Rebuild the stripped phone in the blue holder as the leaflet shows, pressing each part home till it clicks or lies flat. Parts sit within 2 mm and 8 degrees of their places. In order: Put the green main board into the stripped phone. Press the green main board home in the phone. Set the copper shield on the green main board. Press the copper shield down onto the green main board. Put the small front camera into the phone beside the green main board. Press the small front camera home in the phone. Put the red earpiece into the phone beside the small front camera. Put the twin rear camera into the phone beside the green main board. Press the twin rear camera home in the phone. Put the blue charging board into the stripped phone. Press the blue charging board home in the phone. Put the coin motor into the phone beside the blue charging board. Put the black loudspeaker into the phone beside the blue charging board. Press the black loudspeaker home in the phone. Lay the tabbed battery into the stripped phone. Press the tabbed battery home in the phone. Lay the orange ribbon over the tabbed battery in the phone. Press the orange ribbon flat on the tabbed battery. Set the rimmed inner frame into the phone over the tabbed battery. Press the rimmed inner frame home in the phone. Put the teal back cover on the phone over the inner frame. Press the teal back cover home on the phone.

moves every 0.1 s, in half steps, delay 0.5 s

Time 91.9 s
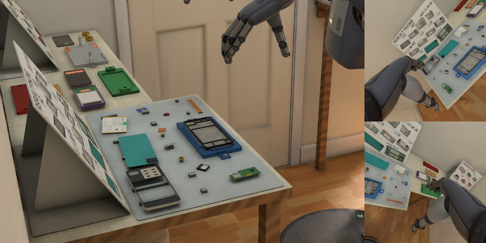C525 R512588628500600500400500495096t515488623i521606624m504606625r487607622l472604602e539554709 L531593526500600500600500505096t515512623i521394624m504394625r487393622l472396602e618588501

hold
Lm500502500
Li498500500m500519499r500511501l500502501
Li496500500m500544485r500542494l502524507
Li495500500m502554462r502563467l506554496
Lm502539457r503549448l507560468
Li498500500m502516471r502521458l505536455
Ll501510466
Lm500501494l500499485
Lt500499500i500501500m500500495r500499495
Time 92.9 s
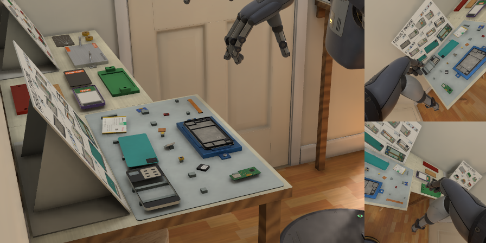C525 R512588628500600500400500495096t515488623i521606624m504606625r487607622l472604602e539554709 L531593526500600500600500505085t515512623i518395624m504430616r487425619l473413608e618588501

R503500509 L500502500t500491501i500509501r500499496l500499497
R505500525 L500506500t500486501i500512501
R510500550 L498512499t500486499i500515495
R515500575 L497520501t500488493i500514489l501500500
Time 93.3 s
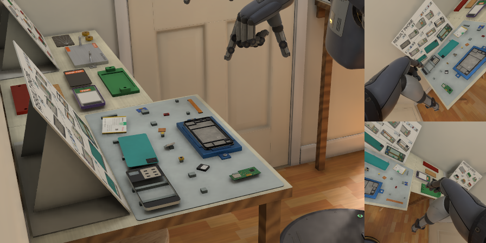C525 R512588628500600500400500495096t515488623i521606624m504606625r487607622l472604602e539554709 L531593526500600500600500505072t515512623i515395624m506457578r490461570l478462562e618588501

R521500595 L497526501t500487485i500513484
R522500608 L497528498t501490485i501511488
R523498606 L498528496t501489489i501509494
R522500598 L499528497t500496498i500501500
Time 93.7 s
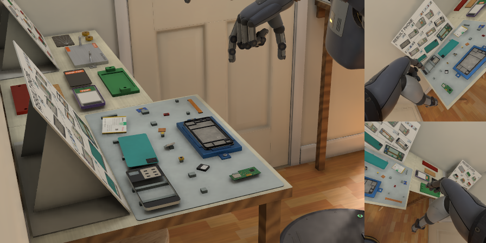C525 R513588633500600500400500495096t515488623i521606624m504606625r487607622l472604602e540555715 L531594525500600500600500505051t515498624i515409624m506456574r490460566l478461559e617590501

R516500578 L498522499t501486496i502512496m500500498r500500498l500500498
R511500553 L498514499t500497499i501504499m501500500r500500499l500500499
R507500529 L499508497t501488496i502513495m500500498r500500498l500500499
L499504497t500503501i499496502m500500501r500500501l500500501
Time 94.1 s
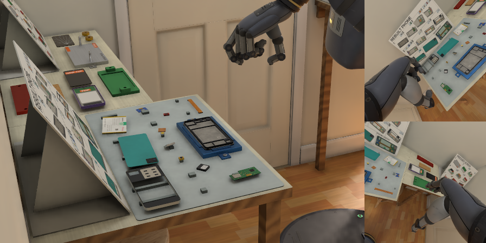C525 R517588655500600499400500495096t515488623i521606624m504606625r487607622l472604602e546559736 L530600525500600500600500505027t516483608i516426608m506456574r490460566l479461560e614600502

Lt500504501i499494502
hold
hold
hold
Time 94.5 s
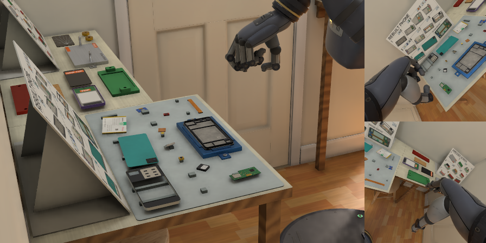C525 R520588668500600500400500495096t515488623i521606624m504606625r487607622l472604602e552562746 L530603525500600500600500505015t517475606i518433606m507457573r490460565l479461558e613604502

L498500503500502500500
L496502507500504500500
L493504510498508499500e498490499
L490506512499510497500e497490498
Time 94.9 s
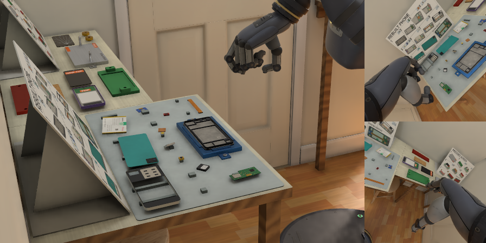C525 R520588668500600500400500495096t515488623i521606624m504606625r487607622l472604602e553563747 L530604524500600500600500505020t517477606i517429608m506457574r490460566l478461559e613605502

L488508514499512497500e497488498
L487510516499514497500e496486499
L487512516498516499500
L487514516499516497500
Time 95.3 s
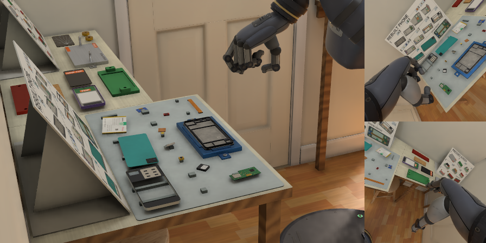C525 R520588668500600500400500495096t515488623i521606624m504606625r487607622l472604602e553563747 L529604526500600500600500502020t517477606i517429608m506457574r490460566l478461559e613603502

L488518514501516496500e502476497
L489518510499514497500e508472496
L491520506501514498500e509478497
L493522503504512498500e512480496
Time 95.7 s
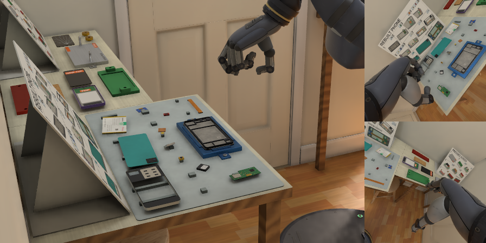C525 R520588668500600500400500495096t515488623i521606624m504606625r487607622l472604602e553562747 L527606528502600499600498493020t517477606i517429608m506457574r490460566l478461559e612601502

L496526499504510498500e516478498
L497526493504510498500
L499526490506508499500
L502528487507504500500e524476499
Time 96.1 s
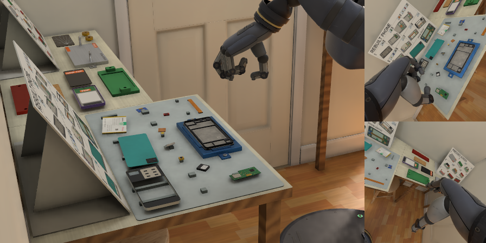C525 R520588668500600500400500495096t515488623i521606624m504606625r487607622l472604602e553563747 L524611531505600498598495480020t517478606i517429608m506457574r490460566l478461559e613595501

Re500504500 L504528483506502502500e523488501
L506526480506502502500e522494500
Re499500502 L507526478508500503500e525494502
L509530479509498501500e524496499
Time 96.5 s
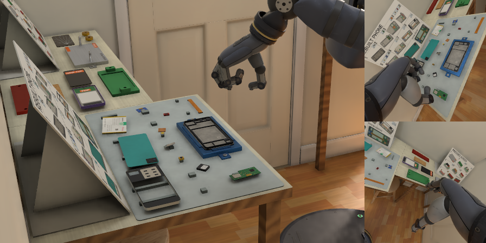C525 R520588668500600500400500495096t515488623i521606624m504606625r487607622l472604602e553562747 L523617530507600501596494472020t517478606i517429608m506457574r490460566l478461559e616591501

L507526483506498502500e520498499
L508526484506498502500e517502499
L507520486506498502500e516502501
L506516487504498501500e512500500
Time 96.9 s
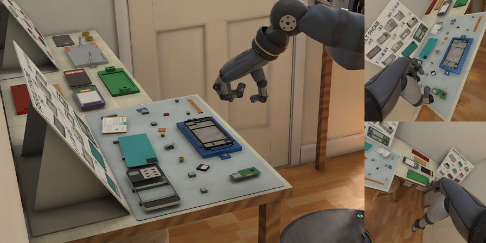C525 R520588668500600500400500495096t515488623i521606624m504606625r487607622l472604602e553563747 L525622526506600506596496471020t517478606i517429608m506457574r490460566l478461559e621589501

L505512492504498501500e510502499
L503508495
L502504497
hold
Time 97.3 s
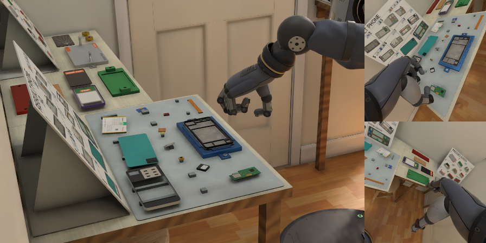C525 R520588668500600500400500495096t515488623i521606624m504606625r487607622l472604602e553563747 L526628523504599511596499472020t517478606i517429608m506457574r490460566l478461559e625589502

L500500500
hold
hold
L499514502500512500500t500502500i500499500
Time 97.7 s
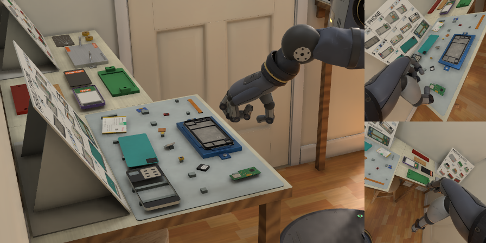C525 R520588668500600500400500495096t515488623i521606624m504606625r487607622l472604602e553563747 L527630521504599513596500473020t517478606i517429608m506457574r490460566l478461559e626589502

L499528502500528500500
L499544502500544500500i500499500
L498554499500556500500
L497560501502562501500
L499564502502564501500
L499558502500558500500
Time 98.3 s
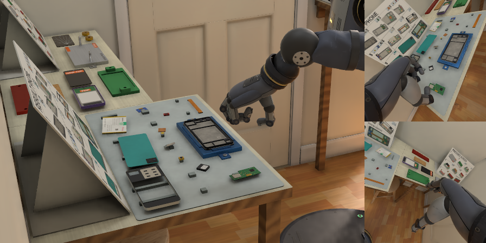C525 R520588668500600500400500495096t515488623i521606624m504606625r487607622l472604602e553563747 L527633522505599513593500464022t517479606i517428608m506457574r490460566l478461559e625589502

L500550500500550500500
L500538500499540502500
L501526503499530502500
L501512503500516500500
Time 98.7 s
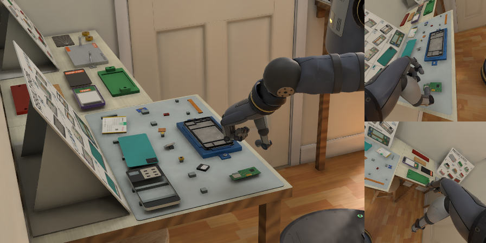C525 R520588668500600500400500495096t515488623i521606624m504606625r487607622l472604602e553563747 L527646522510599510568501426023t517479606i517427608m506457574r490460566l478461559e614593501

L500504500
hold
hold
L501504496
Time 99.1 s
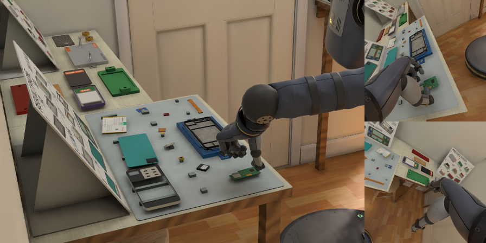C525 R520588668500600500400500495096t515488623i521606624m504606625r487607622l472604602e553563747 L527655522512599506542501409023t517479606i517427608m506457574r490460566l478461559e605597502

L500510493498500499500
L500516493
L501516496
L499514497
L500510500
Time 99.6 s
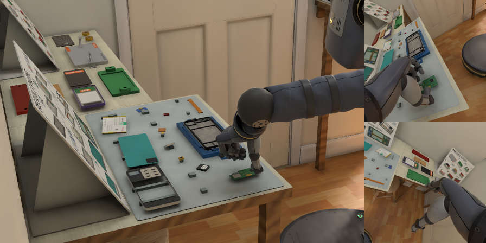C525 R520588668500600500400500495096t515488623i521606624m504606625r487607622l472604602e553563747 L527655522513599506540501408023t517479606i517427608m506457574r490460566l478461559e604598502

L500506500
L500504500
hold
hold
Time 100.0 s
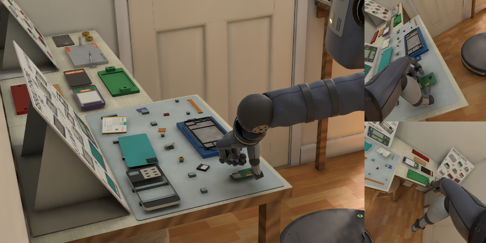C525 R520588668500600500400500495096t515488623i521606624m504606625r487607622l472604602e553563747 L527658520513599506540500408023t517479606i517427608m506457574r490460566l478461559e603599503

hold
Lt500495500i500505500
hold
Li500505500
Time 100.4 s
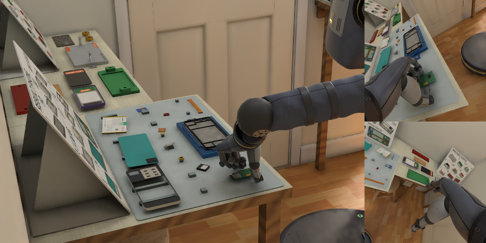C525 R520588668500600500400500495096t515488623i521606624m504606625r487607622l472604602e553563747 L526660520513599506540500408023t517479606i517427608m506457574r490460566l478461559e603599503

Lt500498500i500505500
Lt500498500i500505500
Lt501498500i501505500
Lt501497500i501505500
Lt500496500i500505500
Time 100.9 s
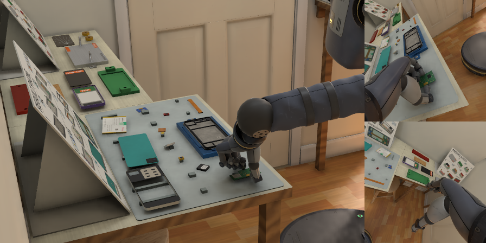C525 R520588668500600500400500495096t515488623i521606624m504606625r487607622l472604602e553563747 L526660520513599506540500408016t517475606i517432608m506457574r490460566l478461559e603599503

Lt500496500i500505500
Lt500496500i501505500
Lt500496500i501505500
Lt500496500i501505500
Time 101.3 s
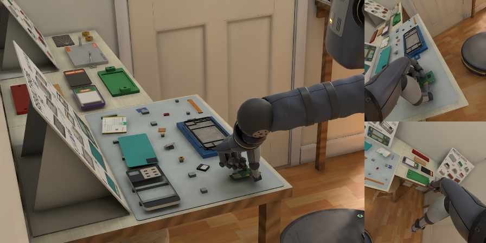C525 R520588668500600500400500495096t515488623i521606624m504606625r487607622l472604602e553563747 L526660520513599506540500408010t518472607i518438608m506457574r490460566l478461559e603599503

Lt500496500i500505500
Lt500497500
Lt500499500i500501500
Lt501499498i501503498
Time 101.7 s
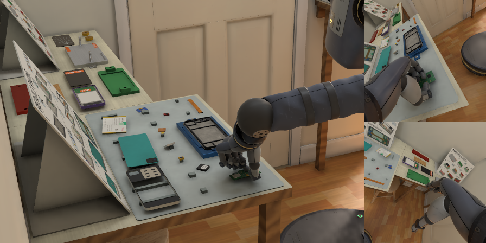C525 R520588668500600500400500495096t515488623i521606624m504606625r487607622l472604602e553563747 L527660520513599506540500408002t517467607i519445608m506457574r490460566l478461559e603599503

Lt500496497i501505497m500500497r500500497l501500497
hold
L500494500t500496498m500500497r500500497
L500486500m500500497r500500497l501500498
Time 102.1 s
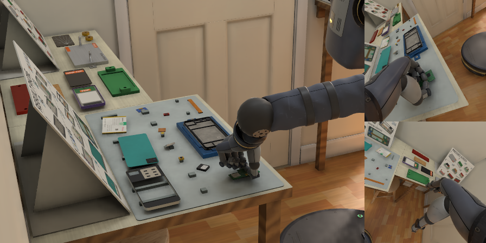C525 R520588668500600500400500495096t515488623i521606624m504606625r487607622l472604602e553563747 L527660520513599506540500408000t517464607i519448609m506457574r490460566l478461559e603599503

L498478506t501496499m500500497r500500497l500500498
L495474516m500500497r500500497l500500498
L488474533500502500500m500500497r500500497l500499498
L481478554t500499500i500501500m500500497r500499498
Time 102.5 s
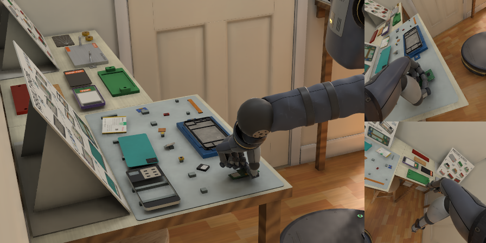C525 R520588668500600500400500495096t515488623i521606624m504606625r487607622l472604602e553563747 L527660520513599506540500408000t517462605i520451607m506457571r490460563l479461557e603599503

L474482576500502500500m500499499r500498500e473496504
L465486594500504500500i500501499m500500501l500500501
L461490606t500498499
L459496617500504500500m500500502r500500501
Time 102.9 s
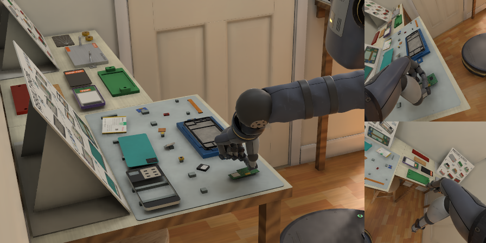C525 R520588668500600500400500495096t515488623i521606624m504606625r487607622l472604602e553563747 L525654524513599506539500408000t518462606i520451607m507456567r490460559l479460554e603598503

L456498617
L460502612502504501500
L466506600
L471510584501502503500e449508526
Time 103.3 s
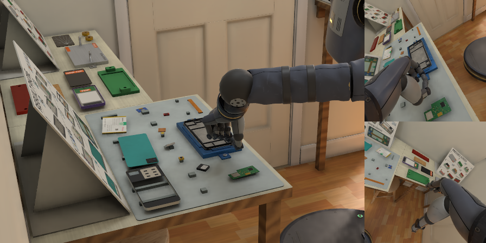C525 R520588668500600500400500495096t515488623i521606624m504606625r487607622l472604602e553563747 L519651540513599505537500407000t518462606i519450607m507456566r490459559l479460554e597598504

L477514564e459504523
L484514547500502500500
L490510529
hold
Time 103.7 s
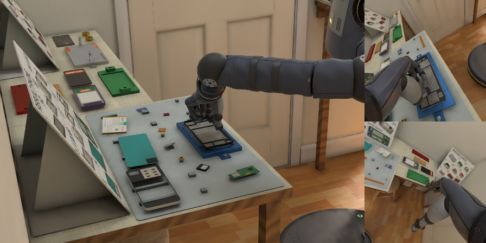C525 R520588668500600500400500495096t515488623i521606624m504606625r487607622l472604602e553563747 L510651565514599505535500406000t517462606i519450607m507456568r490459560l478460554e584602509

L500502500
hold
L500500500
L502494489t501500500i500499500m500500501r500500501l500500501
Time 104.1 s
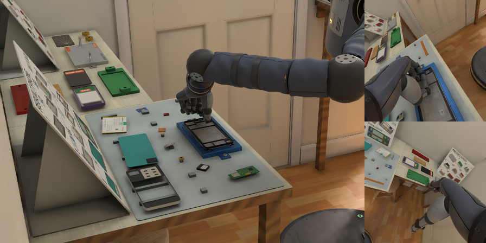C525 R520588668500600500400500495096t515488623i521606624m504606625r487607622l472604602e553563747 L505654579514599505533500406000t517462606i519450607m507456568r490459560l478460554e573604515

L511484469499498502500t500507501i499490501m500500502r500500502l500500502
L522480440501496503500t499513501i497481501m500501504l500500503
L531484413499496504500t499515500i498480500m500501504r500500502l500500503
L536492394498496503500i498487499m499500504r500500502
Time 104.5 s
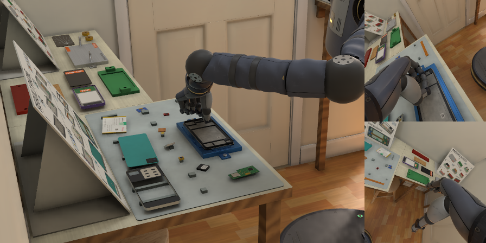C525 R520588668500600500400500495096t515488623i521606624m504606625r487607622l472604602e553563747 L505655579513599505534500406000t517462606i519450607m507456568r490459560l478460554e573604515

L540500385499494502500
L541504383499494502500t500502500r500500502l500500501
L540506380498494503500
L538510388498496503500l501501501
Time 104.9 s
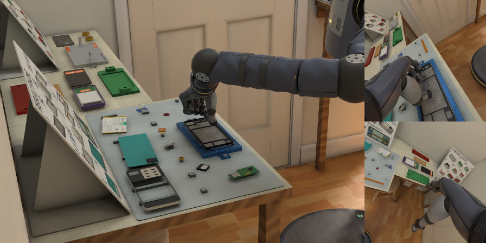C525 R520588668500600500400500495096t515488623i521606624m504606625r487607622l472604602e553563747 L509651567511599505536500407014t517474607i517432608m507457572r490459562l478460557e582602510

L533512402498496503500r500501501
L527512422499496502500
L521512442
L511510464499498502500
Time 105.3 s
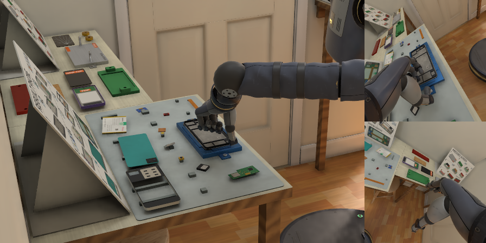C525 R520588668500600500400500495096t515488623i521606624m504606625r487607622l472604602e553563747 L518652541508600504540500408022t517479606i517427607m506456574r490459565l478460559e598599504

L505506484
hold
hold
hold
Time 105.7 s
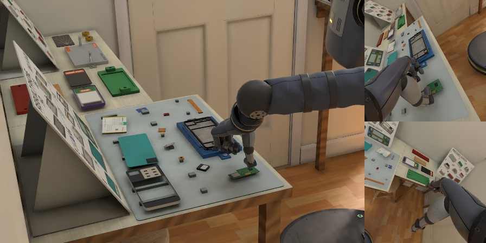C525 R520588668500600500400500495096t515488623i521606624m504606625r487607622l472604602e553563747 L524655523506600504542501409023t517479606i517427607m506456574r490460566l479461559e606597502

L499508502
L502518501
L503520499
L501516498
L500512500
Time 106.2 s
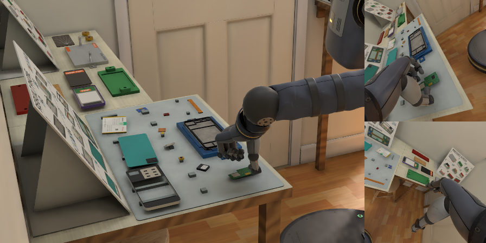C525 R520588668500600500400500495096t515488623i521606624m504606625r487607622l472604602e553563747 L525655521506600503543501410023t517479606i517427607m506456574r490460566l479461559e607597502

hold
L500502500
hold
hold
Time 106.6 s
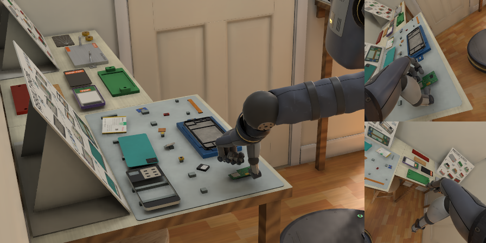C525 R520588668500600500400500495096t515488623i521606624m504606625r487607622l472604602e553563747 L525659521506600503543501410023t517479606i517427607m506456574r490460566l479461559e606598502

hold
Lt500495500i500505500
hold
Li500505500
Li500505500
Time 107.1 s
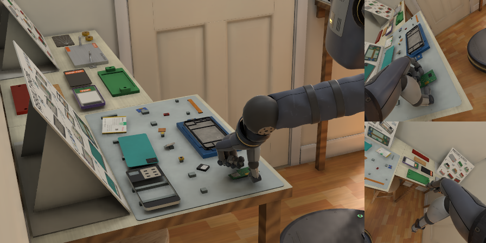C525 R520588668500600500400500495096t515488623i521606624m504606625r487607622l472604602e553563747 L525660521506600503543501410023t517479606i517427607m506456574r490460566l479461559e606598502

Lt500499500i500505500
Li500502500
Lt500500499i500502499
Lt500497499i500503498m501500497r500500497l500500497
hold
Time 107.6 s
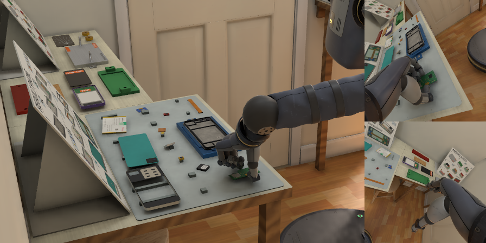C525 R520588668500600500400500495096t515488623i521606624m504606625r487607622l472604602e553563747 L525660521506600503543501410015t517474606i517433608m506456574r490460566l479461559e606598502

Lt501496499i501505498m500500497r500500497
Lm500500497r500500497l501499498
Lt500496498m500500497l501499498
Lm500500497r500500497l500499498
L500496500
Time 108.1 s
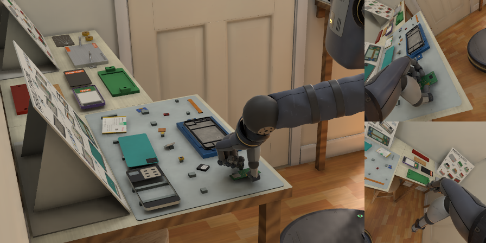C525 R520588668500600500400500495096t515488623i521606624m504606625r487607622l472604602e553563747 L525660521506600503543501410015t517474606i517434608m506456572r490460564l479461558e606598502

L500486500m500500497r499499497l500500498
L498478506
L496474517m500499497l500499498
L488474533499502497500e490494501
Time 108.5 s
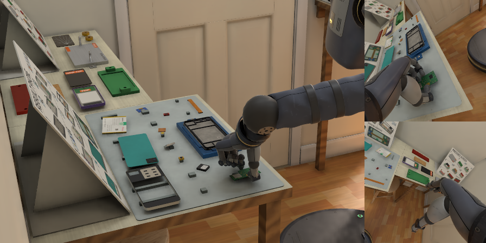C525 R520588668500600500400500495096t515488623i521606624m504606625r487607622l472604602e553563747 L525660521506600503543501410014t518474607i517433608m506456568r491460561l479460555e606598502

L480476552r500498499e479498503
L472482572500504500500e471502505
L467486591500506500500
L462488605500506500500
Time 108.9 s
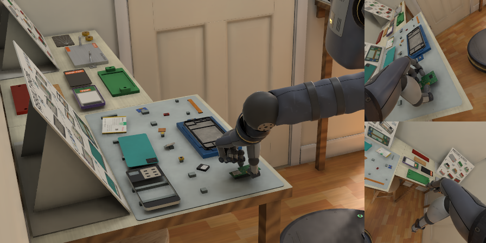C525 R520588668500600500400500495096t515488623i521606624m504606625r487607622l472604602e553563747 L525657522506600503543500410014t518474607i517433608m506456565r490459558l479460553e606597502

L458494616502506501500
L458500616502506501500
L459504610500506500500e429512528
L464506598e436506528
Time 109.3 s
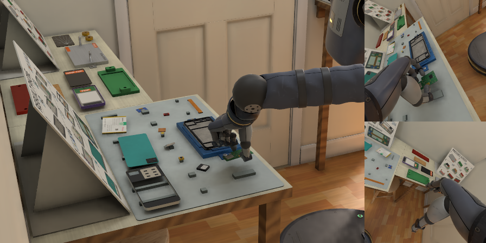C525 R520588668500600500400500495096t515488623i521606624m504606625r487607622l472604602e553563747 L520652535507600503541500409015t518474607i517433608m506455564r490457557l478459552e600598503

L472508582499504502500
L480512563
L482514546502502501500
L490512527
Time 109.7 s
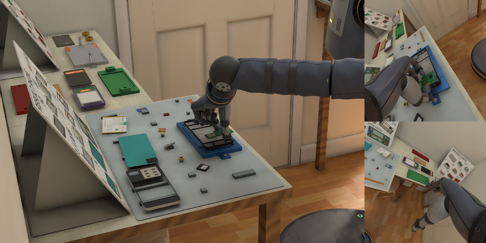C525 R520588668500600500400500495096t515488623i521606624m504606625r487607622l472604602e553563747 L511651559507600503536500407015t518474607i517433608m506455564r490457557l478459552e585601508

hold
L501500503
hold
hold
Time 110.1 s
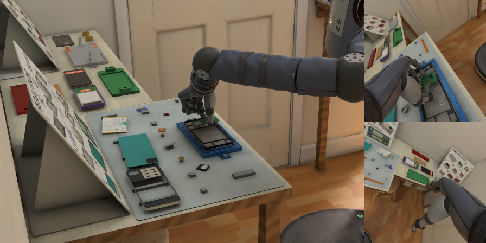C525 R520588668500600500400500495096t515488623i521606624m504606625r487607622l472604602e553563747 L505654576507600502534499406015t518474607i517433608m506455564r490457557l478459552e575603514

L498504503494500501500
L497508505488502500500
L499510504491502499500
L500508500
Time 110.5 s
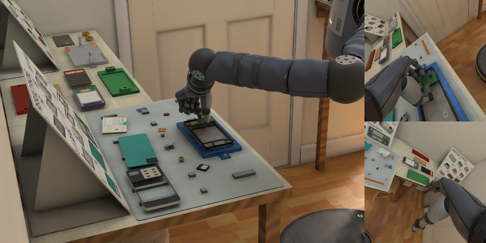C525 R520588668500600500400500495096t515488623i521606624m504606625r487607622l472604602e553563747 L504655578507600502533500406015t518474607i517433608m506455564r490457557l478459552e574604514

L500506500
hold
L500502500
hold
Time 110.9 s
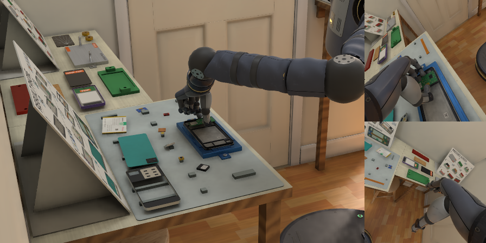C525 R520588668500600500400500495096t515488623i521606624m504606625r487607622l472604602e553563747 L503656579507600497532495406015t518474607i517433608m506455564r490457557l478459552e572604515

hold
hold
Lt499498499i500503499
Lt500501500i500501500
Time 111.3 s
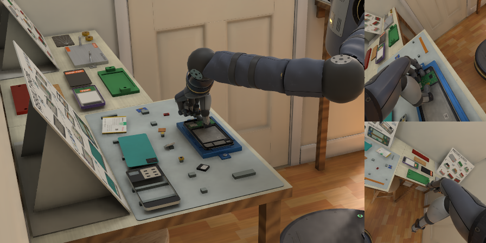C525 R520588668500600500400500495096t515488623i521606624m504606625r487607622l472604602e553563747 L503657579507600497533495406015t518474607i517433608m506455564r490457557l478459552e572604515

Lt500502500i500498500
Lt500503500i500497500
Lt500502500
hold
L502496501
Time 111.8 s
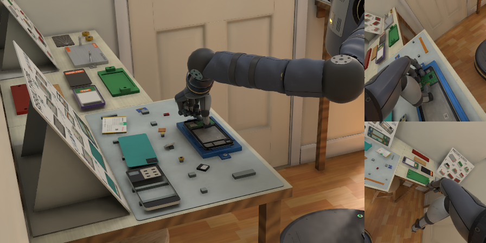C525 R520588668500600500400500495096t515488623i521606624m504606625r487607622l472604602e553563747 L503657579507600497533495406015t517474607i517433608m506455564r490457557l478459552e572604515

L502492501
L500490500i500499500m500501502r500501502l500501501
L500488500t500499500m500501506l500500503
L500490500m500501507r500502506l500501504
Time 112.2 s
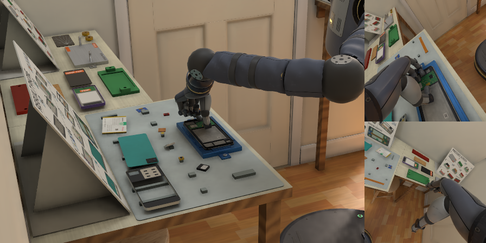C525 R520588668500600500400500495096t515488623i521606624m504606625r487607622l472604602e553563747 L503657579507600497533495406019t517477607i517431608m506455564r490457557l478459552e572604515

Lm500500506r500500504l500501502
Lm500500504r500500503l500500502
Lm500500503r500500502l501501503
Lr500500502
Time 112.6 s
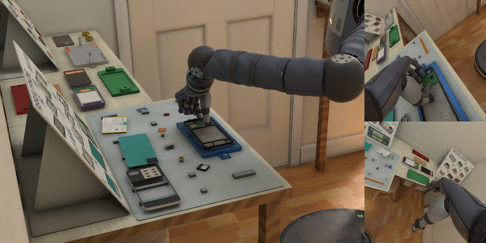C525 R520588668500600500400500495096t515488623i521606624m504606625r487607622l472604602e553563747 L503656579507600497533495406019t517477607i517430608m506456565r490458558l478459552e572604515

Lt500495500i500505500r500501503l501501503
L499502497505500496500
L498502496509500494500i500505500
L498502496506500494500i501505500
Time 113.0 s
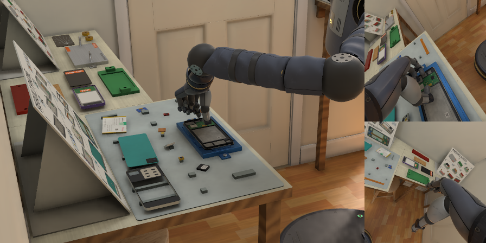C525 R520588668500600500400500495096t515488623i521606624m504606625r487607622l472604602e553563747 L503655579507600497533495406018t517476607i517430608m506457573r490459563l478460557e572603515

L499502497505500496500t500499500i501505500
L499502497505500496500t500498500i501505500
L499500497505500496500t500497500i500505500
Lt500496500i500505500
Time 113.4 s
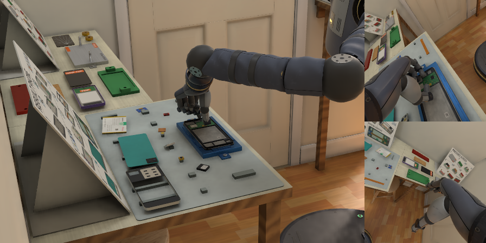C525 R520588668500600500400500495096t515488623i521606624m504606625r487607622l472604602e553563747 L503655579509600500533497405011t517471607i517435608m506457574r490460566l479461560e572604515

L500504500501498498500t500496500i500505500
L500510500t500496500i501505500
L500514500500500500500i501505500
L500518500t500497499
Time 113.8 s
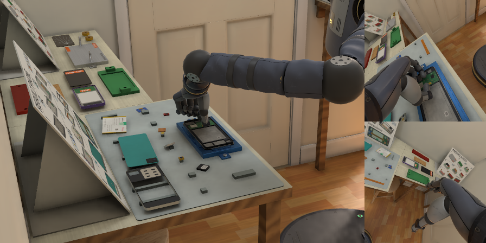C525 R520588668500600500400500495096t515488623i521606624m504606625r487607622l472604602e553563747 L503655578512599503532499405006t517470607i518440608m506457574r490460566l479461560e572605516

L500518500t500497499
L503522499t500497501
L501524498
Lt500497501
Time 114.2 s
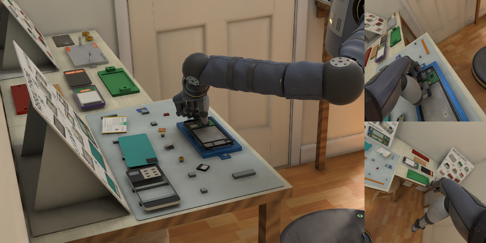C525 R520588668500600500400500495096t515488623i521606624m504606625r487607622l472604602e553563747 L503657578513599505533500406000t517464607i519447608m506457574r490460566l479461560e572606516

hold
hold
L498510499499486497500t500504502i498492501
L494498498499470497500t500513502i497482500e515488488
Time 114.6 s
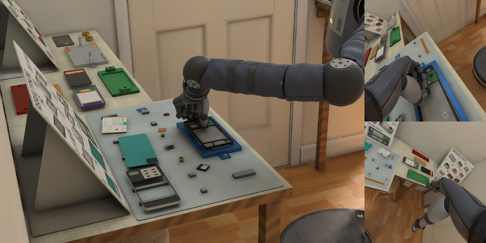C525 R521588668500600500400500495096t515488623i521606624m504606625r487607622l472604602e553563747 L503658578512599505533501406000t517461605i520449607m506457574r490460566l479461560e572607516

L478484500498454499500t500516503i497480500
L464474500500442500500t500515502i498485499
L454476501500434500500t500505500i500497500
L447486501500430500500t500498499i500504501
L443494503499430502500t500496499i501506501e482486510
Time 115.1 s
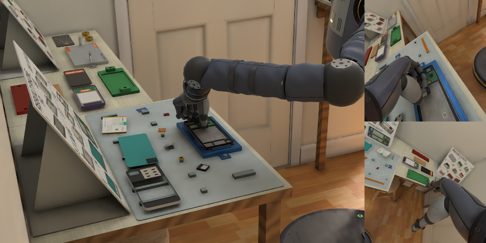C525 R520588668500600500400500495096t515488623i521606624m504606625r487607622l472604602e553563747 L503658578513599506540501408000t518461605i519445607m506457574r490460566l479461560e573606515

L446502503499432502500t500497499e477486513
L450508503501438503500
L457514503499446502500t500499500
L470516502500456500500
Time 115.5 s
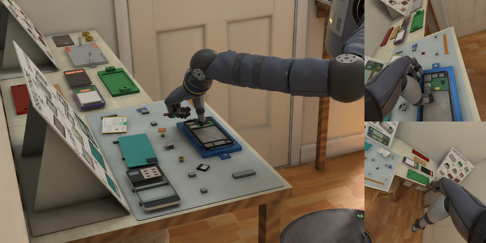C525 R520588668500600500400500495096t515488623i521606624m504606625r487607622l472604602e553563747 L494654578510599511576499435019t518477607i517429607m506457574r490460566l479461560e573602514

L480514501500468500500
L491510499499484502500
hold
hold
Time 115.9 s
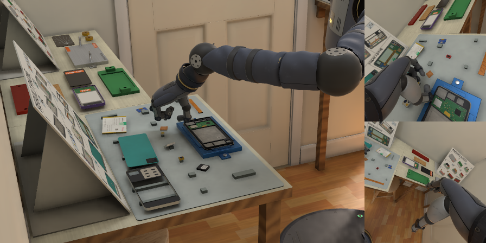C525 R520588668500600500400500495096t515488623i521606624m504606625r487607622l472604602e553563747 L482655579503599514598500478013t518473606i518434608m506457574r490460566l479461560e568601518

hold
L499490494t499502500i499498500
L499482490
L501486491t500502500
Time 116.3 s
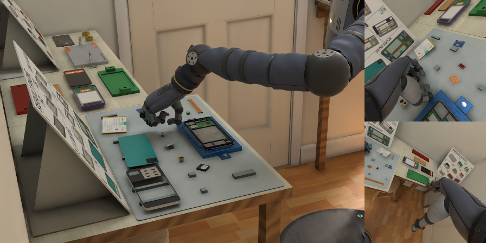C525 R520588668500600500400500495096t515488623i521606624m504606625r487607622l472604602e553563747 L479657579500599514600500497012t517472607i518434608m506457574r490460566l479461560e566603520

Li500499500
hold
hold
L498478499t500502500i500498500
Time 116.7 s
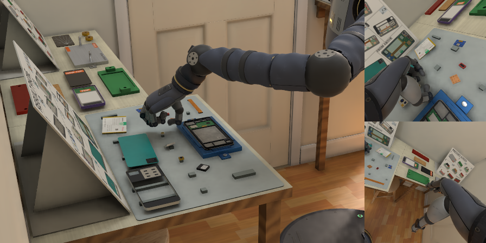C525 R520588668500600500400500495096t515488623i521606624m504606625r487607622l472604602e553563747 L478656578500599514600500497014t517473607i517433608m506457574r490460566l479461560e566602519

L499456494
L500440486498500499500
L501436477e509466489
Re504496501 L500448471e514474490
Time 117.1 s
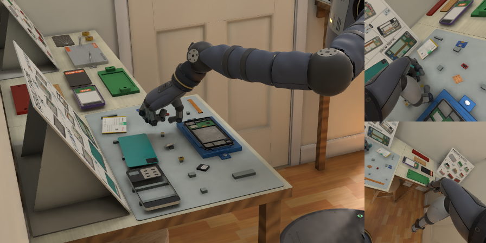C525 R520588668500600500400500495096t515488623i521606624m504606625r487607622l472604602e553563747 L479655577500599514600500497016t517475607i517432608m506457574r490460566l479461560e566602519

L500466471e510490492
L500484481e505494496
R500500500
hold
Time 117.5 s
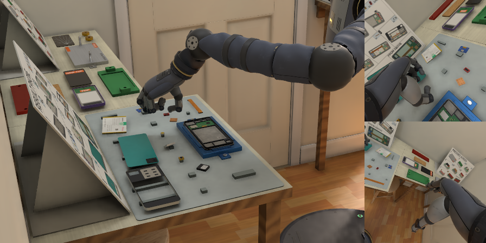C525 R520588668500600500400500495096t515488623i521606624m504606625r487607622l472604602e553563747 L478643575500599513600500497018t517476607i517430608m506457574r490460566l479461560e567597518

hold
L506510520t500497500i500503500
L511524541500504500500t500494498i501506498m500500499r500500499l500500499
L517544561500506500500t500498500i500502500m500500501r500500501l501500500
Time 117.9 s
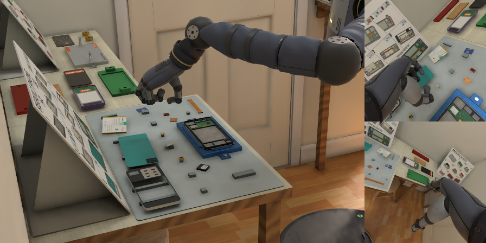C525 R520588668500600500400500495096t515488623i521606624m504606625r487607622l472604602e553562747 L479639570500599513600500497018t517476607i517430608m506457574r490460566l479461560e569595516

L520556575500508500500t500493498i501506498m500500499r500500499l500500499
L520560575500508500500t500501501i500499501m500500501r500500501l500500501
L518554567500506500500
L515542553502506501500e480514520
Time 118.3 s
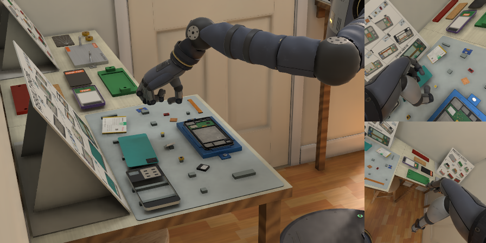C525 R520588668500600500400500495096t515488623i521606624m504606625r487607622l472604602e553562747 L480641575501599513600500496014t517474606i517433607m506457574r490460566l479461559e568596517

L512528539
L507514519500502500500
hold
hold
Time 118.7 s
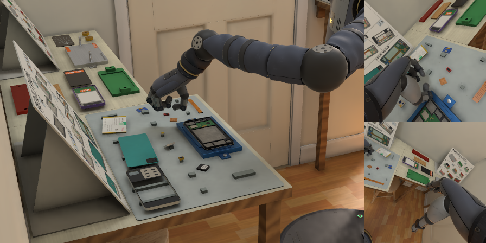C525 R520588668500600500400500495096t515488623i521606624m504606625r487607622l472604602e553562747 L484653590502599513600500491012t517472606i518434608m506457574r490460566l479461560e563602522

L500500500
L500502500t500499500i500501500
L502510501t500497499i500503499m500500499r500500499l500500499
L500518500t500499500i500501500m500499500
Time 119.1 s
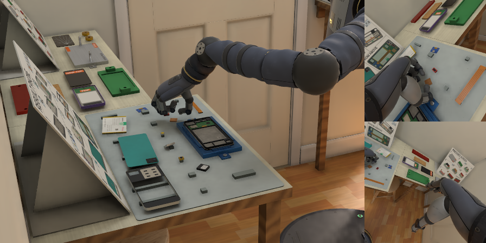C525 R520588668500600500400500495096t515488623i521606624m504606625r487607622l472604602e553562747 L485657596501599514599500488013t517473607i518433608m506457574r490460566l479461560e561603524

L500520500
L500516500
L500510500
L500506500r500500501
hold
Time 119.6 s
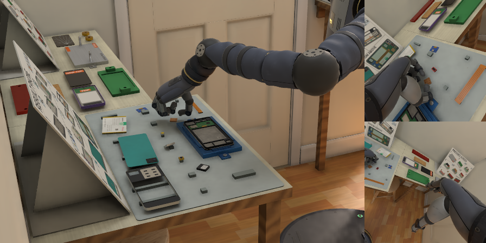C525 R520588668500600500400500495096t515488623i521606624m504606625r487607622l472604602e553562747 L485660596502599514599500489011t517471606i518435607m506457574r490460566l479461559e561604524

hold
hold
Lt500495500i500505500
hold
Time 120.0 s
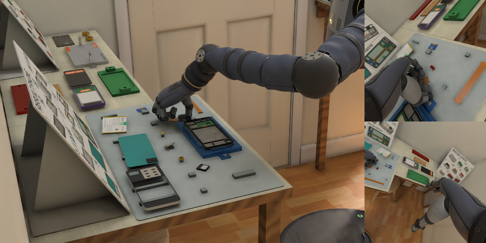C525 R520588668500600500400500495096t515488623i521606624m504606625r487607622l472604602e553562747 L485662596502599514599500489012t517472606i518434608m506456574r490460566l479461559e561605524

Li500505500
Li500505500
Lt500501499i500502499r500500499
Lt501498498i501504498m500501497r500500497l500499498
L502498501m500500497l501500497
L502488501t501496498i501504498m500500497r500500497l501499497
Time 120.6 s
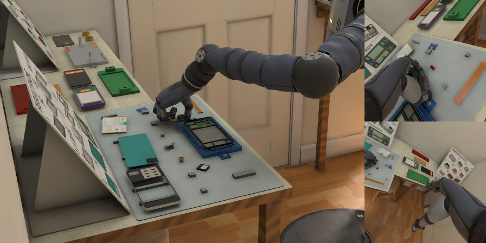C525 R520588668500600500400500495096t515488623i521606624m504606625r487607622l472604602e553562747 L485662596502599514599500488007t517468607i518438608m506456574r490460566l479461559e561605524

L501478498t500496498m500500497r500500497l501499498
L506472494500504500500m500500497r500500497l500500498
L513472492500514500500m500500497r500500497l500500498
L518474488500528500500
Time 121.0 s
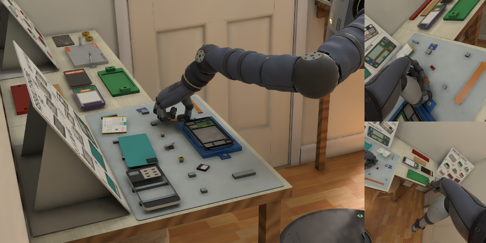C525 R520588668500600500400500495096t515488623i521606624m504606625r487607622l472604602e553562747 L485662596502599514599500489007t518469606i518439608m507456573r490460564l478460558e561605524

L525478483501542498500m500500497r500499497l500499498
L531482478501552498500
L538486475500558500500m500500497l500499498
L543490471500564500500m500499498r499499499
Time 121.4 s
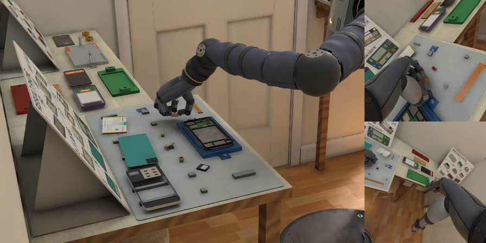C525 R520588668500600500400500495096t515488623i521606624m504606625r487607622l472604602e553562747 L487657595502599513599500484006t518468606i518439608m507456568r490460560l479460554e563603522

L546496470501566498500
L543500471501562498500
L538506475500556500500i500505498r500498499e512504493
L532510480500548500500e504502498
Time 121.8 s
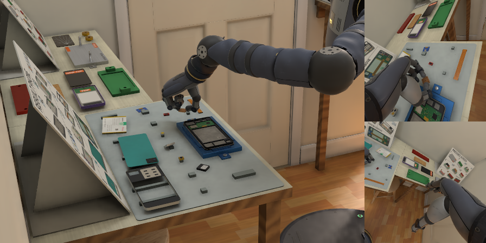C525 R520588668500600500400500495096t515488623i521606624m504606625r487607622l472604602e553562747 L494653590507599511586500449006t518468606i518439608m507456565r490459558l479459552e569600517

L525512483501538498500
L519512489501528498500
L512510493500518500500
hold
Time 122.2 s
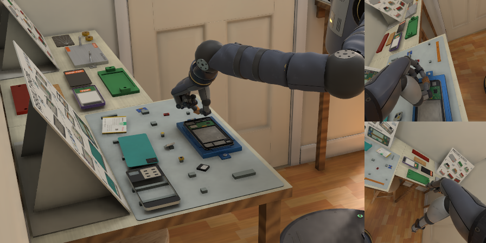C525 R520588668500600500400500495096t515488623i521606624m504606625r487607622l472604602e553562747 L503652584511599507554500416007t518468606i518439608m507455564r490458557l478459552e574601514

L500500500498502499500
hold
hold
L498504499501506498500
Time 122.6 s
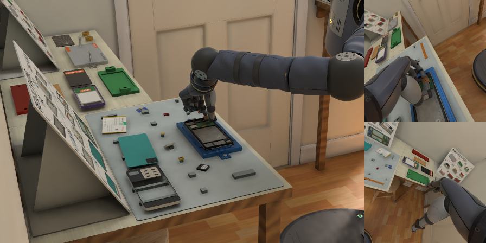C525 R520588668500600500400500495096t515488623i521606624m504606625r487607622l472604602e553562747 L508655581513599505534500406007t518468606i518439608m507455564r490457556l478459551e574603514

L497508501502510497500
L499510502
L500510500500502500500
L500506500
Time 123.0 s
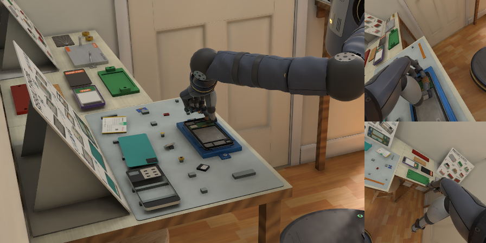C525 R520588668500600500400500495096t515488623i521606624m504606625r487607622l472604602e553562747 L508655581513599504533500406007t518468606i518439608m507455564r490457556l478459551e574603514

L500504500
hold
Lt498497498i501506497
hold
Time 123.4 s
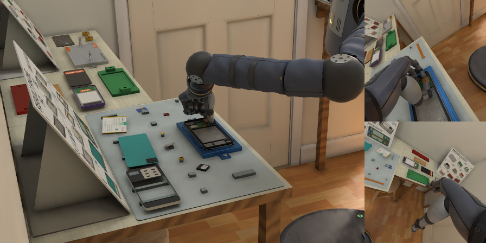C525 R520588668500600500400500495096t515488623i521606624m504606625r487607622l472604602e553562747 L507657581515599505529500404007t518468606i518439608m507455564r490457556l478459551e572604515

hold
Lt500499499i500503499
Lt501500500i500501500
Lt501502500i500498500
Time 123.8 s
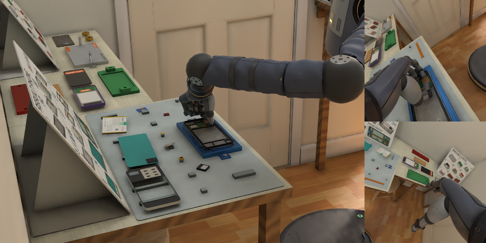C525 R520588668500600500400500495096t515488623i521606624m504606625r487607622l472604602e553562747 L507657581515599504529500404007t518468606i518439608m507455564r490457556l478459551e572604515

Lt501503500i500497500
Lt500502500m500500501r500500501l500500501
Lm500501505r500501502
L500496500m500500506r500503504l501503503
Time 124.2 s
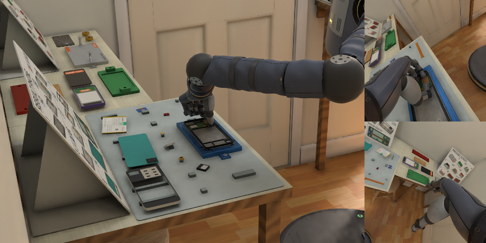C525 R520588668500600500400500495096t515488623i521606624m504606625r487607622l472604602e553562747 L507657581515599504529500404007t517468607i518439608m507455564r490457556l478459551e572604515

L500492500m500501505l501503503
L500488500m500501504r500502503l501502503
L500488500i500500499m500501503r500500502
L502492501m500500503r500500502l500500502
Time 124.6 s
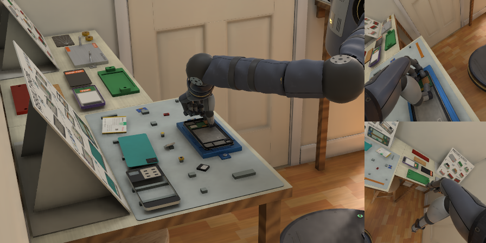C525 R520588668500600500400500495096t515488623i521606624m504606625r487607622l472604602e553562747 L507657581515599504529500404010t518471606i518436608m507456566r490457557l478459552e572604515

Lr500500502
Lr500500502l500500502
Lr500500502
Lr500500502l501500502
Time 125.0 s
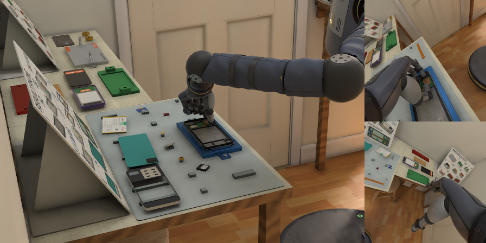C525 R520588668500600500400500495096t515488623i521606624m504606625r487607622l472604602e553562747 L507655581515599504529500404010t518471606i518436608m507457571r490460561l479462555e572604515

Lt500495500i500505500r500500502l500499502
L498500499l500499501
L498502499i501505500
L500502500499500502500t500498500i501505500
Li501505500
L500500500t500498500i500505500
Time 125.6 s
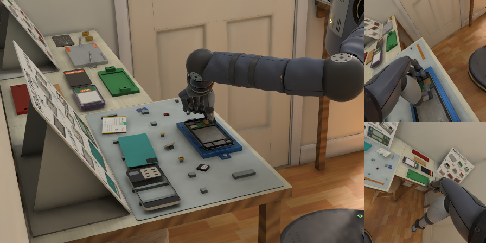C525 R520588668500600500400500495096t515488623i521606624m504606625r487607622l472604602e553562747 L507655581515599504529500404010t518471606i518436607m507457574r490460565l479462559e572603515

Lt500497500i500505500
L500502500t500497500
Lt500497500
Lt500496500
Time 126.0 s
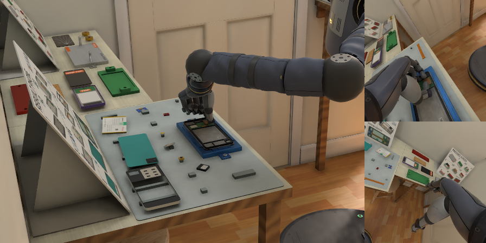C525 R520588668500600500400500495096t515488623i521606624m504606625r487607622l472604602e553562747 L507655581514599504529500404001t518466607i519443608m507457574r490460566l479461559e572603515

L500502500t500496500i500501500
L500506500t500500499
L500510500499494502500t500498498i501504498m500500499r500500499l500500499
L500514500499484502500m500500497r500500497l500500498
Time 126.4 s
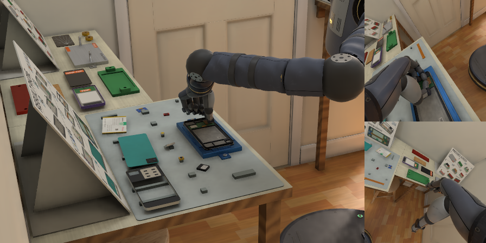C525 R520588668500600500400500495096t515488623i521606624m504606625r487607622l472604602e553562747 L507656581514599504529500404000t518463607i519448608m507457574r490460566l479461559e572604515

L500514500500478500500t501494497i501506497l501500497
L501518498500478500500t501495498i501504498m500500497r500500497
L499520497500484500500t501492496i501507496m500500497r500500497l501499498
Lt501490496i501508496m500500497r500500497l500500498
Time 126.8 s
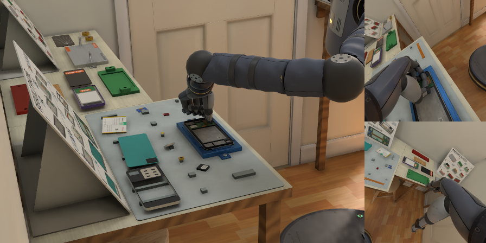C525 R520588668500600500400500495096t515488623i521606624m504606625r487607622l472604602e553562747 L507656581514599504529500404000t518461607i519448608m507457574r490460566l479461559e572604515

Lm500500497r500500497l500500498
Lm500500497r500500497l500499498
L500516500t501491496m500500497l500499498
L499506497499492497500t501493497i500506497m500500499l500500499
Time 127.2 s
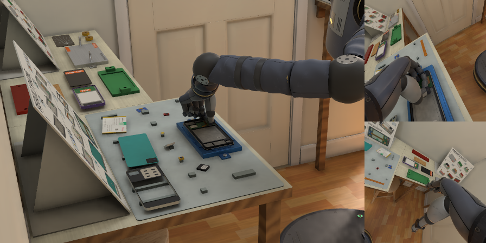C525 R521587668500600500400500495096t515488623i521606624m504606625r487607622l472604602e553562747 L507658581512599506542500409000t518460605i520450607m507457571r490460563l479461557e575604513

L498490492499480497500t500499499i499499499m500500503r500500502l500500502
L493470478500464500500t500507501i499490501m500500506r500499505l500501504
L484450459502448501500t500510502i498487501m500500506r500500505l500501503e536468478
L480450439500438500500m499500506l500500502e545466475
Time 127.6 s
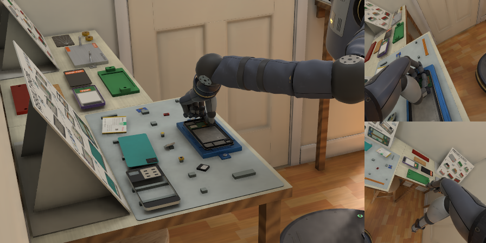C525 R521588668500600500400500495096t515488623i521606624m504606625r487607622l472604602e553562747 L507658581512599506545500411000t518460605i521450606m507456566r490460559l479460554e576604513

L475462426500434500500t500504501r500500502l500500502e539474480
L469478420500432500500t500501499m500500502r500500502
L468490417500432500500t500500499l500500502
L468500417500432500500r500500502l501500501
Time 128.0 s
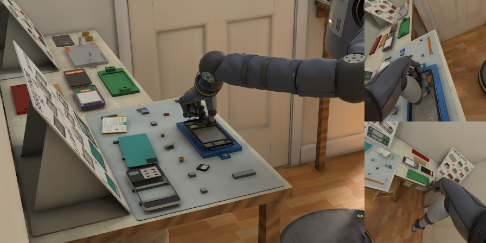C525 R520588668500600500400500495096t515488623i521606624m504606625r487607622l472604602e553562747 L505654578511599509562500422000t518463605i520444607m507457570r490460562l478460556e581600510

L470510418499432502500l501500501
L473520425497434501500
L475530436498442499500
L481534452500452500500
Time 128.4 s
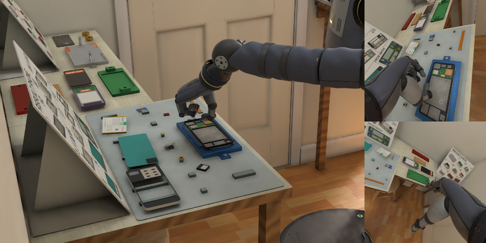C525 R520588668500600500400500495096t515488623i521606624m504606625r487607622l472604602e553562747 L499647561506599513592500462008t517469606i518437608m506457574r490460565l478461558e589596506

L488532468500464500500
L495522482498478499500
L499510494497490501500
hold
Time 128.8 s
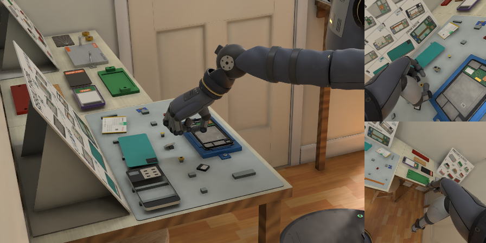C525 R520588668500600500400500495096t515488623i521606624m504606625r487607622l472604602e553562747 L493649544499599514599500511008t517469606i518437608m506457574r490460566l479461559e591597505

L500500500500500500500
L500500500
hold
L501504503
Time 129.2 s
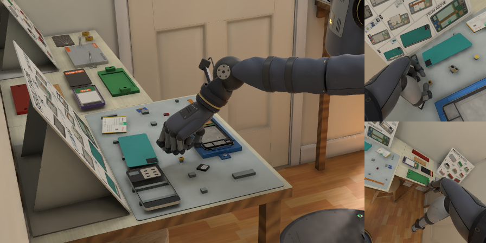C525 R520588668500600500400500495096t515488623i521606624m504606625r487607622l472604602e553562747 L490655538496599514594500533008t517469606i518437608m506457574r490460566l479461559e589598506

L501508506500502500500
L500512507
L498516506
L499516504
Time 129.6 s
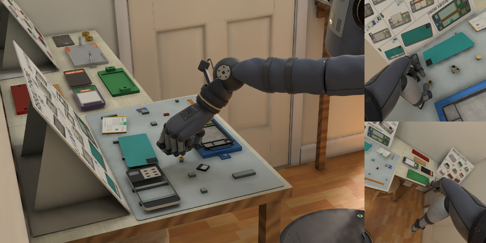C525 R520588668500600500400500495096t515488623i521606624m504606625r487607622l472604602e553562747 L490655538495599513594500534008t517469606i518437608m506457574r490460566l479461559e589598506

L502514501
L500508500
L500504500
L500502500
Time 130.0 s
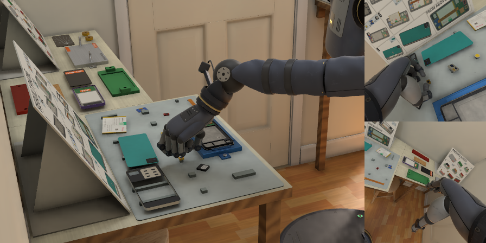C525 R520588668500600500400500495096t515488623i521606624m504606625r487607622l472604602e553562747 L490657539495599513594500533008t517469606i518437608m506457574r490460566l479461559e589599506

hold
hold
hold
Lt500495500i500505500
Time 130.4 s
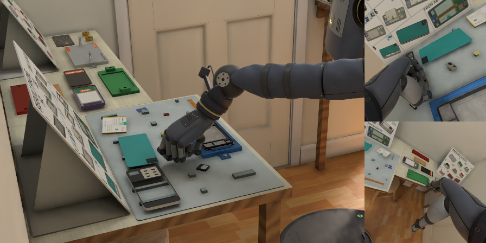C525 R520588668500600500400500495096t515488623i521606624m504606625r487607622l472604602e553562747 L490660539495599513594500533008t517469606i518437608m506457574r490460566l479461559e588600506

hold
Li500505500
Li500505500
Lt500499500i501505500
Lt500502500i500501500
Lt501499498i501502498m500500498r500500498l500500499
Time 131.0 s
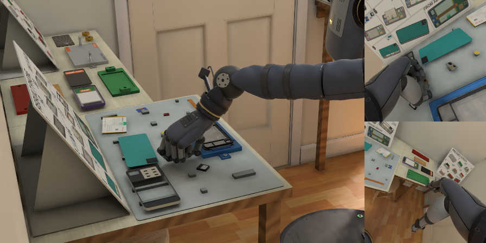C525 R520588668500600500400500495096t515488623i521606624m504606625r487607622l472604602e553562747 L490660539495599513594500533004t517467606i518439608m506457574r490460566l479461559e589600506

Lt501497497i501503497m500500497r500500497l500500497
Lt501495498i501505498m500500497
Lt500496499m500500497r500500497l501500497
Lm500500497r500500497
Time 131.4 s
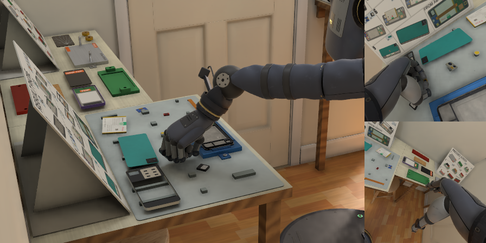C525 R520588668500600500400500495096t515488623i521606624m504606625r487607622l472604602e553562747 L490660539495599513594500533000t517466607i519443609m506457574r490460566l479461559e589600506

Lm500500497r500500497l500500498
Lm500500497r500500497l500500498
L500496500
L500488500m500500497r499499498l500499498e501486498
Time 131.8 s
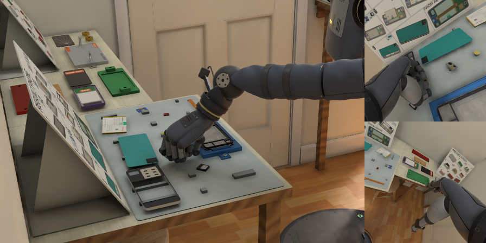C525 R520588668500600500400500495096t515488623i521606624m504606625r487607622l472604602e553562747 L490660539495599513594500533000t518466606i519444608m507457571r490460563l479461557e589600506

L501478506e501484498
L505472515e500494500
L512474532m500499498r500499499l500499499e500498500
L518476553e494494501
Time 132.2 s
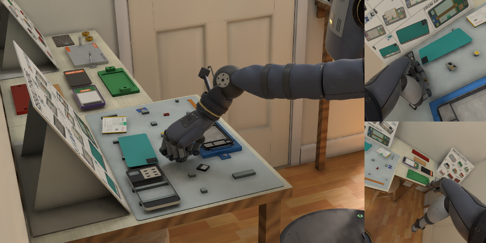C525 R520588668500600500400500495096t515488623i521606624m504606625r487607622l472604602e553562747 L490660539495599513594500533001t518466606i519444608m507457567r491460560l479460554e589600506

L524480576
L530486596r500499499
L533492606
L536500610
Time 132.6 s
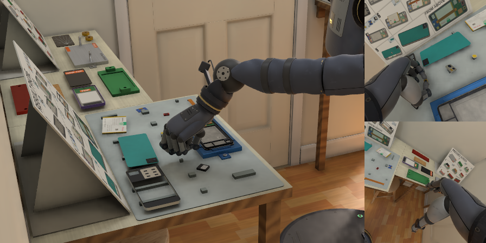C525 R520588668500600500400500495096t515488623i521606624m504606625r487607622l472604602e553562747 L491655541495599513594500533001t518466607i519444608m507457565r490459558l479459552e589598506

L534506601
L528510585
L521514566e459508526
L516518549e469508522
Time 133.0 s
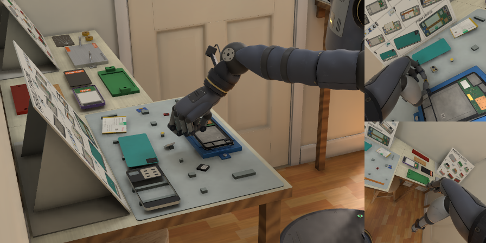C525 R520588668500600500400500495096t515488623i521606624m504606625r487607622l472604602e553562747 L497651559495599513594500533001t518466607i519444608m507456563r490458557l478459552e583598508

L509512530e482508512
L504506512e491502506
hold
hold
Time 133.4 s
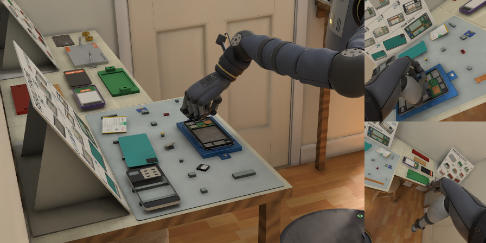C525 R520588668500600500400500495096t515488623i521606624m504606625r487607622l472604602e553562747 L504653580495599513594500533001t518466607i519444608m507456563r490458557l478459552e573601514

hold
L498504499506494499500
L497510498510488499500
L498510499
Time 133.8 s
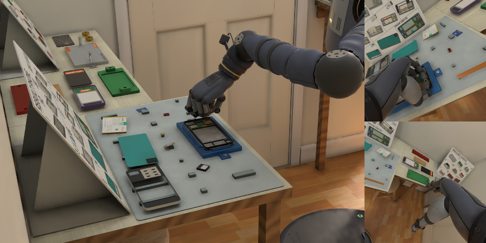C525 R520588668500600500400500495096t515488623i521606624m504606625r487607622l472604602e553562747 L505655585495599513594500533001t518466607i519444608m507456563r490458557l478459552e571602516

L500510500502496501500
hold
L500504500
hold
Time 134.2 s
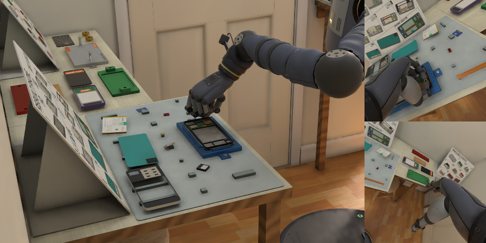C525 R520588668500600500400500495096t515488623i521606624m504606625r487607622l472604602e553562747 L505656585495599516593499536001t518466607i519444608m507456563r490458557l478459552e571602516

hold
Lt500496498i500503498
Lt500499499i500501499
Lt500501500i500499500
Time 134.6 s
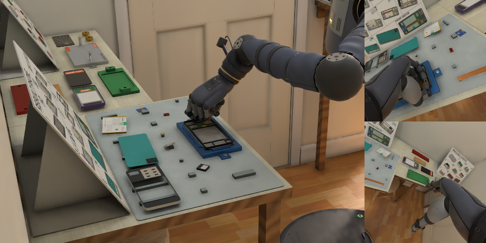C525 R520588668500600500400500495096t515488623i521606624m504606625r487607622l472604602e553562747 L505657585494598518592498539001t518466607i519444608m507456563r490458557l478459552e571603516

Lt500503500i500498500
Li500497500
Li500498500
hold
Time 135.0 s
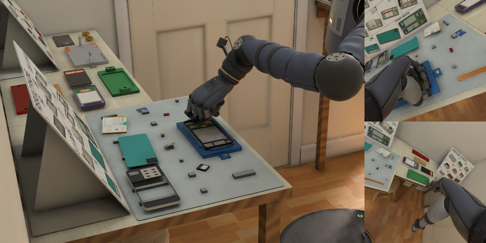C525 R520588668500600500400500495096t515488623i521606624m504606625r487607622l472604602e553562747 L505657585494598518592498539001t518466607i519444608m507456563r490458557l478459552e571603516

L500496500
L500490500
L501488498t500499500i500498500m500501503r500500502l500501502
L503488499t500498500m500500506r500500504l501502503
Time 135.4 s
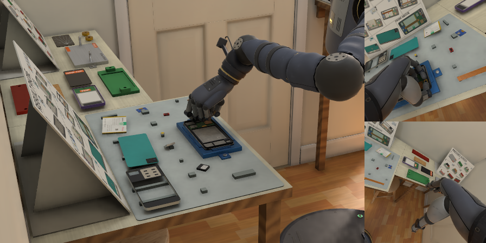C525 R520588668500600500400500495096t515488623i521606624m504606625r487607622l472604602e553562747 L505657585494598518592498539005t518468606i519442608m507456563r490458557l478459552e571603516

Lt500498500i499499500m500501507r500501503l501502506
Lm500500506r500503504
Lm500500505r500502504
Lm500500502l500500502
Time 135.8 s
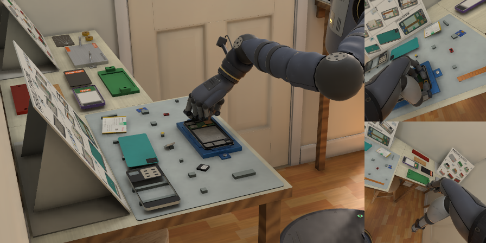C525 R520588668500600500400500495096t515488623i521606624m504606625r487607622l472604602e553562747 L505656585494598518592498539006t517469607i519441608m507456563r490458557l478459552e571603516

Lt500496500i501504500m500500502r500499503l500500502
L502502501496500499500i501505500
L503502502491500499500t500496500i501505500
L503504502493500500500i500505500
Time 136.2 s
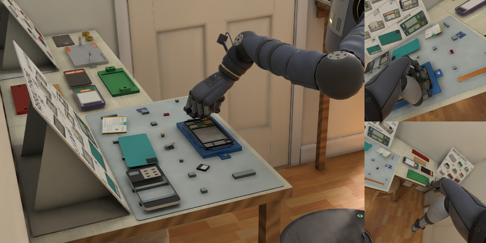C525 R520588668500600500400500495096t515488623i521606624m504606625r487607622l472604602e553562747 L505655585494598517592498539004t518467607i518440608m507457571r490460561l479461557e571602516

L502508501t500498500i500505500
L501508498t500498500
L501506498500502500500t500496500
L500504500500504500500t500495499i500501499
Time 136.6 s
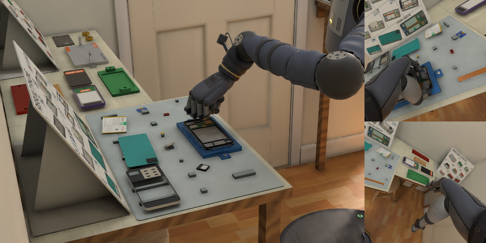C525 R520588668500600500400500495096t515488623i521606624m504606625r487607622l472604602e553562747 L505655585495599515592499539000t518463607i519444608m507457574r490460566l479461560e570602516

L500502500500506500500t500498498i501503498
L500502500500508500500t501495496i502507495m500500497r500500498l500500498
L499502502500510500500t501492495i502510494r500500497l501500497
L499500502500510500500t501491495m500500497r500500497
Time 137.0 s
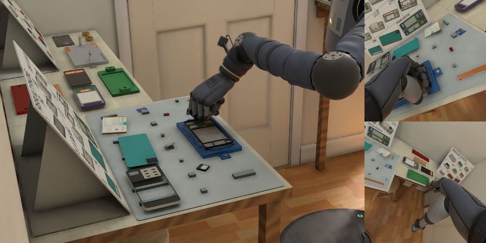C525 R520588668500600500400500495096t515488623i521606624m504606625r487607622l472604602e553562747 L505657585494599513592500539000t518461607i519448609m507457574r490460566l479461560e570603517

Lm500500497r500500497l501499497
L500506500500494500500m500500497r500500497
L500512500500484500500m500500497r500500497l500500498
L501518498500484500500m500500497r500500497l500500498
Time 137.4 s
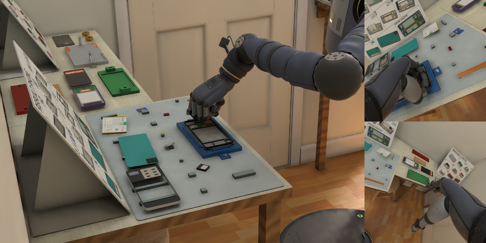C525 R520588668500600500400500495096t515488623i521606624m504606625r487607622l472604602e553562747 L505657585495599513594500534000t518460606i521449608m507457572r490460565l479461559e571603516

L501522498499488497500m500500497l500500498
Lm500500497r500499498l500499498
L501520498499498497500m500500497l500499498
Lm500499498r499499498
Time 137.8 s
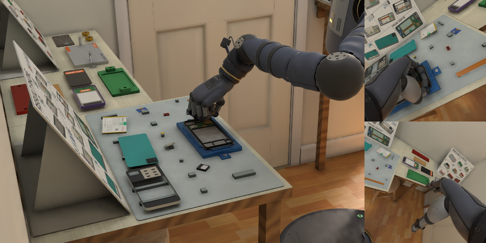C525 R520588668500600500400500495096t515488623i521606624m504606625r487607622l472604602e553562747 L505657585495599513594500534000t517460606i519449608m507457569r490460561l479460555e570603516

Lr499499499l500499499
L500516500t502491496m500499499
L490500508499504497500t502496498i501503497m500500502r500500501l500500501
L472482520499510497500t501504501i499493500m500501507r500501504l501503503e478488515
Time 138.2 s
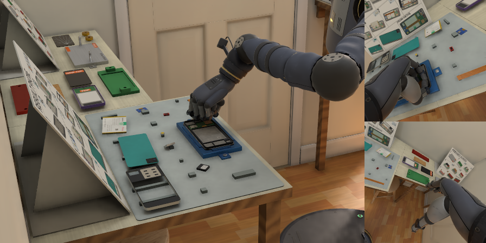C525 R521588668500600500400500495096t515488623i521606624m504606625r487607622l472604602e553562747 L505658585494599513591501540000t517460605i520449607m507456565r491459558l479460553e569604517

L442472545500516500500t501511502i498486501r500501508l500501504e455482532
L422476561500518500500i498486502m499500506r500501507l500501503
L418490566500518500500t500508502i499492501m499500505l500500502
L426504559502516501500t499503500r500500502l500500502
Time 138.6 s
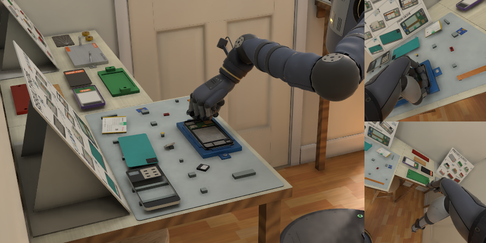C525 R520588668500600500400500495096t515488623i521606624m504606625r487607622l472604602e553562747 L505657585495599512592500540000t517460605i520449607m507455563r490459557l478459552e569604518

L444516542502512501500t500501499
L461520527499510502500t500500499l500500502
L480512516
hold
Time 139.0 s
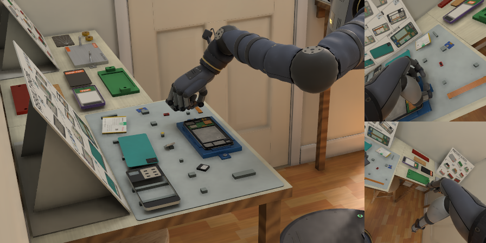C525 R520588668500600500400500495096t515488623i521606624m504606625r487607622l472604602e553562747 L490653597497599513596499527011t518471607i518435608m506456572r490460565l478461556e557602527

L500500500502500501500l501500501
hold
hold
L501510498t500499500i500501500
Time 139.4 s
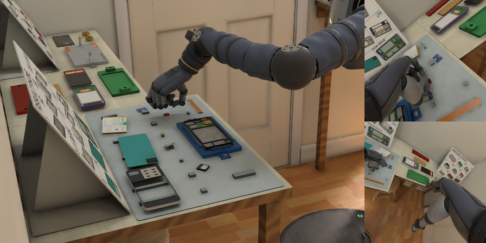C525 R520588668500600500400500495096t515488623i521606624m504606625r487607622l472604602e553562747 L481656604498599513598500520012t518472607i518434608m506457574r490460566l478460558e552604534

L501520498t500496499i500504498r500500499
L500522500t500499500i500501500r500500501e499502502
L500516500r500500501
L500508500t500501500
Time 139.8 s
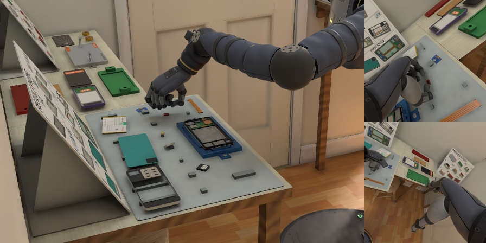C525 R520588668500600500400500495096t515488623i521606624m504606625r487607622l472604602e553562747 L480657604497599514598500520012t518472607i518434608m506457574r490460566l479461559e551604535

L500506500
hold
hold
hold
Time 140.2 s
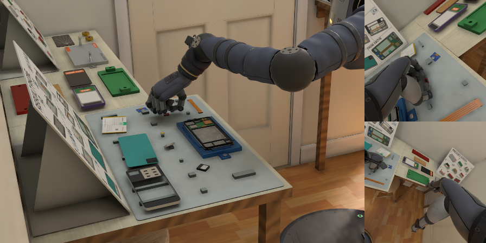C525 R520588668500600500400500495096t515488623i521606624m504606625r487607622l472604602e553562747 L480660604497599514598500520009t518470606i518436608m506457574r490460566l479461559e551605535

Lt500495500i500505499
hold
Li500505500
Li501505500
Lt500503500i500501500r500500499
Lt500500499i500502498m500500499r500500498l500500499
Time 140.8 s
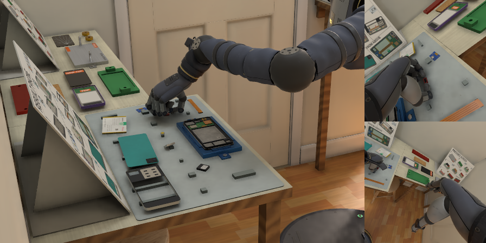C525 R520588668500600500400500495096t515488623i521606624m504606625r487607622l472604602e553562747 L480661604497599514598500520009t518470606i518436608m506457574r490460567l479461559e551606535

Lt501497498i501505497m500500497r500500497l500500497
Lt501496498r500500497
Lt500496498m500500497r500500497l501499498
Lm500500497r500500497l501499498
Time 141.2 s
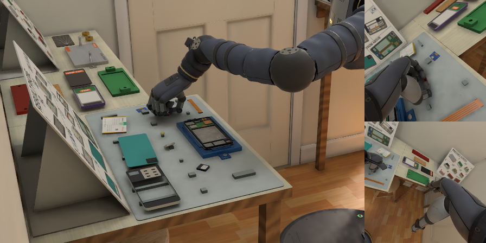C525 R520588668500600500400500495096t515488623i521606624m504606625r487607622l472604602e553562747 L480661604497599514598500520003t517467607i518441609m506457574r490460567l479461559e551606535

Lm500500497r500500497l500499498
Lm500500497r500500497l500500498
hold
Lm501500497r500499498l500499498
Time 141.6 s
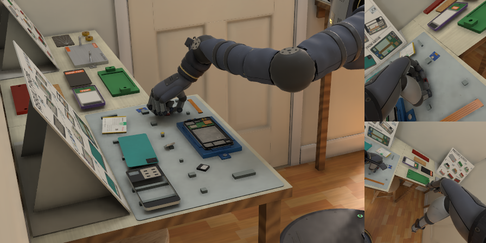C525 R520588668500600500400500495096t515488623i521606624m504606625r487607622l472604602e553562747 L480661604497599514598500520004t518467606i519441608m506457571r490460563l479460556e551606535

hold
L500496500
L500488500m500499499r500499499l500500499
L504478498
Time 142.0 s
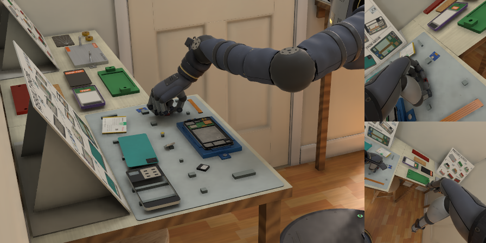C525 R520588668500600500400500495096t515488623i521606624m504606625r487607622l472604602e553562747 L480661604497599514598500520003t518467606i519441608m506457567r490460559l479460554e551606535

L507472493
L517468482500498500500r499499499
L531468470500494500500
L546474456500490500500
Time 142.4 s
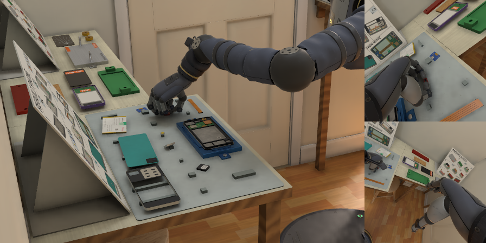C525 R520588668500600500400500495096t515488623i521606624m504606625r487607622l472604602e553562747 L480660604497599514598500520004t518467606i519441608m507456564r490459558l478458552e551605535

L556484444500488500500
L560496441501490498500
L554506447501492498500e550496456
L542512458498492499500e538494468
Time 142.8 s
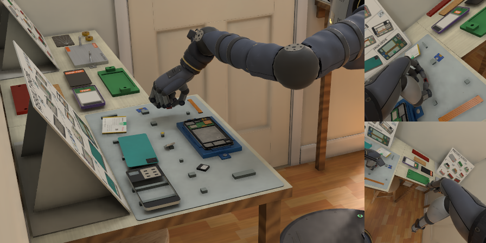C525 R520588668500600500400500495096t515488623i521606624m504606625r487607622l472604602e553562747 L484654600497599514598500522004t518467606i519441608m507456564r490458557l478459552e554602531

L531516470498494499500
L518514483
L507506493500498500500
hold
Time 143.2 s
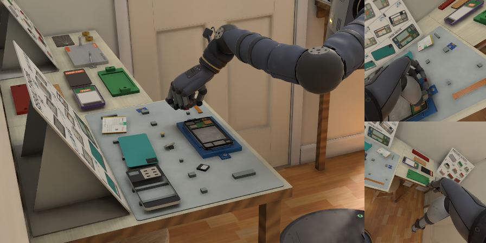C525 R520588668500600500400500495096t515488623i521606624m504606625r487607622l472604602e553562747 L496652588496599514595500530004t518467606i519441608m507456564r490458557l478459552e565601520

hold
hold
L497504501500498500500
L496508499
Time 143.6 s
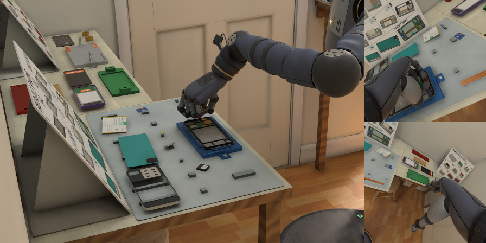C525 R520588668500600500400500495096t515488623i521606624m504606625r487607622l472604602e553562747 L501655584495599513594500533004t518467606i519441608m507456564r490458557l478459552e570601516

L498510499
L500510500
hold
L502502501
L500502500
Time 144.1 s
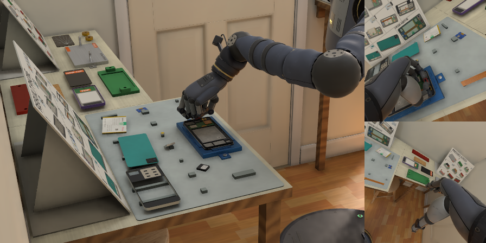C525 R520588668500600500400500495096t515488623i521606624m504606625r487607622l472604602e553562747 L500656584495599513594500534004t518467606i519441608m507456564r490458557l478459552e569602517

L500502500
hold
hold
Lt500498499i500502499
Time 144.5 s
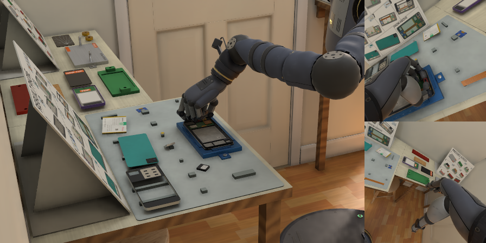C525 R520588668500600500400500495096t515488623i521606624m504606625r487607622l472604602e553562747 L501657584495599513594500534004t518467606i519441608m507456564r490458557l478459552e569603517

Lt500500501i500501500
Lt500502500i500498500
Lt500503501i500497500
Lt500503500
hold
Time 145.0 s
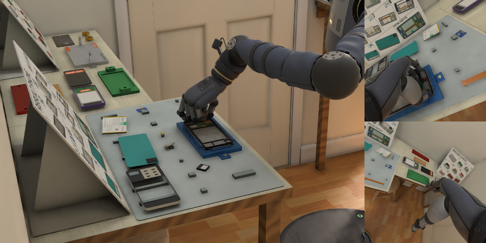C525 R520588668500600500400500495096t515488623i521606624m504606625r487607622l472604602e553562747 L501657584495599513594500534004t518467606i519441608m507456564r490458557l478459552e569603517

L500498500
L500492500
L500488500t500499500i500499500m500500502r500501502l500500501
L500488500m500501506r501503503l500500503
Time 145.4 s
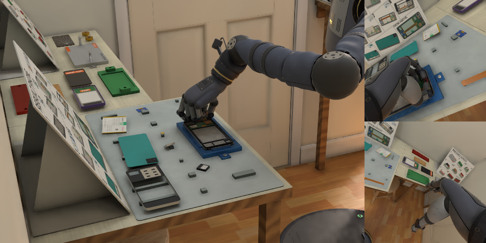C525 R520588668500600500400500495096t515488623i521606624m504606625r487607622l472604602e553562747 L500657584495599513594500534007t518469607i518439608m507456564r490458557l478459552e569603517

L500490500m500500506r500501506l501502505
Lm499500506r500500505l500501503
Lm499500505r500500503
Lr500500502l500500502
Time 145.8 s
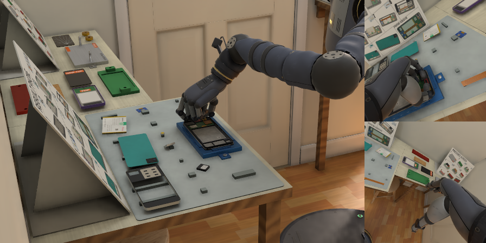C525 R520588668500600500400500495096t515488623i521606624m504606625r487607622l472604602e553562747 L500656584495599513594500534008t518470607i518438608m507456564r490458557l478459552e569602517

Lm500500502r500500502
L502502501t500495500i500505500r500500502l501501503
L503504499
Li500505500r500500501
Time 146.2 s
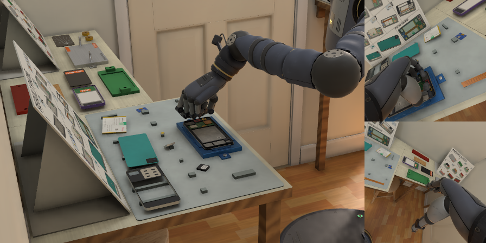C525 R520588668500600500400500495096t515488623i521606624m504606625r487607622l472604602e553562747 L500655584495599513594500534008t518469607i518437608m506456572r490460563l478460556e569602517

L501502498i501505500
L501504498t500499500i501505500
L500510500t500498500i501505500
L500512500t500497500i500504500
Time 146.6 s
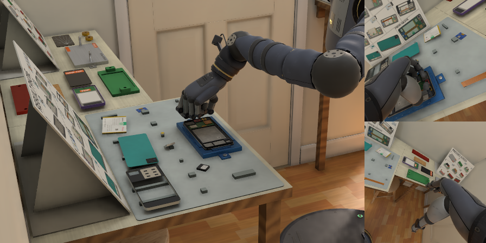C525 R520588668500600500400500495096t515488623i521606624m504606625r487607622l472604602e553562747 L501655584495599513594500534002t518465607i518441608m506456574r490460566l478461559e570602517

L500510500t500497500
L500506500t500496500
Lt500496500
Lt500500499i500501499
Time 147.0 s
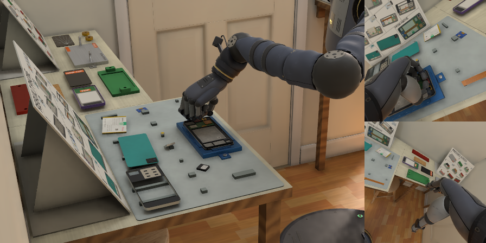C525 R520588668500600500400500495096t515488623i521606624m504606625r487607622l472604602e553562747 L501656584495599513594500534000t518463607i519446608m506456574r490460566l479461559e570603517

Lt500497498i501505497m500500499r500500499l500500499
Lt501494496i502508495m500500497r500500497l500500497
L496496492493496496500t501495497i501505497m500500498r500500498l501500498
L484482480481492492500t500503500i500495500l501500500
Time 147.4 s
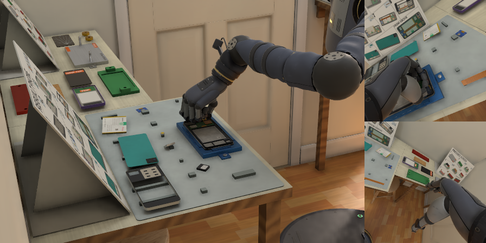C525 R520588668500600500400500495096t515488623i521606624m504606625r487607622l472604602e553562747 L501657584495599513594501534000t518460607i519448608m506456574r490460566l479461559e570603517

L467474459468488486500t499512501i498485501m500500502r500500502l500500502
L449478435455484480500t499515501i497482501e446466541
L441490423450482477500m500500502
L442500424453482476500
L452508435461484479500t500502500
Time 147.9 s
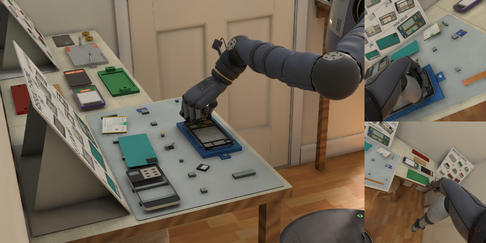C525 R520588668500600500400500495096t515488623i521606624m504606625r487607622l472604602e553562747 L500657582497600509593500536000t518460606i519449607m506456572r490460564l479461557e567602518

L464514450469488485500
L478512469481492490500
L492506487
L499502497497500501500
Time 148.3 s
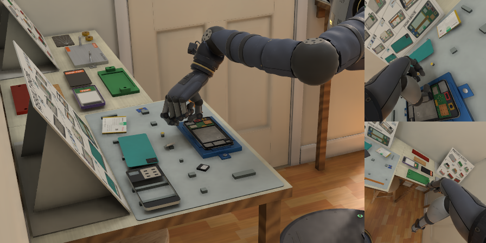C525 R520588668500600500400500495096t515488623i521606624m504606625r487607622l472604602e553563747 L490653567512597478588499547016t517474606i517431608m506456574r490460566l478461559e556597528

hold
hold
L500510500498500499500
L502520501498498496500
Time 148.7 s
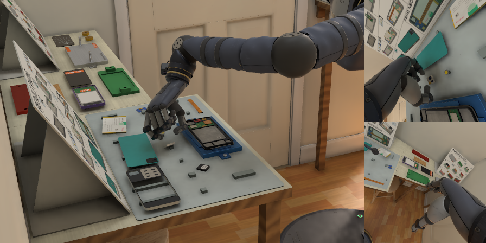C525 R520588668500600500400500495096t515488623i521606624m504606625r487607622l472604602e553562747 L483655557526589462584499554017t517476606i517430608m506456574r490460566l478461559e551597534

L502520501
L500516500
L500510500
L500506500
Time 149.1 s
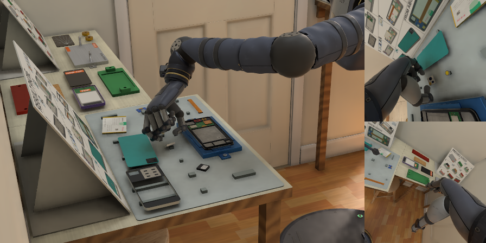C525 R520588668500600500400500495096t515488623i521606624m504606625r487607622l472604602e553563747 L483655556525589461584500554017t517476606i517430608m506456574r490460566l478461559e551597534

hold
hold
hold
Lt501495500i501505500
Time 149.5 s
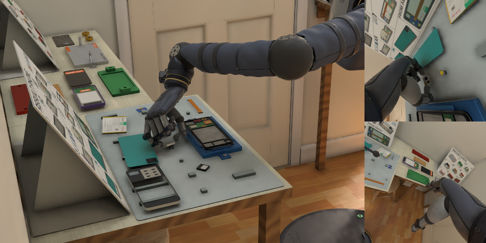C525 R520588668500600500400500495096t515488623i521606624m504606625r487607622l472604602e553563747 L484660556527588460584499555017t517476606i517430608m506456574r490460566l478461559e550599535

hold
Lt500496500i500505500
Li501505500
Lt500499500i501505500
Lt500502499i500501499
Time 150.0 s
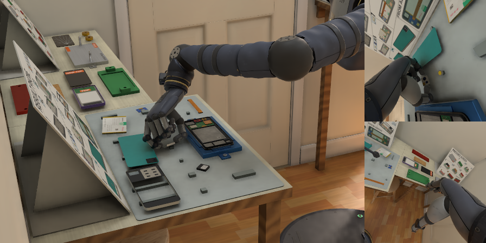C525 R520588668500600500400500495096t515488623i521606624m504606625r487607622l472604602e553563747 L483660556527588460584499555016t517475606i517432608m506456574r490460566l478461559e550599535

Lt500499498i500502498m500500499r500500499
Lt500497498i500503498m500500497r500500497l501500497
hold
Lt500497499i501505498m500500497r500500497
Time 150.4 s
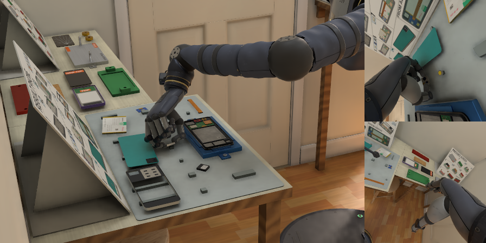C525 R520588668500600500400500495096t515488623i521606624m504606625r487607622l472604602e553563747 L483660556527588460584499555010t517471607i518437609m506456574r490460566l478461559e550599535

Li501506498m500500497r500500497l501500498
Lm500500497l500499498
Lm500500497r500500497l500500498
L500496500m500500497l500500498
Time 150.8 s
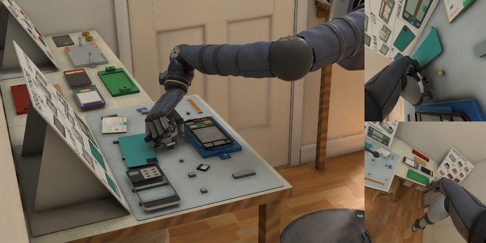C525 R520588668500600500400500495096t515488623i521606624m504606625r487607622l472604602e553563747 L484660556527588460584499555010t518471606i518437608m506456572r490460563l479461557e550599535

L500486500
L501478503m500500497r500499498l500499498
L504474508502500501500e503480495
L510472514508504505500
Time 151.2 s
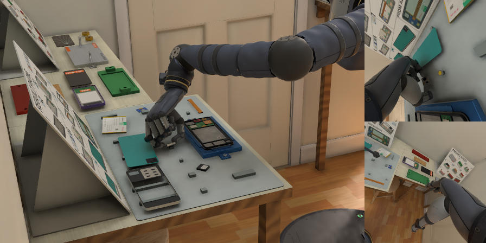C525 R520588668500600500400500495096t515488623i521606624m504606625r487607622l472604602e553563747 L483660556527588461584499555009t518471607i518437608m506456568r490460560l479460554e550599535

L516472523517508511500m500499499r500499499l500499499
L523478534526510515500
L528482545533514519500
L533490552537516520500r499498499
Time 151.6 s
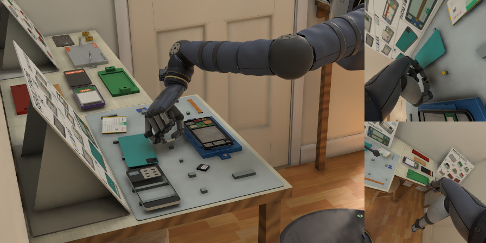C525 R520588668500600500400500495096t515488623i521606624m504606625r487607622l472604602e553562747 L484656557526588461584499555009t518471607i518437608m506456564r490459558l478460552e550597535

L533500555540516519500
L531506551537514517500
L526512544532512514500
L520514532527510510500
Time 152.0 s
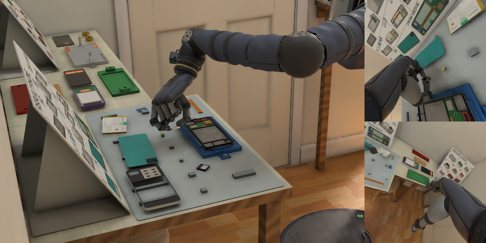C525 R520588668500600500400500495096t515488623i521606624m504606625r487607622l472604602e553562747 L488651565513596476588500547010t518471607i518437608m506455563r490459557l478459551e557596527

L515514522522508507500
L508510513514506504500
L504506505
L501502503
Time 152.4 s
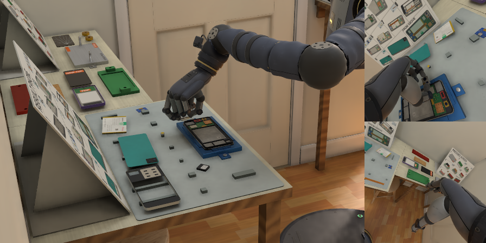C525 R520588668500600500400500495096t515488623i521606624m504606625r487607622l472604602e553562747 L494652577499600502593500537010t518471607i518437608m506455563r490457556l478459551e565600520

hold
hold
L500504500502502501500
L498508499
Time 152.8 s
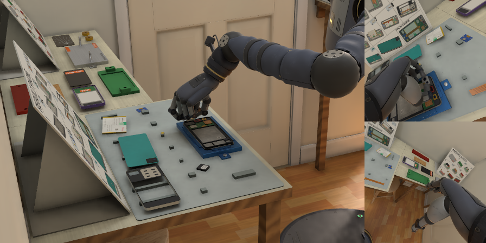C525 R520588668500600500400500495096t515488623i521606624m504606625r487607622l472604602e553562747 L496654581495599513594500533010t518471607i518437608m506455563r490457556l478459551e569602517

L498510499
L500510500e501498498
L500508500e501498498
L500504500e501498498
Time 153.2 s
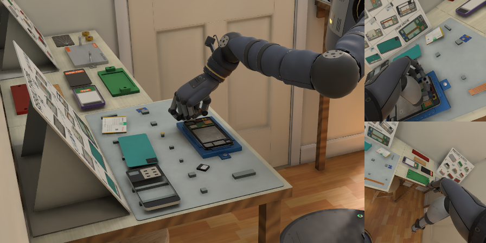C525 R520588668500600500400500495096t515488623i521606624m504606625r487607622l472604602e553562747 L496655581495599513594500533010t518471607i518437608m506455563r490457556l478459551e569602517

hold
hold
hold
Lt499499499i500503499
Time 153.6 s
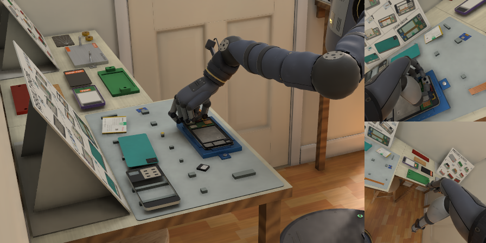C525 R520588668500600500400500495096t515488623i521606624m504606625r487607622l472604602e553562747 L496657581495599514595500533010t518471607i518437608m506455563r490457556l478459551e569602517

Lt500499500i500501500
Lt500502500i500498500
Lt500503500i500497500
hold
Lt500501500
L500498500t500499500
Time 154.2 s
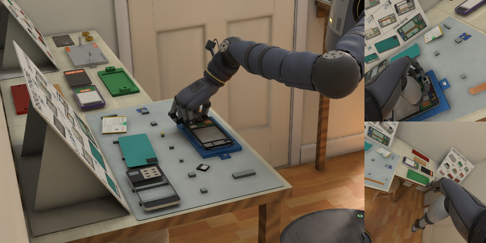C525 R520588668500600500400500495096t515488623i521606624m504606625r487607622l472604602e553562747 L496657581495599514595500533010t518471607i518437608m506455563r490457556l478459551e569602517

L500494500
L500488500i499498500m500500501
L500486500i500499500m500501505r500500503l501502503
L500490500m500501507r500501504l501502506
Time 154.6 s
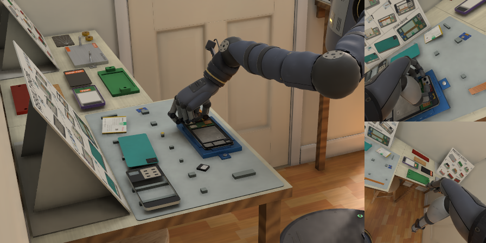C525 R520588668500600500400500495096t515488623i521606624m504606625r487607622l472604602e553562747 L496657581495599514595500533014t518474607i518435608m506455563r490457556l478459551e569602517

Li500501500m500501507r500502507
Lm500500505l500500502
Lm500500503r500500502l500500502
Lm500500502r500500502
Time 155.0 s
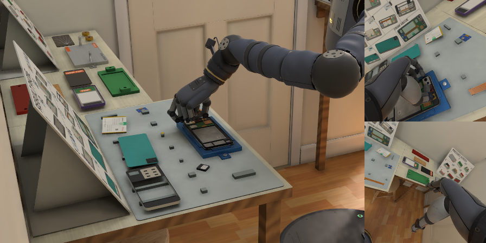C525 R520588668500600500400500495096t515488623i521606624m504606625r487607622l472604602e553562747 L496655581495599514595500533014t518473607i517433608m506456565r490457557l478459552e569602517

Lt500495500i501506500r500501503l501500503
L501502498
L501504498t500496499i501506499
L501504498t500498499i501506499
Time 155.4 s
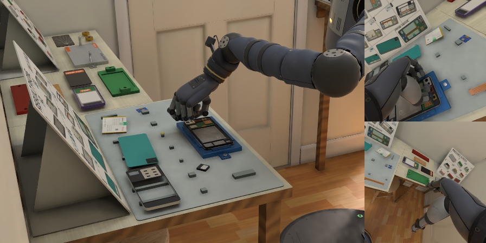C525 R520588668500600500400500495096t515488623i521606624m504606625r487607622l472604602e553562747 L496655581495599514595500533013t518473607i517434608m506457573r490459563l478461557e569601517

hold
Lt500498500i500505500
L500502500t500497500i500504500
L500506500t500497500i501504500
L500512500500498500500t500496500
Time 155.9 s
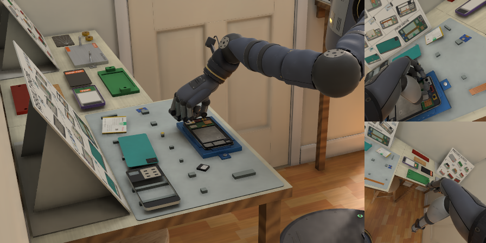C525 R520588668500600500400500495096t515488623i521606624m504606625r487607622l472604602e553562747 L496655581495599514595500533004t518468607i518441608m506457574r490460566l479461560e570602517

L502516501500492500500t500496500i500502500
L503516499500488500500
L503520499498490499500t500497500
L501522498499492497500t500497501
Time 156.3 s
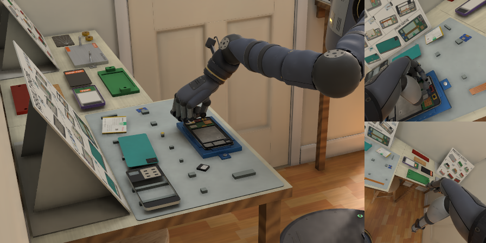C525 R520588668500600500400500495096t515488623i521606624m504606625r487607622l472604602e553562747 L496656581495599514595500533000t518465606i519446608m506457574r490460566l479461560e570602517

hold
Lt500497501
hold
hold
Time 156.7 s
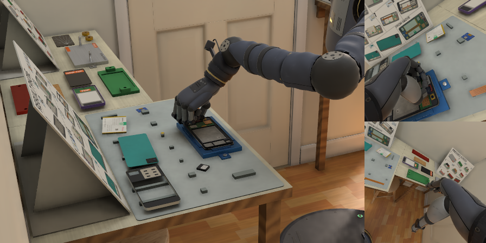C525 R520588668500600500400500495096t515488623i521606624m504606625r487607622l472604602e553562747 L496657581494599513592501538000t518461606i519448607m506457574r490460566l479461560e569603518

L489498510t500510501i498487501
L475478524499498497500t500520501i497476500
L447466551t499520500i497478499e443488546
L428466577500496500500t500510500i499491499e420484574
L416480591t500502500
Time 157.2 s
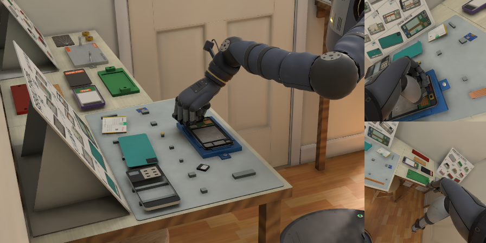C525 R521588668500600500400500495096t515488623i521606624m504606625r487607622l472604602e553562747 L496658581493599513591501541000t517460605i519448607m506457574r490460566l479461560e568604518

L412496593499496502500t500499500i500502501
L418512585499496502500
L431522572
L449526553501498503500
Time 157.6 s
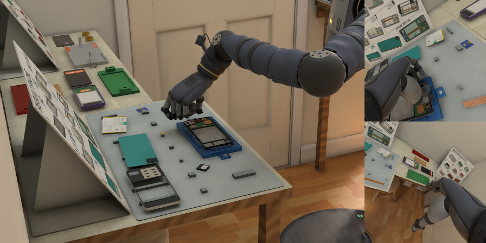C525 R520588668500600500400500495096t515488623i521606624m504606625r487607622l472604602e553562747 L488653589495599513591499542023t517479606i516426607m506457574r490460566l479461560e556602528

L467526536
L485518516
hold
L501500498500498500500
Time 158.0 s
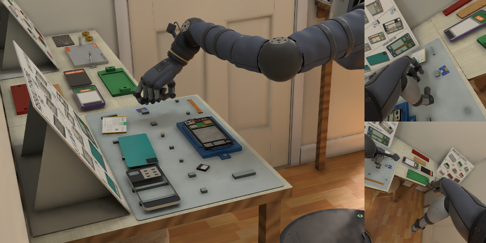C525 R520588668500600500400500495096t515488623i521606624m504606625r487607622l472604602e553562747 L470653608495599512590499544022t517479606i516427608m506457574r490460566l479461560e542604550

L501500498
hold
L500502500
L498510499t500496499i501505498m500500499r500500499l500500499e499496502
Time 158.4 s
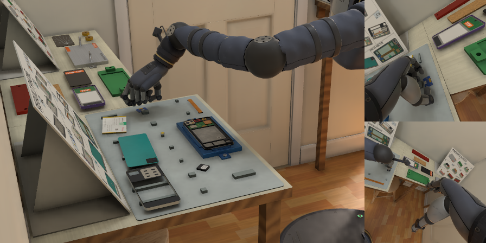C525 R520588668500600500400500495096t515488623i521606624m504606625r487607622l472604602e553562747 L463658615494599512589500545022t517479606i516427608m506457574r490460566l479461560e540606556

L498518499t500498500i500502500m500500501r500500499l500501500
L500520500t500494499i501506498m500500499r500500499l500500499
L501518498t500501501i500499501m500500501r500500501l500500501
L500510500
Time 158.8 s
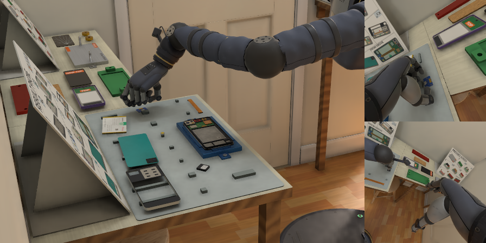C525 R520588668500600500400500495096t515488623i521606624m504606625r487607622l472604602e553562747 L463658615494599512589500546022t517479606i516427608m506457574r490460566l479461560e540606557

L500506500
hold
hold
hold
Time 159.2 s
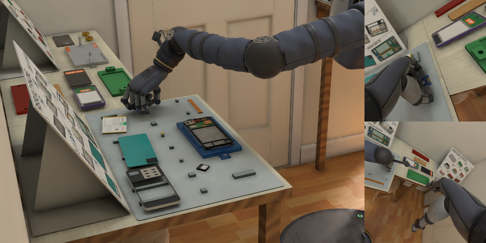C525 R520588668500600500400500495096t515488623i521606624m504606625r487607622l472604602e553562747 L463661615494599512589500546015t517474606i517432606m506457574r490460566l479461559e540607557

Lt501496500i500505500
hold
Li501505500
Lt500499500i500502500
Lt500500499i500502499m500500499r500500499l501500499
Lt500498499i501504498m500500497r500500497l501500497
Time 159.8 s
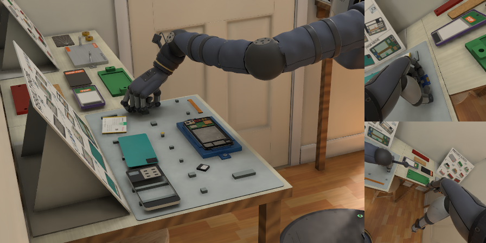C525 R520588668500600500400500495096t515488623i521606624m504606625r487607622l472604602e553562747 L463662614494599512589500546018t517476606i517430608m506457575r490460567l478461560e540607557

L501498498
L501490498t500496499i501505499m500500497r500500497l501500497
L503480495m500500497r500500497l501500497
L512474486m500500497r500500497
L524474470500502500500m500500497r500500497l500500498
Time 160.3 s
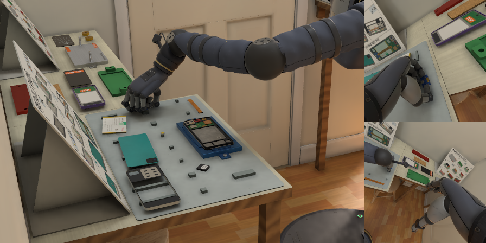C525 R520588668500600500400500495096t515488623i521606624m504606625r487607622l472604602e553562747 L463662615494599512589500546014t517474606i517434607m506457573r490460565l479461559e540607557

L538476453500504500500
L552480436500504500500m500500497r500499497l500499498
L564482420500506500500e550484409
L572486409501506498500e566482400
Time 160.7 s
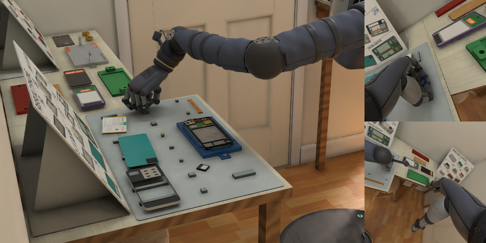C525 R520588668500600500400500495096t515488623i521606624m504606625r487607622l472604602e553562747 L464659613494599512589500546014t517473606i518434608m506457569r490460561l479461555e541605555

L579488401501506498500m500499498r500499499l500499499
L583492399501508498500
L584496397500508500500
L581500398500506500500r499499499
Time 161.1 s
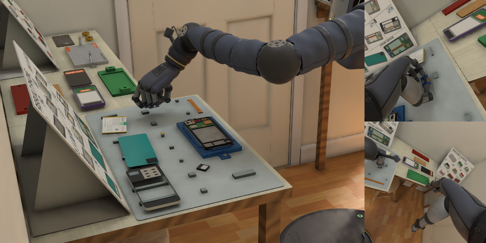C525 R520588668500600500400500495096t515488623i521606624m504606625r487607622l472604602e553562747 L475654600494599512590501543014t517473606i518434608m506457566r490460558l479460553e549603538

L577502405499506497500
L569504416499506497500
L559508429501504498500
L546512444500504500500
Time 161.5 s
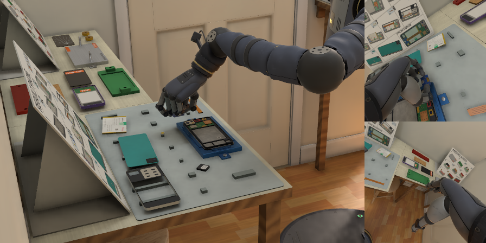C525 R520588668500600500400500495096t515488623i521606624m504606625r487607622l472604602e553562747 L493652578494599513592501538014t517473606i518434608m506456564r490459557l478459552e569601517

L532512459
L519510474
hold
L501502498
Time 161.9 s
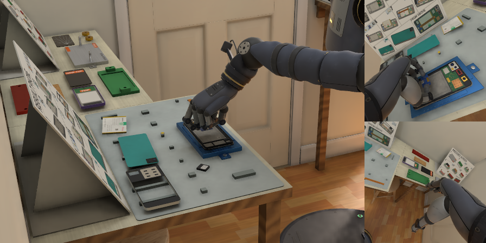C525 R520588668500600500400500495096t515488623i521606624m504606625r487607622l472604602e553562747 L508653559495599513594500534014t517473606i518434608m506456564r490458557l478459552e593598505

hold
hold
L501504503
L501508503500498500500
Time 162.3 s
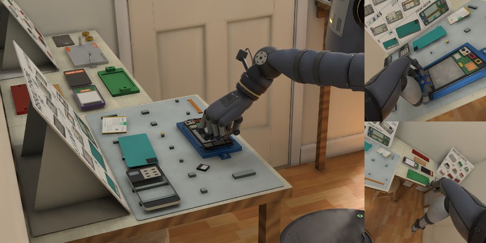C525 R520588668500600500400500495096t515488623i521606624m504606625r487607622l472604602e553562747 L513655553495599513594500533014t517473606i518434608m506456564r490458557l478459552e601597503

L499510502
L500510500
hold
L500502500
hold
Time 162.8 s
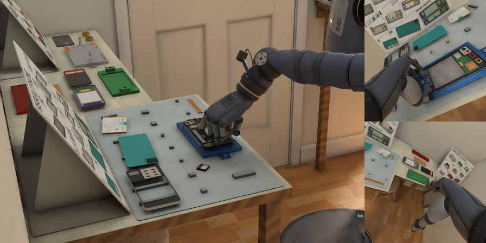C525 R520588668500600500400500495096t515488623i521606624m504606625r487607622l472604602e553562747 L513656553495599513594500533014t517473606i518434608m506456564r490458557l478459552e601597503

hold
L500500500t500498499i500504498
Lt500499500i500501500
Lt500501500i500499500
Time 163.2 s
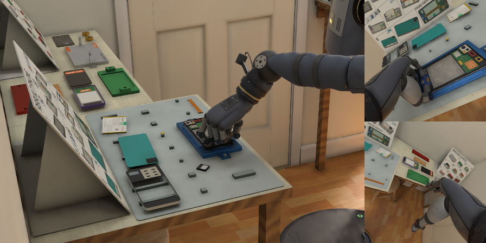C525 R520588668500600500400500495096t515488623i521606624m504606625r487607622l472604602e553562747 L513657553495599513594500534014t517473606i518434608m506456564r490458557l478459552e600598503

Lt499502500i500498500
Lt500503500i500497500
Lt500501500m500501503r500500502l500500502
hold
L500496500
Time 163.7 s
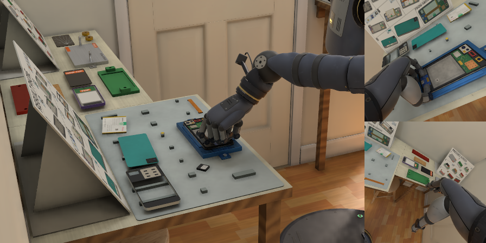C525 R520588668500600500400500495096t515488623i521606624m504606625r487607622l472604602e553562747 L513657553495599513594500534014t517473607i517434608m506456564r490458557l478459552e600598503

L500490500r500501501l500501501
L500488500m500500503r500501503l500500501
L502490501i500500499m500500505r500501505l500500502
L502494501m500500505
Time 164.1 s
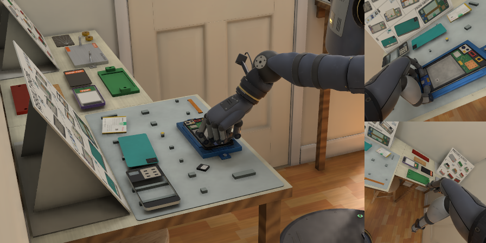C525 R520588668500600500400500495096t515488623i521606624m504606625r487607622l472604602e553562747 L513657553495599513594500534017t517475606i517431608m506456566r490458558l478459553e600598503

Lm500500504l501502503
Lr500500502l501502503
Ll501501503
Lt500496500i500504500m500500501r500500502
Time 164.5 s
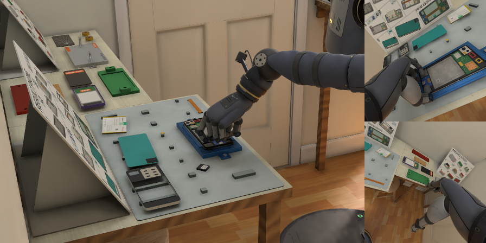C525 R520588668500600500400500495096t515488623i521606624m504606625r487607622l472604602e553562747 L513656553495599513594500534017t517475607i517431608m506457569r490459561l478459555e601597503

Lt500495500i500505500r500500501
L499502497i500505500
Li500505500
L499502497t500499500i500505500
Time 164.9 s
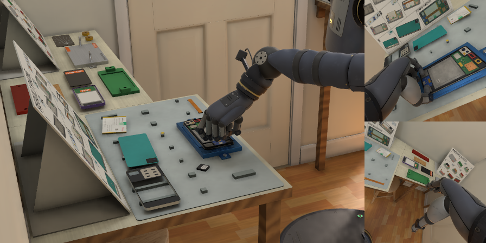C525 R520588668500600500400500495096t515488623i521606624m504606625r487607622l472604602e553562747 L513655553495599513594500534017t517475607i517431607m506457573r490460565l478461558e601597503

Lt500498500i500505500
L500502500t500497500i500505500
Lt500496500i500505500
L500502500i501505500
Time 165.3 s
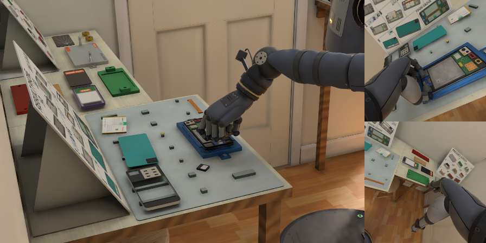C525 R520588668500600500400500495096t515488623i521606624m504606625r487607622l472604602e553562747 L513655553495599513594500534010t517471607i518436608m506457574r490460566l479461559e601597503

L500506500t501497500i501505500
L500512500t501497500i501505500
L500518500t500497500
L500520500t500496500
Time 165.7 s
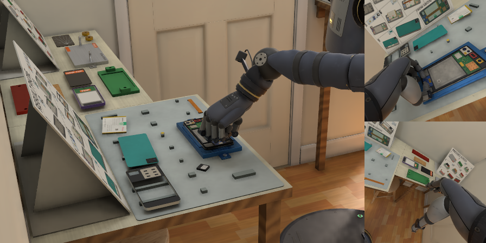C525 R520588668500600500400500495096t515488623i521606624m504606625r487607622l472604602e553562747 L513656553495599513594500534004t517468607i518442608m506457574r490460566l479461559e601597503

L503524499e494496501
L503530499t500501500i500501500e494498501
Lt500498499i500504499m500500498r500500498l500500499
L501528498501500496500i500504499m500500497r500500497l500500497
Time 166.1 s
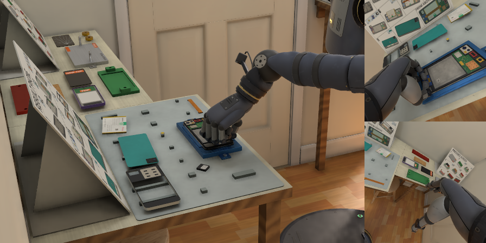C525 R520588668500600500400500495096t515488623i521606624m504606625r487607622l472604602e553562747 L513658553495599513594500534000t518464607i519448608m506457574r490460566l479461559e601598503

Lt501496499i501504499m500500497r500500497
Li501504499m500500497r500500497l501499497
L503522499
L495502504t500498500i499499500m500500499l501500500
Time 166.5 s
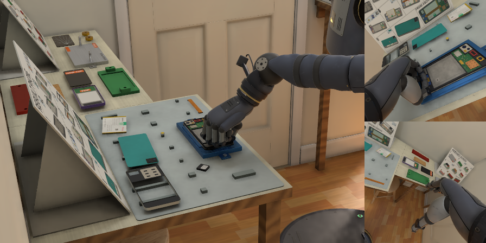C525 R521588669500600500400500495096t515488623i521606624m504606625r487607622l472604602e553562747 L513658553493599513594502534000t518462605i520449606m506457574r490460566l479461559e600597503

L483476511t499503502i498492502m500500503r500500502l500500502
L455450525t500507503i498486502m500500505
L430438540t500507502m500500502r500500502l500500502
L408456552t500504500m500499502r500500502l500500502
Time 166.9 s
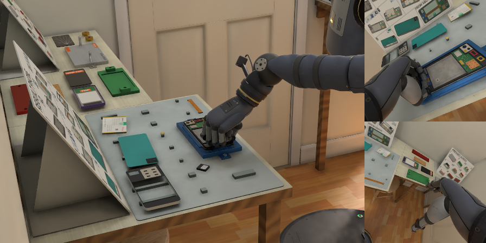C525 R521588668500600500400500495096t515488623i521606624m504606625r487607622l472604602e553562747 L513658553494599513594501534000t518462604i520451605m506457570r490460562l479460556e600597503

L396482556500502500500i499498500r500500502
L404508552
L421526544l500501501e426512547
L446536531e451510535
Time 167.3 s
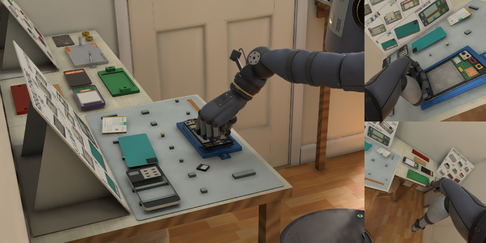C525 R520588668500600500400500495096t515488623i521606624m504606625r487607622l472604602e553562747 L506652556495599513594500534003t518467607i518441607m507457573r490460564l479460557e590597506

L467534517
L486524507
hold
hold
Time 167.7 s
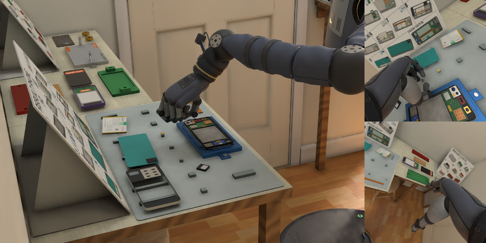C525 R520588668500600500400500495096t515488623i521606624m504606625r487607622l472604602e553562747 L485649568496599514594499533008t518469606i518437608m507456574r490460566l478460559e570599516

hold
L501510503
L499520504
L499522504
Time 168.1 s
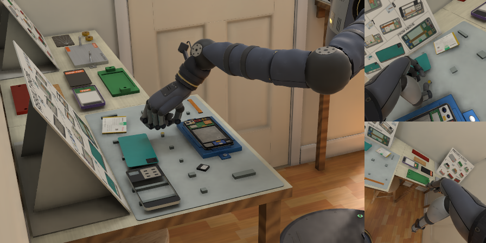C525 R520588668500600500400500495096t515488623i521606624m504606625r487607622l472604602e553562747 L479655572496599513594499533008t518469606i518437608m507456574r490460566l478461560e566601520

L499516502
L500510500
hold
L502502501
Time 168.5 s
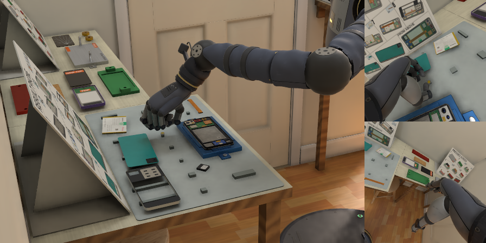C525 R520588668500600500400500495096t515488623i521606624m504606625r487607622l472604602e553562747 L479657572496599513594500533008t518469606i518437608m507456574r490460566l478461560e565602520

hold
hold
hold
Lt500495500i501505500
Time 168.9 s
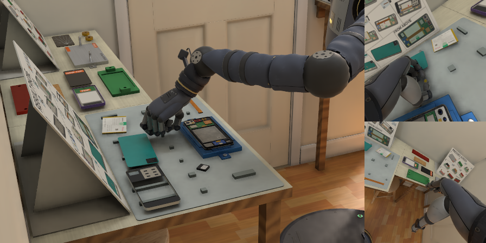C525 R520588668500600500400500495096t515488623i521606624m504606625r487607622l472604602e553562747 L479660572495599513594500533008t518469606i518437608m507456574r490460566l478461560e565603520

hold
Li501505500
Li500505500
Lt500499500i500505500
Lt500503500i500501500
Lt500500498i500502498m500500499r500500499l501500499
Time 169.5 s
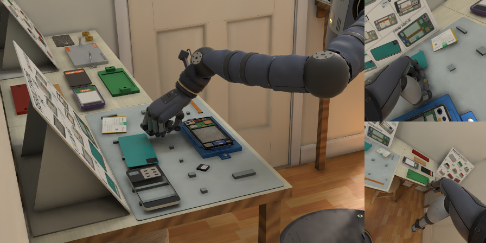C525 R520588668500600500400500495096t515488623i521606624m504606625r487607622l472604602e553562747 L479660572495599513594500533004t518467606i518439608m507456574r490460566l478461560e565603520

Lt501497498i501505497m500500497r500500497l501500497
Lt501495498
Lm500500497r500500497l501500497
Lm500500497r500500497
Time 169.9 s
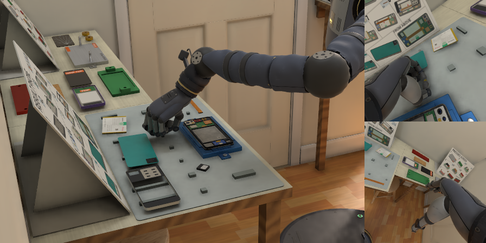C525 R520588668500600500400500495096t515488623i521606624m504606625r487607622l472604602e553562747 L479660572495599513594500533000t517465607i518444609m507456574r490460566l478461560e565603520

Lm500500497l501499498
Lm500500497r500500497l500500498
L500496500
L500488500m500500497r500499497l500499498
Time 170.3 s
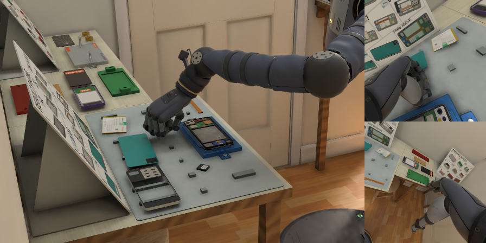C525 R520588668500600500400500495096t515488623i521606624m504606625r487607622l472604602e553562747 L479660572495599513594500533000t518466606i519445607m507456572r490460563l479461557e565603520

L504478498
L511472495m500500497
L527472489m500499498r500499499l500499499
L546474480
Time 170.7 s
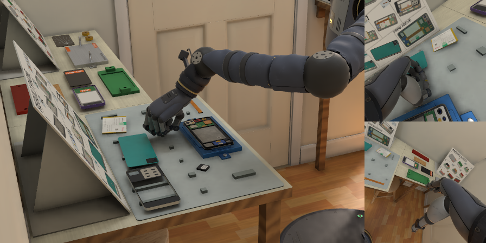C525 R520588668500600500400500495096t515488623i521606624m504606625r487607622l472604602e553562747 L479660572495599513594500533000t518465606i519445608m507456568r490460560l479461554e565603520

L565480471
L582486463t500496498r499499499
L591492459e582482456
L594498459
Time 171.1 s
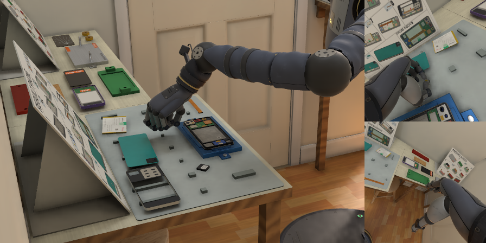C525 R520588668500600500400500495096t515488623i521606624m504606625r487607622l472604602e553562747 L480655571495599513594500533000t518465606i519445608m507456564r490459558l479459552e568601518

L587506462
L574510467
L558514474
L543516483
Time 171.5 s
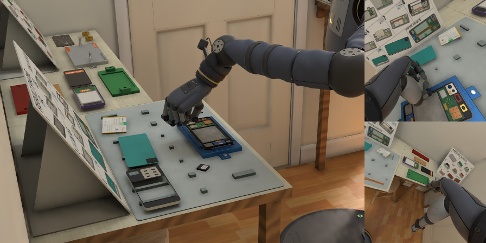C525 R520588668500600500400500495096t515488623i521606624m504606625r487607622l472604602e553562747 L496651565495599513594500533001t518465606i519445608m507455564r490458557l478459552e583598509

L525512490
L509506497
hold
hold
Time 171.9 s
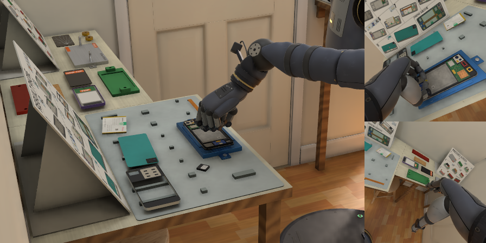C525 R520588668500600500400500495096t515488623i521606624m504606625r487607622l472604602e553562747 L514652557495599513594500533001t518465606i519445608m507455564r490458557l478459552e601597503

hold
L499504497
L499508494
L499512494
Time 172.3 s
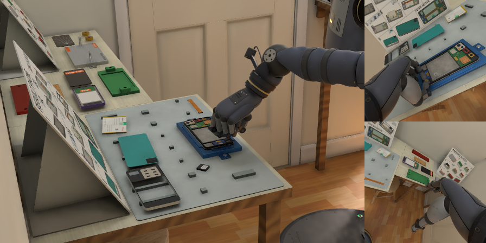C525 R520588668500600500400500495096t515488623i521606624m504606625r487607622l472604602e553562747 L518654555495599513594500533001t518465606i519445608m507455564r490458557l478459552e604596502

L499512497
L500508500
hold
hold
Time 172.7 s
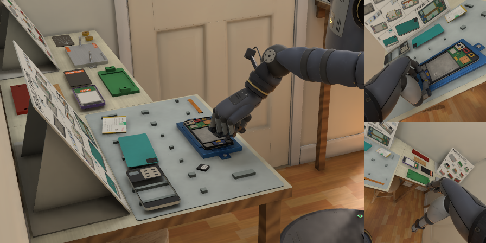C525 R520588668500600500400500495096t515488623i521606624m504606625r487607622l472604602e553562747 L518655554495599513594500533001t518465606i519445608m507455564r490458557l478459552e604596502

Lt500498499i500502499
Lt501500500i500501500
Lt500502500i500498500
Lt500503500i500497500
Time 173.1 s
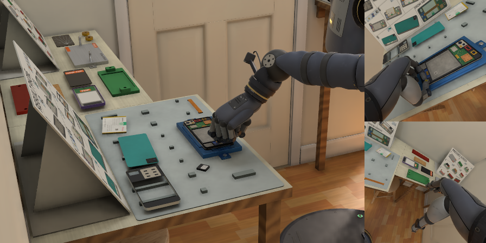C525 R520588668500600500400500495096t515488623i521606624m504606625r487607622l472604602e553562747 L518657554495599513594500533001t518465606i519445608m507455564r490458557l478459552e604597502

hold
hold
L502498501
L502494501
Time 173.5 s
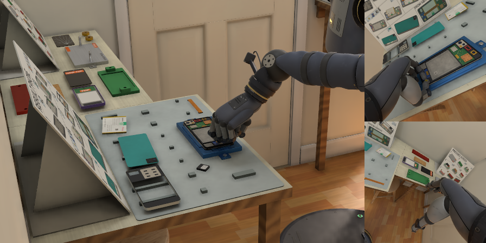C525 R520588668500600500400500495096t515488623i521606624m504606625r487607622l472604602e553562747 L518657554495599513594500533001t518465606i519445608m507455564r490458557l478459552e604597502

L500490500i500498500m500500502r500501501l500501501
L500488500t500498501m500501505r500500503l500501504
L500490500t500498500m500500506r500501503l500501503
Lm499500506r500501507l501502503
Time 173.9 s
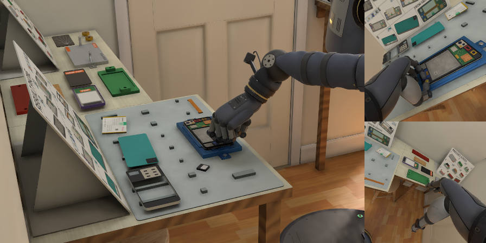C525 R520588668500600500400500495096t515488623i521606624m504606625r487607622l472604602e553562747 L518657554496599513594500533005t518468606i519442608m507455564r490458557l478459552e604597502

Lm499501505l501502503
Lm500501504l501501503
Lm500500502r500500502
L502502501t500496500i500505500m500500501l500499502
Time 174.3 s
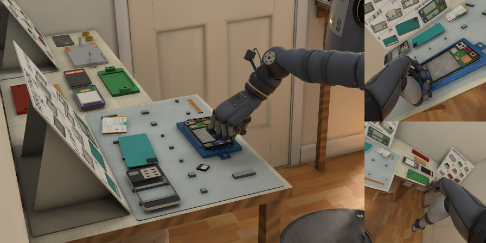C525 R520588668500600500400500495096t515488623i521606624m504606625r487607622l472604602e553562747 L518655554495599513594500533005t518467607i519440608m507456567r490458559l478460554e604596502

L503504502
L503506502i500505500
L502508501t500498501i501505500
L500510500t500498500i501505499
L500510500
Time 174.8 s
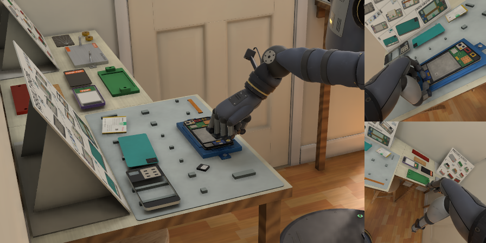C525 R520588668500600500400500495096t515488623i521606624m504606625r487607622l472604602e553562747 L518655554495599513594500533003t518466606i519440608m506456574r490460565l479461558e604596502

L500508500t500496500
L500504500i500501500
hold
Lt500500499i500502499
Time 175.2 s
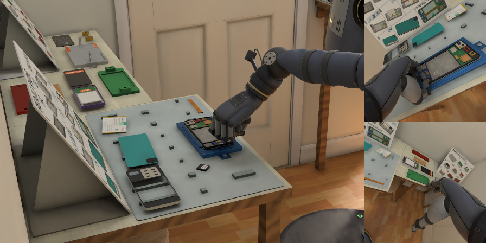C525 R520588668500600500400500495096t515488623i521606624m504606625r487607622l472604602e553562747 L519656554495599513594500533000t518462607i519447608m506457574r490460566l478461559e604597502

Lt500497498i500505497m500500499r500500499l500500499
L496498495500508500500t500498498i500503497
L492486487498520499500t500505501i500494500
L482480474500534500500t499512500i498485500m500500501r500500501l501500501
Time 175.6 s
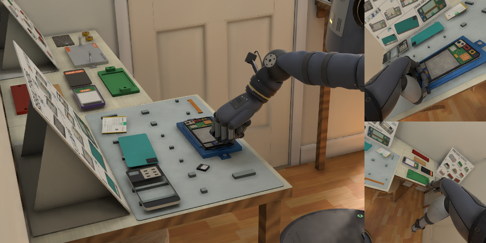C525 R520588668500600500400500495096t515488623i521606624m504606625r487607622l472604602e553562747 L519657554495599513594500533000t518460606i519448608m506457574r490460566l478461559e604597502

L469482456500548500500t499514501i498483501
L462490444500554500500t499511500
L459498442500554500500t500505500i499495500
L460502445502554501500
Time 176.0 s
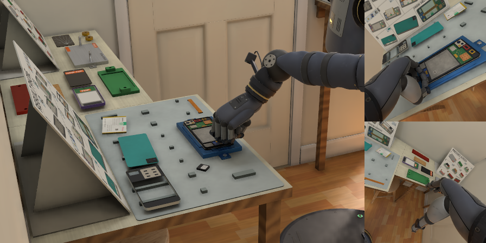C525 R520588668500600500400500495096t515488623i521606624m504606625r487607622l472604602e553562747 L518657554496599513596500529000t518460606i519449607m506457573r490460565l478461559e606596502

L464506450502552501500
L469510456499548502500
L476512467499538502500e461506508
L484510477501528503500e467502507
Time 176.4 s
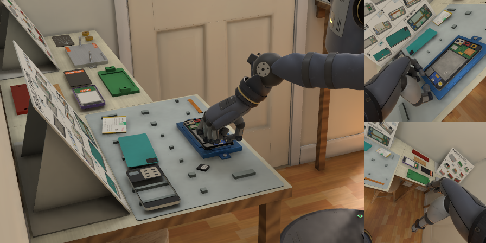C525 R520588668500600500400500495096t515488623i521606624m504606625r487607622l472604602e553562747 L512654544502599513600499494016t517475606i517431608m506457574r490460566l479461560e607595502

L493504488
L499500497500504500500
hold
hold
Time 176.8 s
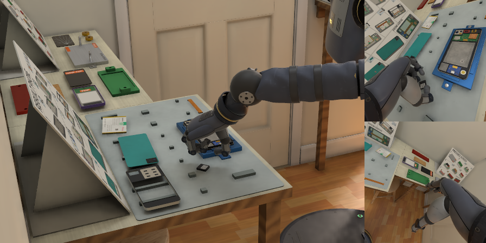C525 R520588668500600500400500495096t515488623i521606624m504606625r487607622l472604602e553562747 L504656533506599512591499458017t517475606i517430608m506457574r490460566l479461560e599597503

L501512498i500501500
L501522498t500496499i501504498m500500499r500500499l500500499
L501522498t500499500i500501500m500500501r501500500l500501500
L500516500t501495499i501505499m500500499r500500499l500500499
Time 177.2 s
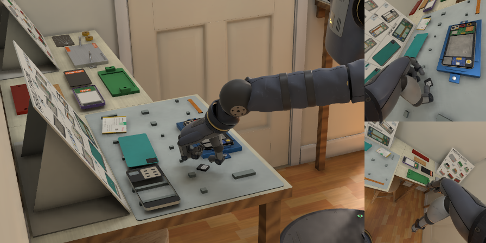C525 R520588668500600500400500495096t515488623i521606624m504606625r487607622l472604602e553562747 L503656531507599512586500450017t517475606i517430608m506457574r490460566l479461560e597597504

L500510500t500501501i500499501m500500501r500500501l500500501
hold
L500500500
hold
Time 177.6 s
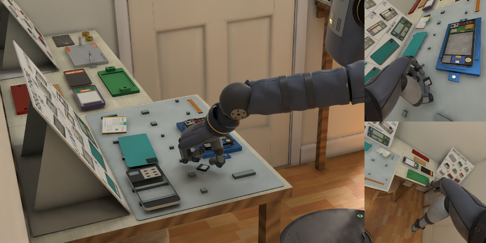C525 R520588668500600500400500495096t515488623i521606624m504606625r487607622l472604602e553562747 L503659531507599512586500450014t517474606i517433607m506457574r490460566l479461559e596598504

hold
Lt500495500i500505500
hold
Li500505500
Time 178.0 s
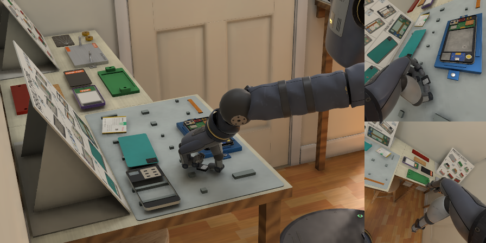C525 R520588668500600500400500495096t515488623i521606624m504606625r487607622l472604602e553562747 L503661530507599512586500450015t517474606i517432608m506457575r490460567l479461560e596598504

Li501505500
Lt500502499i500502499m500500499r500500499l500500499
Lt501499498i501504498m500500497r500500497l500500498
L500496500t501497498l501500497
L502488501t501495498i501504498m500500497r500500497
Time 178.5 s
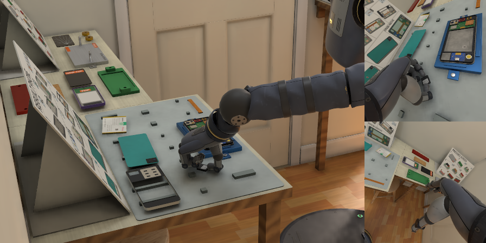C525 R520588668500600500400500495096t515488623i521606624m504606625r487607622l472604602e553562747 L503661530507599512586500450009t517470607i518436608m506457575r490460567l479461560e596598504

L501478503498498499500m500500497r500500497l501499497
L501474506498496499500m500500497r500500497
L501476506500486500500m500500497r500500497l500500498
L503482507502472501500m500500497r500500497l500500498
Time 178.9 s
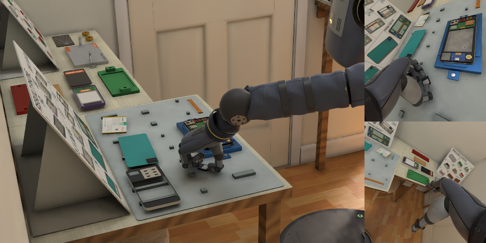C525 R520588668500600500400500495096t515488623i521606624m504606625r487607622l472604602e553562747 L503661530507599512586500450010t518471606i518437608m506457572r490460564l479461558e596598504

L503488509500458500500
L504490512500448500500t499497499i501506498m500500497r500499498l500499498
L505488515500442500500
L505490518500438500500
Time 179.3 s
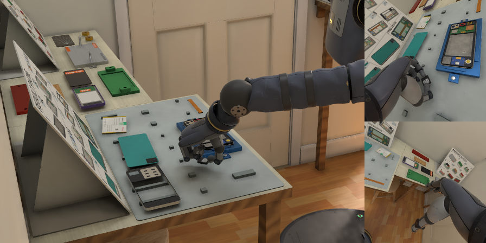C525 R520588668500600500400500495096t515488623i521606624m504606625r487607622l472604602e553562747 L503657531507599512588499452009t518470606i518437608m506457569r490460561l479460555e597597504

L505492518500434500500m500499499r499499499l500499499
L504492519500432500500
L503492521500430500500
L503494521500430500500
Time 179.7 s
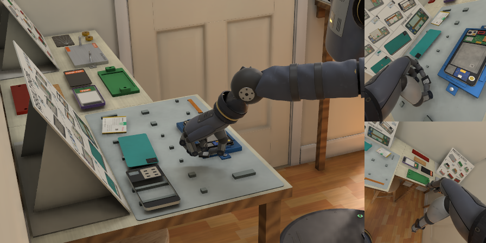C525 R520588668500600500400500495096t515488623i521606624m504606625r487607622l472604602e553562747 L504654534502599514599500490009t518471607i518437608m506457565r490459558l479460552e603595502

L505498522500432500500e445504514
L506500520498432499500e435502519
L506500520498430499500r500499499e430508523
L505502522499430497500e423510530
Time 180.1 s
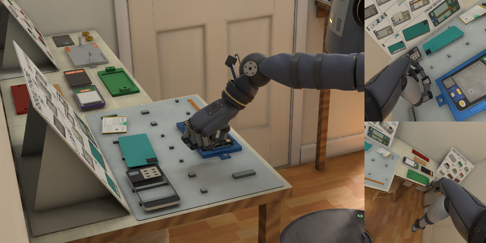C525 R520588668500600500400500495096t515488623i521606624m504606625r487607622l472604602e553562747 L504652538495599513592500539010t518471607i518437608m506456564r490458557l478459552e601596503

L503504524499432497500e422508535
L505504522499432497500
L505506522501432498500
L506510520501436498500
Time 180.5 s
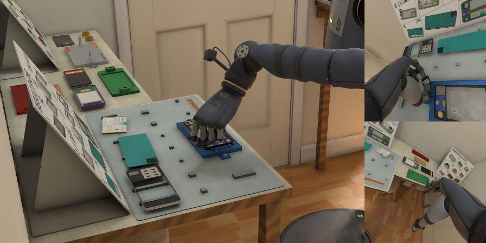C525 R520588668500600500400500495096t515488623i521606624m504606625r487607622l472604602e553562747 L505651542488599509560500580010t518471607i518437608m506456564r490458557l478459552e588597506

L505510518499442497500e446500539
L503508514499452497500e454486534
L502506511498462499500e466484526
L502506508500470500500e475484520
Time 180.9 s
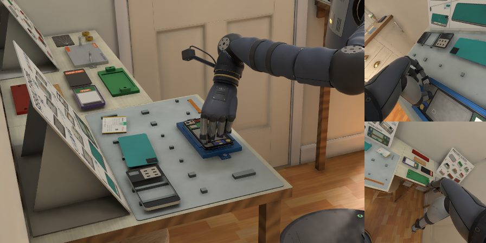C525 R520588668500600500400500495096t515488623i521606624m504606625r487607622l472604602e553562747 L506652547486599502513500599010t518471607i518437608m506456564r490458557l478459551e573600514

L499504504500480500500
hold
hold
hold
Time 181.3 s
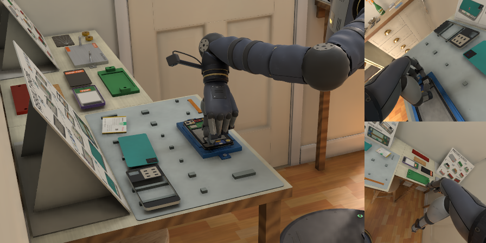C525 R520588668500600500400500495096t515488623i521606624m504606625r487607622l472604602e553562747 L507654550487599496476500597010t518471607i518437608m506456564r490458557l478459551e563599521

L503504499e500494500
L503510499e501488498
L501512498e501490498
L500510500e500496500
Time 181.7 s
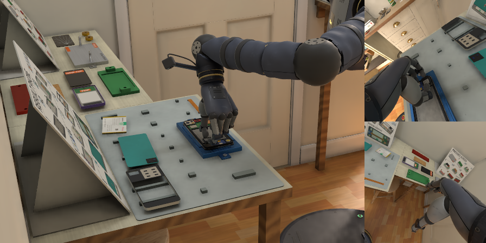C525 R520588668500600500400500495096t515488623i521606624m504606625r487607622l472604602e553562747 L507655551487599495467500594010t518471607i518437608m506456564r490458557l478459551e561597523

L500508500e500500500
Le500500500
hold
hold
L500502500
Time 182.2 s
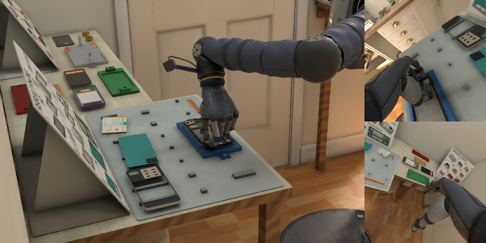C525 R520588668500600500400500495096t515488623i521606624m504606625r487607622l472604602e553562747 L507657550487599495467500594010t518471607i518437608m506456564r490458557l478459551e561596523

hold
Lt500497498i500504498
Lt500499499i500501499
Lt500501500i500499500
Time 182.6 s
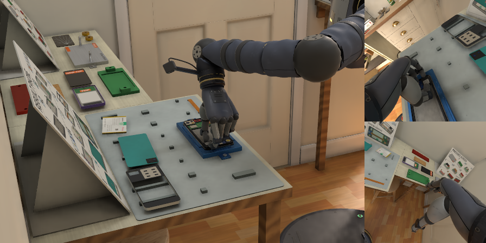C525 R520588668500600500400500495096t515488623i521606624m504606625r487607622l472604602e553562747 L507657550487599495467500594010t518471607i518437608m506456564r490458557l478459551e561596523

Lt500503500i500498500
hold
Lt500501500i500498501
Li500498501
L500496500
Re501500498 L500492500i500497501e500484500
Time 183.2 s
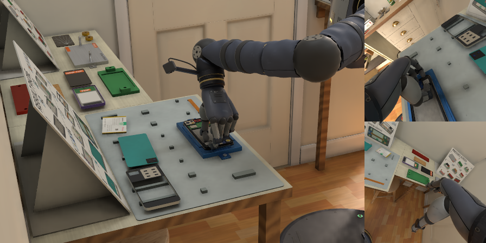C525 R520588668500600500400500495096t515488623i521606624m504606625r487607622l472604602e553562747 L507657550487599495467500594010t518471607i518437608m506456564r490458557l478459551e561596523

L500488500m500500502r500501501l500501501e498476499
L500488500m500501505r500501504l500501504e500482500
L500492500t500499499i499500499m500501507l500501503e500490500
Li499501499m500500506r500501507l501502503
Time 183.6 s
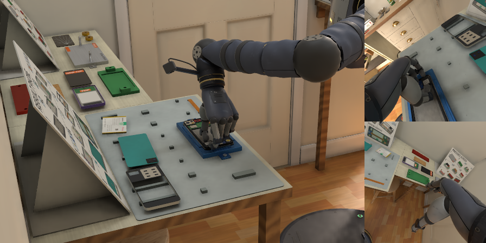C525 R520588668500600500400500495096t515488623i521606624m504606625r487607622l472604602e553562747 L507657550487599495467500594013t518473607i518435608m506456564r490458557l478459551e561596523

Lm500500505r500501505l501502503
Lr500501504l501501503
Lt500496500i501504500m500500502r500500502l500500503
L502500501t500495500i501505500
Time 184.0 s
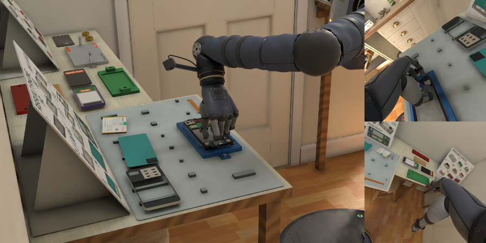C525 R520588668500600500400500495096t515488623i521606624m504606625r487607622l472604602e553562747 L507655550487599495467500594013t518473607i518433608m506457569r490459560l478460554e561592523

L502502501
Li500505500
L500502500t500499500i500505500
Lt500498500i500505500
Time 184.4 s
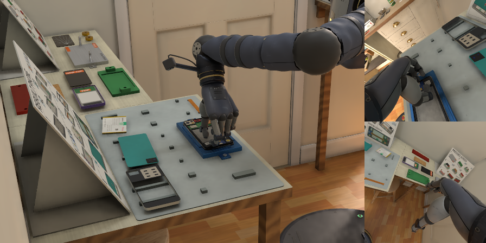C525 R520588668500600500400500495096t515488623i521606624m504606625r487607622l472604602e553562747 L507655550487599495467500594011t518471606i518435608m506457574r490460565l479461558e561592523

L502502501t500497500i501505500
L502504501t500497500i501505500
L500506500t500497500i501505500
L500508500t500497500i500503500
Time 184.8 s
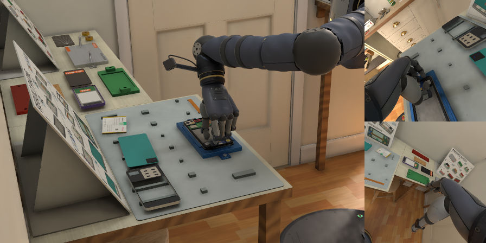C525 R520588668500600500400500495096t515488623i521606624m504606625r487607622l472604602e553562747 L507655550487599495467500594003t518467606i518441608m506457574r490460566l478461559e561592523

L500508500t500497500
Lt500496500
Lt500496500
Lt500496500
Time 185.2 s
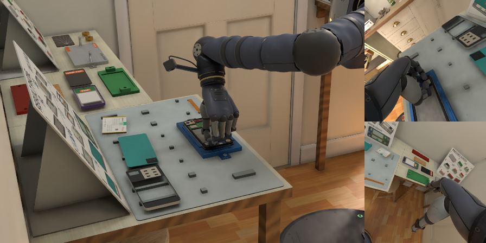C525 R520588668500600500400500495096t515488623i521606624m504606625r487607622l472604602e553562747 L507656551487599495467500594000t518464606i519447608m506457574r490460566l478461559e561592523

L498502499500502500500t500499499i501503498
Lt500496497i501506496m500500498r500500498l501499499
Lt501492495i502509494m500500497r500500497l501499497
L500504500i502509494m500500497r500500497
L500506500i502508495m500500497r500500497l501500498
Lm500500497r500500497l500500498
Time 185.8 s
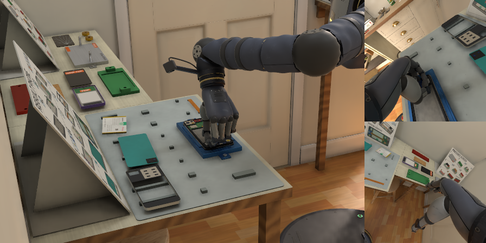C525 R520588668500600500400500495096t515488623i521606624m504606625r487607622l472604602e553562747 L507657551487599495467500595000t518459606i519448608m506457574r490460566l478461559e560593523

Lm500500497r500500497l500500498
Lm500500497r500500497l500500498
Lm500500497r500499497l500499498
L501504498r500500498l500500498
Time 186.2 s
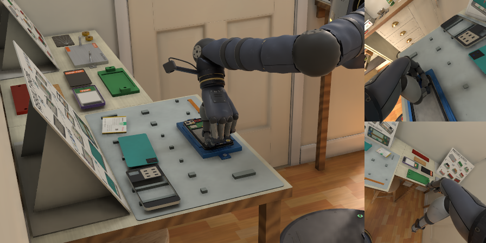C525 R520588668500600500400500495096t515488623i521606624m504606625r487607622l472604602e553562747 L507657551487599495468500595000t517460606i519450607m507456571r490460563l479460556e560593523

L501498498t501495497i501504497m500500501r500500501l501500500
L502490501t500503499i499495500m500499504r500502503l501501504
Re502500501 L508482503t500508501i499489501m500500504r500500506l500501504e502480497
L516478505i499490501e505470496
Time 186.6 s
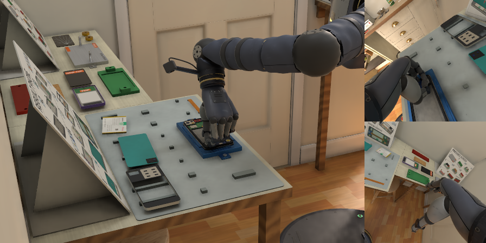C525 R520588668500600500400500495096t515488623i521606624m504606625r487607622l472604602e553562747 L507657551487599495468500595000t517460606i519450607m507456567r490460559l479460554e560593523

L511484505m499500502r500499503l500500502e505478496
L503494502m499500504r500500502
Lm500500504r500500502l500500502
Lm500500502
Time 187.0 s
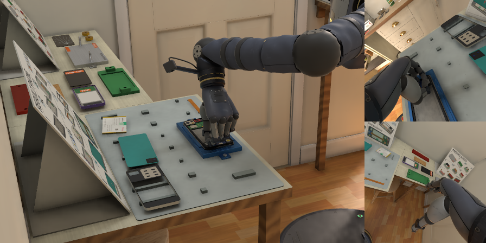C525 R520588668500600500400500495096t515488623i521606624m504606625r487607622l472604602e553562747 L507656551487599495468500595000t518461605i519447607m507456569r490461561l479461555e561591523

Lt500496500i500503500m500500501l500500502
L495502497t500495500i500504500
L487506494i500504500
L491514496i500504500
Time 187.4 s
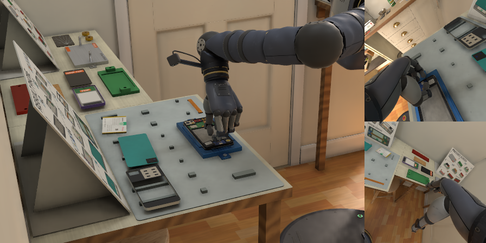C525 R520588668500600500400500495096t515488623i521606624m504606625r487607622l472604602e553562747 L509653551487599495468500595006t517468607i518438608m506456573r490460565l479461558e561588523

L496518499i500504500
L500516500t500499500i501504500
L502510501t500498500i501504500
Lt500496500i500504500
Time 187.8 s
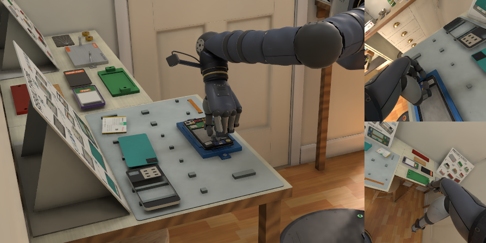C525 R520588668500600500400500495096t515488623i521606624m504606625r487607622l472604602e553562747 L508654551487599495468500595000t517464607i518441608m506457574r490460566l478461560e561589523

L500504500i500503500
Lt500496500
L498504499t500498498i501504498r500500499l501500499
Lt501495496i502507495m500500497r500500497l501500497
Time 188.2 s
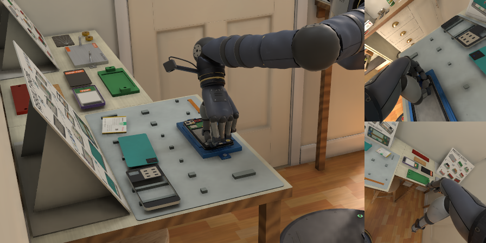C525 R520588668500600500400500495096t515488623i521606624m504606625r487607622l472604602e553562747 L507657550487599495468500595000t518462606i519445608m506457574r490460566l478461560e560590524

Lt501492495i502510494
L500504500m500500497r500500497l501500497
L500504500m500500497r500500497l501500497
L502506501m500500497r500500497
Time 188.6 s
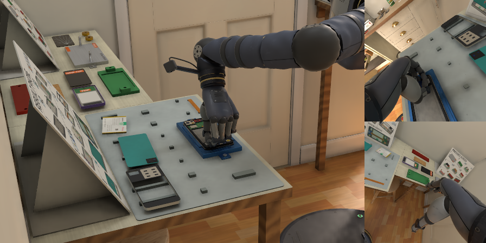C525 R520588668500600500400500495096t515488623i521606624m504606625r487607622l472604602e553562747 L507657551487599495468500595000t518459606i519448608m506456574r490460566l479461560e560590524

Lm500500497r500500497l500500498
Lm500500497r500500497l500500498
Lm500500497l500499498
L502504501
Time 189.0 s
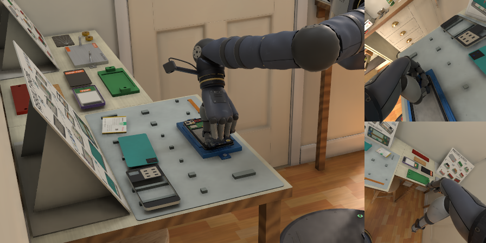C525 R520588668500600500400500495096t515488623i521606624m504606625r487607622l472604602e553562747 L507657550487599495468500595000t517459605i519449607m506456570r490460562l479461556e560590524

L502498501t501496498i501504497m500500501r499500501l500500501
L503490499t501503500i500496499m500499504r499500503l500501504
L509480501t501508502i499490501m500500504r499498506l500501503
L516476505t500508502r500499505l500500505
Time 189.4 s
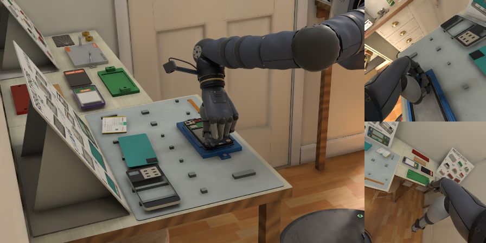C525 R520588668500600500400500495096t515488623i521606624m504606625r487607622l472604602e553562747 L507657550487599495468500595000t517459605i519449607m506456566r491460558l479461553e560590524

L511484505i499494501m500502504r500500504
Lt500502500m500501504r500500502l500500502
L500500500m500500502r500500501l500500501
Lm500499502
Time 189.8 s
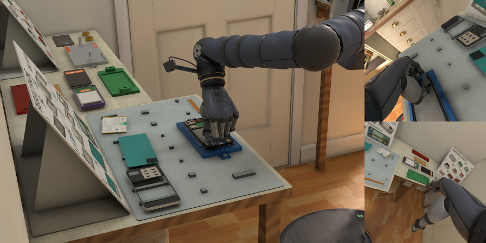C525 R520588668500600500400500495096t515488623i521606624m504606625r487607622l472604602e553562747 L508655551487599495468500595000t518462605i519445607m506456569r490460562l479461556e561589523

L500500500t500496500i500504500
L495502497t500495500i500505500
L489506495i501505500
L491514496i501505500
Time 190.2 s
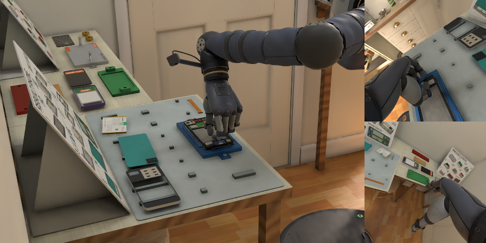C525 R520588668500600500400500495096t515488623i521606624m504606625r487607622l472604602e553562747 L509653551487599495468500595004t518467607i518439608m506457573r490459566l478461559e561589523

L496520499i501505500
L500516500t500499500i500505500
L500510500t500497500i500503499
Lt500496500
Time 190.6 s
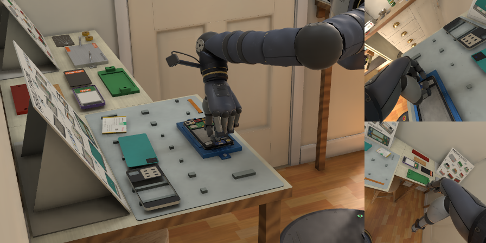C525 R520588668500600500400500495096t515488623i521606624m504606625r487607622l472604602e553562747 L508654551487599495468500595000t518463607i518443608m506457574r490460566l478461559e561589523

Lt500496500
L500504500501502498500t500499499i501503499
L498504499t500496497i501506496m500500498r500500498l501500498
L498502499502502501500t501493495i502509494m500500497r500500497
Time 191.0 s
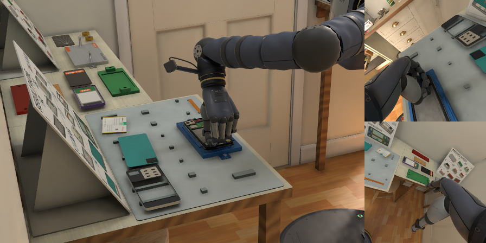C525 R520588668500600500400500495096t515488623i521606624m504606625r487607622l472604602e553562747 L507657550487599495468500595000t518461606i519448608m506457574r490460566l478461559e560591523

Lt501492495i502509494m500500497r500500497l501499497
L500504500m500500497r500500497
L500506500m500500497r500500497l501500498
Lm500500497r500500497l500500498
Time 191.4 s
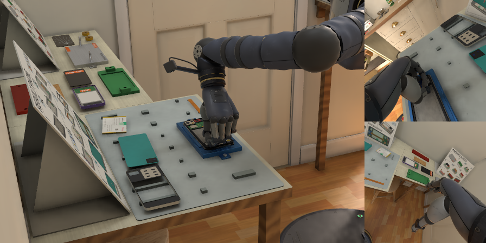C525 R520588668500600500400500495096t515488623i521606624m504606625r487607622l472604602e553562747 L507657551487599496469500595000t518460606i519448608m506457574r490460566l478461559e560591523

Lm500500497r500500497l500500498
Lm500500497r500499497l500500498
Lm500500497r500499497l500499498
Ll500500498
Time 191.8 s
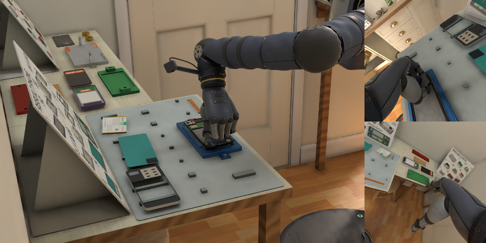C525 R520588668500600500400500495096t515488623i521606624m504606625r487607622l472604602e553562747 L507657551486599496469499595000t517460605i519450607m507456570r490460561l479460556e561591523

L500498500t501495497i501504497m500500501r500500501l500500501
L502490501t500502500i499496500m500502504r500501504l501502503
L508480503t500508501i499489501m500500507r500501508l501501506e504486498
L516476505e505484496
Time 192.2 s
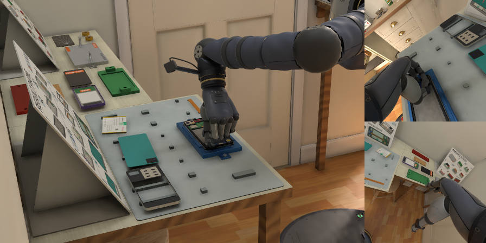C525 R520588668500600500400500495096t515488623i521606624m504606625r487607622l472604602e553562747 L507657551486599496469499595000t517460605i519450607m507456566r490459558l479460553e561591523

L512484503i499493501m499499504
L504496501m499500503r500500502l500500502
Li499500500
Li500501500
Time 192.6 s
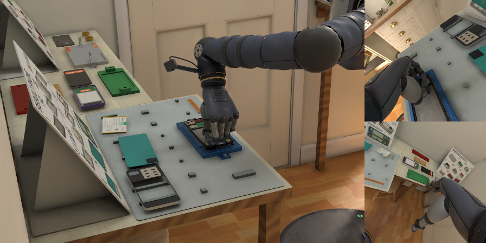C525 R520588668500600500400500495096t515488623i521606624m504606625r487607622l472604602e553562747 L508655551486599497469499595000t518462605i519445607m507458569r490460562l479461556e561589523

Lt500496500i501504500
L496500499t500495500i501505500
L491504496i500505500
L491504496498500499500i500505500
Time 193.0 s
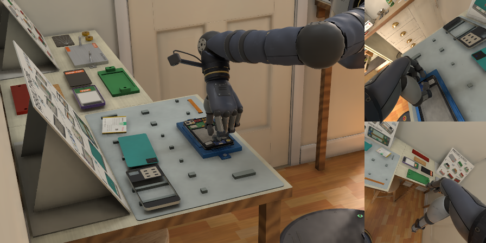C525 R520588668500600500400500495096t515488623i521606624m504606625r487607622l472604602e553562747 L509653551487599496469499595005t517468606i518438608m506457574r490460566l479461559e562588522

L494504498i500505500
L498510499t500499500i501505500
L500518500t500498500
L500516500t500496500i500502499
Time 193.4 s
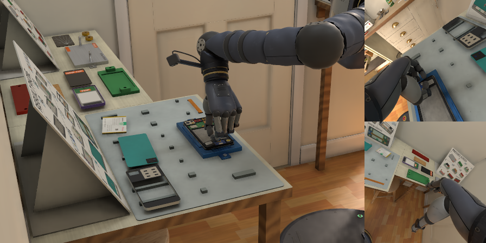C525 R520588668500600500400500495096t515488623i521606624m504606625r487607622l472604602e553562747 L508654551486599496469499595000t518463606i519443608m506457574r490460566l479461560e561589522

L500510500t500496500
L500504500t500500499i500502499
Lt501498498i501505497m500500499r500500499l500500499
Lt501495497i502508496m500500497r500500497l500500498
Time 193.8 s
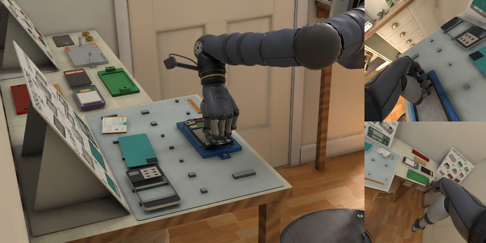C525 R520588668500600500400500495096t515488623i521606624m504606625r487607622l472604602e553562747 L507655551487599496469500595000t517462607i519447608m506457574r490460566l479461560e561589523

L498502499t501491495i502509494l501500497
Lm500500497r500500497
Lm500500497r500500497l501499497
L500504500i501508495m500500497r500500497
L502506501m500500497r500500497l500500498
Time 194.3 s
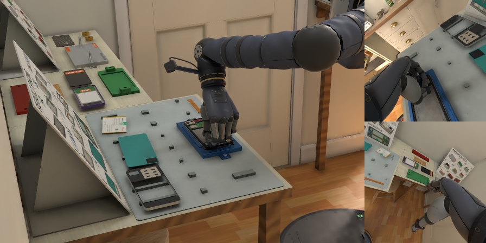C525 R520588668500600500400500495096t515488623i521606624m504606625r487607622l472604602e553562747 L507657551487599496469500595000t518460606i520449607m506457573r490460566l479461559e560590523

Lm500500497r500500497l500500498
Lm500500497l500500498
Lm500500497r500499498l500499498
hold
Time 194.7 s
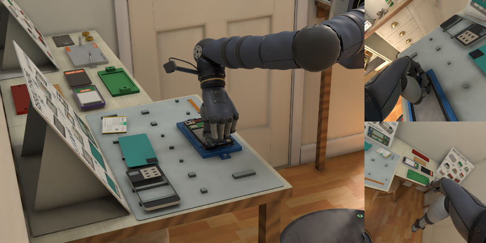C525 R520588668500600500400500495096t515488623i521606624m504606625r487607622l472604602e553562747 L507657550487599496469500595000t517459605i520450607m506457569r490460562l479461555e560590523

L500504500t502492496m500499499
L500498500t502496498i501503497m500500502r500500501l500500501
L502490501t501502500i499495499m500500506r500502503l501502503
L508480503t501507502i499490501m500500506r499500505l500501505
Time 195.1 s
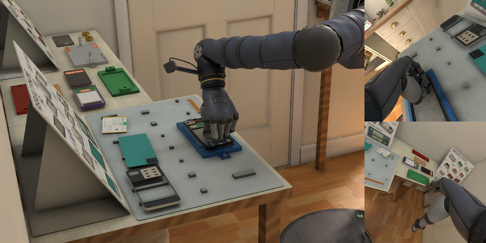C525 R520588668500600500400500495096t515488623i521606624m504606625r487607622l472604602e553562747 L507657550487599496469500595000t517459605i520450607m506457565r491460558l479460553e560590523

L516476505t500508502i498491501m500500506r499500505
L512484503m500500505r500500503l500501503
Lm500500502r500500502l500500502
Lm500500502r500500502
Ll500500501
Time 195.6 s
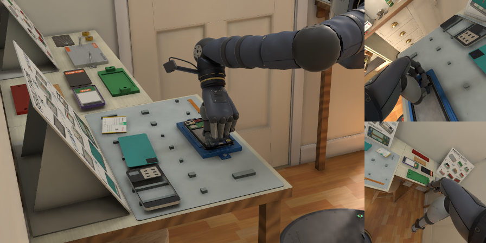C525 R520588668500600500400500495096t515488623i521606624m504606625r487607622l472604602e553562747 L507656551487599496469500595000t518460605i520447607m506457568r491461560l479461554e561590523

Lt500496500i500504500r500500502l501500501
L494502498t500495500i501505500
L486508496i501505500
L491514496i501505500
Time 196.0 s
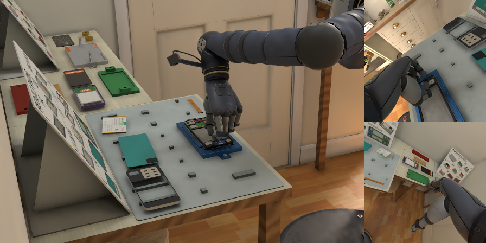C525 R520588668500600500400500495096t515488623i521606624m504606625r487607622l472604602e553562747 L509653551487599496469500595004t517467607i518439608m506457573r490460564l478461558e562589522

L497518498i500505500
L500516500t500499500i500504500
L500510500t500497500
Lt500496500i500502499
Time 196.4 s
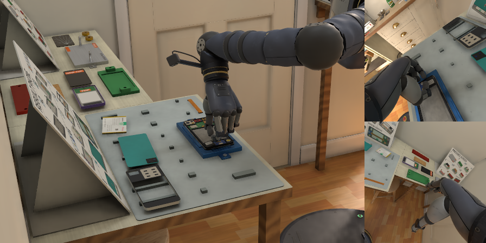C525 R520588668500600500400500495096t515488623i521606624m504606625r487607622l472604602e553562747 L509653551487599496469500595000t517464607i518442608m506457574r490460566l479461559e561589523

Lt500496500
L500504500t500499499i501503498r500499499
L500504500500502500500t501496497i502507496m500500498r500499498l500500498
Lt501493495i502510494m500500497r500500497
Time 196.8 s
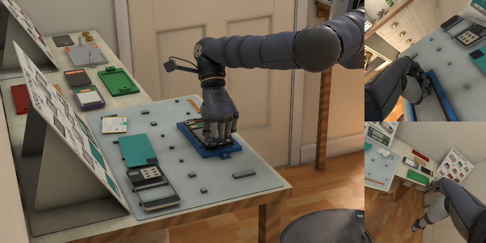C525 R520588668500600500400500495096t515488623i521606624m504606625r487607622l472604602e553562747 L507657550487599496469500595000t518462606i519448608m506457574r490460566l479461559e561591523

L498502499t501492495m500500497r500500497l501500497
L500504500m500500497r500500497
Lm500500497r500500497l501499497
L502506501m500500497r500500497
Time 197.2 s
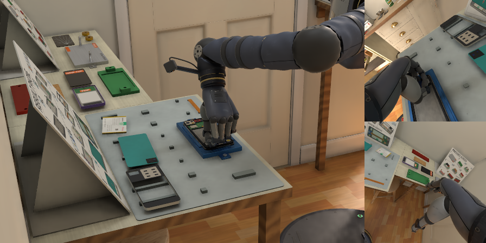C525 R520588668500600500400500495096t515488623i521606624m504606625r487607622l472604602e553562747 L507657551487599496470500595000t518459606i520449608m506457574r490460565l479461559e561591523

Lm500500497r500500497l500500498e499492502
Lm500500497r500499497l500500498
Lm500500497
L500504500
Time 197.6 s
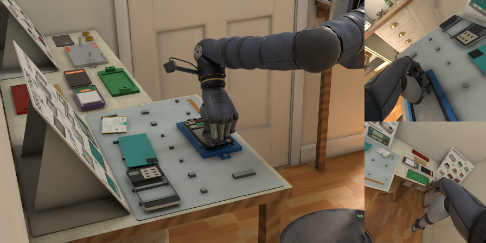C525 R520588668500600500400500495096t515488623i521606624m504606625r487607622l472604602e553562747 L507657551487599496470500595000t517459605i520450607m506457570r490460562l479461555e561591523

L502498501t501496498i500504497m500500501r500500501l500500501
L502490501t501503500i499495499m500500502r500500502l500500503
L508480503t501507502i499490501m500500507r500501506l500501503
L514476504t500508502i499491501l500501506
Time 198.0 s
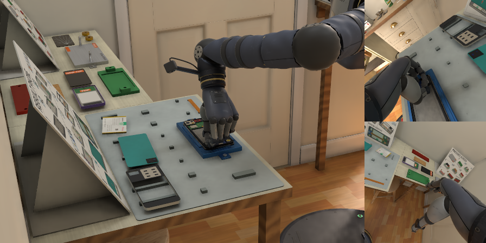C525 R520588668500600500400500495096t515488623i521606624m504606625r487607622l472604602e553562747 L507657551487599496470500595000t517459605i520450607m506457566r490459558l479460553e560590523

L512484503i499494501m500500505r500500504
Lt500502500r500500502
Lm500500502r500500502
hold
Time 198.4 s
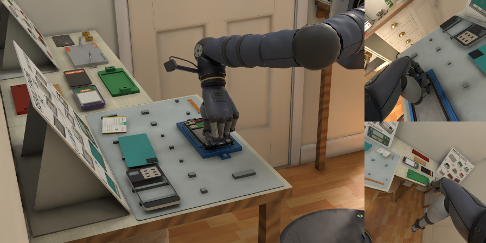C525 R520588668500600500400500495096t515488623i521606624m504606625r487607622l472604602e553562747 L508655551487599496470500595000t518462605i519445607m506457568r491460561l479461555e561589523

Lt500496500i501504500
L508504503t500495500i501505500
L514510504i501505500
L512514503i500505500
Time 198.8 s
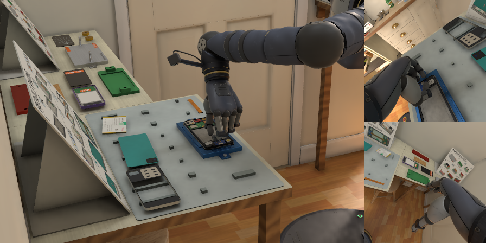C525 R520588668500600500400500495096t515488623i521606624m504606625r487607622l472604602e553562747 L509653551487599496470500595004t518467606i518439608m506457574r491460565l479461560e562588522

L508514503i500505500
L505512503t500499500i500504500
L502510501t500497500
Lt500496500
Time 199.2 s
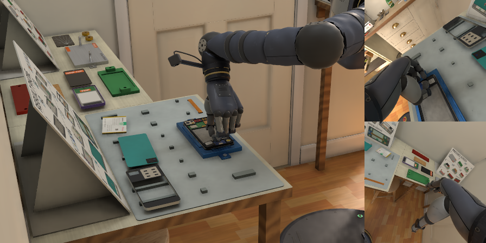C525 R520588668500600500400500495096t515488623i521606624m504606625r487607622l472604602e553562747 L511654552487599496470500595000t518463606i519443608m506457574r491460566l479461560e562589522

L498500499t500496500
L496500499t500498498i501504498m500499500l500500499
L494500498m500500498r499500498l500499498
L494500498m500500497r500500497l501500497
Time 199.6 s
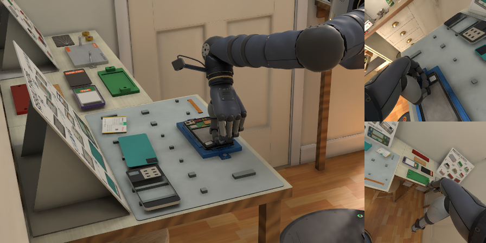C525 R520588668500600500400500495096t515488623i521606624m504606625r487607622l472604602e553562747 L512657552487599496470500595000t518461607i519448608m506457574r491460566l479461560e562590522

L494498498m500500497r500500497l501500497
L492498497m500500497r500500497l500499498
L489496495m500500497r500499498
L487498494l500499499
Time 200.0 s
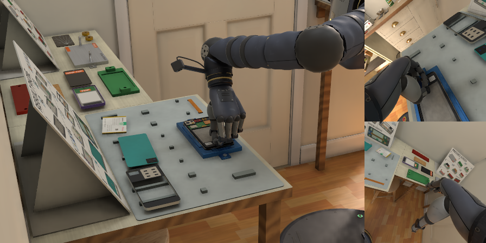C525 R520588668500600500400500495096t515488623i521606624m504606625r487607622l472604602e553562747 L511657552487599496470500595000t517460606i519449608m507457574r490460566l478461559e562590522

L486500496r500499499
L492506497
L498508499
Li500502498
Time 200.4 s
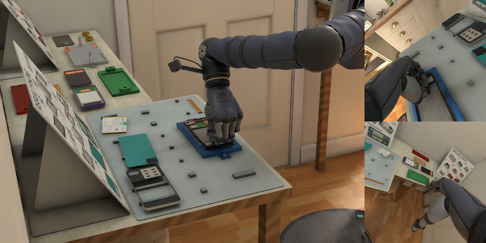C525 R520588668500600500400500495096t515488623i521606624m504606625r487607622l472604602e553562747 L509657551487599496470500595000t517460606i520449608m507457569r490460562l479460556e561590523

Lt501495497i501505497
Lt501491496i501508495m500499498r500499498l500500499
Lt501490495m500500497r500500497l500499498
Li500508495l500500498
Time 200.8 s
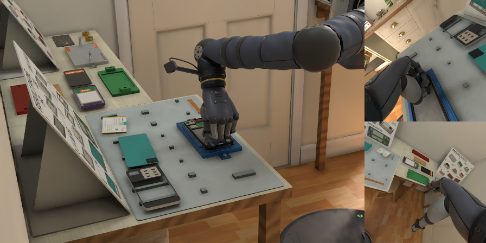C525 R520588668500600500400500495096t515488623i521606624m504606625r487607622l472604602e553562747 L507657551487599496470500595000t517460606i520449608m507457569r490459561l479460555e560590523

L500496500t501495497i499504497m500501501r500500501l501500500
L503488499t501502500i498496500m500500505r499500504l500500503
L508478503t501507501i498490501m500500506r500501504l500501505
L514476504t500507501i498490501m500499506r500500502
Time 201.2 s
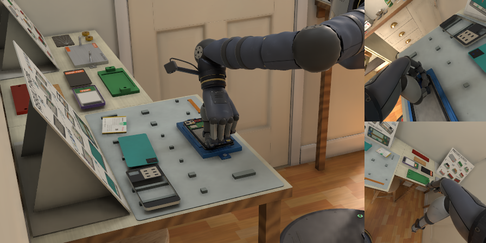C525 R520588668500600500400500495096t515488623i521606624m504606625r487607622l472604602e553562747 L507657551487599496470500595000t517459605i522450607m507456567r490458559l478459554e560590523

L512484503r500500502
Lr500500502l500500501
Lr500500502l500500501
Lr500500502
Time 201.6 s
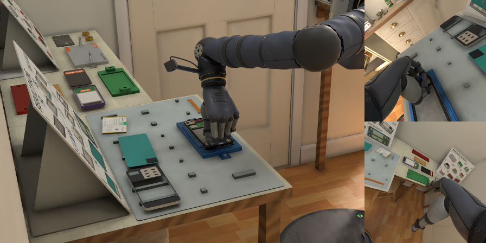C525 R520588668500600500400500495096t515488623i521606624m504606625r487607622l472604602e553562747 L508655551487599496470500595000t518462606i520446607m507457570r490459562l478460556e561590523

L498500503500502500500t500504500i499496500
L486496510500512500500t499512500i498488500l501501501
L472494517500524500500t498518504i497481505
L452494529501540503500t497515506i498483506e486486515
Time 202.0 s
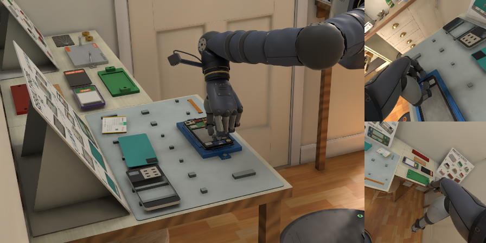C525 R520588668500600500400500495096t515488623i521606624m504606625r487607622l472604602e553562747 L509653551487599496470500595005t517467606i518439608m507456574r490459564l478460559e562589522

L438494536499552504500t498511505e485482516
L430494540499558504500
L427496543499560504500
L423496545498562506500
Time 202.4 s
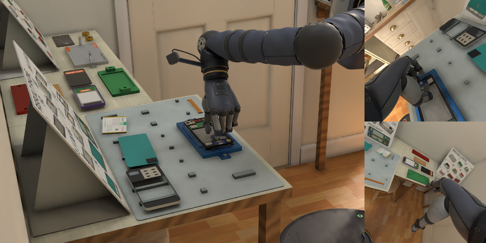C525 R520588668500600500400500495096t515488623i521606624m504606625r487607622l472604602e553562747 L506652553487599497479500598022t516478608i516427610m507456574r490459566l479461560e560588523

L423498545501564506500
L423498545501564506500e491498511
L424498543503564507500e490496512
L423498545504564505500
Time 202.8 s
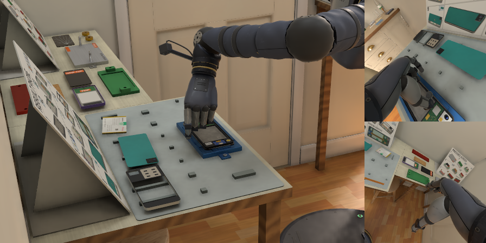C525 R520588668500600500400500495096t515488623i521606624m504606625r487607622l472604602e553562747 L491651562484599503521500598038t515489613i515417614m507456574r490459566l479461560e557586527

L424500543504564505500
L423502545504562505500
L425504542504560505500
L431504539505556503500e475514534
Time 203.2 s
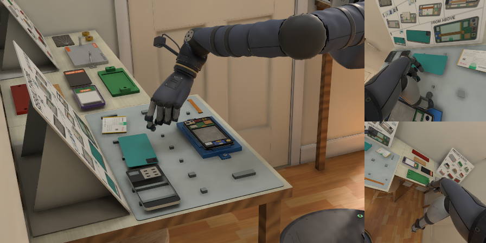C525 R520588668500600500400500495096t515488623i521606624m504606625r487607622l472604602e553562747 L476651571484598510559501580038t515489613i515417614m507456574r490459566l479461560e555586530

L442506534503548502500
L455506525502536504500
L467506517504526505500
L483504508
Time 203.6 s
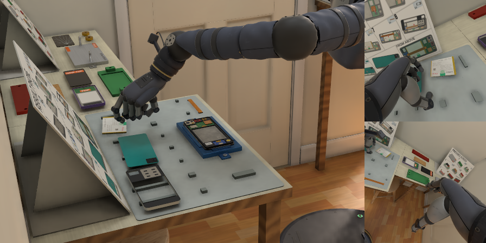C525 R520588668500600500400500495096t515488623i521606624m504606625r487607622l472604602e553562747 L457651582490598520592502539038t515489613i515417614m507456574r490459566l479461560e550589535

L496502502502504501500
hold
hold
L501512498
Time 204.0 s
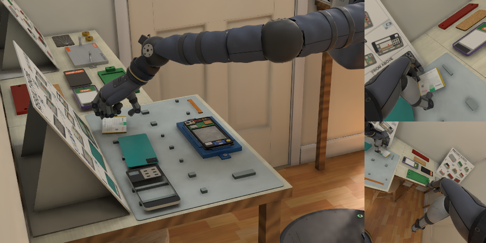C525 R520588668500600500400500495096t515488623i521606624m504606625r487607622l472604602e553562747 L447653588495597524599502511038t515489613i515417614m507456574r490459566l479461560e545593543

L501524496
L499526497
L500522500
L502514501
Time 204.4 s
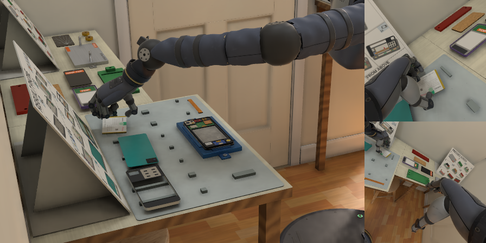C525 R520588668500600500400500495096t515488623i521606624m504606625r487607622l472604602e553562747 L447653589495597525600503509038t515489613i515417614m507456574r490459566l479461560e545593543

L501506498
hold
hold
hold
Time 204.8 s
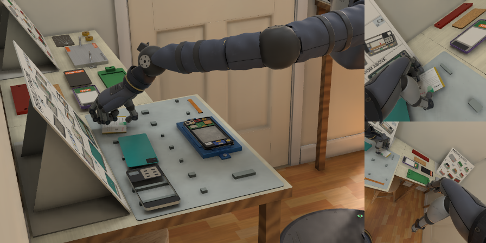C525 R520588668500600500400500495096t515488623i521606624m504606625r487607622l472604602e553562747 L447658588495597525600503509038t515489613i515417614m507456574r490459566l479461560e545596543

Lt502494494i500501500
hold
Lt500498501i500504500
Lt499498503i500508499m500500498r500500498l500499498
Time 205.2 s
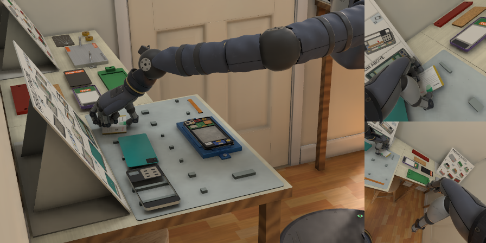C525 R520588668500600500400500495096t515488623i521606624m504606625r487607622l472604602e553562747 L447659588495597525600503509039t515490613i515417614m507456574r490459566l479461560e545597543

Li501508497m500500497r500500497l500500498
Lt500495498m500500497l500500497
Lt500494498m500500497r500500498l500500498
Li501506498r500499498l500499498
Lt500493499i501508499m500500498r500499498l500499498
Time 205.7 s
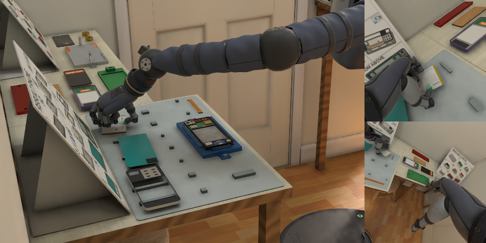C525 R520588668500600500400500495096t515488623i521606624m504606625r487607622l472604602e553562747 L447659588495597525600503509035t516487611i515418614m507456574r490459565l479461559e545597543

L499496502
L499488502t500491498i501509498m500500498r500500498l500500498
L506478499
L518472495497498501500t500489498i500510497m500500498r499499498l500499498
L535472487497496501500i501511497m500500498e521470464
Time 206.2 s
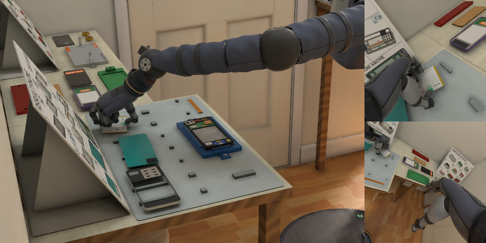C525 R520588668500600500400500495096t515488623i521606624m504606625r487607622l472604602e553562747 L447659588495597525600503509035t516487610i516419612m507456569r490459562l478460556e545597543

L556476480498494499500e532464452
L577480470497492498500t501487498i502513497m500500498r500499498e546470437
L595484464495490497500e558478430
L610488460495486497500t501486497i502514496m500499498l500500499e570482426
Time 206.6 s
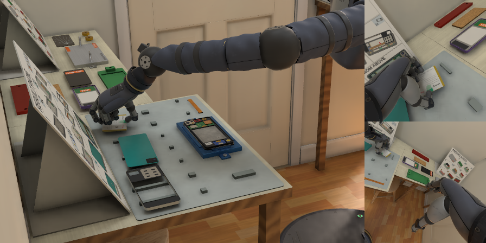C525 R520588668500600500400500495096t515488623i521606624m504606625r487607622l472604602e553562747 L448656588495597524600503509035t516487610i516419612m507456567r490459559l478460554e546594541

L620494456495486497500e579488427
L622498456494486494500e578496436
L617502457494486494500e576498447
L603508463496488495500
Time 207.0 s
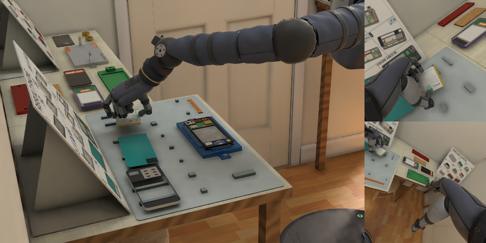C525 R520588668500600500400500495096t515488623i521606624m504606625r487607622l472604602e553562747 L462651583494598521599503515035t516487611i515419612m507456565r490457558l478459553e556588528

L587512469496490495500
L569512476496492495500
L550516482496494495500
L529514488
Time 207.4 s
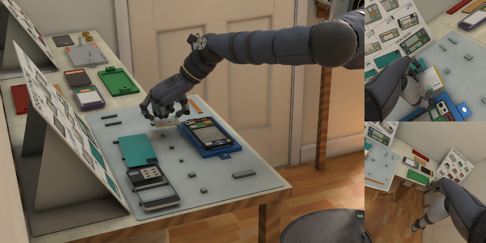C525 R520587668500600500400500495096t515488623i521606624m504606625r487607622l472604602e553561747 L487650573494598517597502526035t516487611i516419612m507455563r490457557l478459552e573586514

L512506496
hold
hold
hold
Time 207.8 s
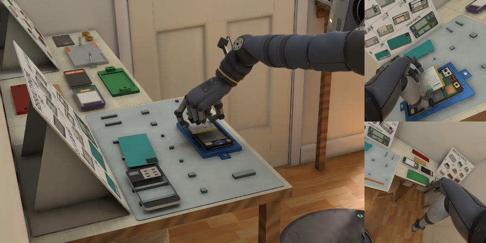C525 R520588668500600500400500495096t515488623i521606624m504606625r487607622l472604602e553562747 L505652567495599514595501533035t516487611i516419612m507455563r490457557l478459552e584588508

L501504498504500501500
L501510496508500503500
L501512496
L501510498502500501500
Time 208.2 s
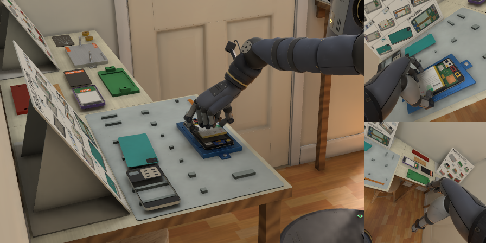C525 R520588668500600500400500495096t515488623i521606624m504606625r487607622l472604602e553562747 L508653566496599513594500533035t516487611i516419612m507455563r490457557l478459552e586589507

L500506500
hold
hold
L500502500
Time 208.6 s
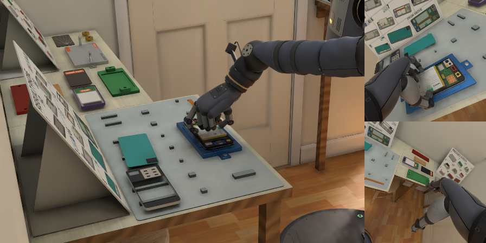C525 R520588668500600500400500495096t515488623i521606624m504606625r487607622l472604602e553562747 L508655565495599516594500533035t516487611i516419612m507455563r490457557l478459552e587590507

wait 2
Lt500493499i500507499
Lt500501500i500501500
Lt500502503i500498503
Lt500502504i500497504
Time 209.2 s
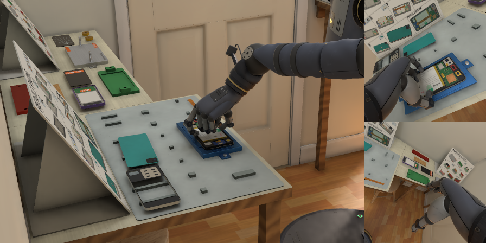C525 R520588668500600500400500495096t515488623i521606624m504606625r487607622l472604602e553562747 L508656565494598517594500533035t516487610i516419612m507455563r490457557l478459552e587590507

Li500497504
Lt499503502
Lt499504502i500496502
Li500495502
L502504501t498505502
L503500499t499506501i500493501
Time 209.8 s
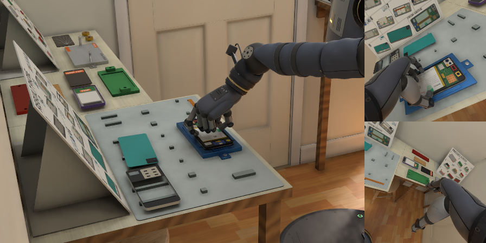C525 R520588668500600500400500495096t515488623i521606624m504606625r487607622l472604602e553562747 L508655565494598516594500533035t516486613i516419615m507455563r490457557l478459552e587590507

L500496500
L500490500t499506500i500494500
L500488500i500498500
Lt501500500i500502499m500501504r500500502l500500502
Lt501498500m500500506r500502506l500500503
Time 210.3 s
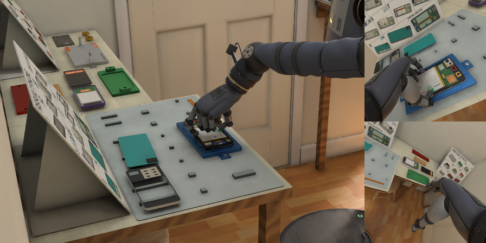C525 R520588668500600500400500495096t515488623i521606624m504606625r487607622l472604602e553562747 L508655565494598516594500533035t515487615i516419617m507455563r490457557l478459552e588590506

Lm500500506r500501504l500501504
Lt500499500i499501500m500500506r500499503l501502505
Lt500495493i500506493m499501505r500501505l501502505
L502502501498500499500
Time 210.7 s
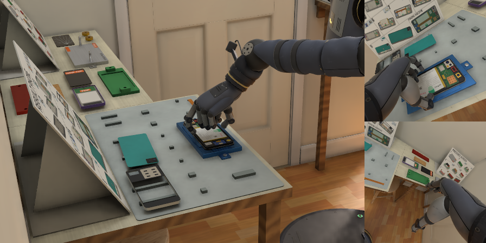C525 R520588668500600500400500495096t515488623i521606624m504606625r487607622l472604602e553562747 L508653565494598516594500533044t514493615i516413617m507455563r490457557l478459552e588589506

L502502501496500499500t501495493i501504493
L499502502496500499500t501496497i501504497m500500501
L499502502497500498500i499500500
L500502500t501492498i501508498m500500499r500500499l501500499
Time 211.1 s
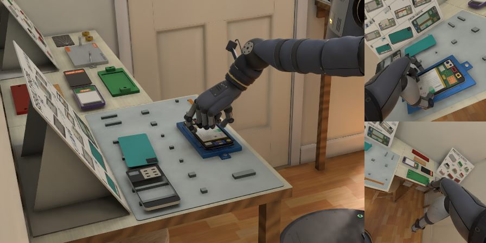C525 R520588668500600500400500495096t515488623i521606624m504606625r487607622l472604602e553562747 L508653565494598516594500533040t515490615i515416616m507456572r490458562l478461557e588589506

L502506501t500498500i500503500m501500500r500501500l501500500
L502516501t500492499i501506498m500500499r500500499l500500499
L500522500t500502500i500498500m500500501r500500501l500500501
L500522500e492498504
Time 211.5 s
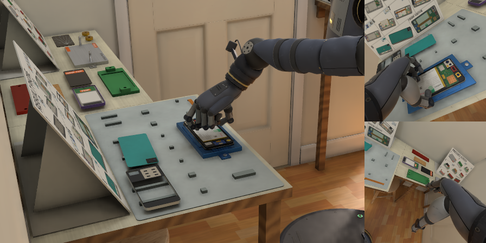C525 R520588668500600500400500495096t515488623i521606624m504606625r487607622l472604602e553562747 L508653565495599514594500533029t516483607i516423608m506456574r490460566l478461560e586589507

L500520500e493496503
L502520501t501503501i499498501e497506501
L503520499498500499500r500500499l500500499
L501520498i500498502
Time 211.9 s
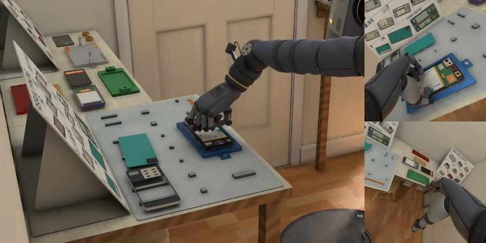C525 R520588668500600500400500495096t515488623i521606624m504606625r487607622l472604602e553562747 L508656565496599514594500533020t516477606i517428607m506456574r490460566l479461559e586590507

L501512498t501504502
L503496499
L502488501t501504502i499498502
L500490500
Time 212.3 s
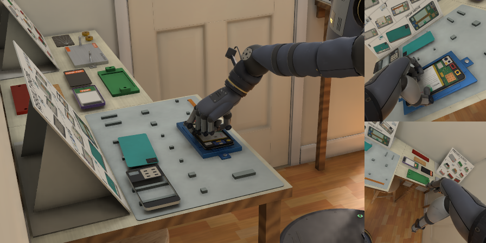C525 R521588668500600500400500495096t515488623i521606624m504606625r487607622l472604602e553562747 L508657565495599514594500533023t516478605i517426607m506456575r490460567l479461560e585590507

Lt500499499i500500499
Lt499498499i500501499
hold
L499494509t500492500i501509500
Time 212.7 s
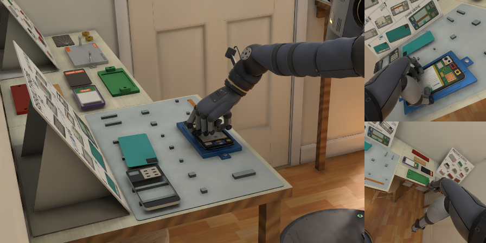C525 R520588668500600500400500495096t515488623i521606624m504606625r487607622l472604602e553562747 L508657565496599513594500533026t517481607i517425608m506456575r490460566l478461559e585590507

L497482527t501489500i501512500
L495480552i501507500
L492486578500502500500i501505500e435486534
L490498599t500503499i501503498m500500499e415490549
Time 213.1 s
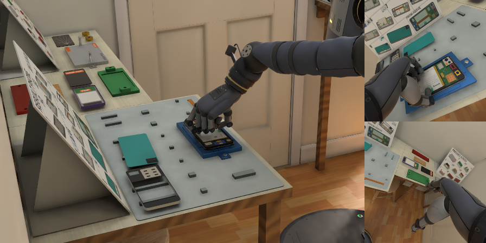C525 R520588668500600500400500495096t515488623i521606624m504606625r487607622l472604602e553562747 L508656565496599513594500533026t517481607i516425608m506456575r490460566l478461559e586589507

L489506608500502500500t500495496i502512494m500500497r500500498l501499498e409496562
L490512603t500499500i500501500m500501500r500500501l501500500e414504568
L490512589500502500500t500498501i499497502m500500501r500500501e428508565
L493514572e445506555
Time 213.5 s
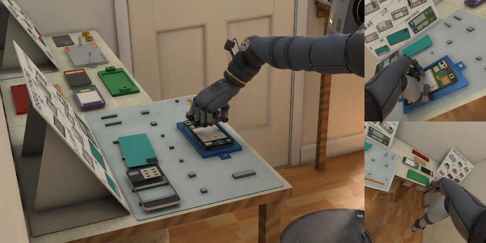C525 R520588668500600500400500495096t515488623i521606624m504606625r487607622l472604602e553562747 L507653573496599513594500533010t517471607i517435608m506456575r490460566l478461559e577588512

L496516553
L498512532
hold
hold
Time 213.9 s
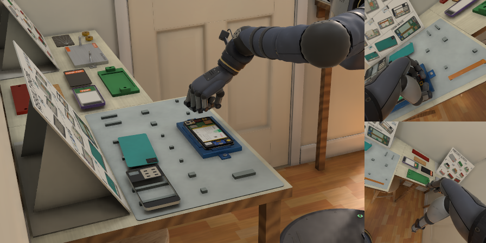C525 R520588668500600500400500495096t515488623i521606624m504606625r487607622l472604602e553562747 L505654596496599513595500532005t517468605i519441606m506457573r490460566l479461559e558588525

hold
hold
L500510500t500498499i500501499
L500520500500502500500t501493497i501506497m500500498r500500498l500499499
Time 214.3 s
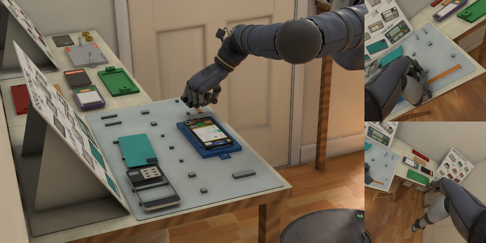C525 R520588668500600500400500495096t515488623i521606624m504606625r487607622l472604602e553562747 L504657606496599513595500531007t517469606i518437608m506456574r490460566l479461559e552589532

L501522498t500497499i500502499m500500499r500500499l500499500
L501516498t501494498i501506498m500500498r500500498l500500499
L500510500t500504502i500498502m500500502r500500501l500500501
L502506501t500504502m500500502
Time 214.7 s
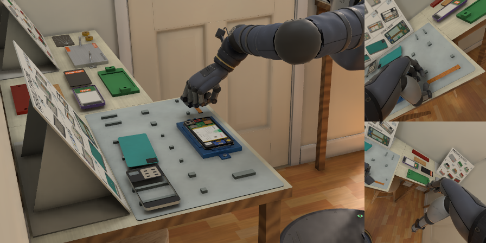C525 R520588668500600500400500495096t515488623i521606624m504606625r487607622l472604602e553562747 L504657606496599513595500531007t517469606i518437607m506456574r490460566l479461559e553590532

hold
Li499497502
Li499497502
Li499496502
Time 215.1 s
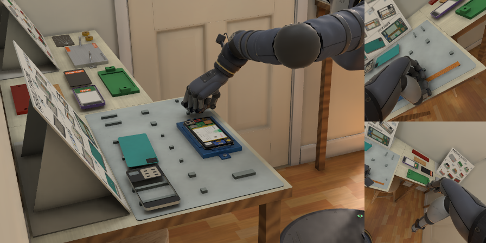C525 R520588668500600500400500495096t515488623i521606624m504606625r487607622l472604602e553562747 L504661606496599513595500530000t518463604i519442605m506457572r490460564l479461559e552592532

Lt500496500i500502502
Lt500495500i500504501
hold
Li501505500
L500502500t500503500i501505500
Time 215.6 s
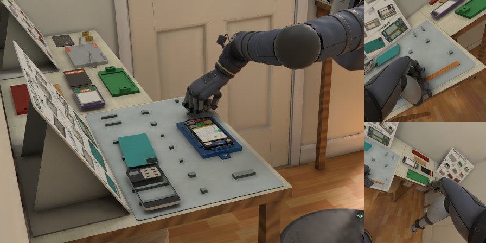C525 R520588668500600500400500495096t515488623i521606624m504606625r487607622l472604602e553562747 L504661606496599513595500530004t518467606i518441607m506457574r490460566l479461560e552592532

Lt500502499i500501499
Lt500499498i500501498m500500498r500500499l500500499
L500502500t500493497i500504497m500500497r500500497l501500497
L500500500m500500497
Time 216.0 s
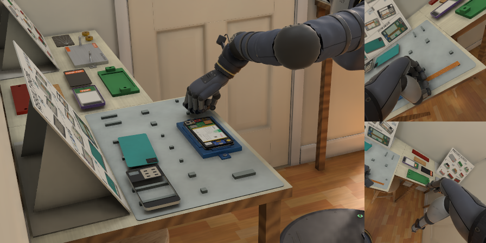C525 R520588668500600500400500495096t515488623i521606624m504606625r487607622l472604602e553562747 L504661606496599513595500530000t518463607i519444608m506457574r490460566l479461560e552592532

L500492500i500503499m500500497r500500497l501499497
L501482498m500500497r500500497l501500498
L502476494t501497499i501503499m500500497r500500497l500500498
L502484494m500500497r500500497l500500498
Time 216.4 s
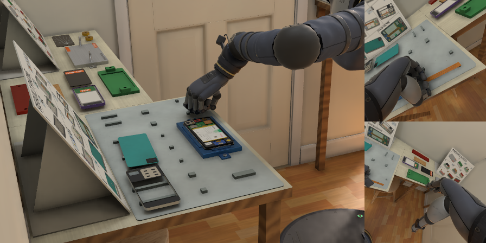C525 R520588668500600500400500495096t515488623i521606624m504606625r487607622l472604602e553562747 L504662606496599513595500530000t518463605i519448606m506456573r490460565l479461558e552592532

L501494496m500500497r500499497l500500498
Lt500496499i500503499m500500497r500499497l500499498
Lt500497499m500500497l500499498
L501496498t500499500i500501500
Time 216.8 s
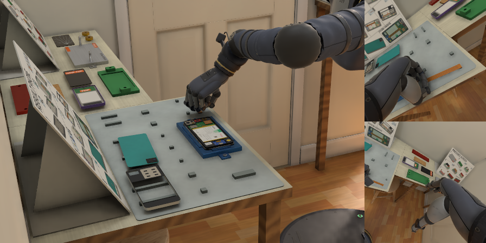C525 R520588668500600500400500495096t515488623i521606624m504606625r487607622l472604602e553562747 L504659605496599513595500530000t518461605i520449606m507456569r490460561l479460555e553591531

L503486492t500503501i499496501m500500502r500500502l501501501
L505482489t500509501i498488501m500500506r500501504l501502506
L503488492t500512501i498484501m500499508r500501507l500501504
Lm500500506l500500503
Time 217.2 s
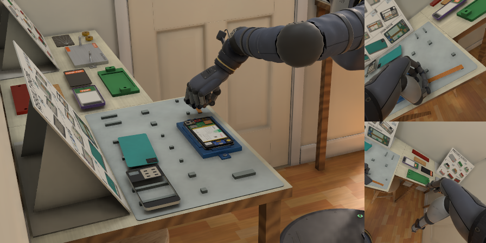C525 R520588668500600500400500495096t515488623i521606624m504606625r487607622l472604602e553562747 L504658604496599513595500530000t518461605i520450607m507456565r490459557l479459552e554590530

Li499494500m500500504r500499503l500500502
Lr500500502
L499496504t500497500i500503500r500500502l500500502
L496486517497502501500t500491497i501509497m500500499r499500500l500500501
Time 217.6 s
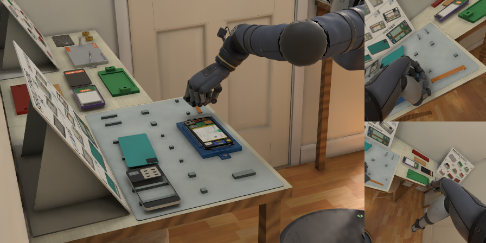C525 R520588668500600500400500495096t515488623i521606624m504606625r487607622l472604602e553562747 L505655603496599513595500530007t517469606i518438608m507456570r491460562l479461556e555589529

L492480533497504501500t500496500i501504500m500500501r499500501l500500501
L487490556496506499500t501492497i502508497m500500499r500499499l500500499
L483504570494506498500t500505501i500499501m499500500r500499500l501500500e452494569
L482514572494506498500t500501499i500502499
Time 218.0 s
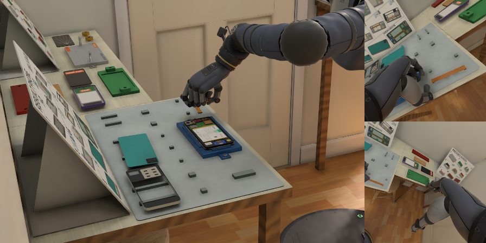C525 R520588668500600500400500495096t515488623i521606624m504606625r487607622l472604602e553562747 L504655603496599513595500530013t517473607i517433608m507456574r491460566l479461558e555589529

L484518561496506499500t500503502i499496502m500500501r500500501l500500501
L489518546497506498500
L492514531t500501501
L497508515
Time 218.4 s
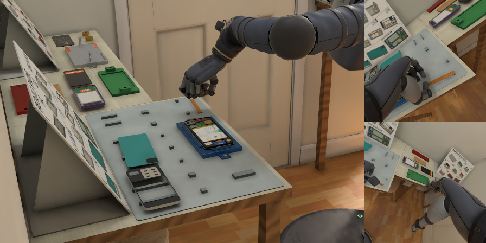C525 R520588668500600500400500495096t515488623i521606624m504606625r487607622l472604602e553562747 L502653614497599510596500527002t518466605i519441606m506456573r490459565l479461559e547587539

L499502504499500502500
hold
hold
L498504506t500499500i500501500
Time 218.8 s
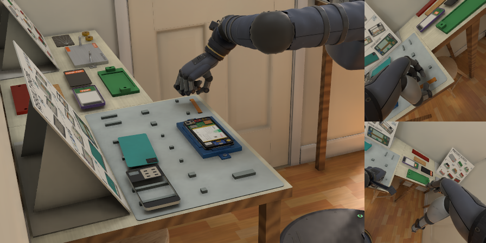C525 R520588668500600500400500495096t515488623i521606624m504606625r487607622l472604602e553562747 L499657625499600507597499523007t518468606i518437608m506456574r490460566l478461559e542589550

L497510515500502500500t500494498i500505498m500500499r500500498l501500499
L497516515t500497499i500503499m499500500r500500499l501500500
L499516509t500493497i501507497m500500498r500500498l500500498
L501514503t500502501i500498501m500500501r500500501l500500501
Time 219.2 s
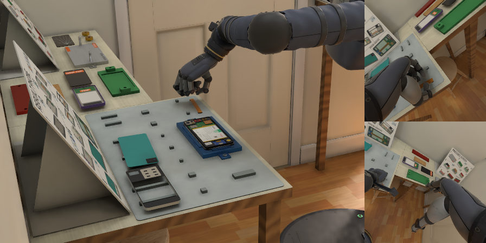C525 R520588668500600500400500495096t515488623i521606624m504606625r487607622l472604602e553562747 L499657625498600506597500523007t518469606i518437608m506456574r490460566l478461559e541590550

L500512500l500500501e499500502
hold
L500502500
hold
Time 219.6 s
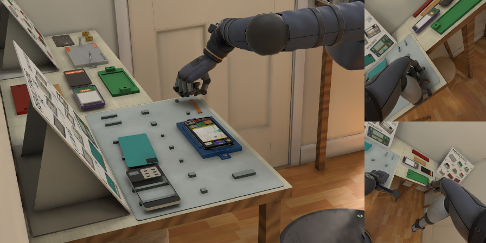C525 R520588668500600500400500495096t515488623i521606624m504606625r487607622l472604602e553562747 L498660628498600506598500522000t518464605i518442606m506457573r490460565l479461559e540592553

hold
L500500500
hold
Lt500496500i500504500
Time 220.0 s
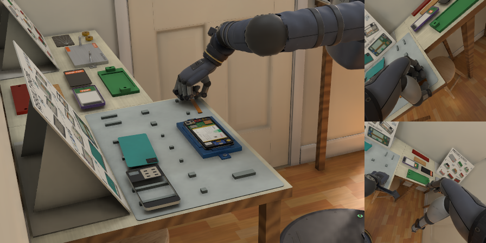C525 R520588668500600500400500495096t515488623i521606624m504606625r487607622l472604602e553562747 L498662628498600506598500522004t518467606i518439608m506457574r490460566l479461560e540592553

Lt500495500i500505500
hold
Lt500502500i500501500
Lt500500499i501503498m500500499r500500499l500500499
Lt500497497i501505497m500500497r500500497l500500497
Lt500495497i501506497m500500497l501500497
Lm500500497r500500497
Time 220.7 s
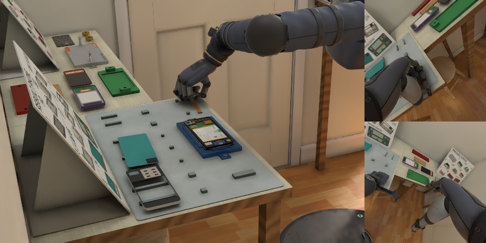C525 R520588668500600500400500495096t515488623i521606624m504606625r487607622l472604602e553562747 L498662628498600506598500522000t518464607i518441608m506457574r490460566l479461560e540592553

Lm500500497r500500497l501499498
Lm500500497l501499498
Lm500500497r500500497l500500498
L500498500m500500497l500500498
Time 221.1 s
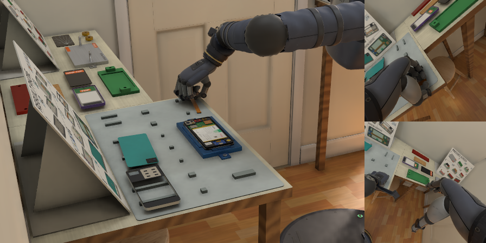C525 R520588668500600500400500495096t515488623i521606624m504606625r487607622l472604602e553562747 L498662628498600506598500522001t517465606i519442608m506457572r490460564l478461558e540592553

L500490500m500500497r500499497l500500498
L501482498
L503478492m500499497r500499498l500499498
L502474482
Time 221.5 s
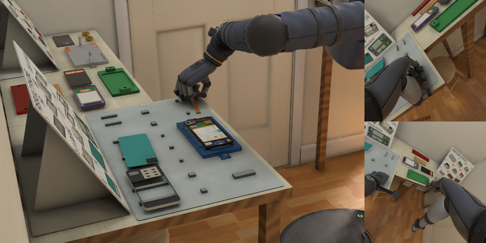C525 R520588668500600500400500495096t515488623i521606624m504606625r487607622l472604602e553562747 L498662628498600506598500522001t517465606i519443608m506456568r490460561l479460555e540592553

L504474464500498500500r499499498
L508474448500496500500
L509478427500494500500e535482437
L512482412501494498500e546482427
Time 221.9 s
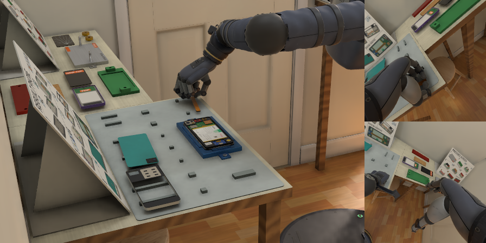C525 R520588668500600500400500495096t515488623i521606624m504606625r487607622l472604602e553562747 L498659628498600506598500522001t517465606i518443608m506456565r490459558l479460553e540590552

L513484401501494498500e558490416
L514488392500494500500e568496415
L514496395500494500500e570500422
L514500406500494500500e567504434
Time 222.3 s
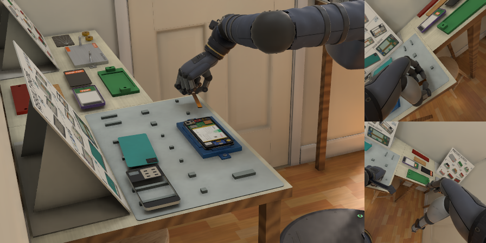C525 R520588668500600500400500495096t515488623i521606624m504606625r487607622l472604602e553562747 L499653619498600506597501524002t517465606i518443608m506455563r490458556l478459551e546587542

L511504421500494500500e558502452
L510510434498494499500
L506510451
L503510466
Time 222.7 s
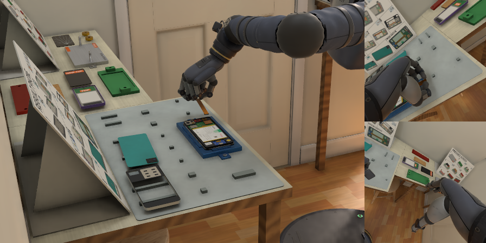C525 R520588668500600500400500495096t515488623i521606624m504606625r487607622l472604602e553562747 L502651596498600507596500529002t517465606i518443608m506455563r490458556l478459551e560586524

L502508482
L502504494500498500500
hold
hold
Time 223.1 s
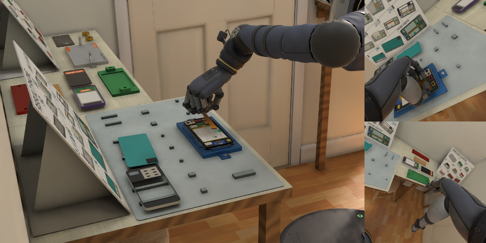C525 R520588668500600500400500495096t515488623i521606624m504606625r487607622l472604602e554562747 L505652580498600507595500533002t517465606i518443608m506455563r490458556l478459551e571587515

L498506499506496502500
L498512499511494502500
L498514499508496503500
L498514499
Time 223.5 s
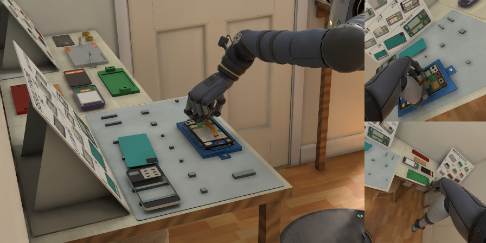C525 R520588668500600500400500495096t515488623i521606624m504606625r487607622l472604602e554562747 L505653576498600507594500533002t517465606i518443608m506455563r490458556l478459551e573588514

L500510500
L502506501
hold
L500500500t502494498i501505498r500499500l500499500
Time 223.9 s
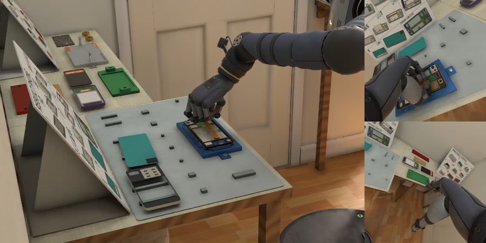C525 R520588668500600500400500495096t515488623i521606624m504606625r487607622l472604602e553562747 L505655576496599511593499536002t517465606i518443608m506455563r490458556l478459551e574589513

hold
hold
L500500500t501496498i501504498
Lt500499499i500501499
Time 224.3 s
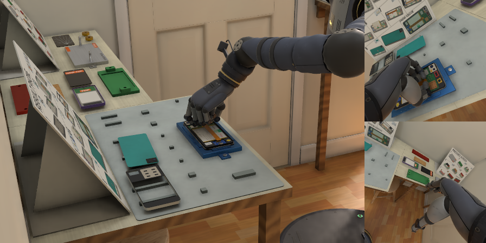C525 R520588668500600500400500495096t515488623i521606624m504606625r487607622l472604602e553562747 L505657576496599512593500536002t517465606i518443608m506455563r490458556l478459551e574590513

Lt500501500i500499500
Lt500503500i500498500
Li500497500
Lt500501500i499497500m500501505r500500503l501502502
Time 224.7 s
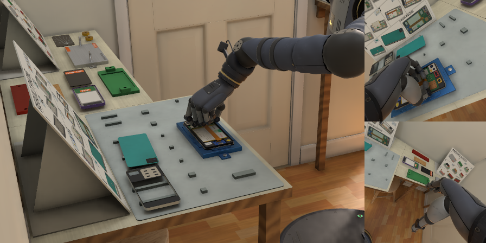C525 R520588668500600500400500495096t515488623i521606624m504606625r487607622l472604602e553562747 L505657576496599512593500536001t518465607i519442608m506455563r490457556l478458551e574590513

Lm500502507r500500504l500501503
L500494500m500501507r500503505l501502505
L500490500m500500506r500503504l500501503
L500488500m500499504r500500503
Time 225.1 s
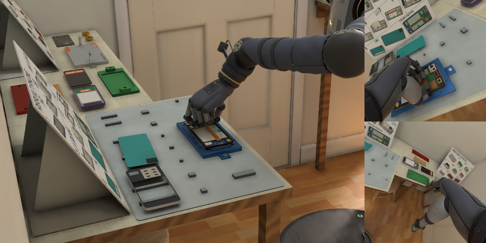C525 R520588668500600500400500495096t515488623i521606624m504606625r487607622l472604602e553562747 L505657576496599512593500536005t518467606i519441608m506455563r490457556l478458551e574590513

L500488500m500500502r500499503l500500502
Lm500499501r500500502
Lr500500502
Lr500500502l501500502
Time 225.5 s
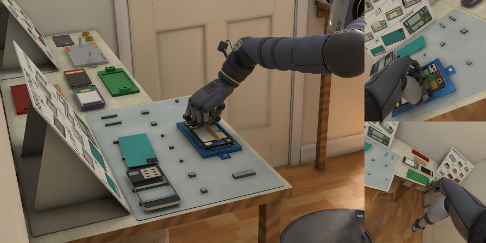C525 R520588668500600500400500495096t515488623i521606624m504606625r487607622l472604602e553562747 L505656576496599512593500536005t518467606i518438608m506457571r490460562l478460556e574590513

Lm500500501
L503500495t500496500i501505500
L513502470
L522504445502500501500t500496500i501506500e560502467
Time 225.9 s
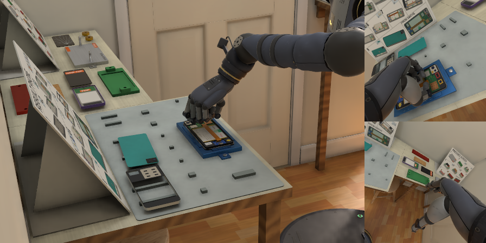C525 R520588668500600500400500495096t515488623i521606624m504606625r487607622l472604602e553562747 L505655576496599512593500536005t518467606i518438608m506456574r490459565l478461558e574589513

L521502447i501506499e557502471
L514502464502500501500i501505499e537500484
L507506483t500499500i500504500e521504490
L502508497t500498500e507506497
L499508502t500496500e497500501
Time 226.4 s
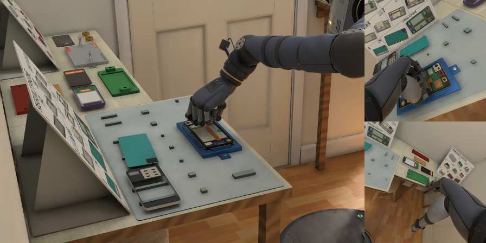C525 R520588668500600500400500495096t515488623i521606624m504606625r487607622l472604602e554562747 L507655570496599512593500536000t518463606i519443608m506456574r490459566l479461559e581590510

L499506502t500495500
Lt500499499i500502499
L501504498500502500500t500496497i501505496m500500498r500500498l500500499
L499504497500504500500t501492495i502509494m500500497r500500497l500500497
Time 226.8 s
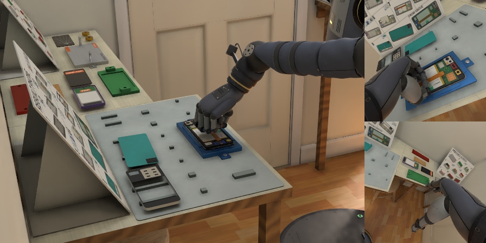C525 R520588668500600500400500495096t515488623i521606624m504606625r487607622l472604602e553562747 L509656565495599513593500536000t518462607i519449608m507456574r490459566l479461559e586591507

L499504497500504500500t501491495i502509494m500500497r500500497
L498502499m500500497r500500497l501499497
Lm500500497r500500497
L498508499m500500497r500500497l501499498
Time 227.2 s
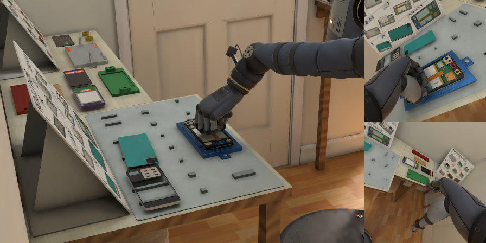C525 R520588668500600500400500495096t515488623i521606624m504606625r487607622l472604602e553562747 L509657565495599513594500535000t517460606i519449608m507456574r490459566l479461559e586590507

L500512500m500500497r500500497l500500498
L501518498m500500497l500500498
L501522498m500500497r500499497l500500498
L501522498t501492496i501507496m500500497l500499498
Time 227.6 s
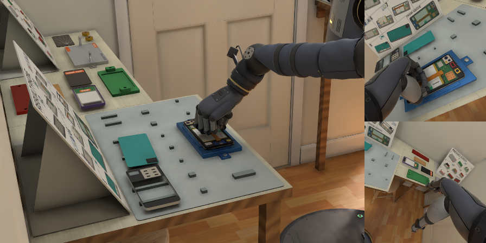C525 R520588668500600500400500495096t515488623i521606624m504606625r487607622l472604602e553562747 L509657565495599513594500534000t518460606i519450607m507456570r490459562l479460555e586590507

Lt501491496i501508496m500500497r500499498
Lm500499498r500499498l500499499
hold
L498516496t501492497i499507497
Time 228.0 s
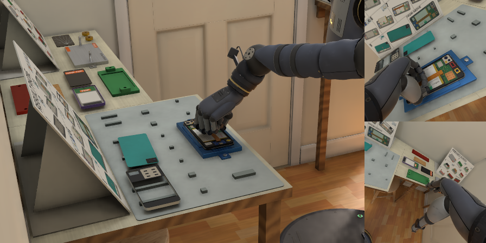C525 R521588668500600500400500495096t515488623i521606624m504606625r487607622l472604602e553562747 L509657565494599513594501534000t518460605i520450606m507456566r490459559l479459553e586591507

L495498489t501500506i498499506m500500502r500500502l500501501
L485476478498498496500t500521518i495479518m500501507r500502506l501502505
L469456456495500497500t496538518i495457518m499501507
L457448434494500498500t494540511i496459510m499500506l500501506
L447452417496500499500t498527502i498474501m500500505r500500502l500501504
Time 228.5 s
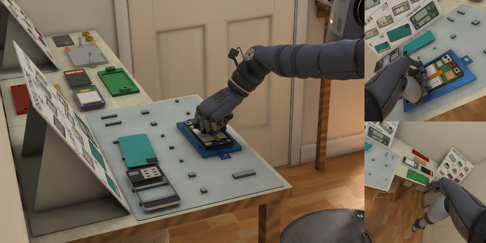C525 R521588668500600500400500495096t515488623i521606624m504606625r487607622l472604602e553562747 L509658565494599513594501534000t518460604i522450606m507455563r490458556l478458551e586591507

L440462406494500498500t500510500i499492499m500500504r500500502
L436474401494500498500t501502500r500500502e492484504
L435484402494500498500r500500502
L435494402493500500500r500500502
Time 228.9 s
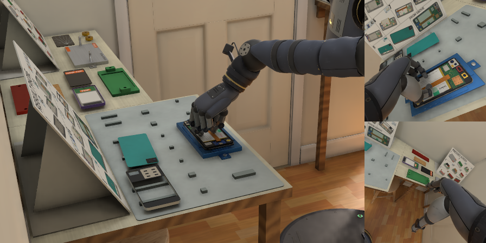C525 R520588668500600500400500495096t515488623i521606624m504606625r487607622l472604602e553562747 L504651558497599510594500534035t516487624i516418626m506456570r490460562l479460556e588589506

L438506404493500500500
L446516414494500498500
L455524430494500498500
L468530450
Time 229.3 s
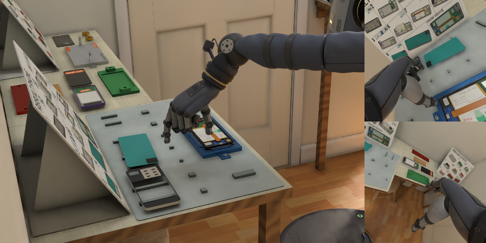C525 R520588668500600500400500495096t515488623i521606624m504606625r487607622l472604602e553562747 L491644537498600507594500534059t515504624i515403625m506456574r490460564l479461559e587586507

L479530470496500499500
L490520486
hold
L502500501499500502500
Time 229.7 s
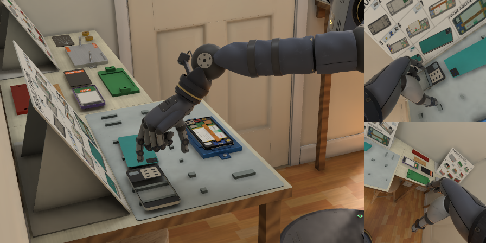C525 R520588668500600500400500495096t515488623i521606624m504606625r487607622l472604602e553562747 L478646517500600502594499533059t515503624i515403625m506456574r490460566l479461559e580587510

hold
L500502500
L500514500
L500524500
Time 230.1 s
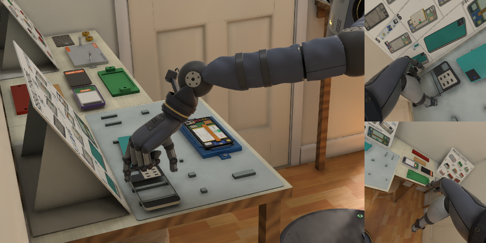C525 R520588668500600500400500495096t515488623i521606624m504606625r487607622l472604602e553562747 L474651511501600500594499533059t515503624i515403625m506456574r490460566l479461559e577589512

L501526498
L501520498
L502514501e499496502
hold
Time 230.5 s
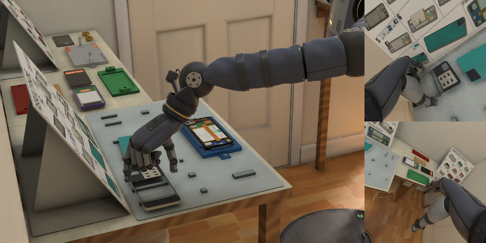C525 R520588668500600500400500495096t515488623i521606624m504606625r487607622l472604602e553562747 L474651511500600500594500533059t515503624i515403625m506456574r490460566l479461559e577589512

L499500502
L500502500500502500500
hold
L501500498
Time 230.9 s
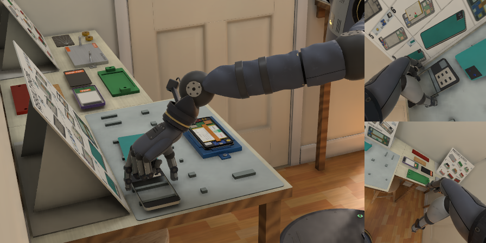C525 R520588668500600500400500495096t515488623i521606624m504606625r487607622l472604602e553562747 L475656511500600500594500533059t515503624i515403625m506456574r490460566l479461559e576590512

Lt500495500i500506500
hold
Lt500495500i500506498
Lt500495497i500500501
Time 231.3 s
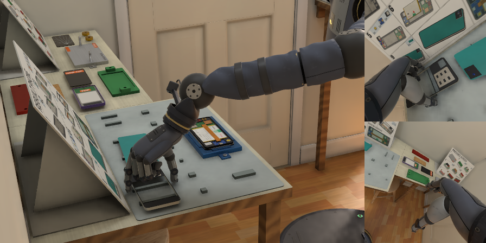C525 R520588668500600500400500495096t515488623i521606624m504606625r487607622l472604602e553562747 L474657511500600500595500532059t515503624i515403625m506456574r490460566l479461559e576590512

Lt500495498i500503501
Lt500494501i500509501m500500499r500500499
Lt501495503i501513500m500500497r500500498l500499498
Lt501492502i501513499r500500497l501500497
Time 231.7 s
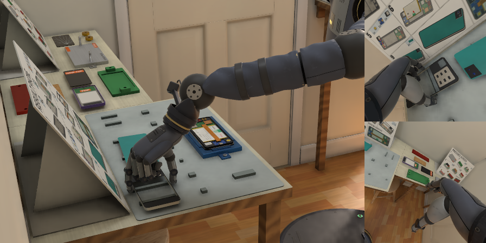C525 R520588668500600500400500495096t515488623i521606624m504606625r487607622l472604602e553562747 L474657511500600500595500532052t515499624i515407625m506456574r490460566l479461559e576590512

Lt501489501m500500497r500500497l501500497
Lt500486500i501511499m500500497r500500497l501500498
Lt500485500i501512499m500500497r500500497l500500498
L500500500t500484500i501514499m500500497r500500497l500500498
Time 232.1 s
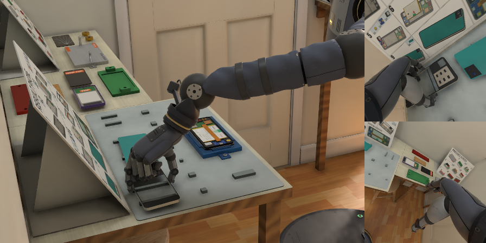C525 R520588668500600500400500495096t515488623i521606624m504606625r487607622l472604602e553562747 L474656511500600500595501532049t515496623i515409625m506456574r490460565l479461559e576590512

L500494500
L500486500t501484500i501515500m500500497r499499498l500499498
L503478507
L509472515m500500497r500499498l500499498
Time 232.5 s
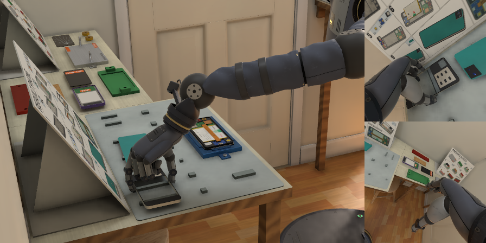C525 R520588668500600500400500495096t515488623i521606624m504606625r487607622l472604602e553562747 L475656511500600500595500533049t515497625i515411624m506456569r491460561l479461555e576590512

L518470531
L526472548
L537478565m500499499r499499499l500499499
L544482579
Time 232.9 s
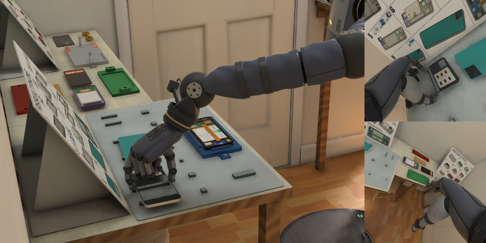C525 R520588668500600500400500495096t515488623i521606624m504606625r487607622l472604602e553562747 L475655511500600500595500533048t515496625i515411624m506456566r490460558l479460553e577589511

L551486591
L554490600r500498499e509490497
L556498604e499490502
L555500603501500498500e492490504
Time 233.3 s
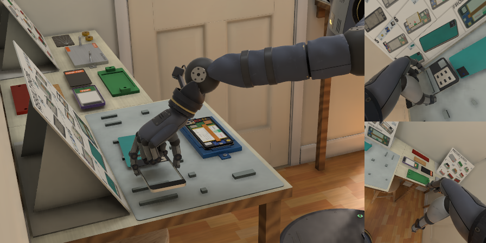C525 R520588668500600500400500495096t515488623i521606624m504606625r487607622l472604602e553562747 L479649519499600500595501533048t515496625i515411624m506456564r490459557l478459551e581587509

L553506594
L547508586
L541512572
L533512560
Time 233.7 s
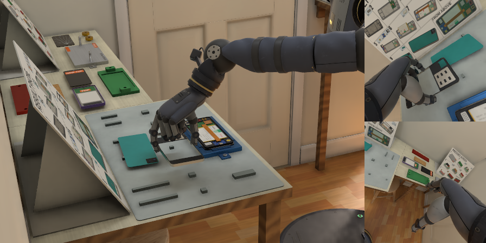C525 R520588668500600500400500495096t515488623i521606624m504606625r487607622l472604602e553562747 L490646540499600499595501533049t515496625i515411624m506455563r490457556l478458551e584586508

L525512545
L518512531
L509508515
hold
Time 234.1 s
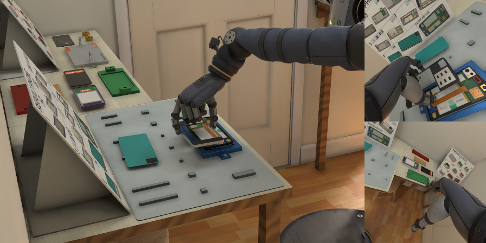C525 R520588668500600500400500495096t515488623i521606624m504606625r487607622l472604602e553562747 L502647560499600500594501533049t515496625i515411624m506455563r490457556l478458551e580585510

hold
L500500500
hold
L498504499503500499500
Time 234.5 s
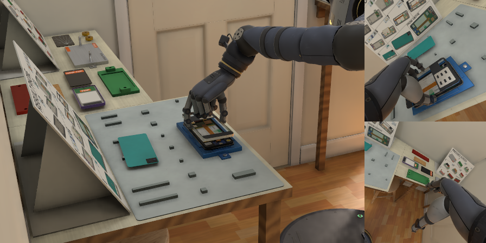C525 R520588668500600500400500495096t515488623i521606624m504606625r487607622l472604602e553562747 L506650569500600500594500533049t515496625i515411624m506455563r490457556l478458551e577586512

L497508498504500498500
L499510497504500498500
L500512500
L500512500
L500510500
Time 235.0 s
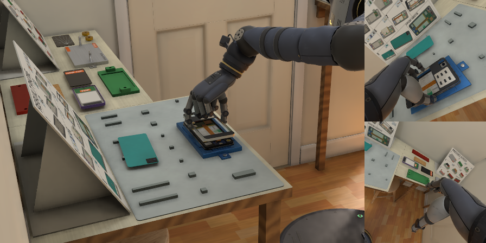C525 R520588668500600500400500495096t515488623i521606624m504606625r487607622l472604602e553562747 L506650569500600501595500533049t515496625i515411624m506455563r490457556l478458551e577586512

L500506500
L500504500
hold
hold
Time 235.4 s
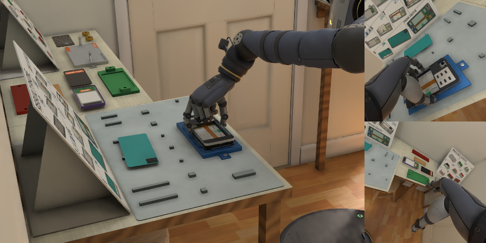C525 R520588668500600500400500495096t515488623i521606624m504606625r487607622l472604602e553562747 L506653569501600503595498533049t515496625i515411624m506455563r490457556l478458551e577587511

L500502500t500492500i500508500
Lt500501500i500501500
Lt500501500i500499502
Lt500502500i500497502
Lt500503500i500497501
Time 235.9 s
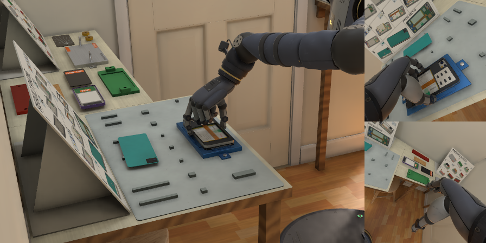C525 R520588668500600500400500495096t515488623i521606624m504606625r487607622l472604602e553562747 L506654569501600502595499533049t515497624i515411624m506455563r490457556l478458551e577588512

hold
L500502500t500501500i500498500
hold
L500498500i501498500
L500490500
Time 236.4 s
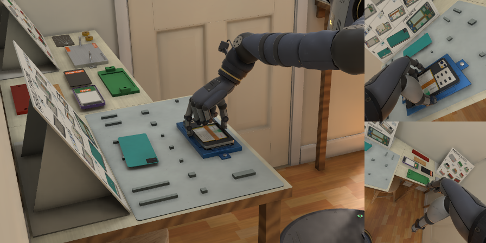C525 R520588668500600500400500495096t515488623i521606624m504606625r487607622l472604602e553562747 L506654569501600502595498533053t515500624i515408625m506455563r490457556l478458551e577588512

L500484500
L500478500m500501504r500501502l500501501e503482499
L500480500i499500500m500500506r500502506l501502506e503486499
Lm500500506r500501504l500501504
L500498500i500501500m500500506r500503504l500501503
Lm500501505r500502504l500500502
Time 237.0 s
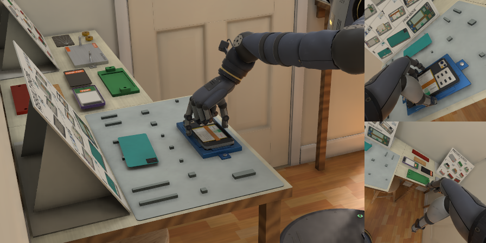C525 R520588668500600500400500495096t515488623i521606624m504606625r487607622l472604602e553562747 L506653569501600502595498533056t515501624i515405625m506455563r490457556l478458551e577587511

hold
L498500506t501495499i500507496m500500502r500499504l501500504
L495500518497498501500t501490493i500512487m500500501
L494502524t500488485i500512484
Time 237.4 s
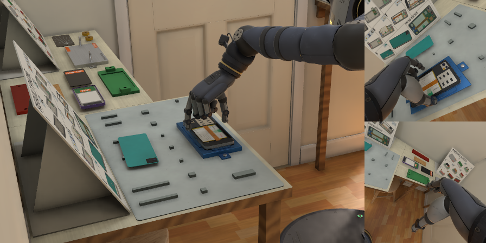C525 R520588668500600500400500495096t515488623i521606624m504606625r487607622l472604602e553562747 L506650569501600502595498533056t515501624i515405625m506456569r490458560l478460555e578586511

L492502523497500501500t501488491i500504500
L493502522t501483495i502514498m500500498r500500498l500500498
L495502518499500502500t500499496i500501497m501500500r500501500l500501500
L497502512t500491495i501510494m500500499r500500498l500500499
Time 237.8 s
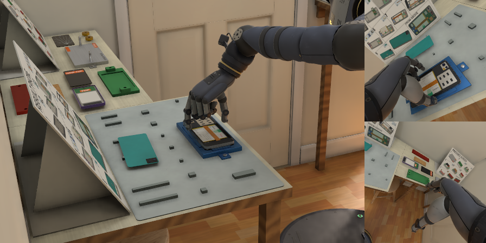C525 R520588668500600500400500495096t515488623i521606624m504606625r487607622l472604602e553562747 L506650570501600502594498533048t515497624i515412623m506456574r490460565l478461559e575585513

L499502509t501482492i502517493m500500497r500500497l501500498
L499512504t500503501i500498500m500500501r500500501l501500500
L499532502t500510499i499489498m500500502r500500502
L500540500t499516501i498484500l500500502
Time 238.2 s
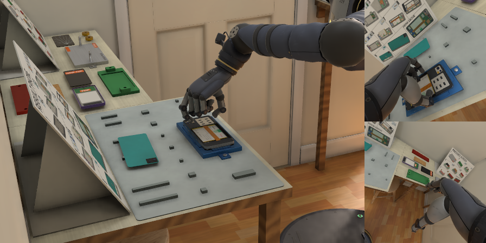C525 R520588668500600500400500495096t515488623i521606624m504606625r487607622l472604602e553562747 L504650575500600500594499533022t516479613i516427614m506456573r490459565l478461559e571585516

L501532498
L500522500e496506502
L503528499t500504501e495502504
L501530498i499497502e496508502
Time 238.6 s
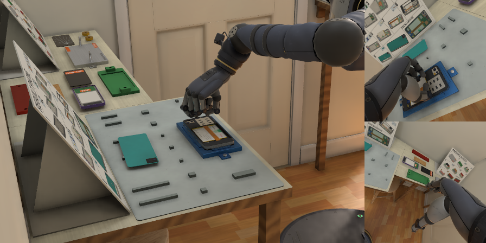C525 R520588668500600500400500495096t515488623i521606624m504606625r487607622l472604602e553562747 L504652576500600500594500533015t516474609i517432610m506457573r490460565l479461558e569587517

Lt501505502
Lt501506502i499497502
Lt502506502i499496502
Lt502507502
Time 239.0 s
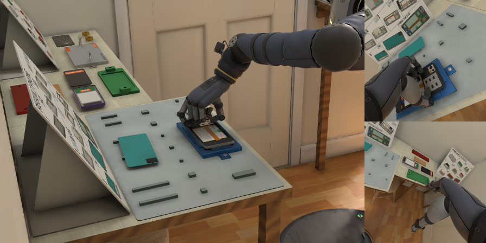C525 R521587668500600500400500495096t515488623i521606624m504606625r487607622l472604602e553562747 L504657576499600500594501533028t515482607i516422608m506456574r490460566l479461560e568588517

L502528497t502509504i499493505
L492510490501502498500t502517511i499486513
L478488483503502499500t502519512i499484514
L448476466504504501500t499515508
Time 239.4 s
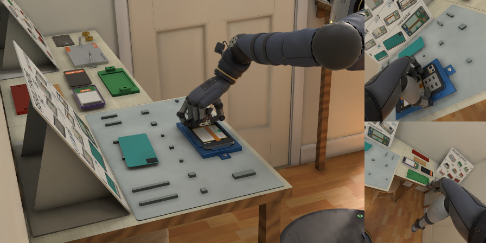C525 R521588668500600500400500495096t515488623i521606624m504606625r487607622l472604602e553562747 L504657577499600501594501533028t514483607i516423608m506456574r490460566l479461560e568588517

L414468446508504503500t500508502i499482504e508488496
L394470435511506502500t499497500i500494499e499488502
L391474436509506504500t500493499i500504497e486494510
L400488441508506505500t500493499i500505497e477502516
L411502449508506505500t500496499i500503498
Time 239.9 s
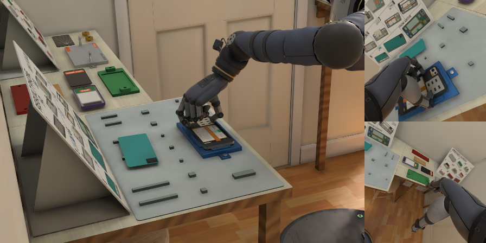C525 R521588669500600500400500495096t515488623i521606624m504606625r487607622l472604602e554563747 L501653575499600502595500531042t516497618i516425620m506456574r490460566l479461560e570587516

L431516459507504504500t498498500
L452524471503502502500
L477516485502502501500t499500500
Lt502500500
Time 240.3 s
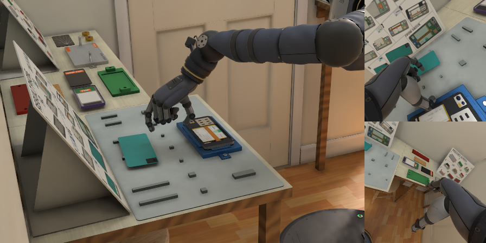C525 R520588668500600500400500495096t515488623i521606624m504606625r487607622l472604602e553562747 L481648563498600508596499528049t515497619i515410621m506456574r490460566l479461560e569585517

Lt502501500
L500500500
hold
L500502500
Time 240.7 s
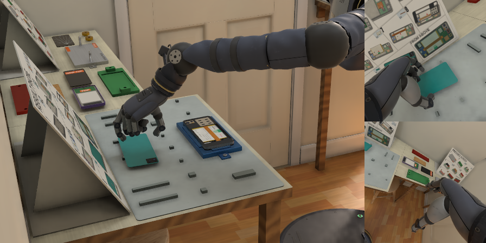C525 R520588668500600500400500495096t515488623i521606624m504606625r487607622l472604602e553562747 L464652553497599513597499525043t513492618i515413619m506456574r490460566l479461560e563589521

L500512500
L500524500
L500526500
L500522500
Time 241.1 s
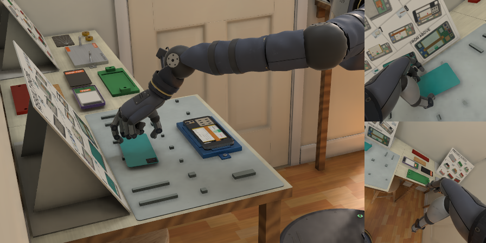C525 R520588668500600500400500495096t515488623i521606624m504606625r487607622l472604602e553562747 L464652553497599513597500525043t515493618i515413619m506456574r490460566l479461560e563589521

L500514500
L500506500
hold
hold
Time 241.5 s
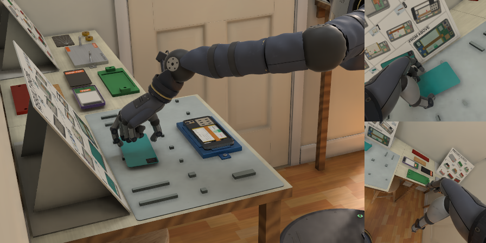C525 R520588668500600500400500495096t515488623i521606624m504606625r487607622l472604602e553562747 L464655553497599513597500524043t515493618i515413619m506456574r490460566l479461560e562591522

Li500501501
Lt499499500
Li500504496
Lt500496500i500504500
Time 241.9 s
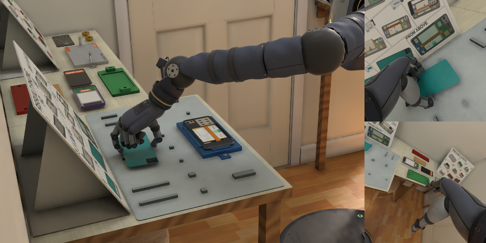C525 R520588668500600500400500495096t515488623i521606624m504606625r487607622l472604602e553562747 L464658553496599513597500525044t515493618i515413619m506456574r490460566l479461560e562591522

Lt500493500i500506501m500500497r500500497l500500497
Ll501500497
Lt500495499i500505499m500500497r500500497
Lm500500497r500500497l501499498
Lm500500497l500500498
Lm500500497r500500497l500500498
L502498501i501504500m500500497r500500497l500500498
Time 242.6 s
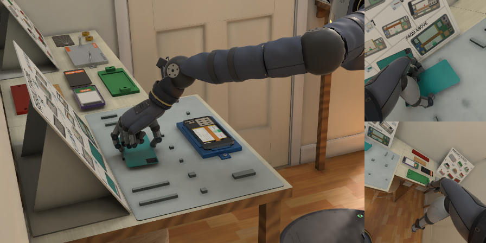C525 R520588668500600500400500495096t515488623i521606624m504606625r487607622l472604602e553562747 L464657553496599513597500525040t515491618i515416619m506456573r490460565l479461559e562591522

L502490501
L504480501500502500500m500500497r500499498l500499498
L506474502500506500500
L511476502500518500500
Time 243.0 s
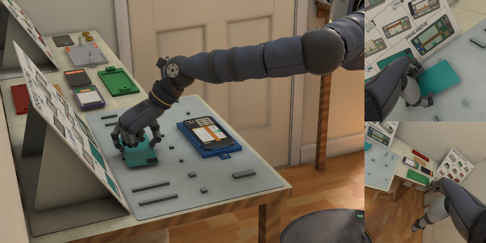C525 R520588668500600500400500495096t515488623i521606624m504606625r487607622l472604602e553562747 L464657553496599513597500524038t515489618i515417618m506456569r490460561l479461555e562591522

L514482504500532500500m500499500r499498499l500499500
L517486507500544500500
L522486507500552500500e515500488
L526488508500558500500
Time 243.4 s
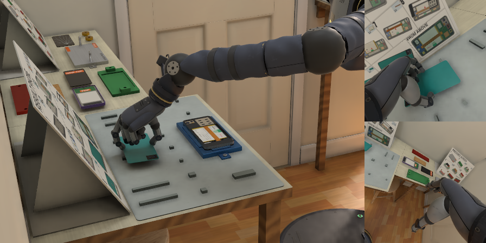C525 R520588668500600500400500495096t515488623i521606624m504606625r487607622l472604602e553562747 L465655553497599513597500523038t515489618i516417619m506456565r490459558l479460553e563590521

L528488509502564501500
L529492510501566498500
L529492510500564500500
L530492513500564500500
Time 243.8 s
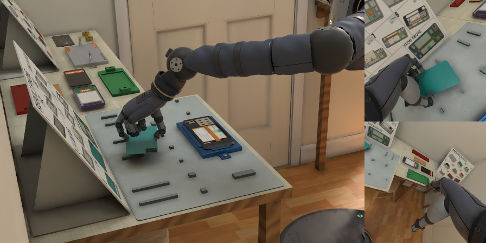C525 R520588668500600500400500495096t515488623i521606624m504606625r487607622l472604602e553562747 L468651555501599513600500497038t515489618i516417619m506455565r490457557l478459552e567590518

L530494513500566500500
L530496513500566500500e475506520
L531498511500564500500
L531496511500564500500
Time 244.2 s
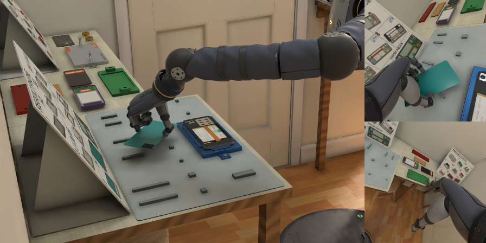C525 R520588668500600500400500495096t515488623i521606624m504606625r487607622l472604602e553562747 L474649556506599512590500457038t515489618i516417619m506455565r490457557l478459552e568593517

L533498512501566498500
L531498511498566499500
L531500511498564499500t501496499e470496531
L533502512498564499500e474494528
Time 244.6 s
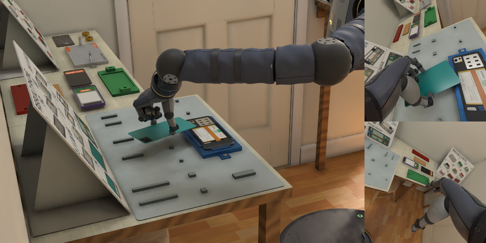C525 R520588668500600500400500495096t515488623i521606624m504606625r487607622l472604602e553562747 L482647559511599507554500416038t515489618i516417619m506455565r490457557l478459552e563596521

L533502512498564499500e470496531
L533502512498564499500
L531504511500564500500
L533506512501564498500
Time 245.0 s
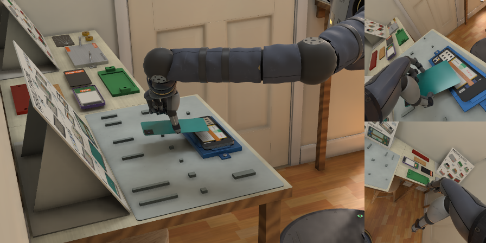C525 R520588668500600500400500495096t515488623i521606624m504606625r487607622l472604602e553562747 L489647561513599501507500400038t515489618i516417619m506455565r490457557l478459552e557597527

L533504512498564499500
L531506511498560499500e488490514
L528506511500556500500e491486511
L523506508500550500500e492478509
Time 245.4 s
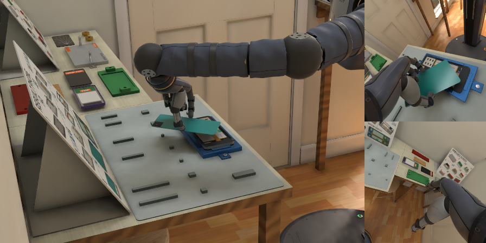C525 R520587668500600500400500495096t515488623i521606624m504606625r487607622l472604602e553562747 L495647563513599495465500406039t516489617i516417619m506455565r490457557l478459552e553596531

Re500500500 L520506506498542499500e493470510
L516506505498532499500e495474508
L511506505500524500500e496480507
L506504502501514498500e499486504
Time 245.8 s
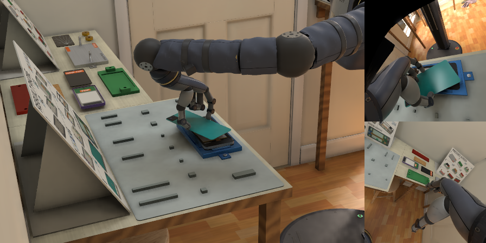C525 R520588668500600500400500495096t515488623i521606624m504606625r487607622l472604602e553562747 L503649566509599489422500437039t516489617i516417619m506455565r490457557l478459552e550596535

hold
L500500500
hold
hold
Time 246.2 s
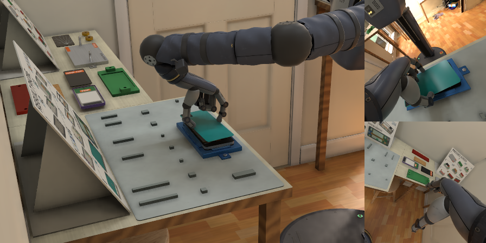C525 R520588668500600500400500495096t515488623i521606624m504606625r487607622l472604602e553562747 L506650567505599487407500463039t516489617i516417619m506455565r490457557l478459552e549590537

L499502502496500499500
L499506502492500497500
L499508502
L500510500498500499500
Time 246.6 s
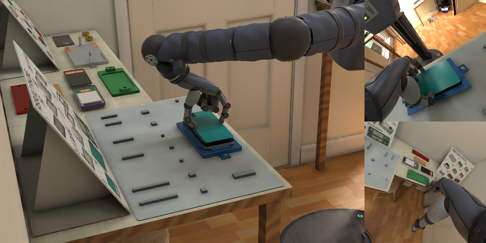C525 R520588668500600500400500495096t515488623i521606624m504606625r487607622l472604602e553562747 L507651567505599487406501467039t516489617i516417619m506455565r490457557l478459552e549589537

L501510498
L500508500
L500506500
L500504500
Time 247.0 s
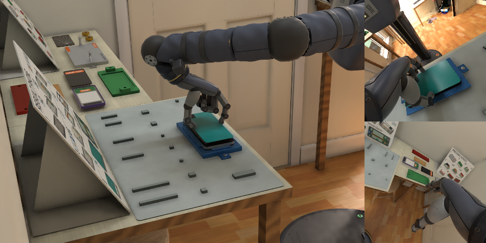C525 R520588668500600500400500495096t515488623i521606624m504606625r487607622l472604602e553562747 L507651567506598484406501467039t516489617i516417619m506455565r490457557l478459552e547590539

hold
hold
Lt500498500i500502500
Lt500499500i500501500
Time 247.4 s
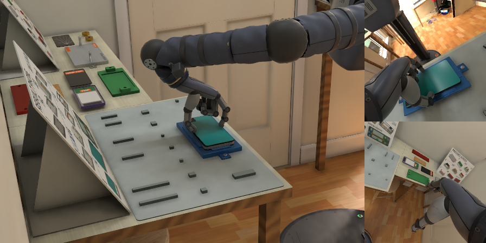C525 R520588668500600500400500495096t515488623i521606624m504606625r487607622l472604602e553562747 L507653567507598483406501467039t516489617i516417619m506455565r490457557l478459552e547591539

Lt500501502i500499502
Lt500501504i500497504
hold
Li500497502
Lt500503501i500496501
L500504500t499505501i500495501
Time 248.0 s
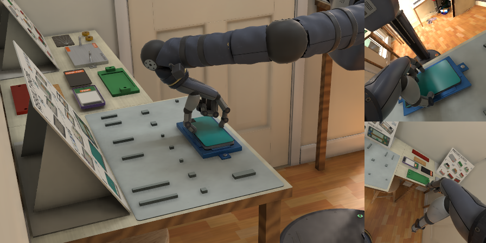C525 R520588668500600500400500495096t515488623i521606624m504606625r487607622l472604602e553562747 L507654567506598483406501467038t516489617i515417619m506455565r490457557l478459552e547591539

L501500498t497505500
L501494498t498506500i500495501
L498488499t499505500i500499500
L499482502t499503500i500501499m500500501r500501501l500501501e498482503
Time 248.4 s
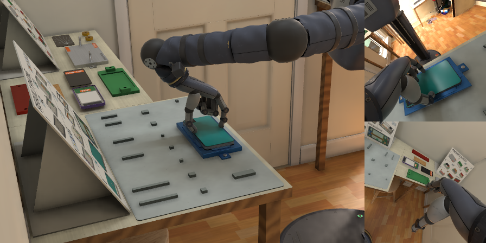C525 R520588668500600500400500495096t515488623i521606624m504606625r487607622l472604602e553562747 L507653568506598484406501467037t517488621i516417622m506455565r490457557l478459552e547591539

L499482502i500501499m500501505r500502504l501502503e497480505
Lt498500500i499499499m500500506r500501504l500501502
Lm500500506l500500502
L501500498i500499500m500500504r500500502l500500502
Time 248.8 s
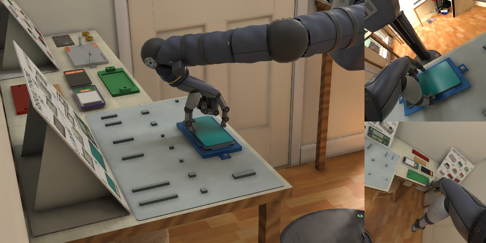C525 R520588668500600500400500495096t515488623i521606624m504606625r487607622l472604602e553562747 L507652567506598483406501467045t515493621i516412623m506455565r490457557l478459552e548590539

Lm500501503r500500502
L500500500505500503500t502497496i500505493r500501505l501501504
L501502498517500507500t502495491m500500501r500501504
L501504496525500509500i500504493
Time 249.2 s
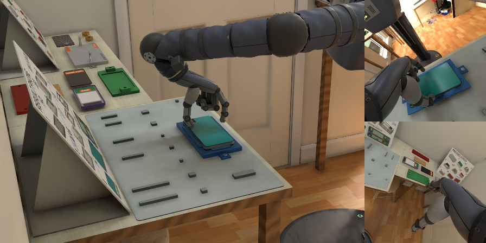C525 R520588668500600500400500495096t515488623i521606624m504606625r487607622l472604602e553562747 L507649567507598483406501467045t513494621i515412622m506456571r490459561l478460555e547588539

L499504494521500509500t501496492i501504492
L499510497513500506500t501496494i501503494
L500528500t501492499i501507499m500500499r500500499l500500499
L499534502t500499498i500501498m500500501r501500500l501500500
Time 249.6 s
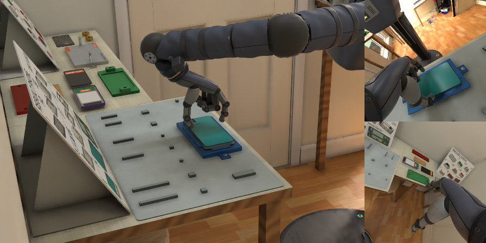C525 R520588668500600500400500495096t515488623i521606624m504606625r487607622l472604602e553562747 L507650568504599489406500467039t515490617i515417616m506457574r490460566l479461559e549588537

L499524502t500494498i500505498m500500499r500500499l500500499
L500510500t501488496i502511495m500500497r500500497l500499498
L502502501t500502499i500497499m500500501r499500500l500500501
Lm500500502r500500501
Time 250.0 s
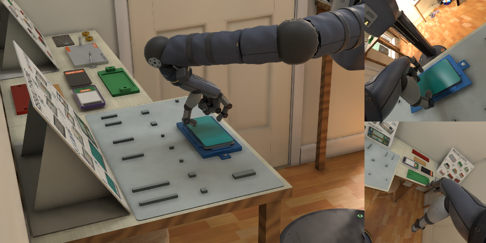C525 R520588668500600500400500495096t515488623i521606624m504606625r487607622l472604602e553562747 L506653567500600500406500467030t516484609i516422610m506456574r490460566l479461559e552591533

Lm500500502r500500502l500500501
L502500501500502500500
hold
L502504501
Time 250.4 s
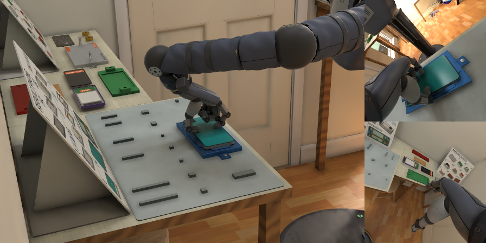C525 R520588668500600500400500495096t515488623i521606624m504606625r487607622l472604602e553562747 L506656567500600500406500467018t516476606i517431606m506456572r490460564l478461558e551592533

L500512500e497500505
L500522500e494504506
L500530500
L500534500
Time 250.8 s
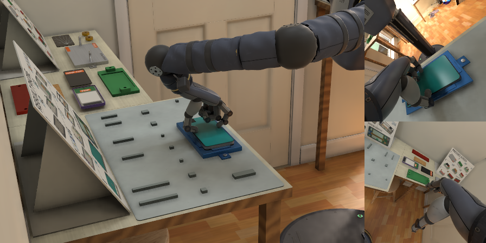C525 R520588668500600500400500495096t515488623i521606624m504606625r487607622l472604602e553562747 L507656568500600500405500468031t516484607i516421607m506456574r490460566l478461559e551592533

Li499501502
L501532498501500496500
Lt500501501
Li499501503
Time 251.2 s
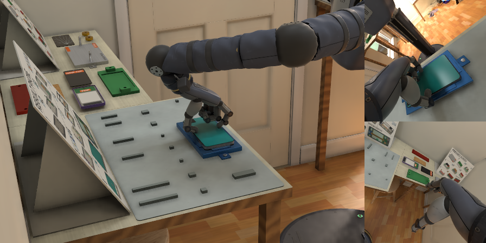C525 R521587668500600500400500495096t515488623i521606624m504606625r487607622l472604602e553562747 L506657568498600500405498467031t516484607i516421606m506456574r490460566l478461559e551592534

L503522499t499508509i498493514
L504500501t499515516i499487520
L509472501t495524515i499479517
L521450502t499525505i501477508e518472480
L537424505t501513500i501484499e530460469
L552398508i500491498e534452467
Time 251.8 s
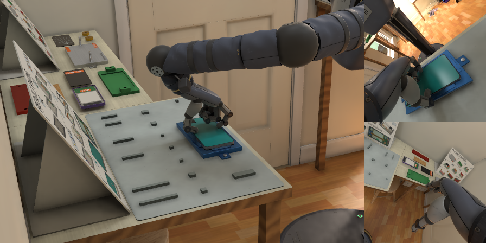C525 R521588668500600500400500495096t515488623i521606624m504606625r487607622l472604602e553562747 L506657568498600500405498467031t516484607i516421607m506456574r490460566l478461559e551592533

L563402510i499493498e539456466
L561418509i499496499
L555440507
L547460505
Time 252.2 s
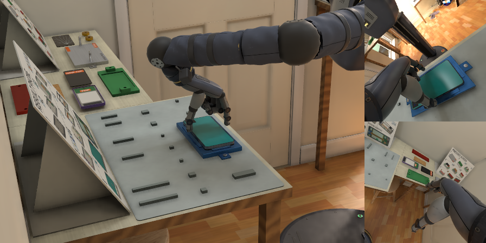C525 R520588668500600500400500495096t515488623i521606624m504606625r487607622l472604602e554562747 L509649568500600500405500468063t513508623i515404626m506456574r490460566l478461559e553589531

L536478504
L518490502
hold
hold
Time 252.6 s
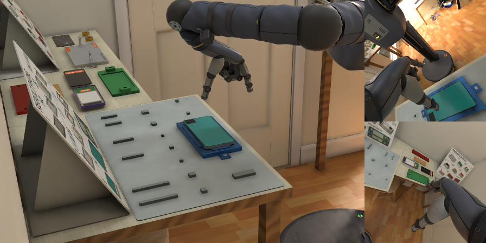C525 R520588668500600500400500495096t515488623i521606624m504606625r487607622l472604602e554562747 L523627570499600500405499468072t515512623i515394624m506456574r490460566l478461559e563578522

L499502502
hold
hold
hold
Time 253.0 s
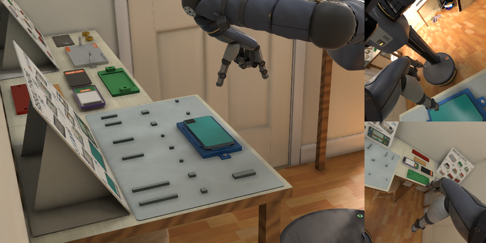C525 R520588668500600500400500495096t515488623i521606624m504606625r487607622l472604602e553562747 L529623571500600500405499467072t515512623i515394624m506456574r490460566l478461559e566578520

hold
hold
hold
hold
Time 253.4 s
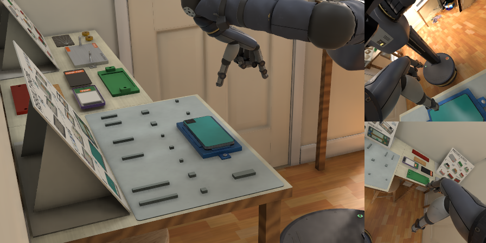C525 R520588668500600500400500495096t515488623i521606624m504606625r487607622l472604602e553562747 L529623571500600500405500467072t515512623i515394624m506456574r490460566l478461559e566578520

hold
hold
hold
hold
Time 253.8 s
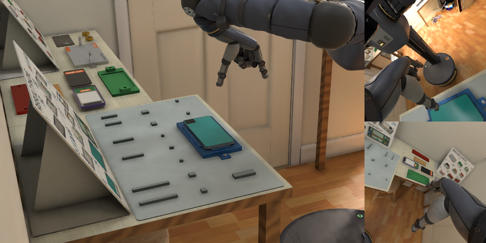C525 R520588668500600500400500495096t515488623i521606624m504606625r487607622l472604602e553562747 L529623571500600500405500467072t515512623i515394624m506456574r490460566l478461559e566578520

hold
hold
hold
hold
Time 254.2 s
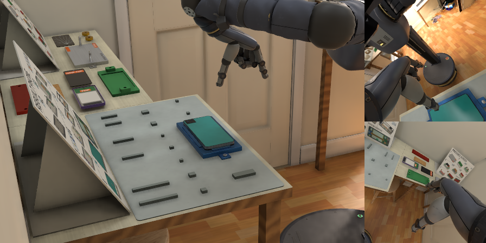C525 R520588668500600500400500495096t515488623i521606624m504606625r487607622l472604602e553562747 L529623571500600500405500467072t515512623i515394624m506456574r490460566l478461559e566578520

done
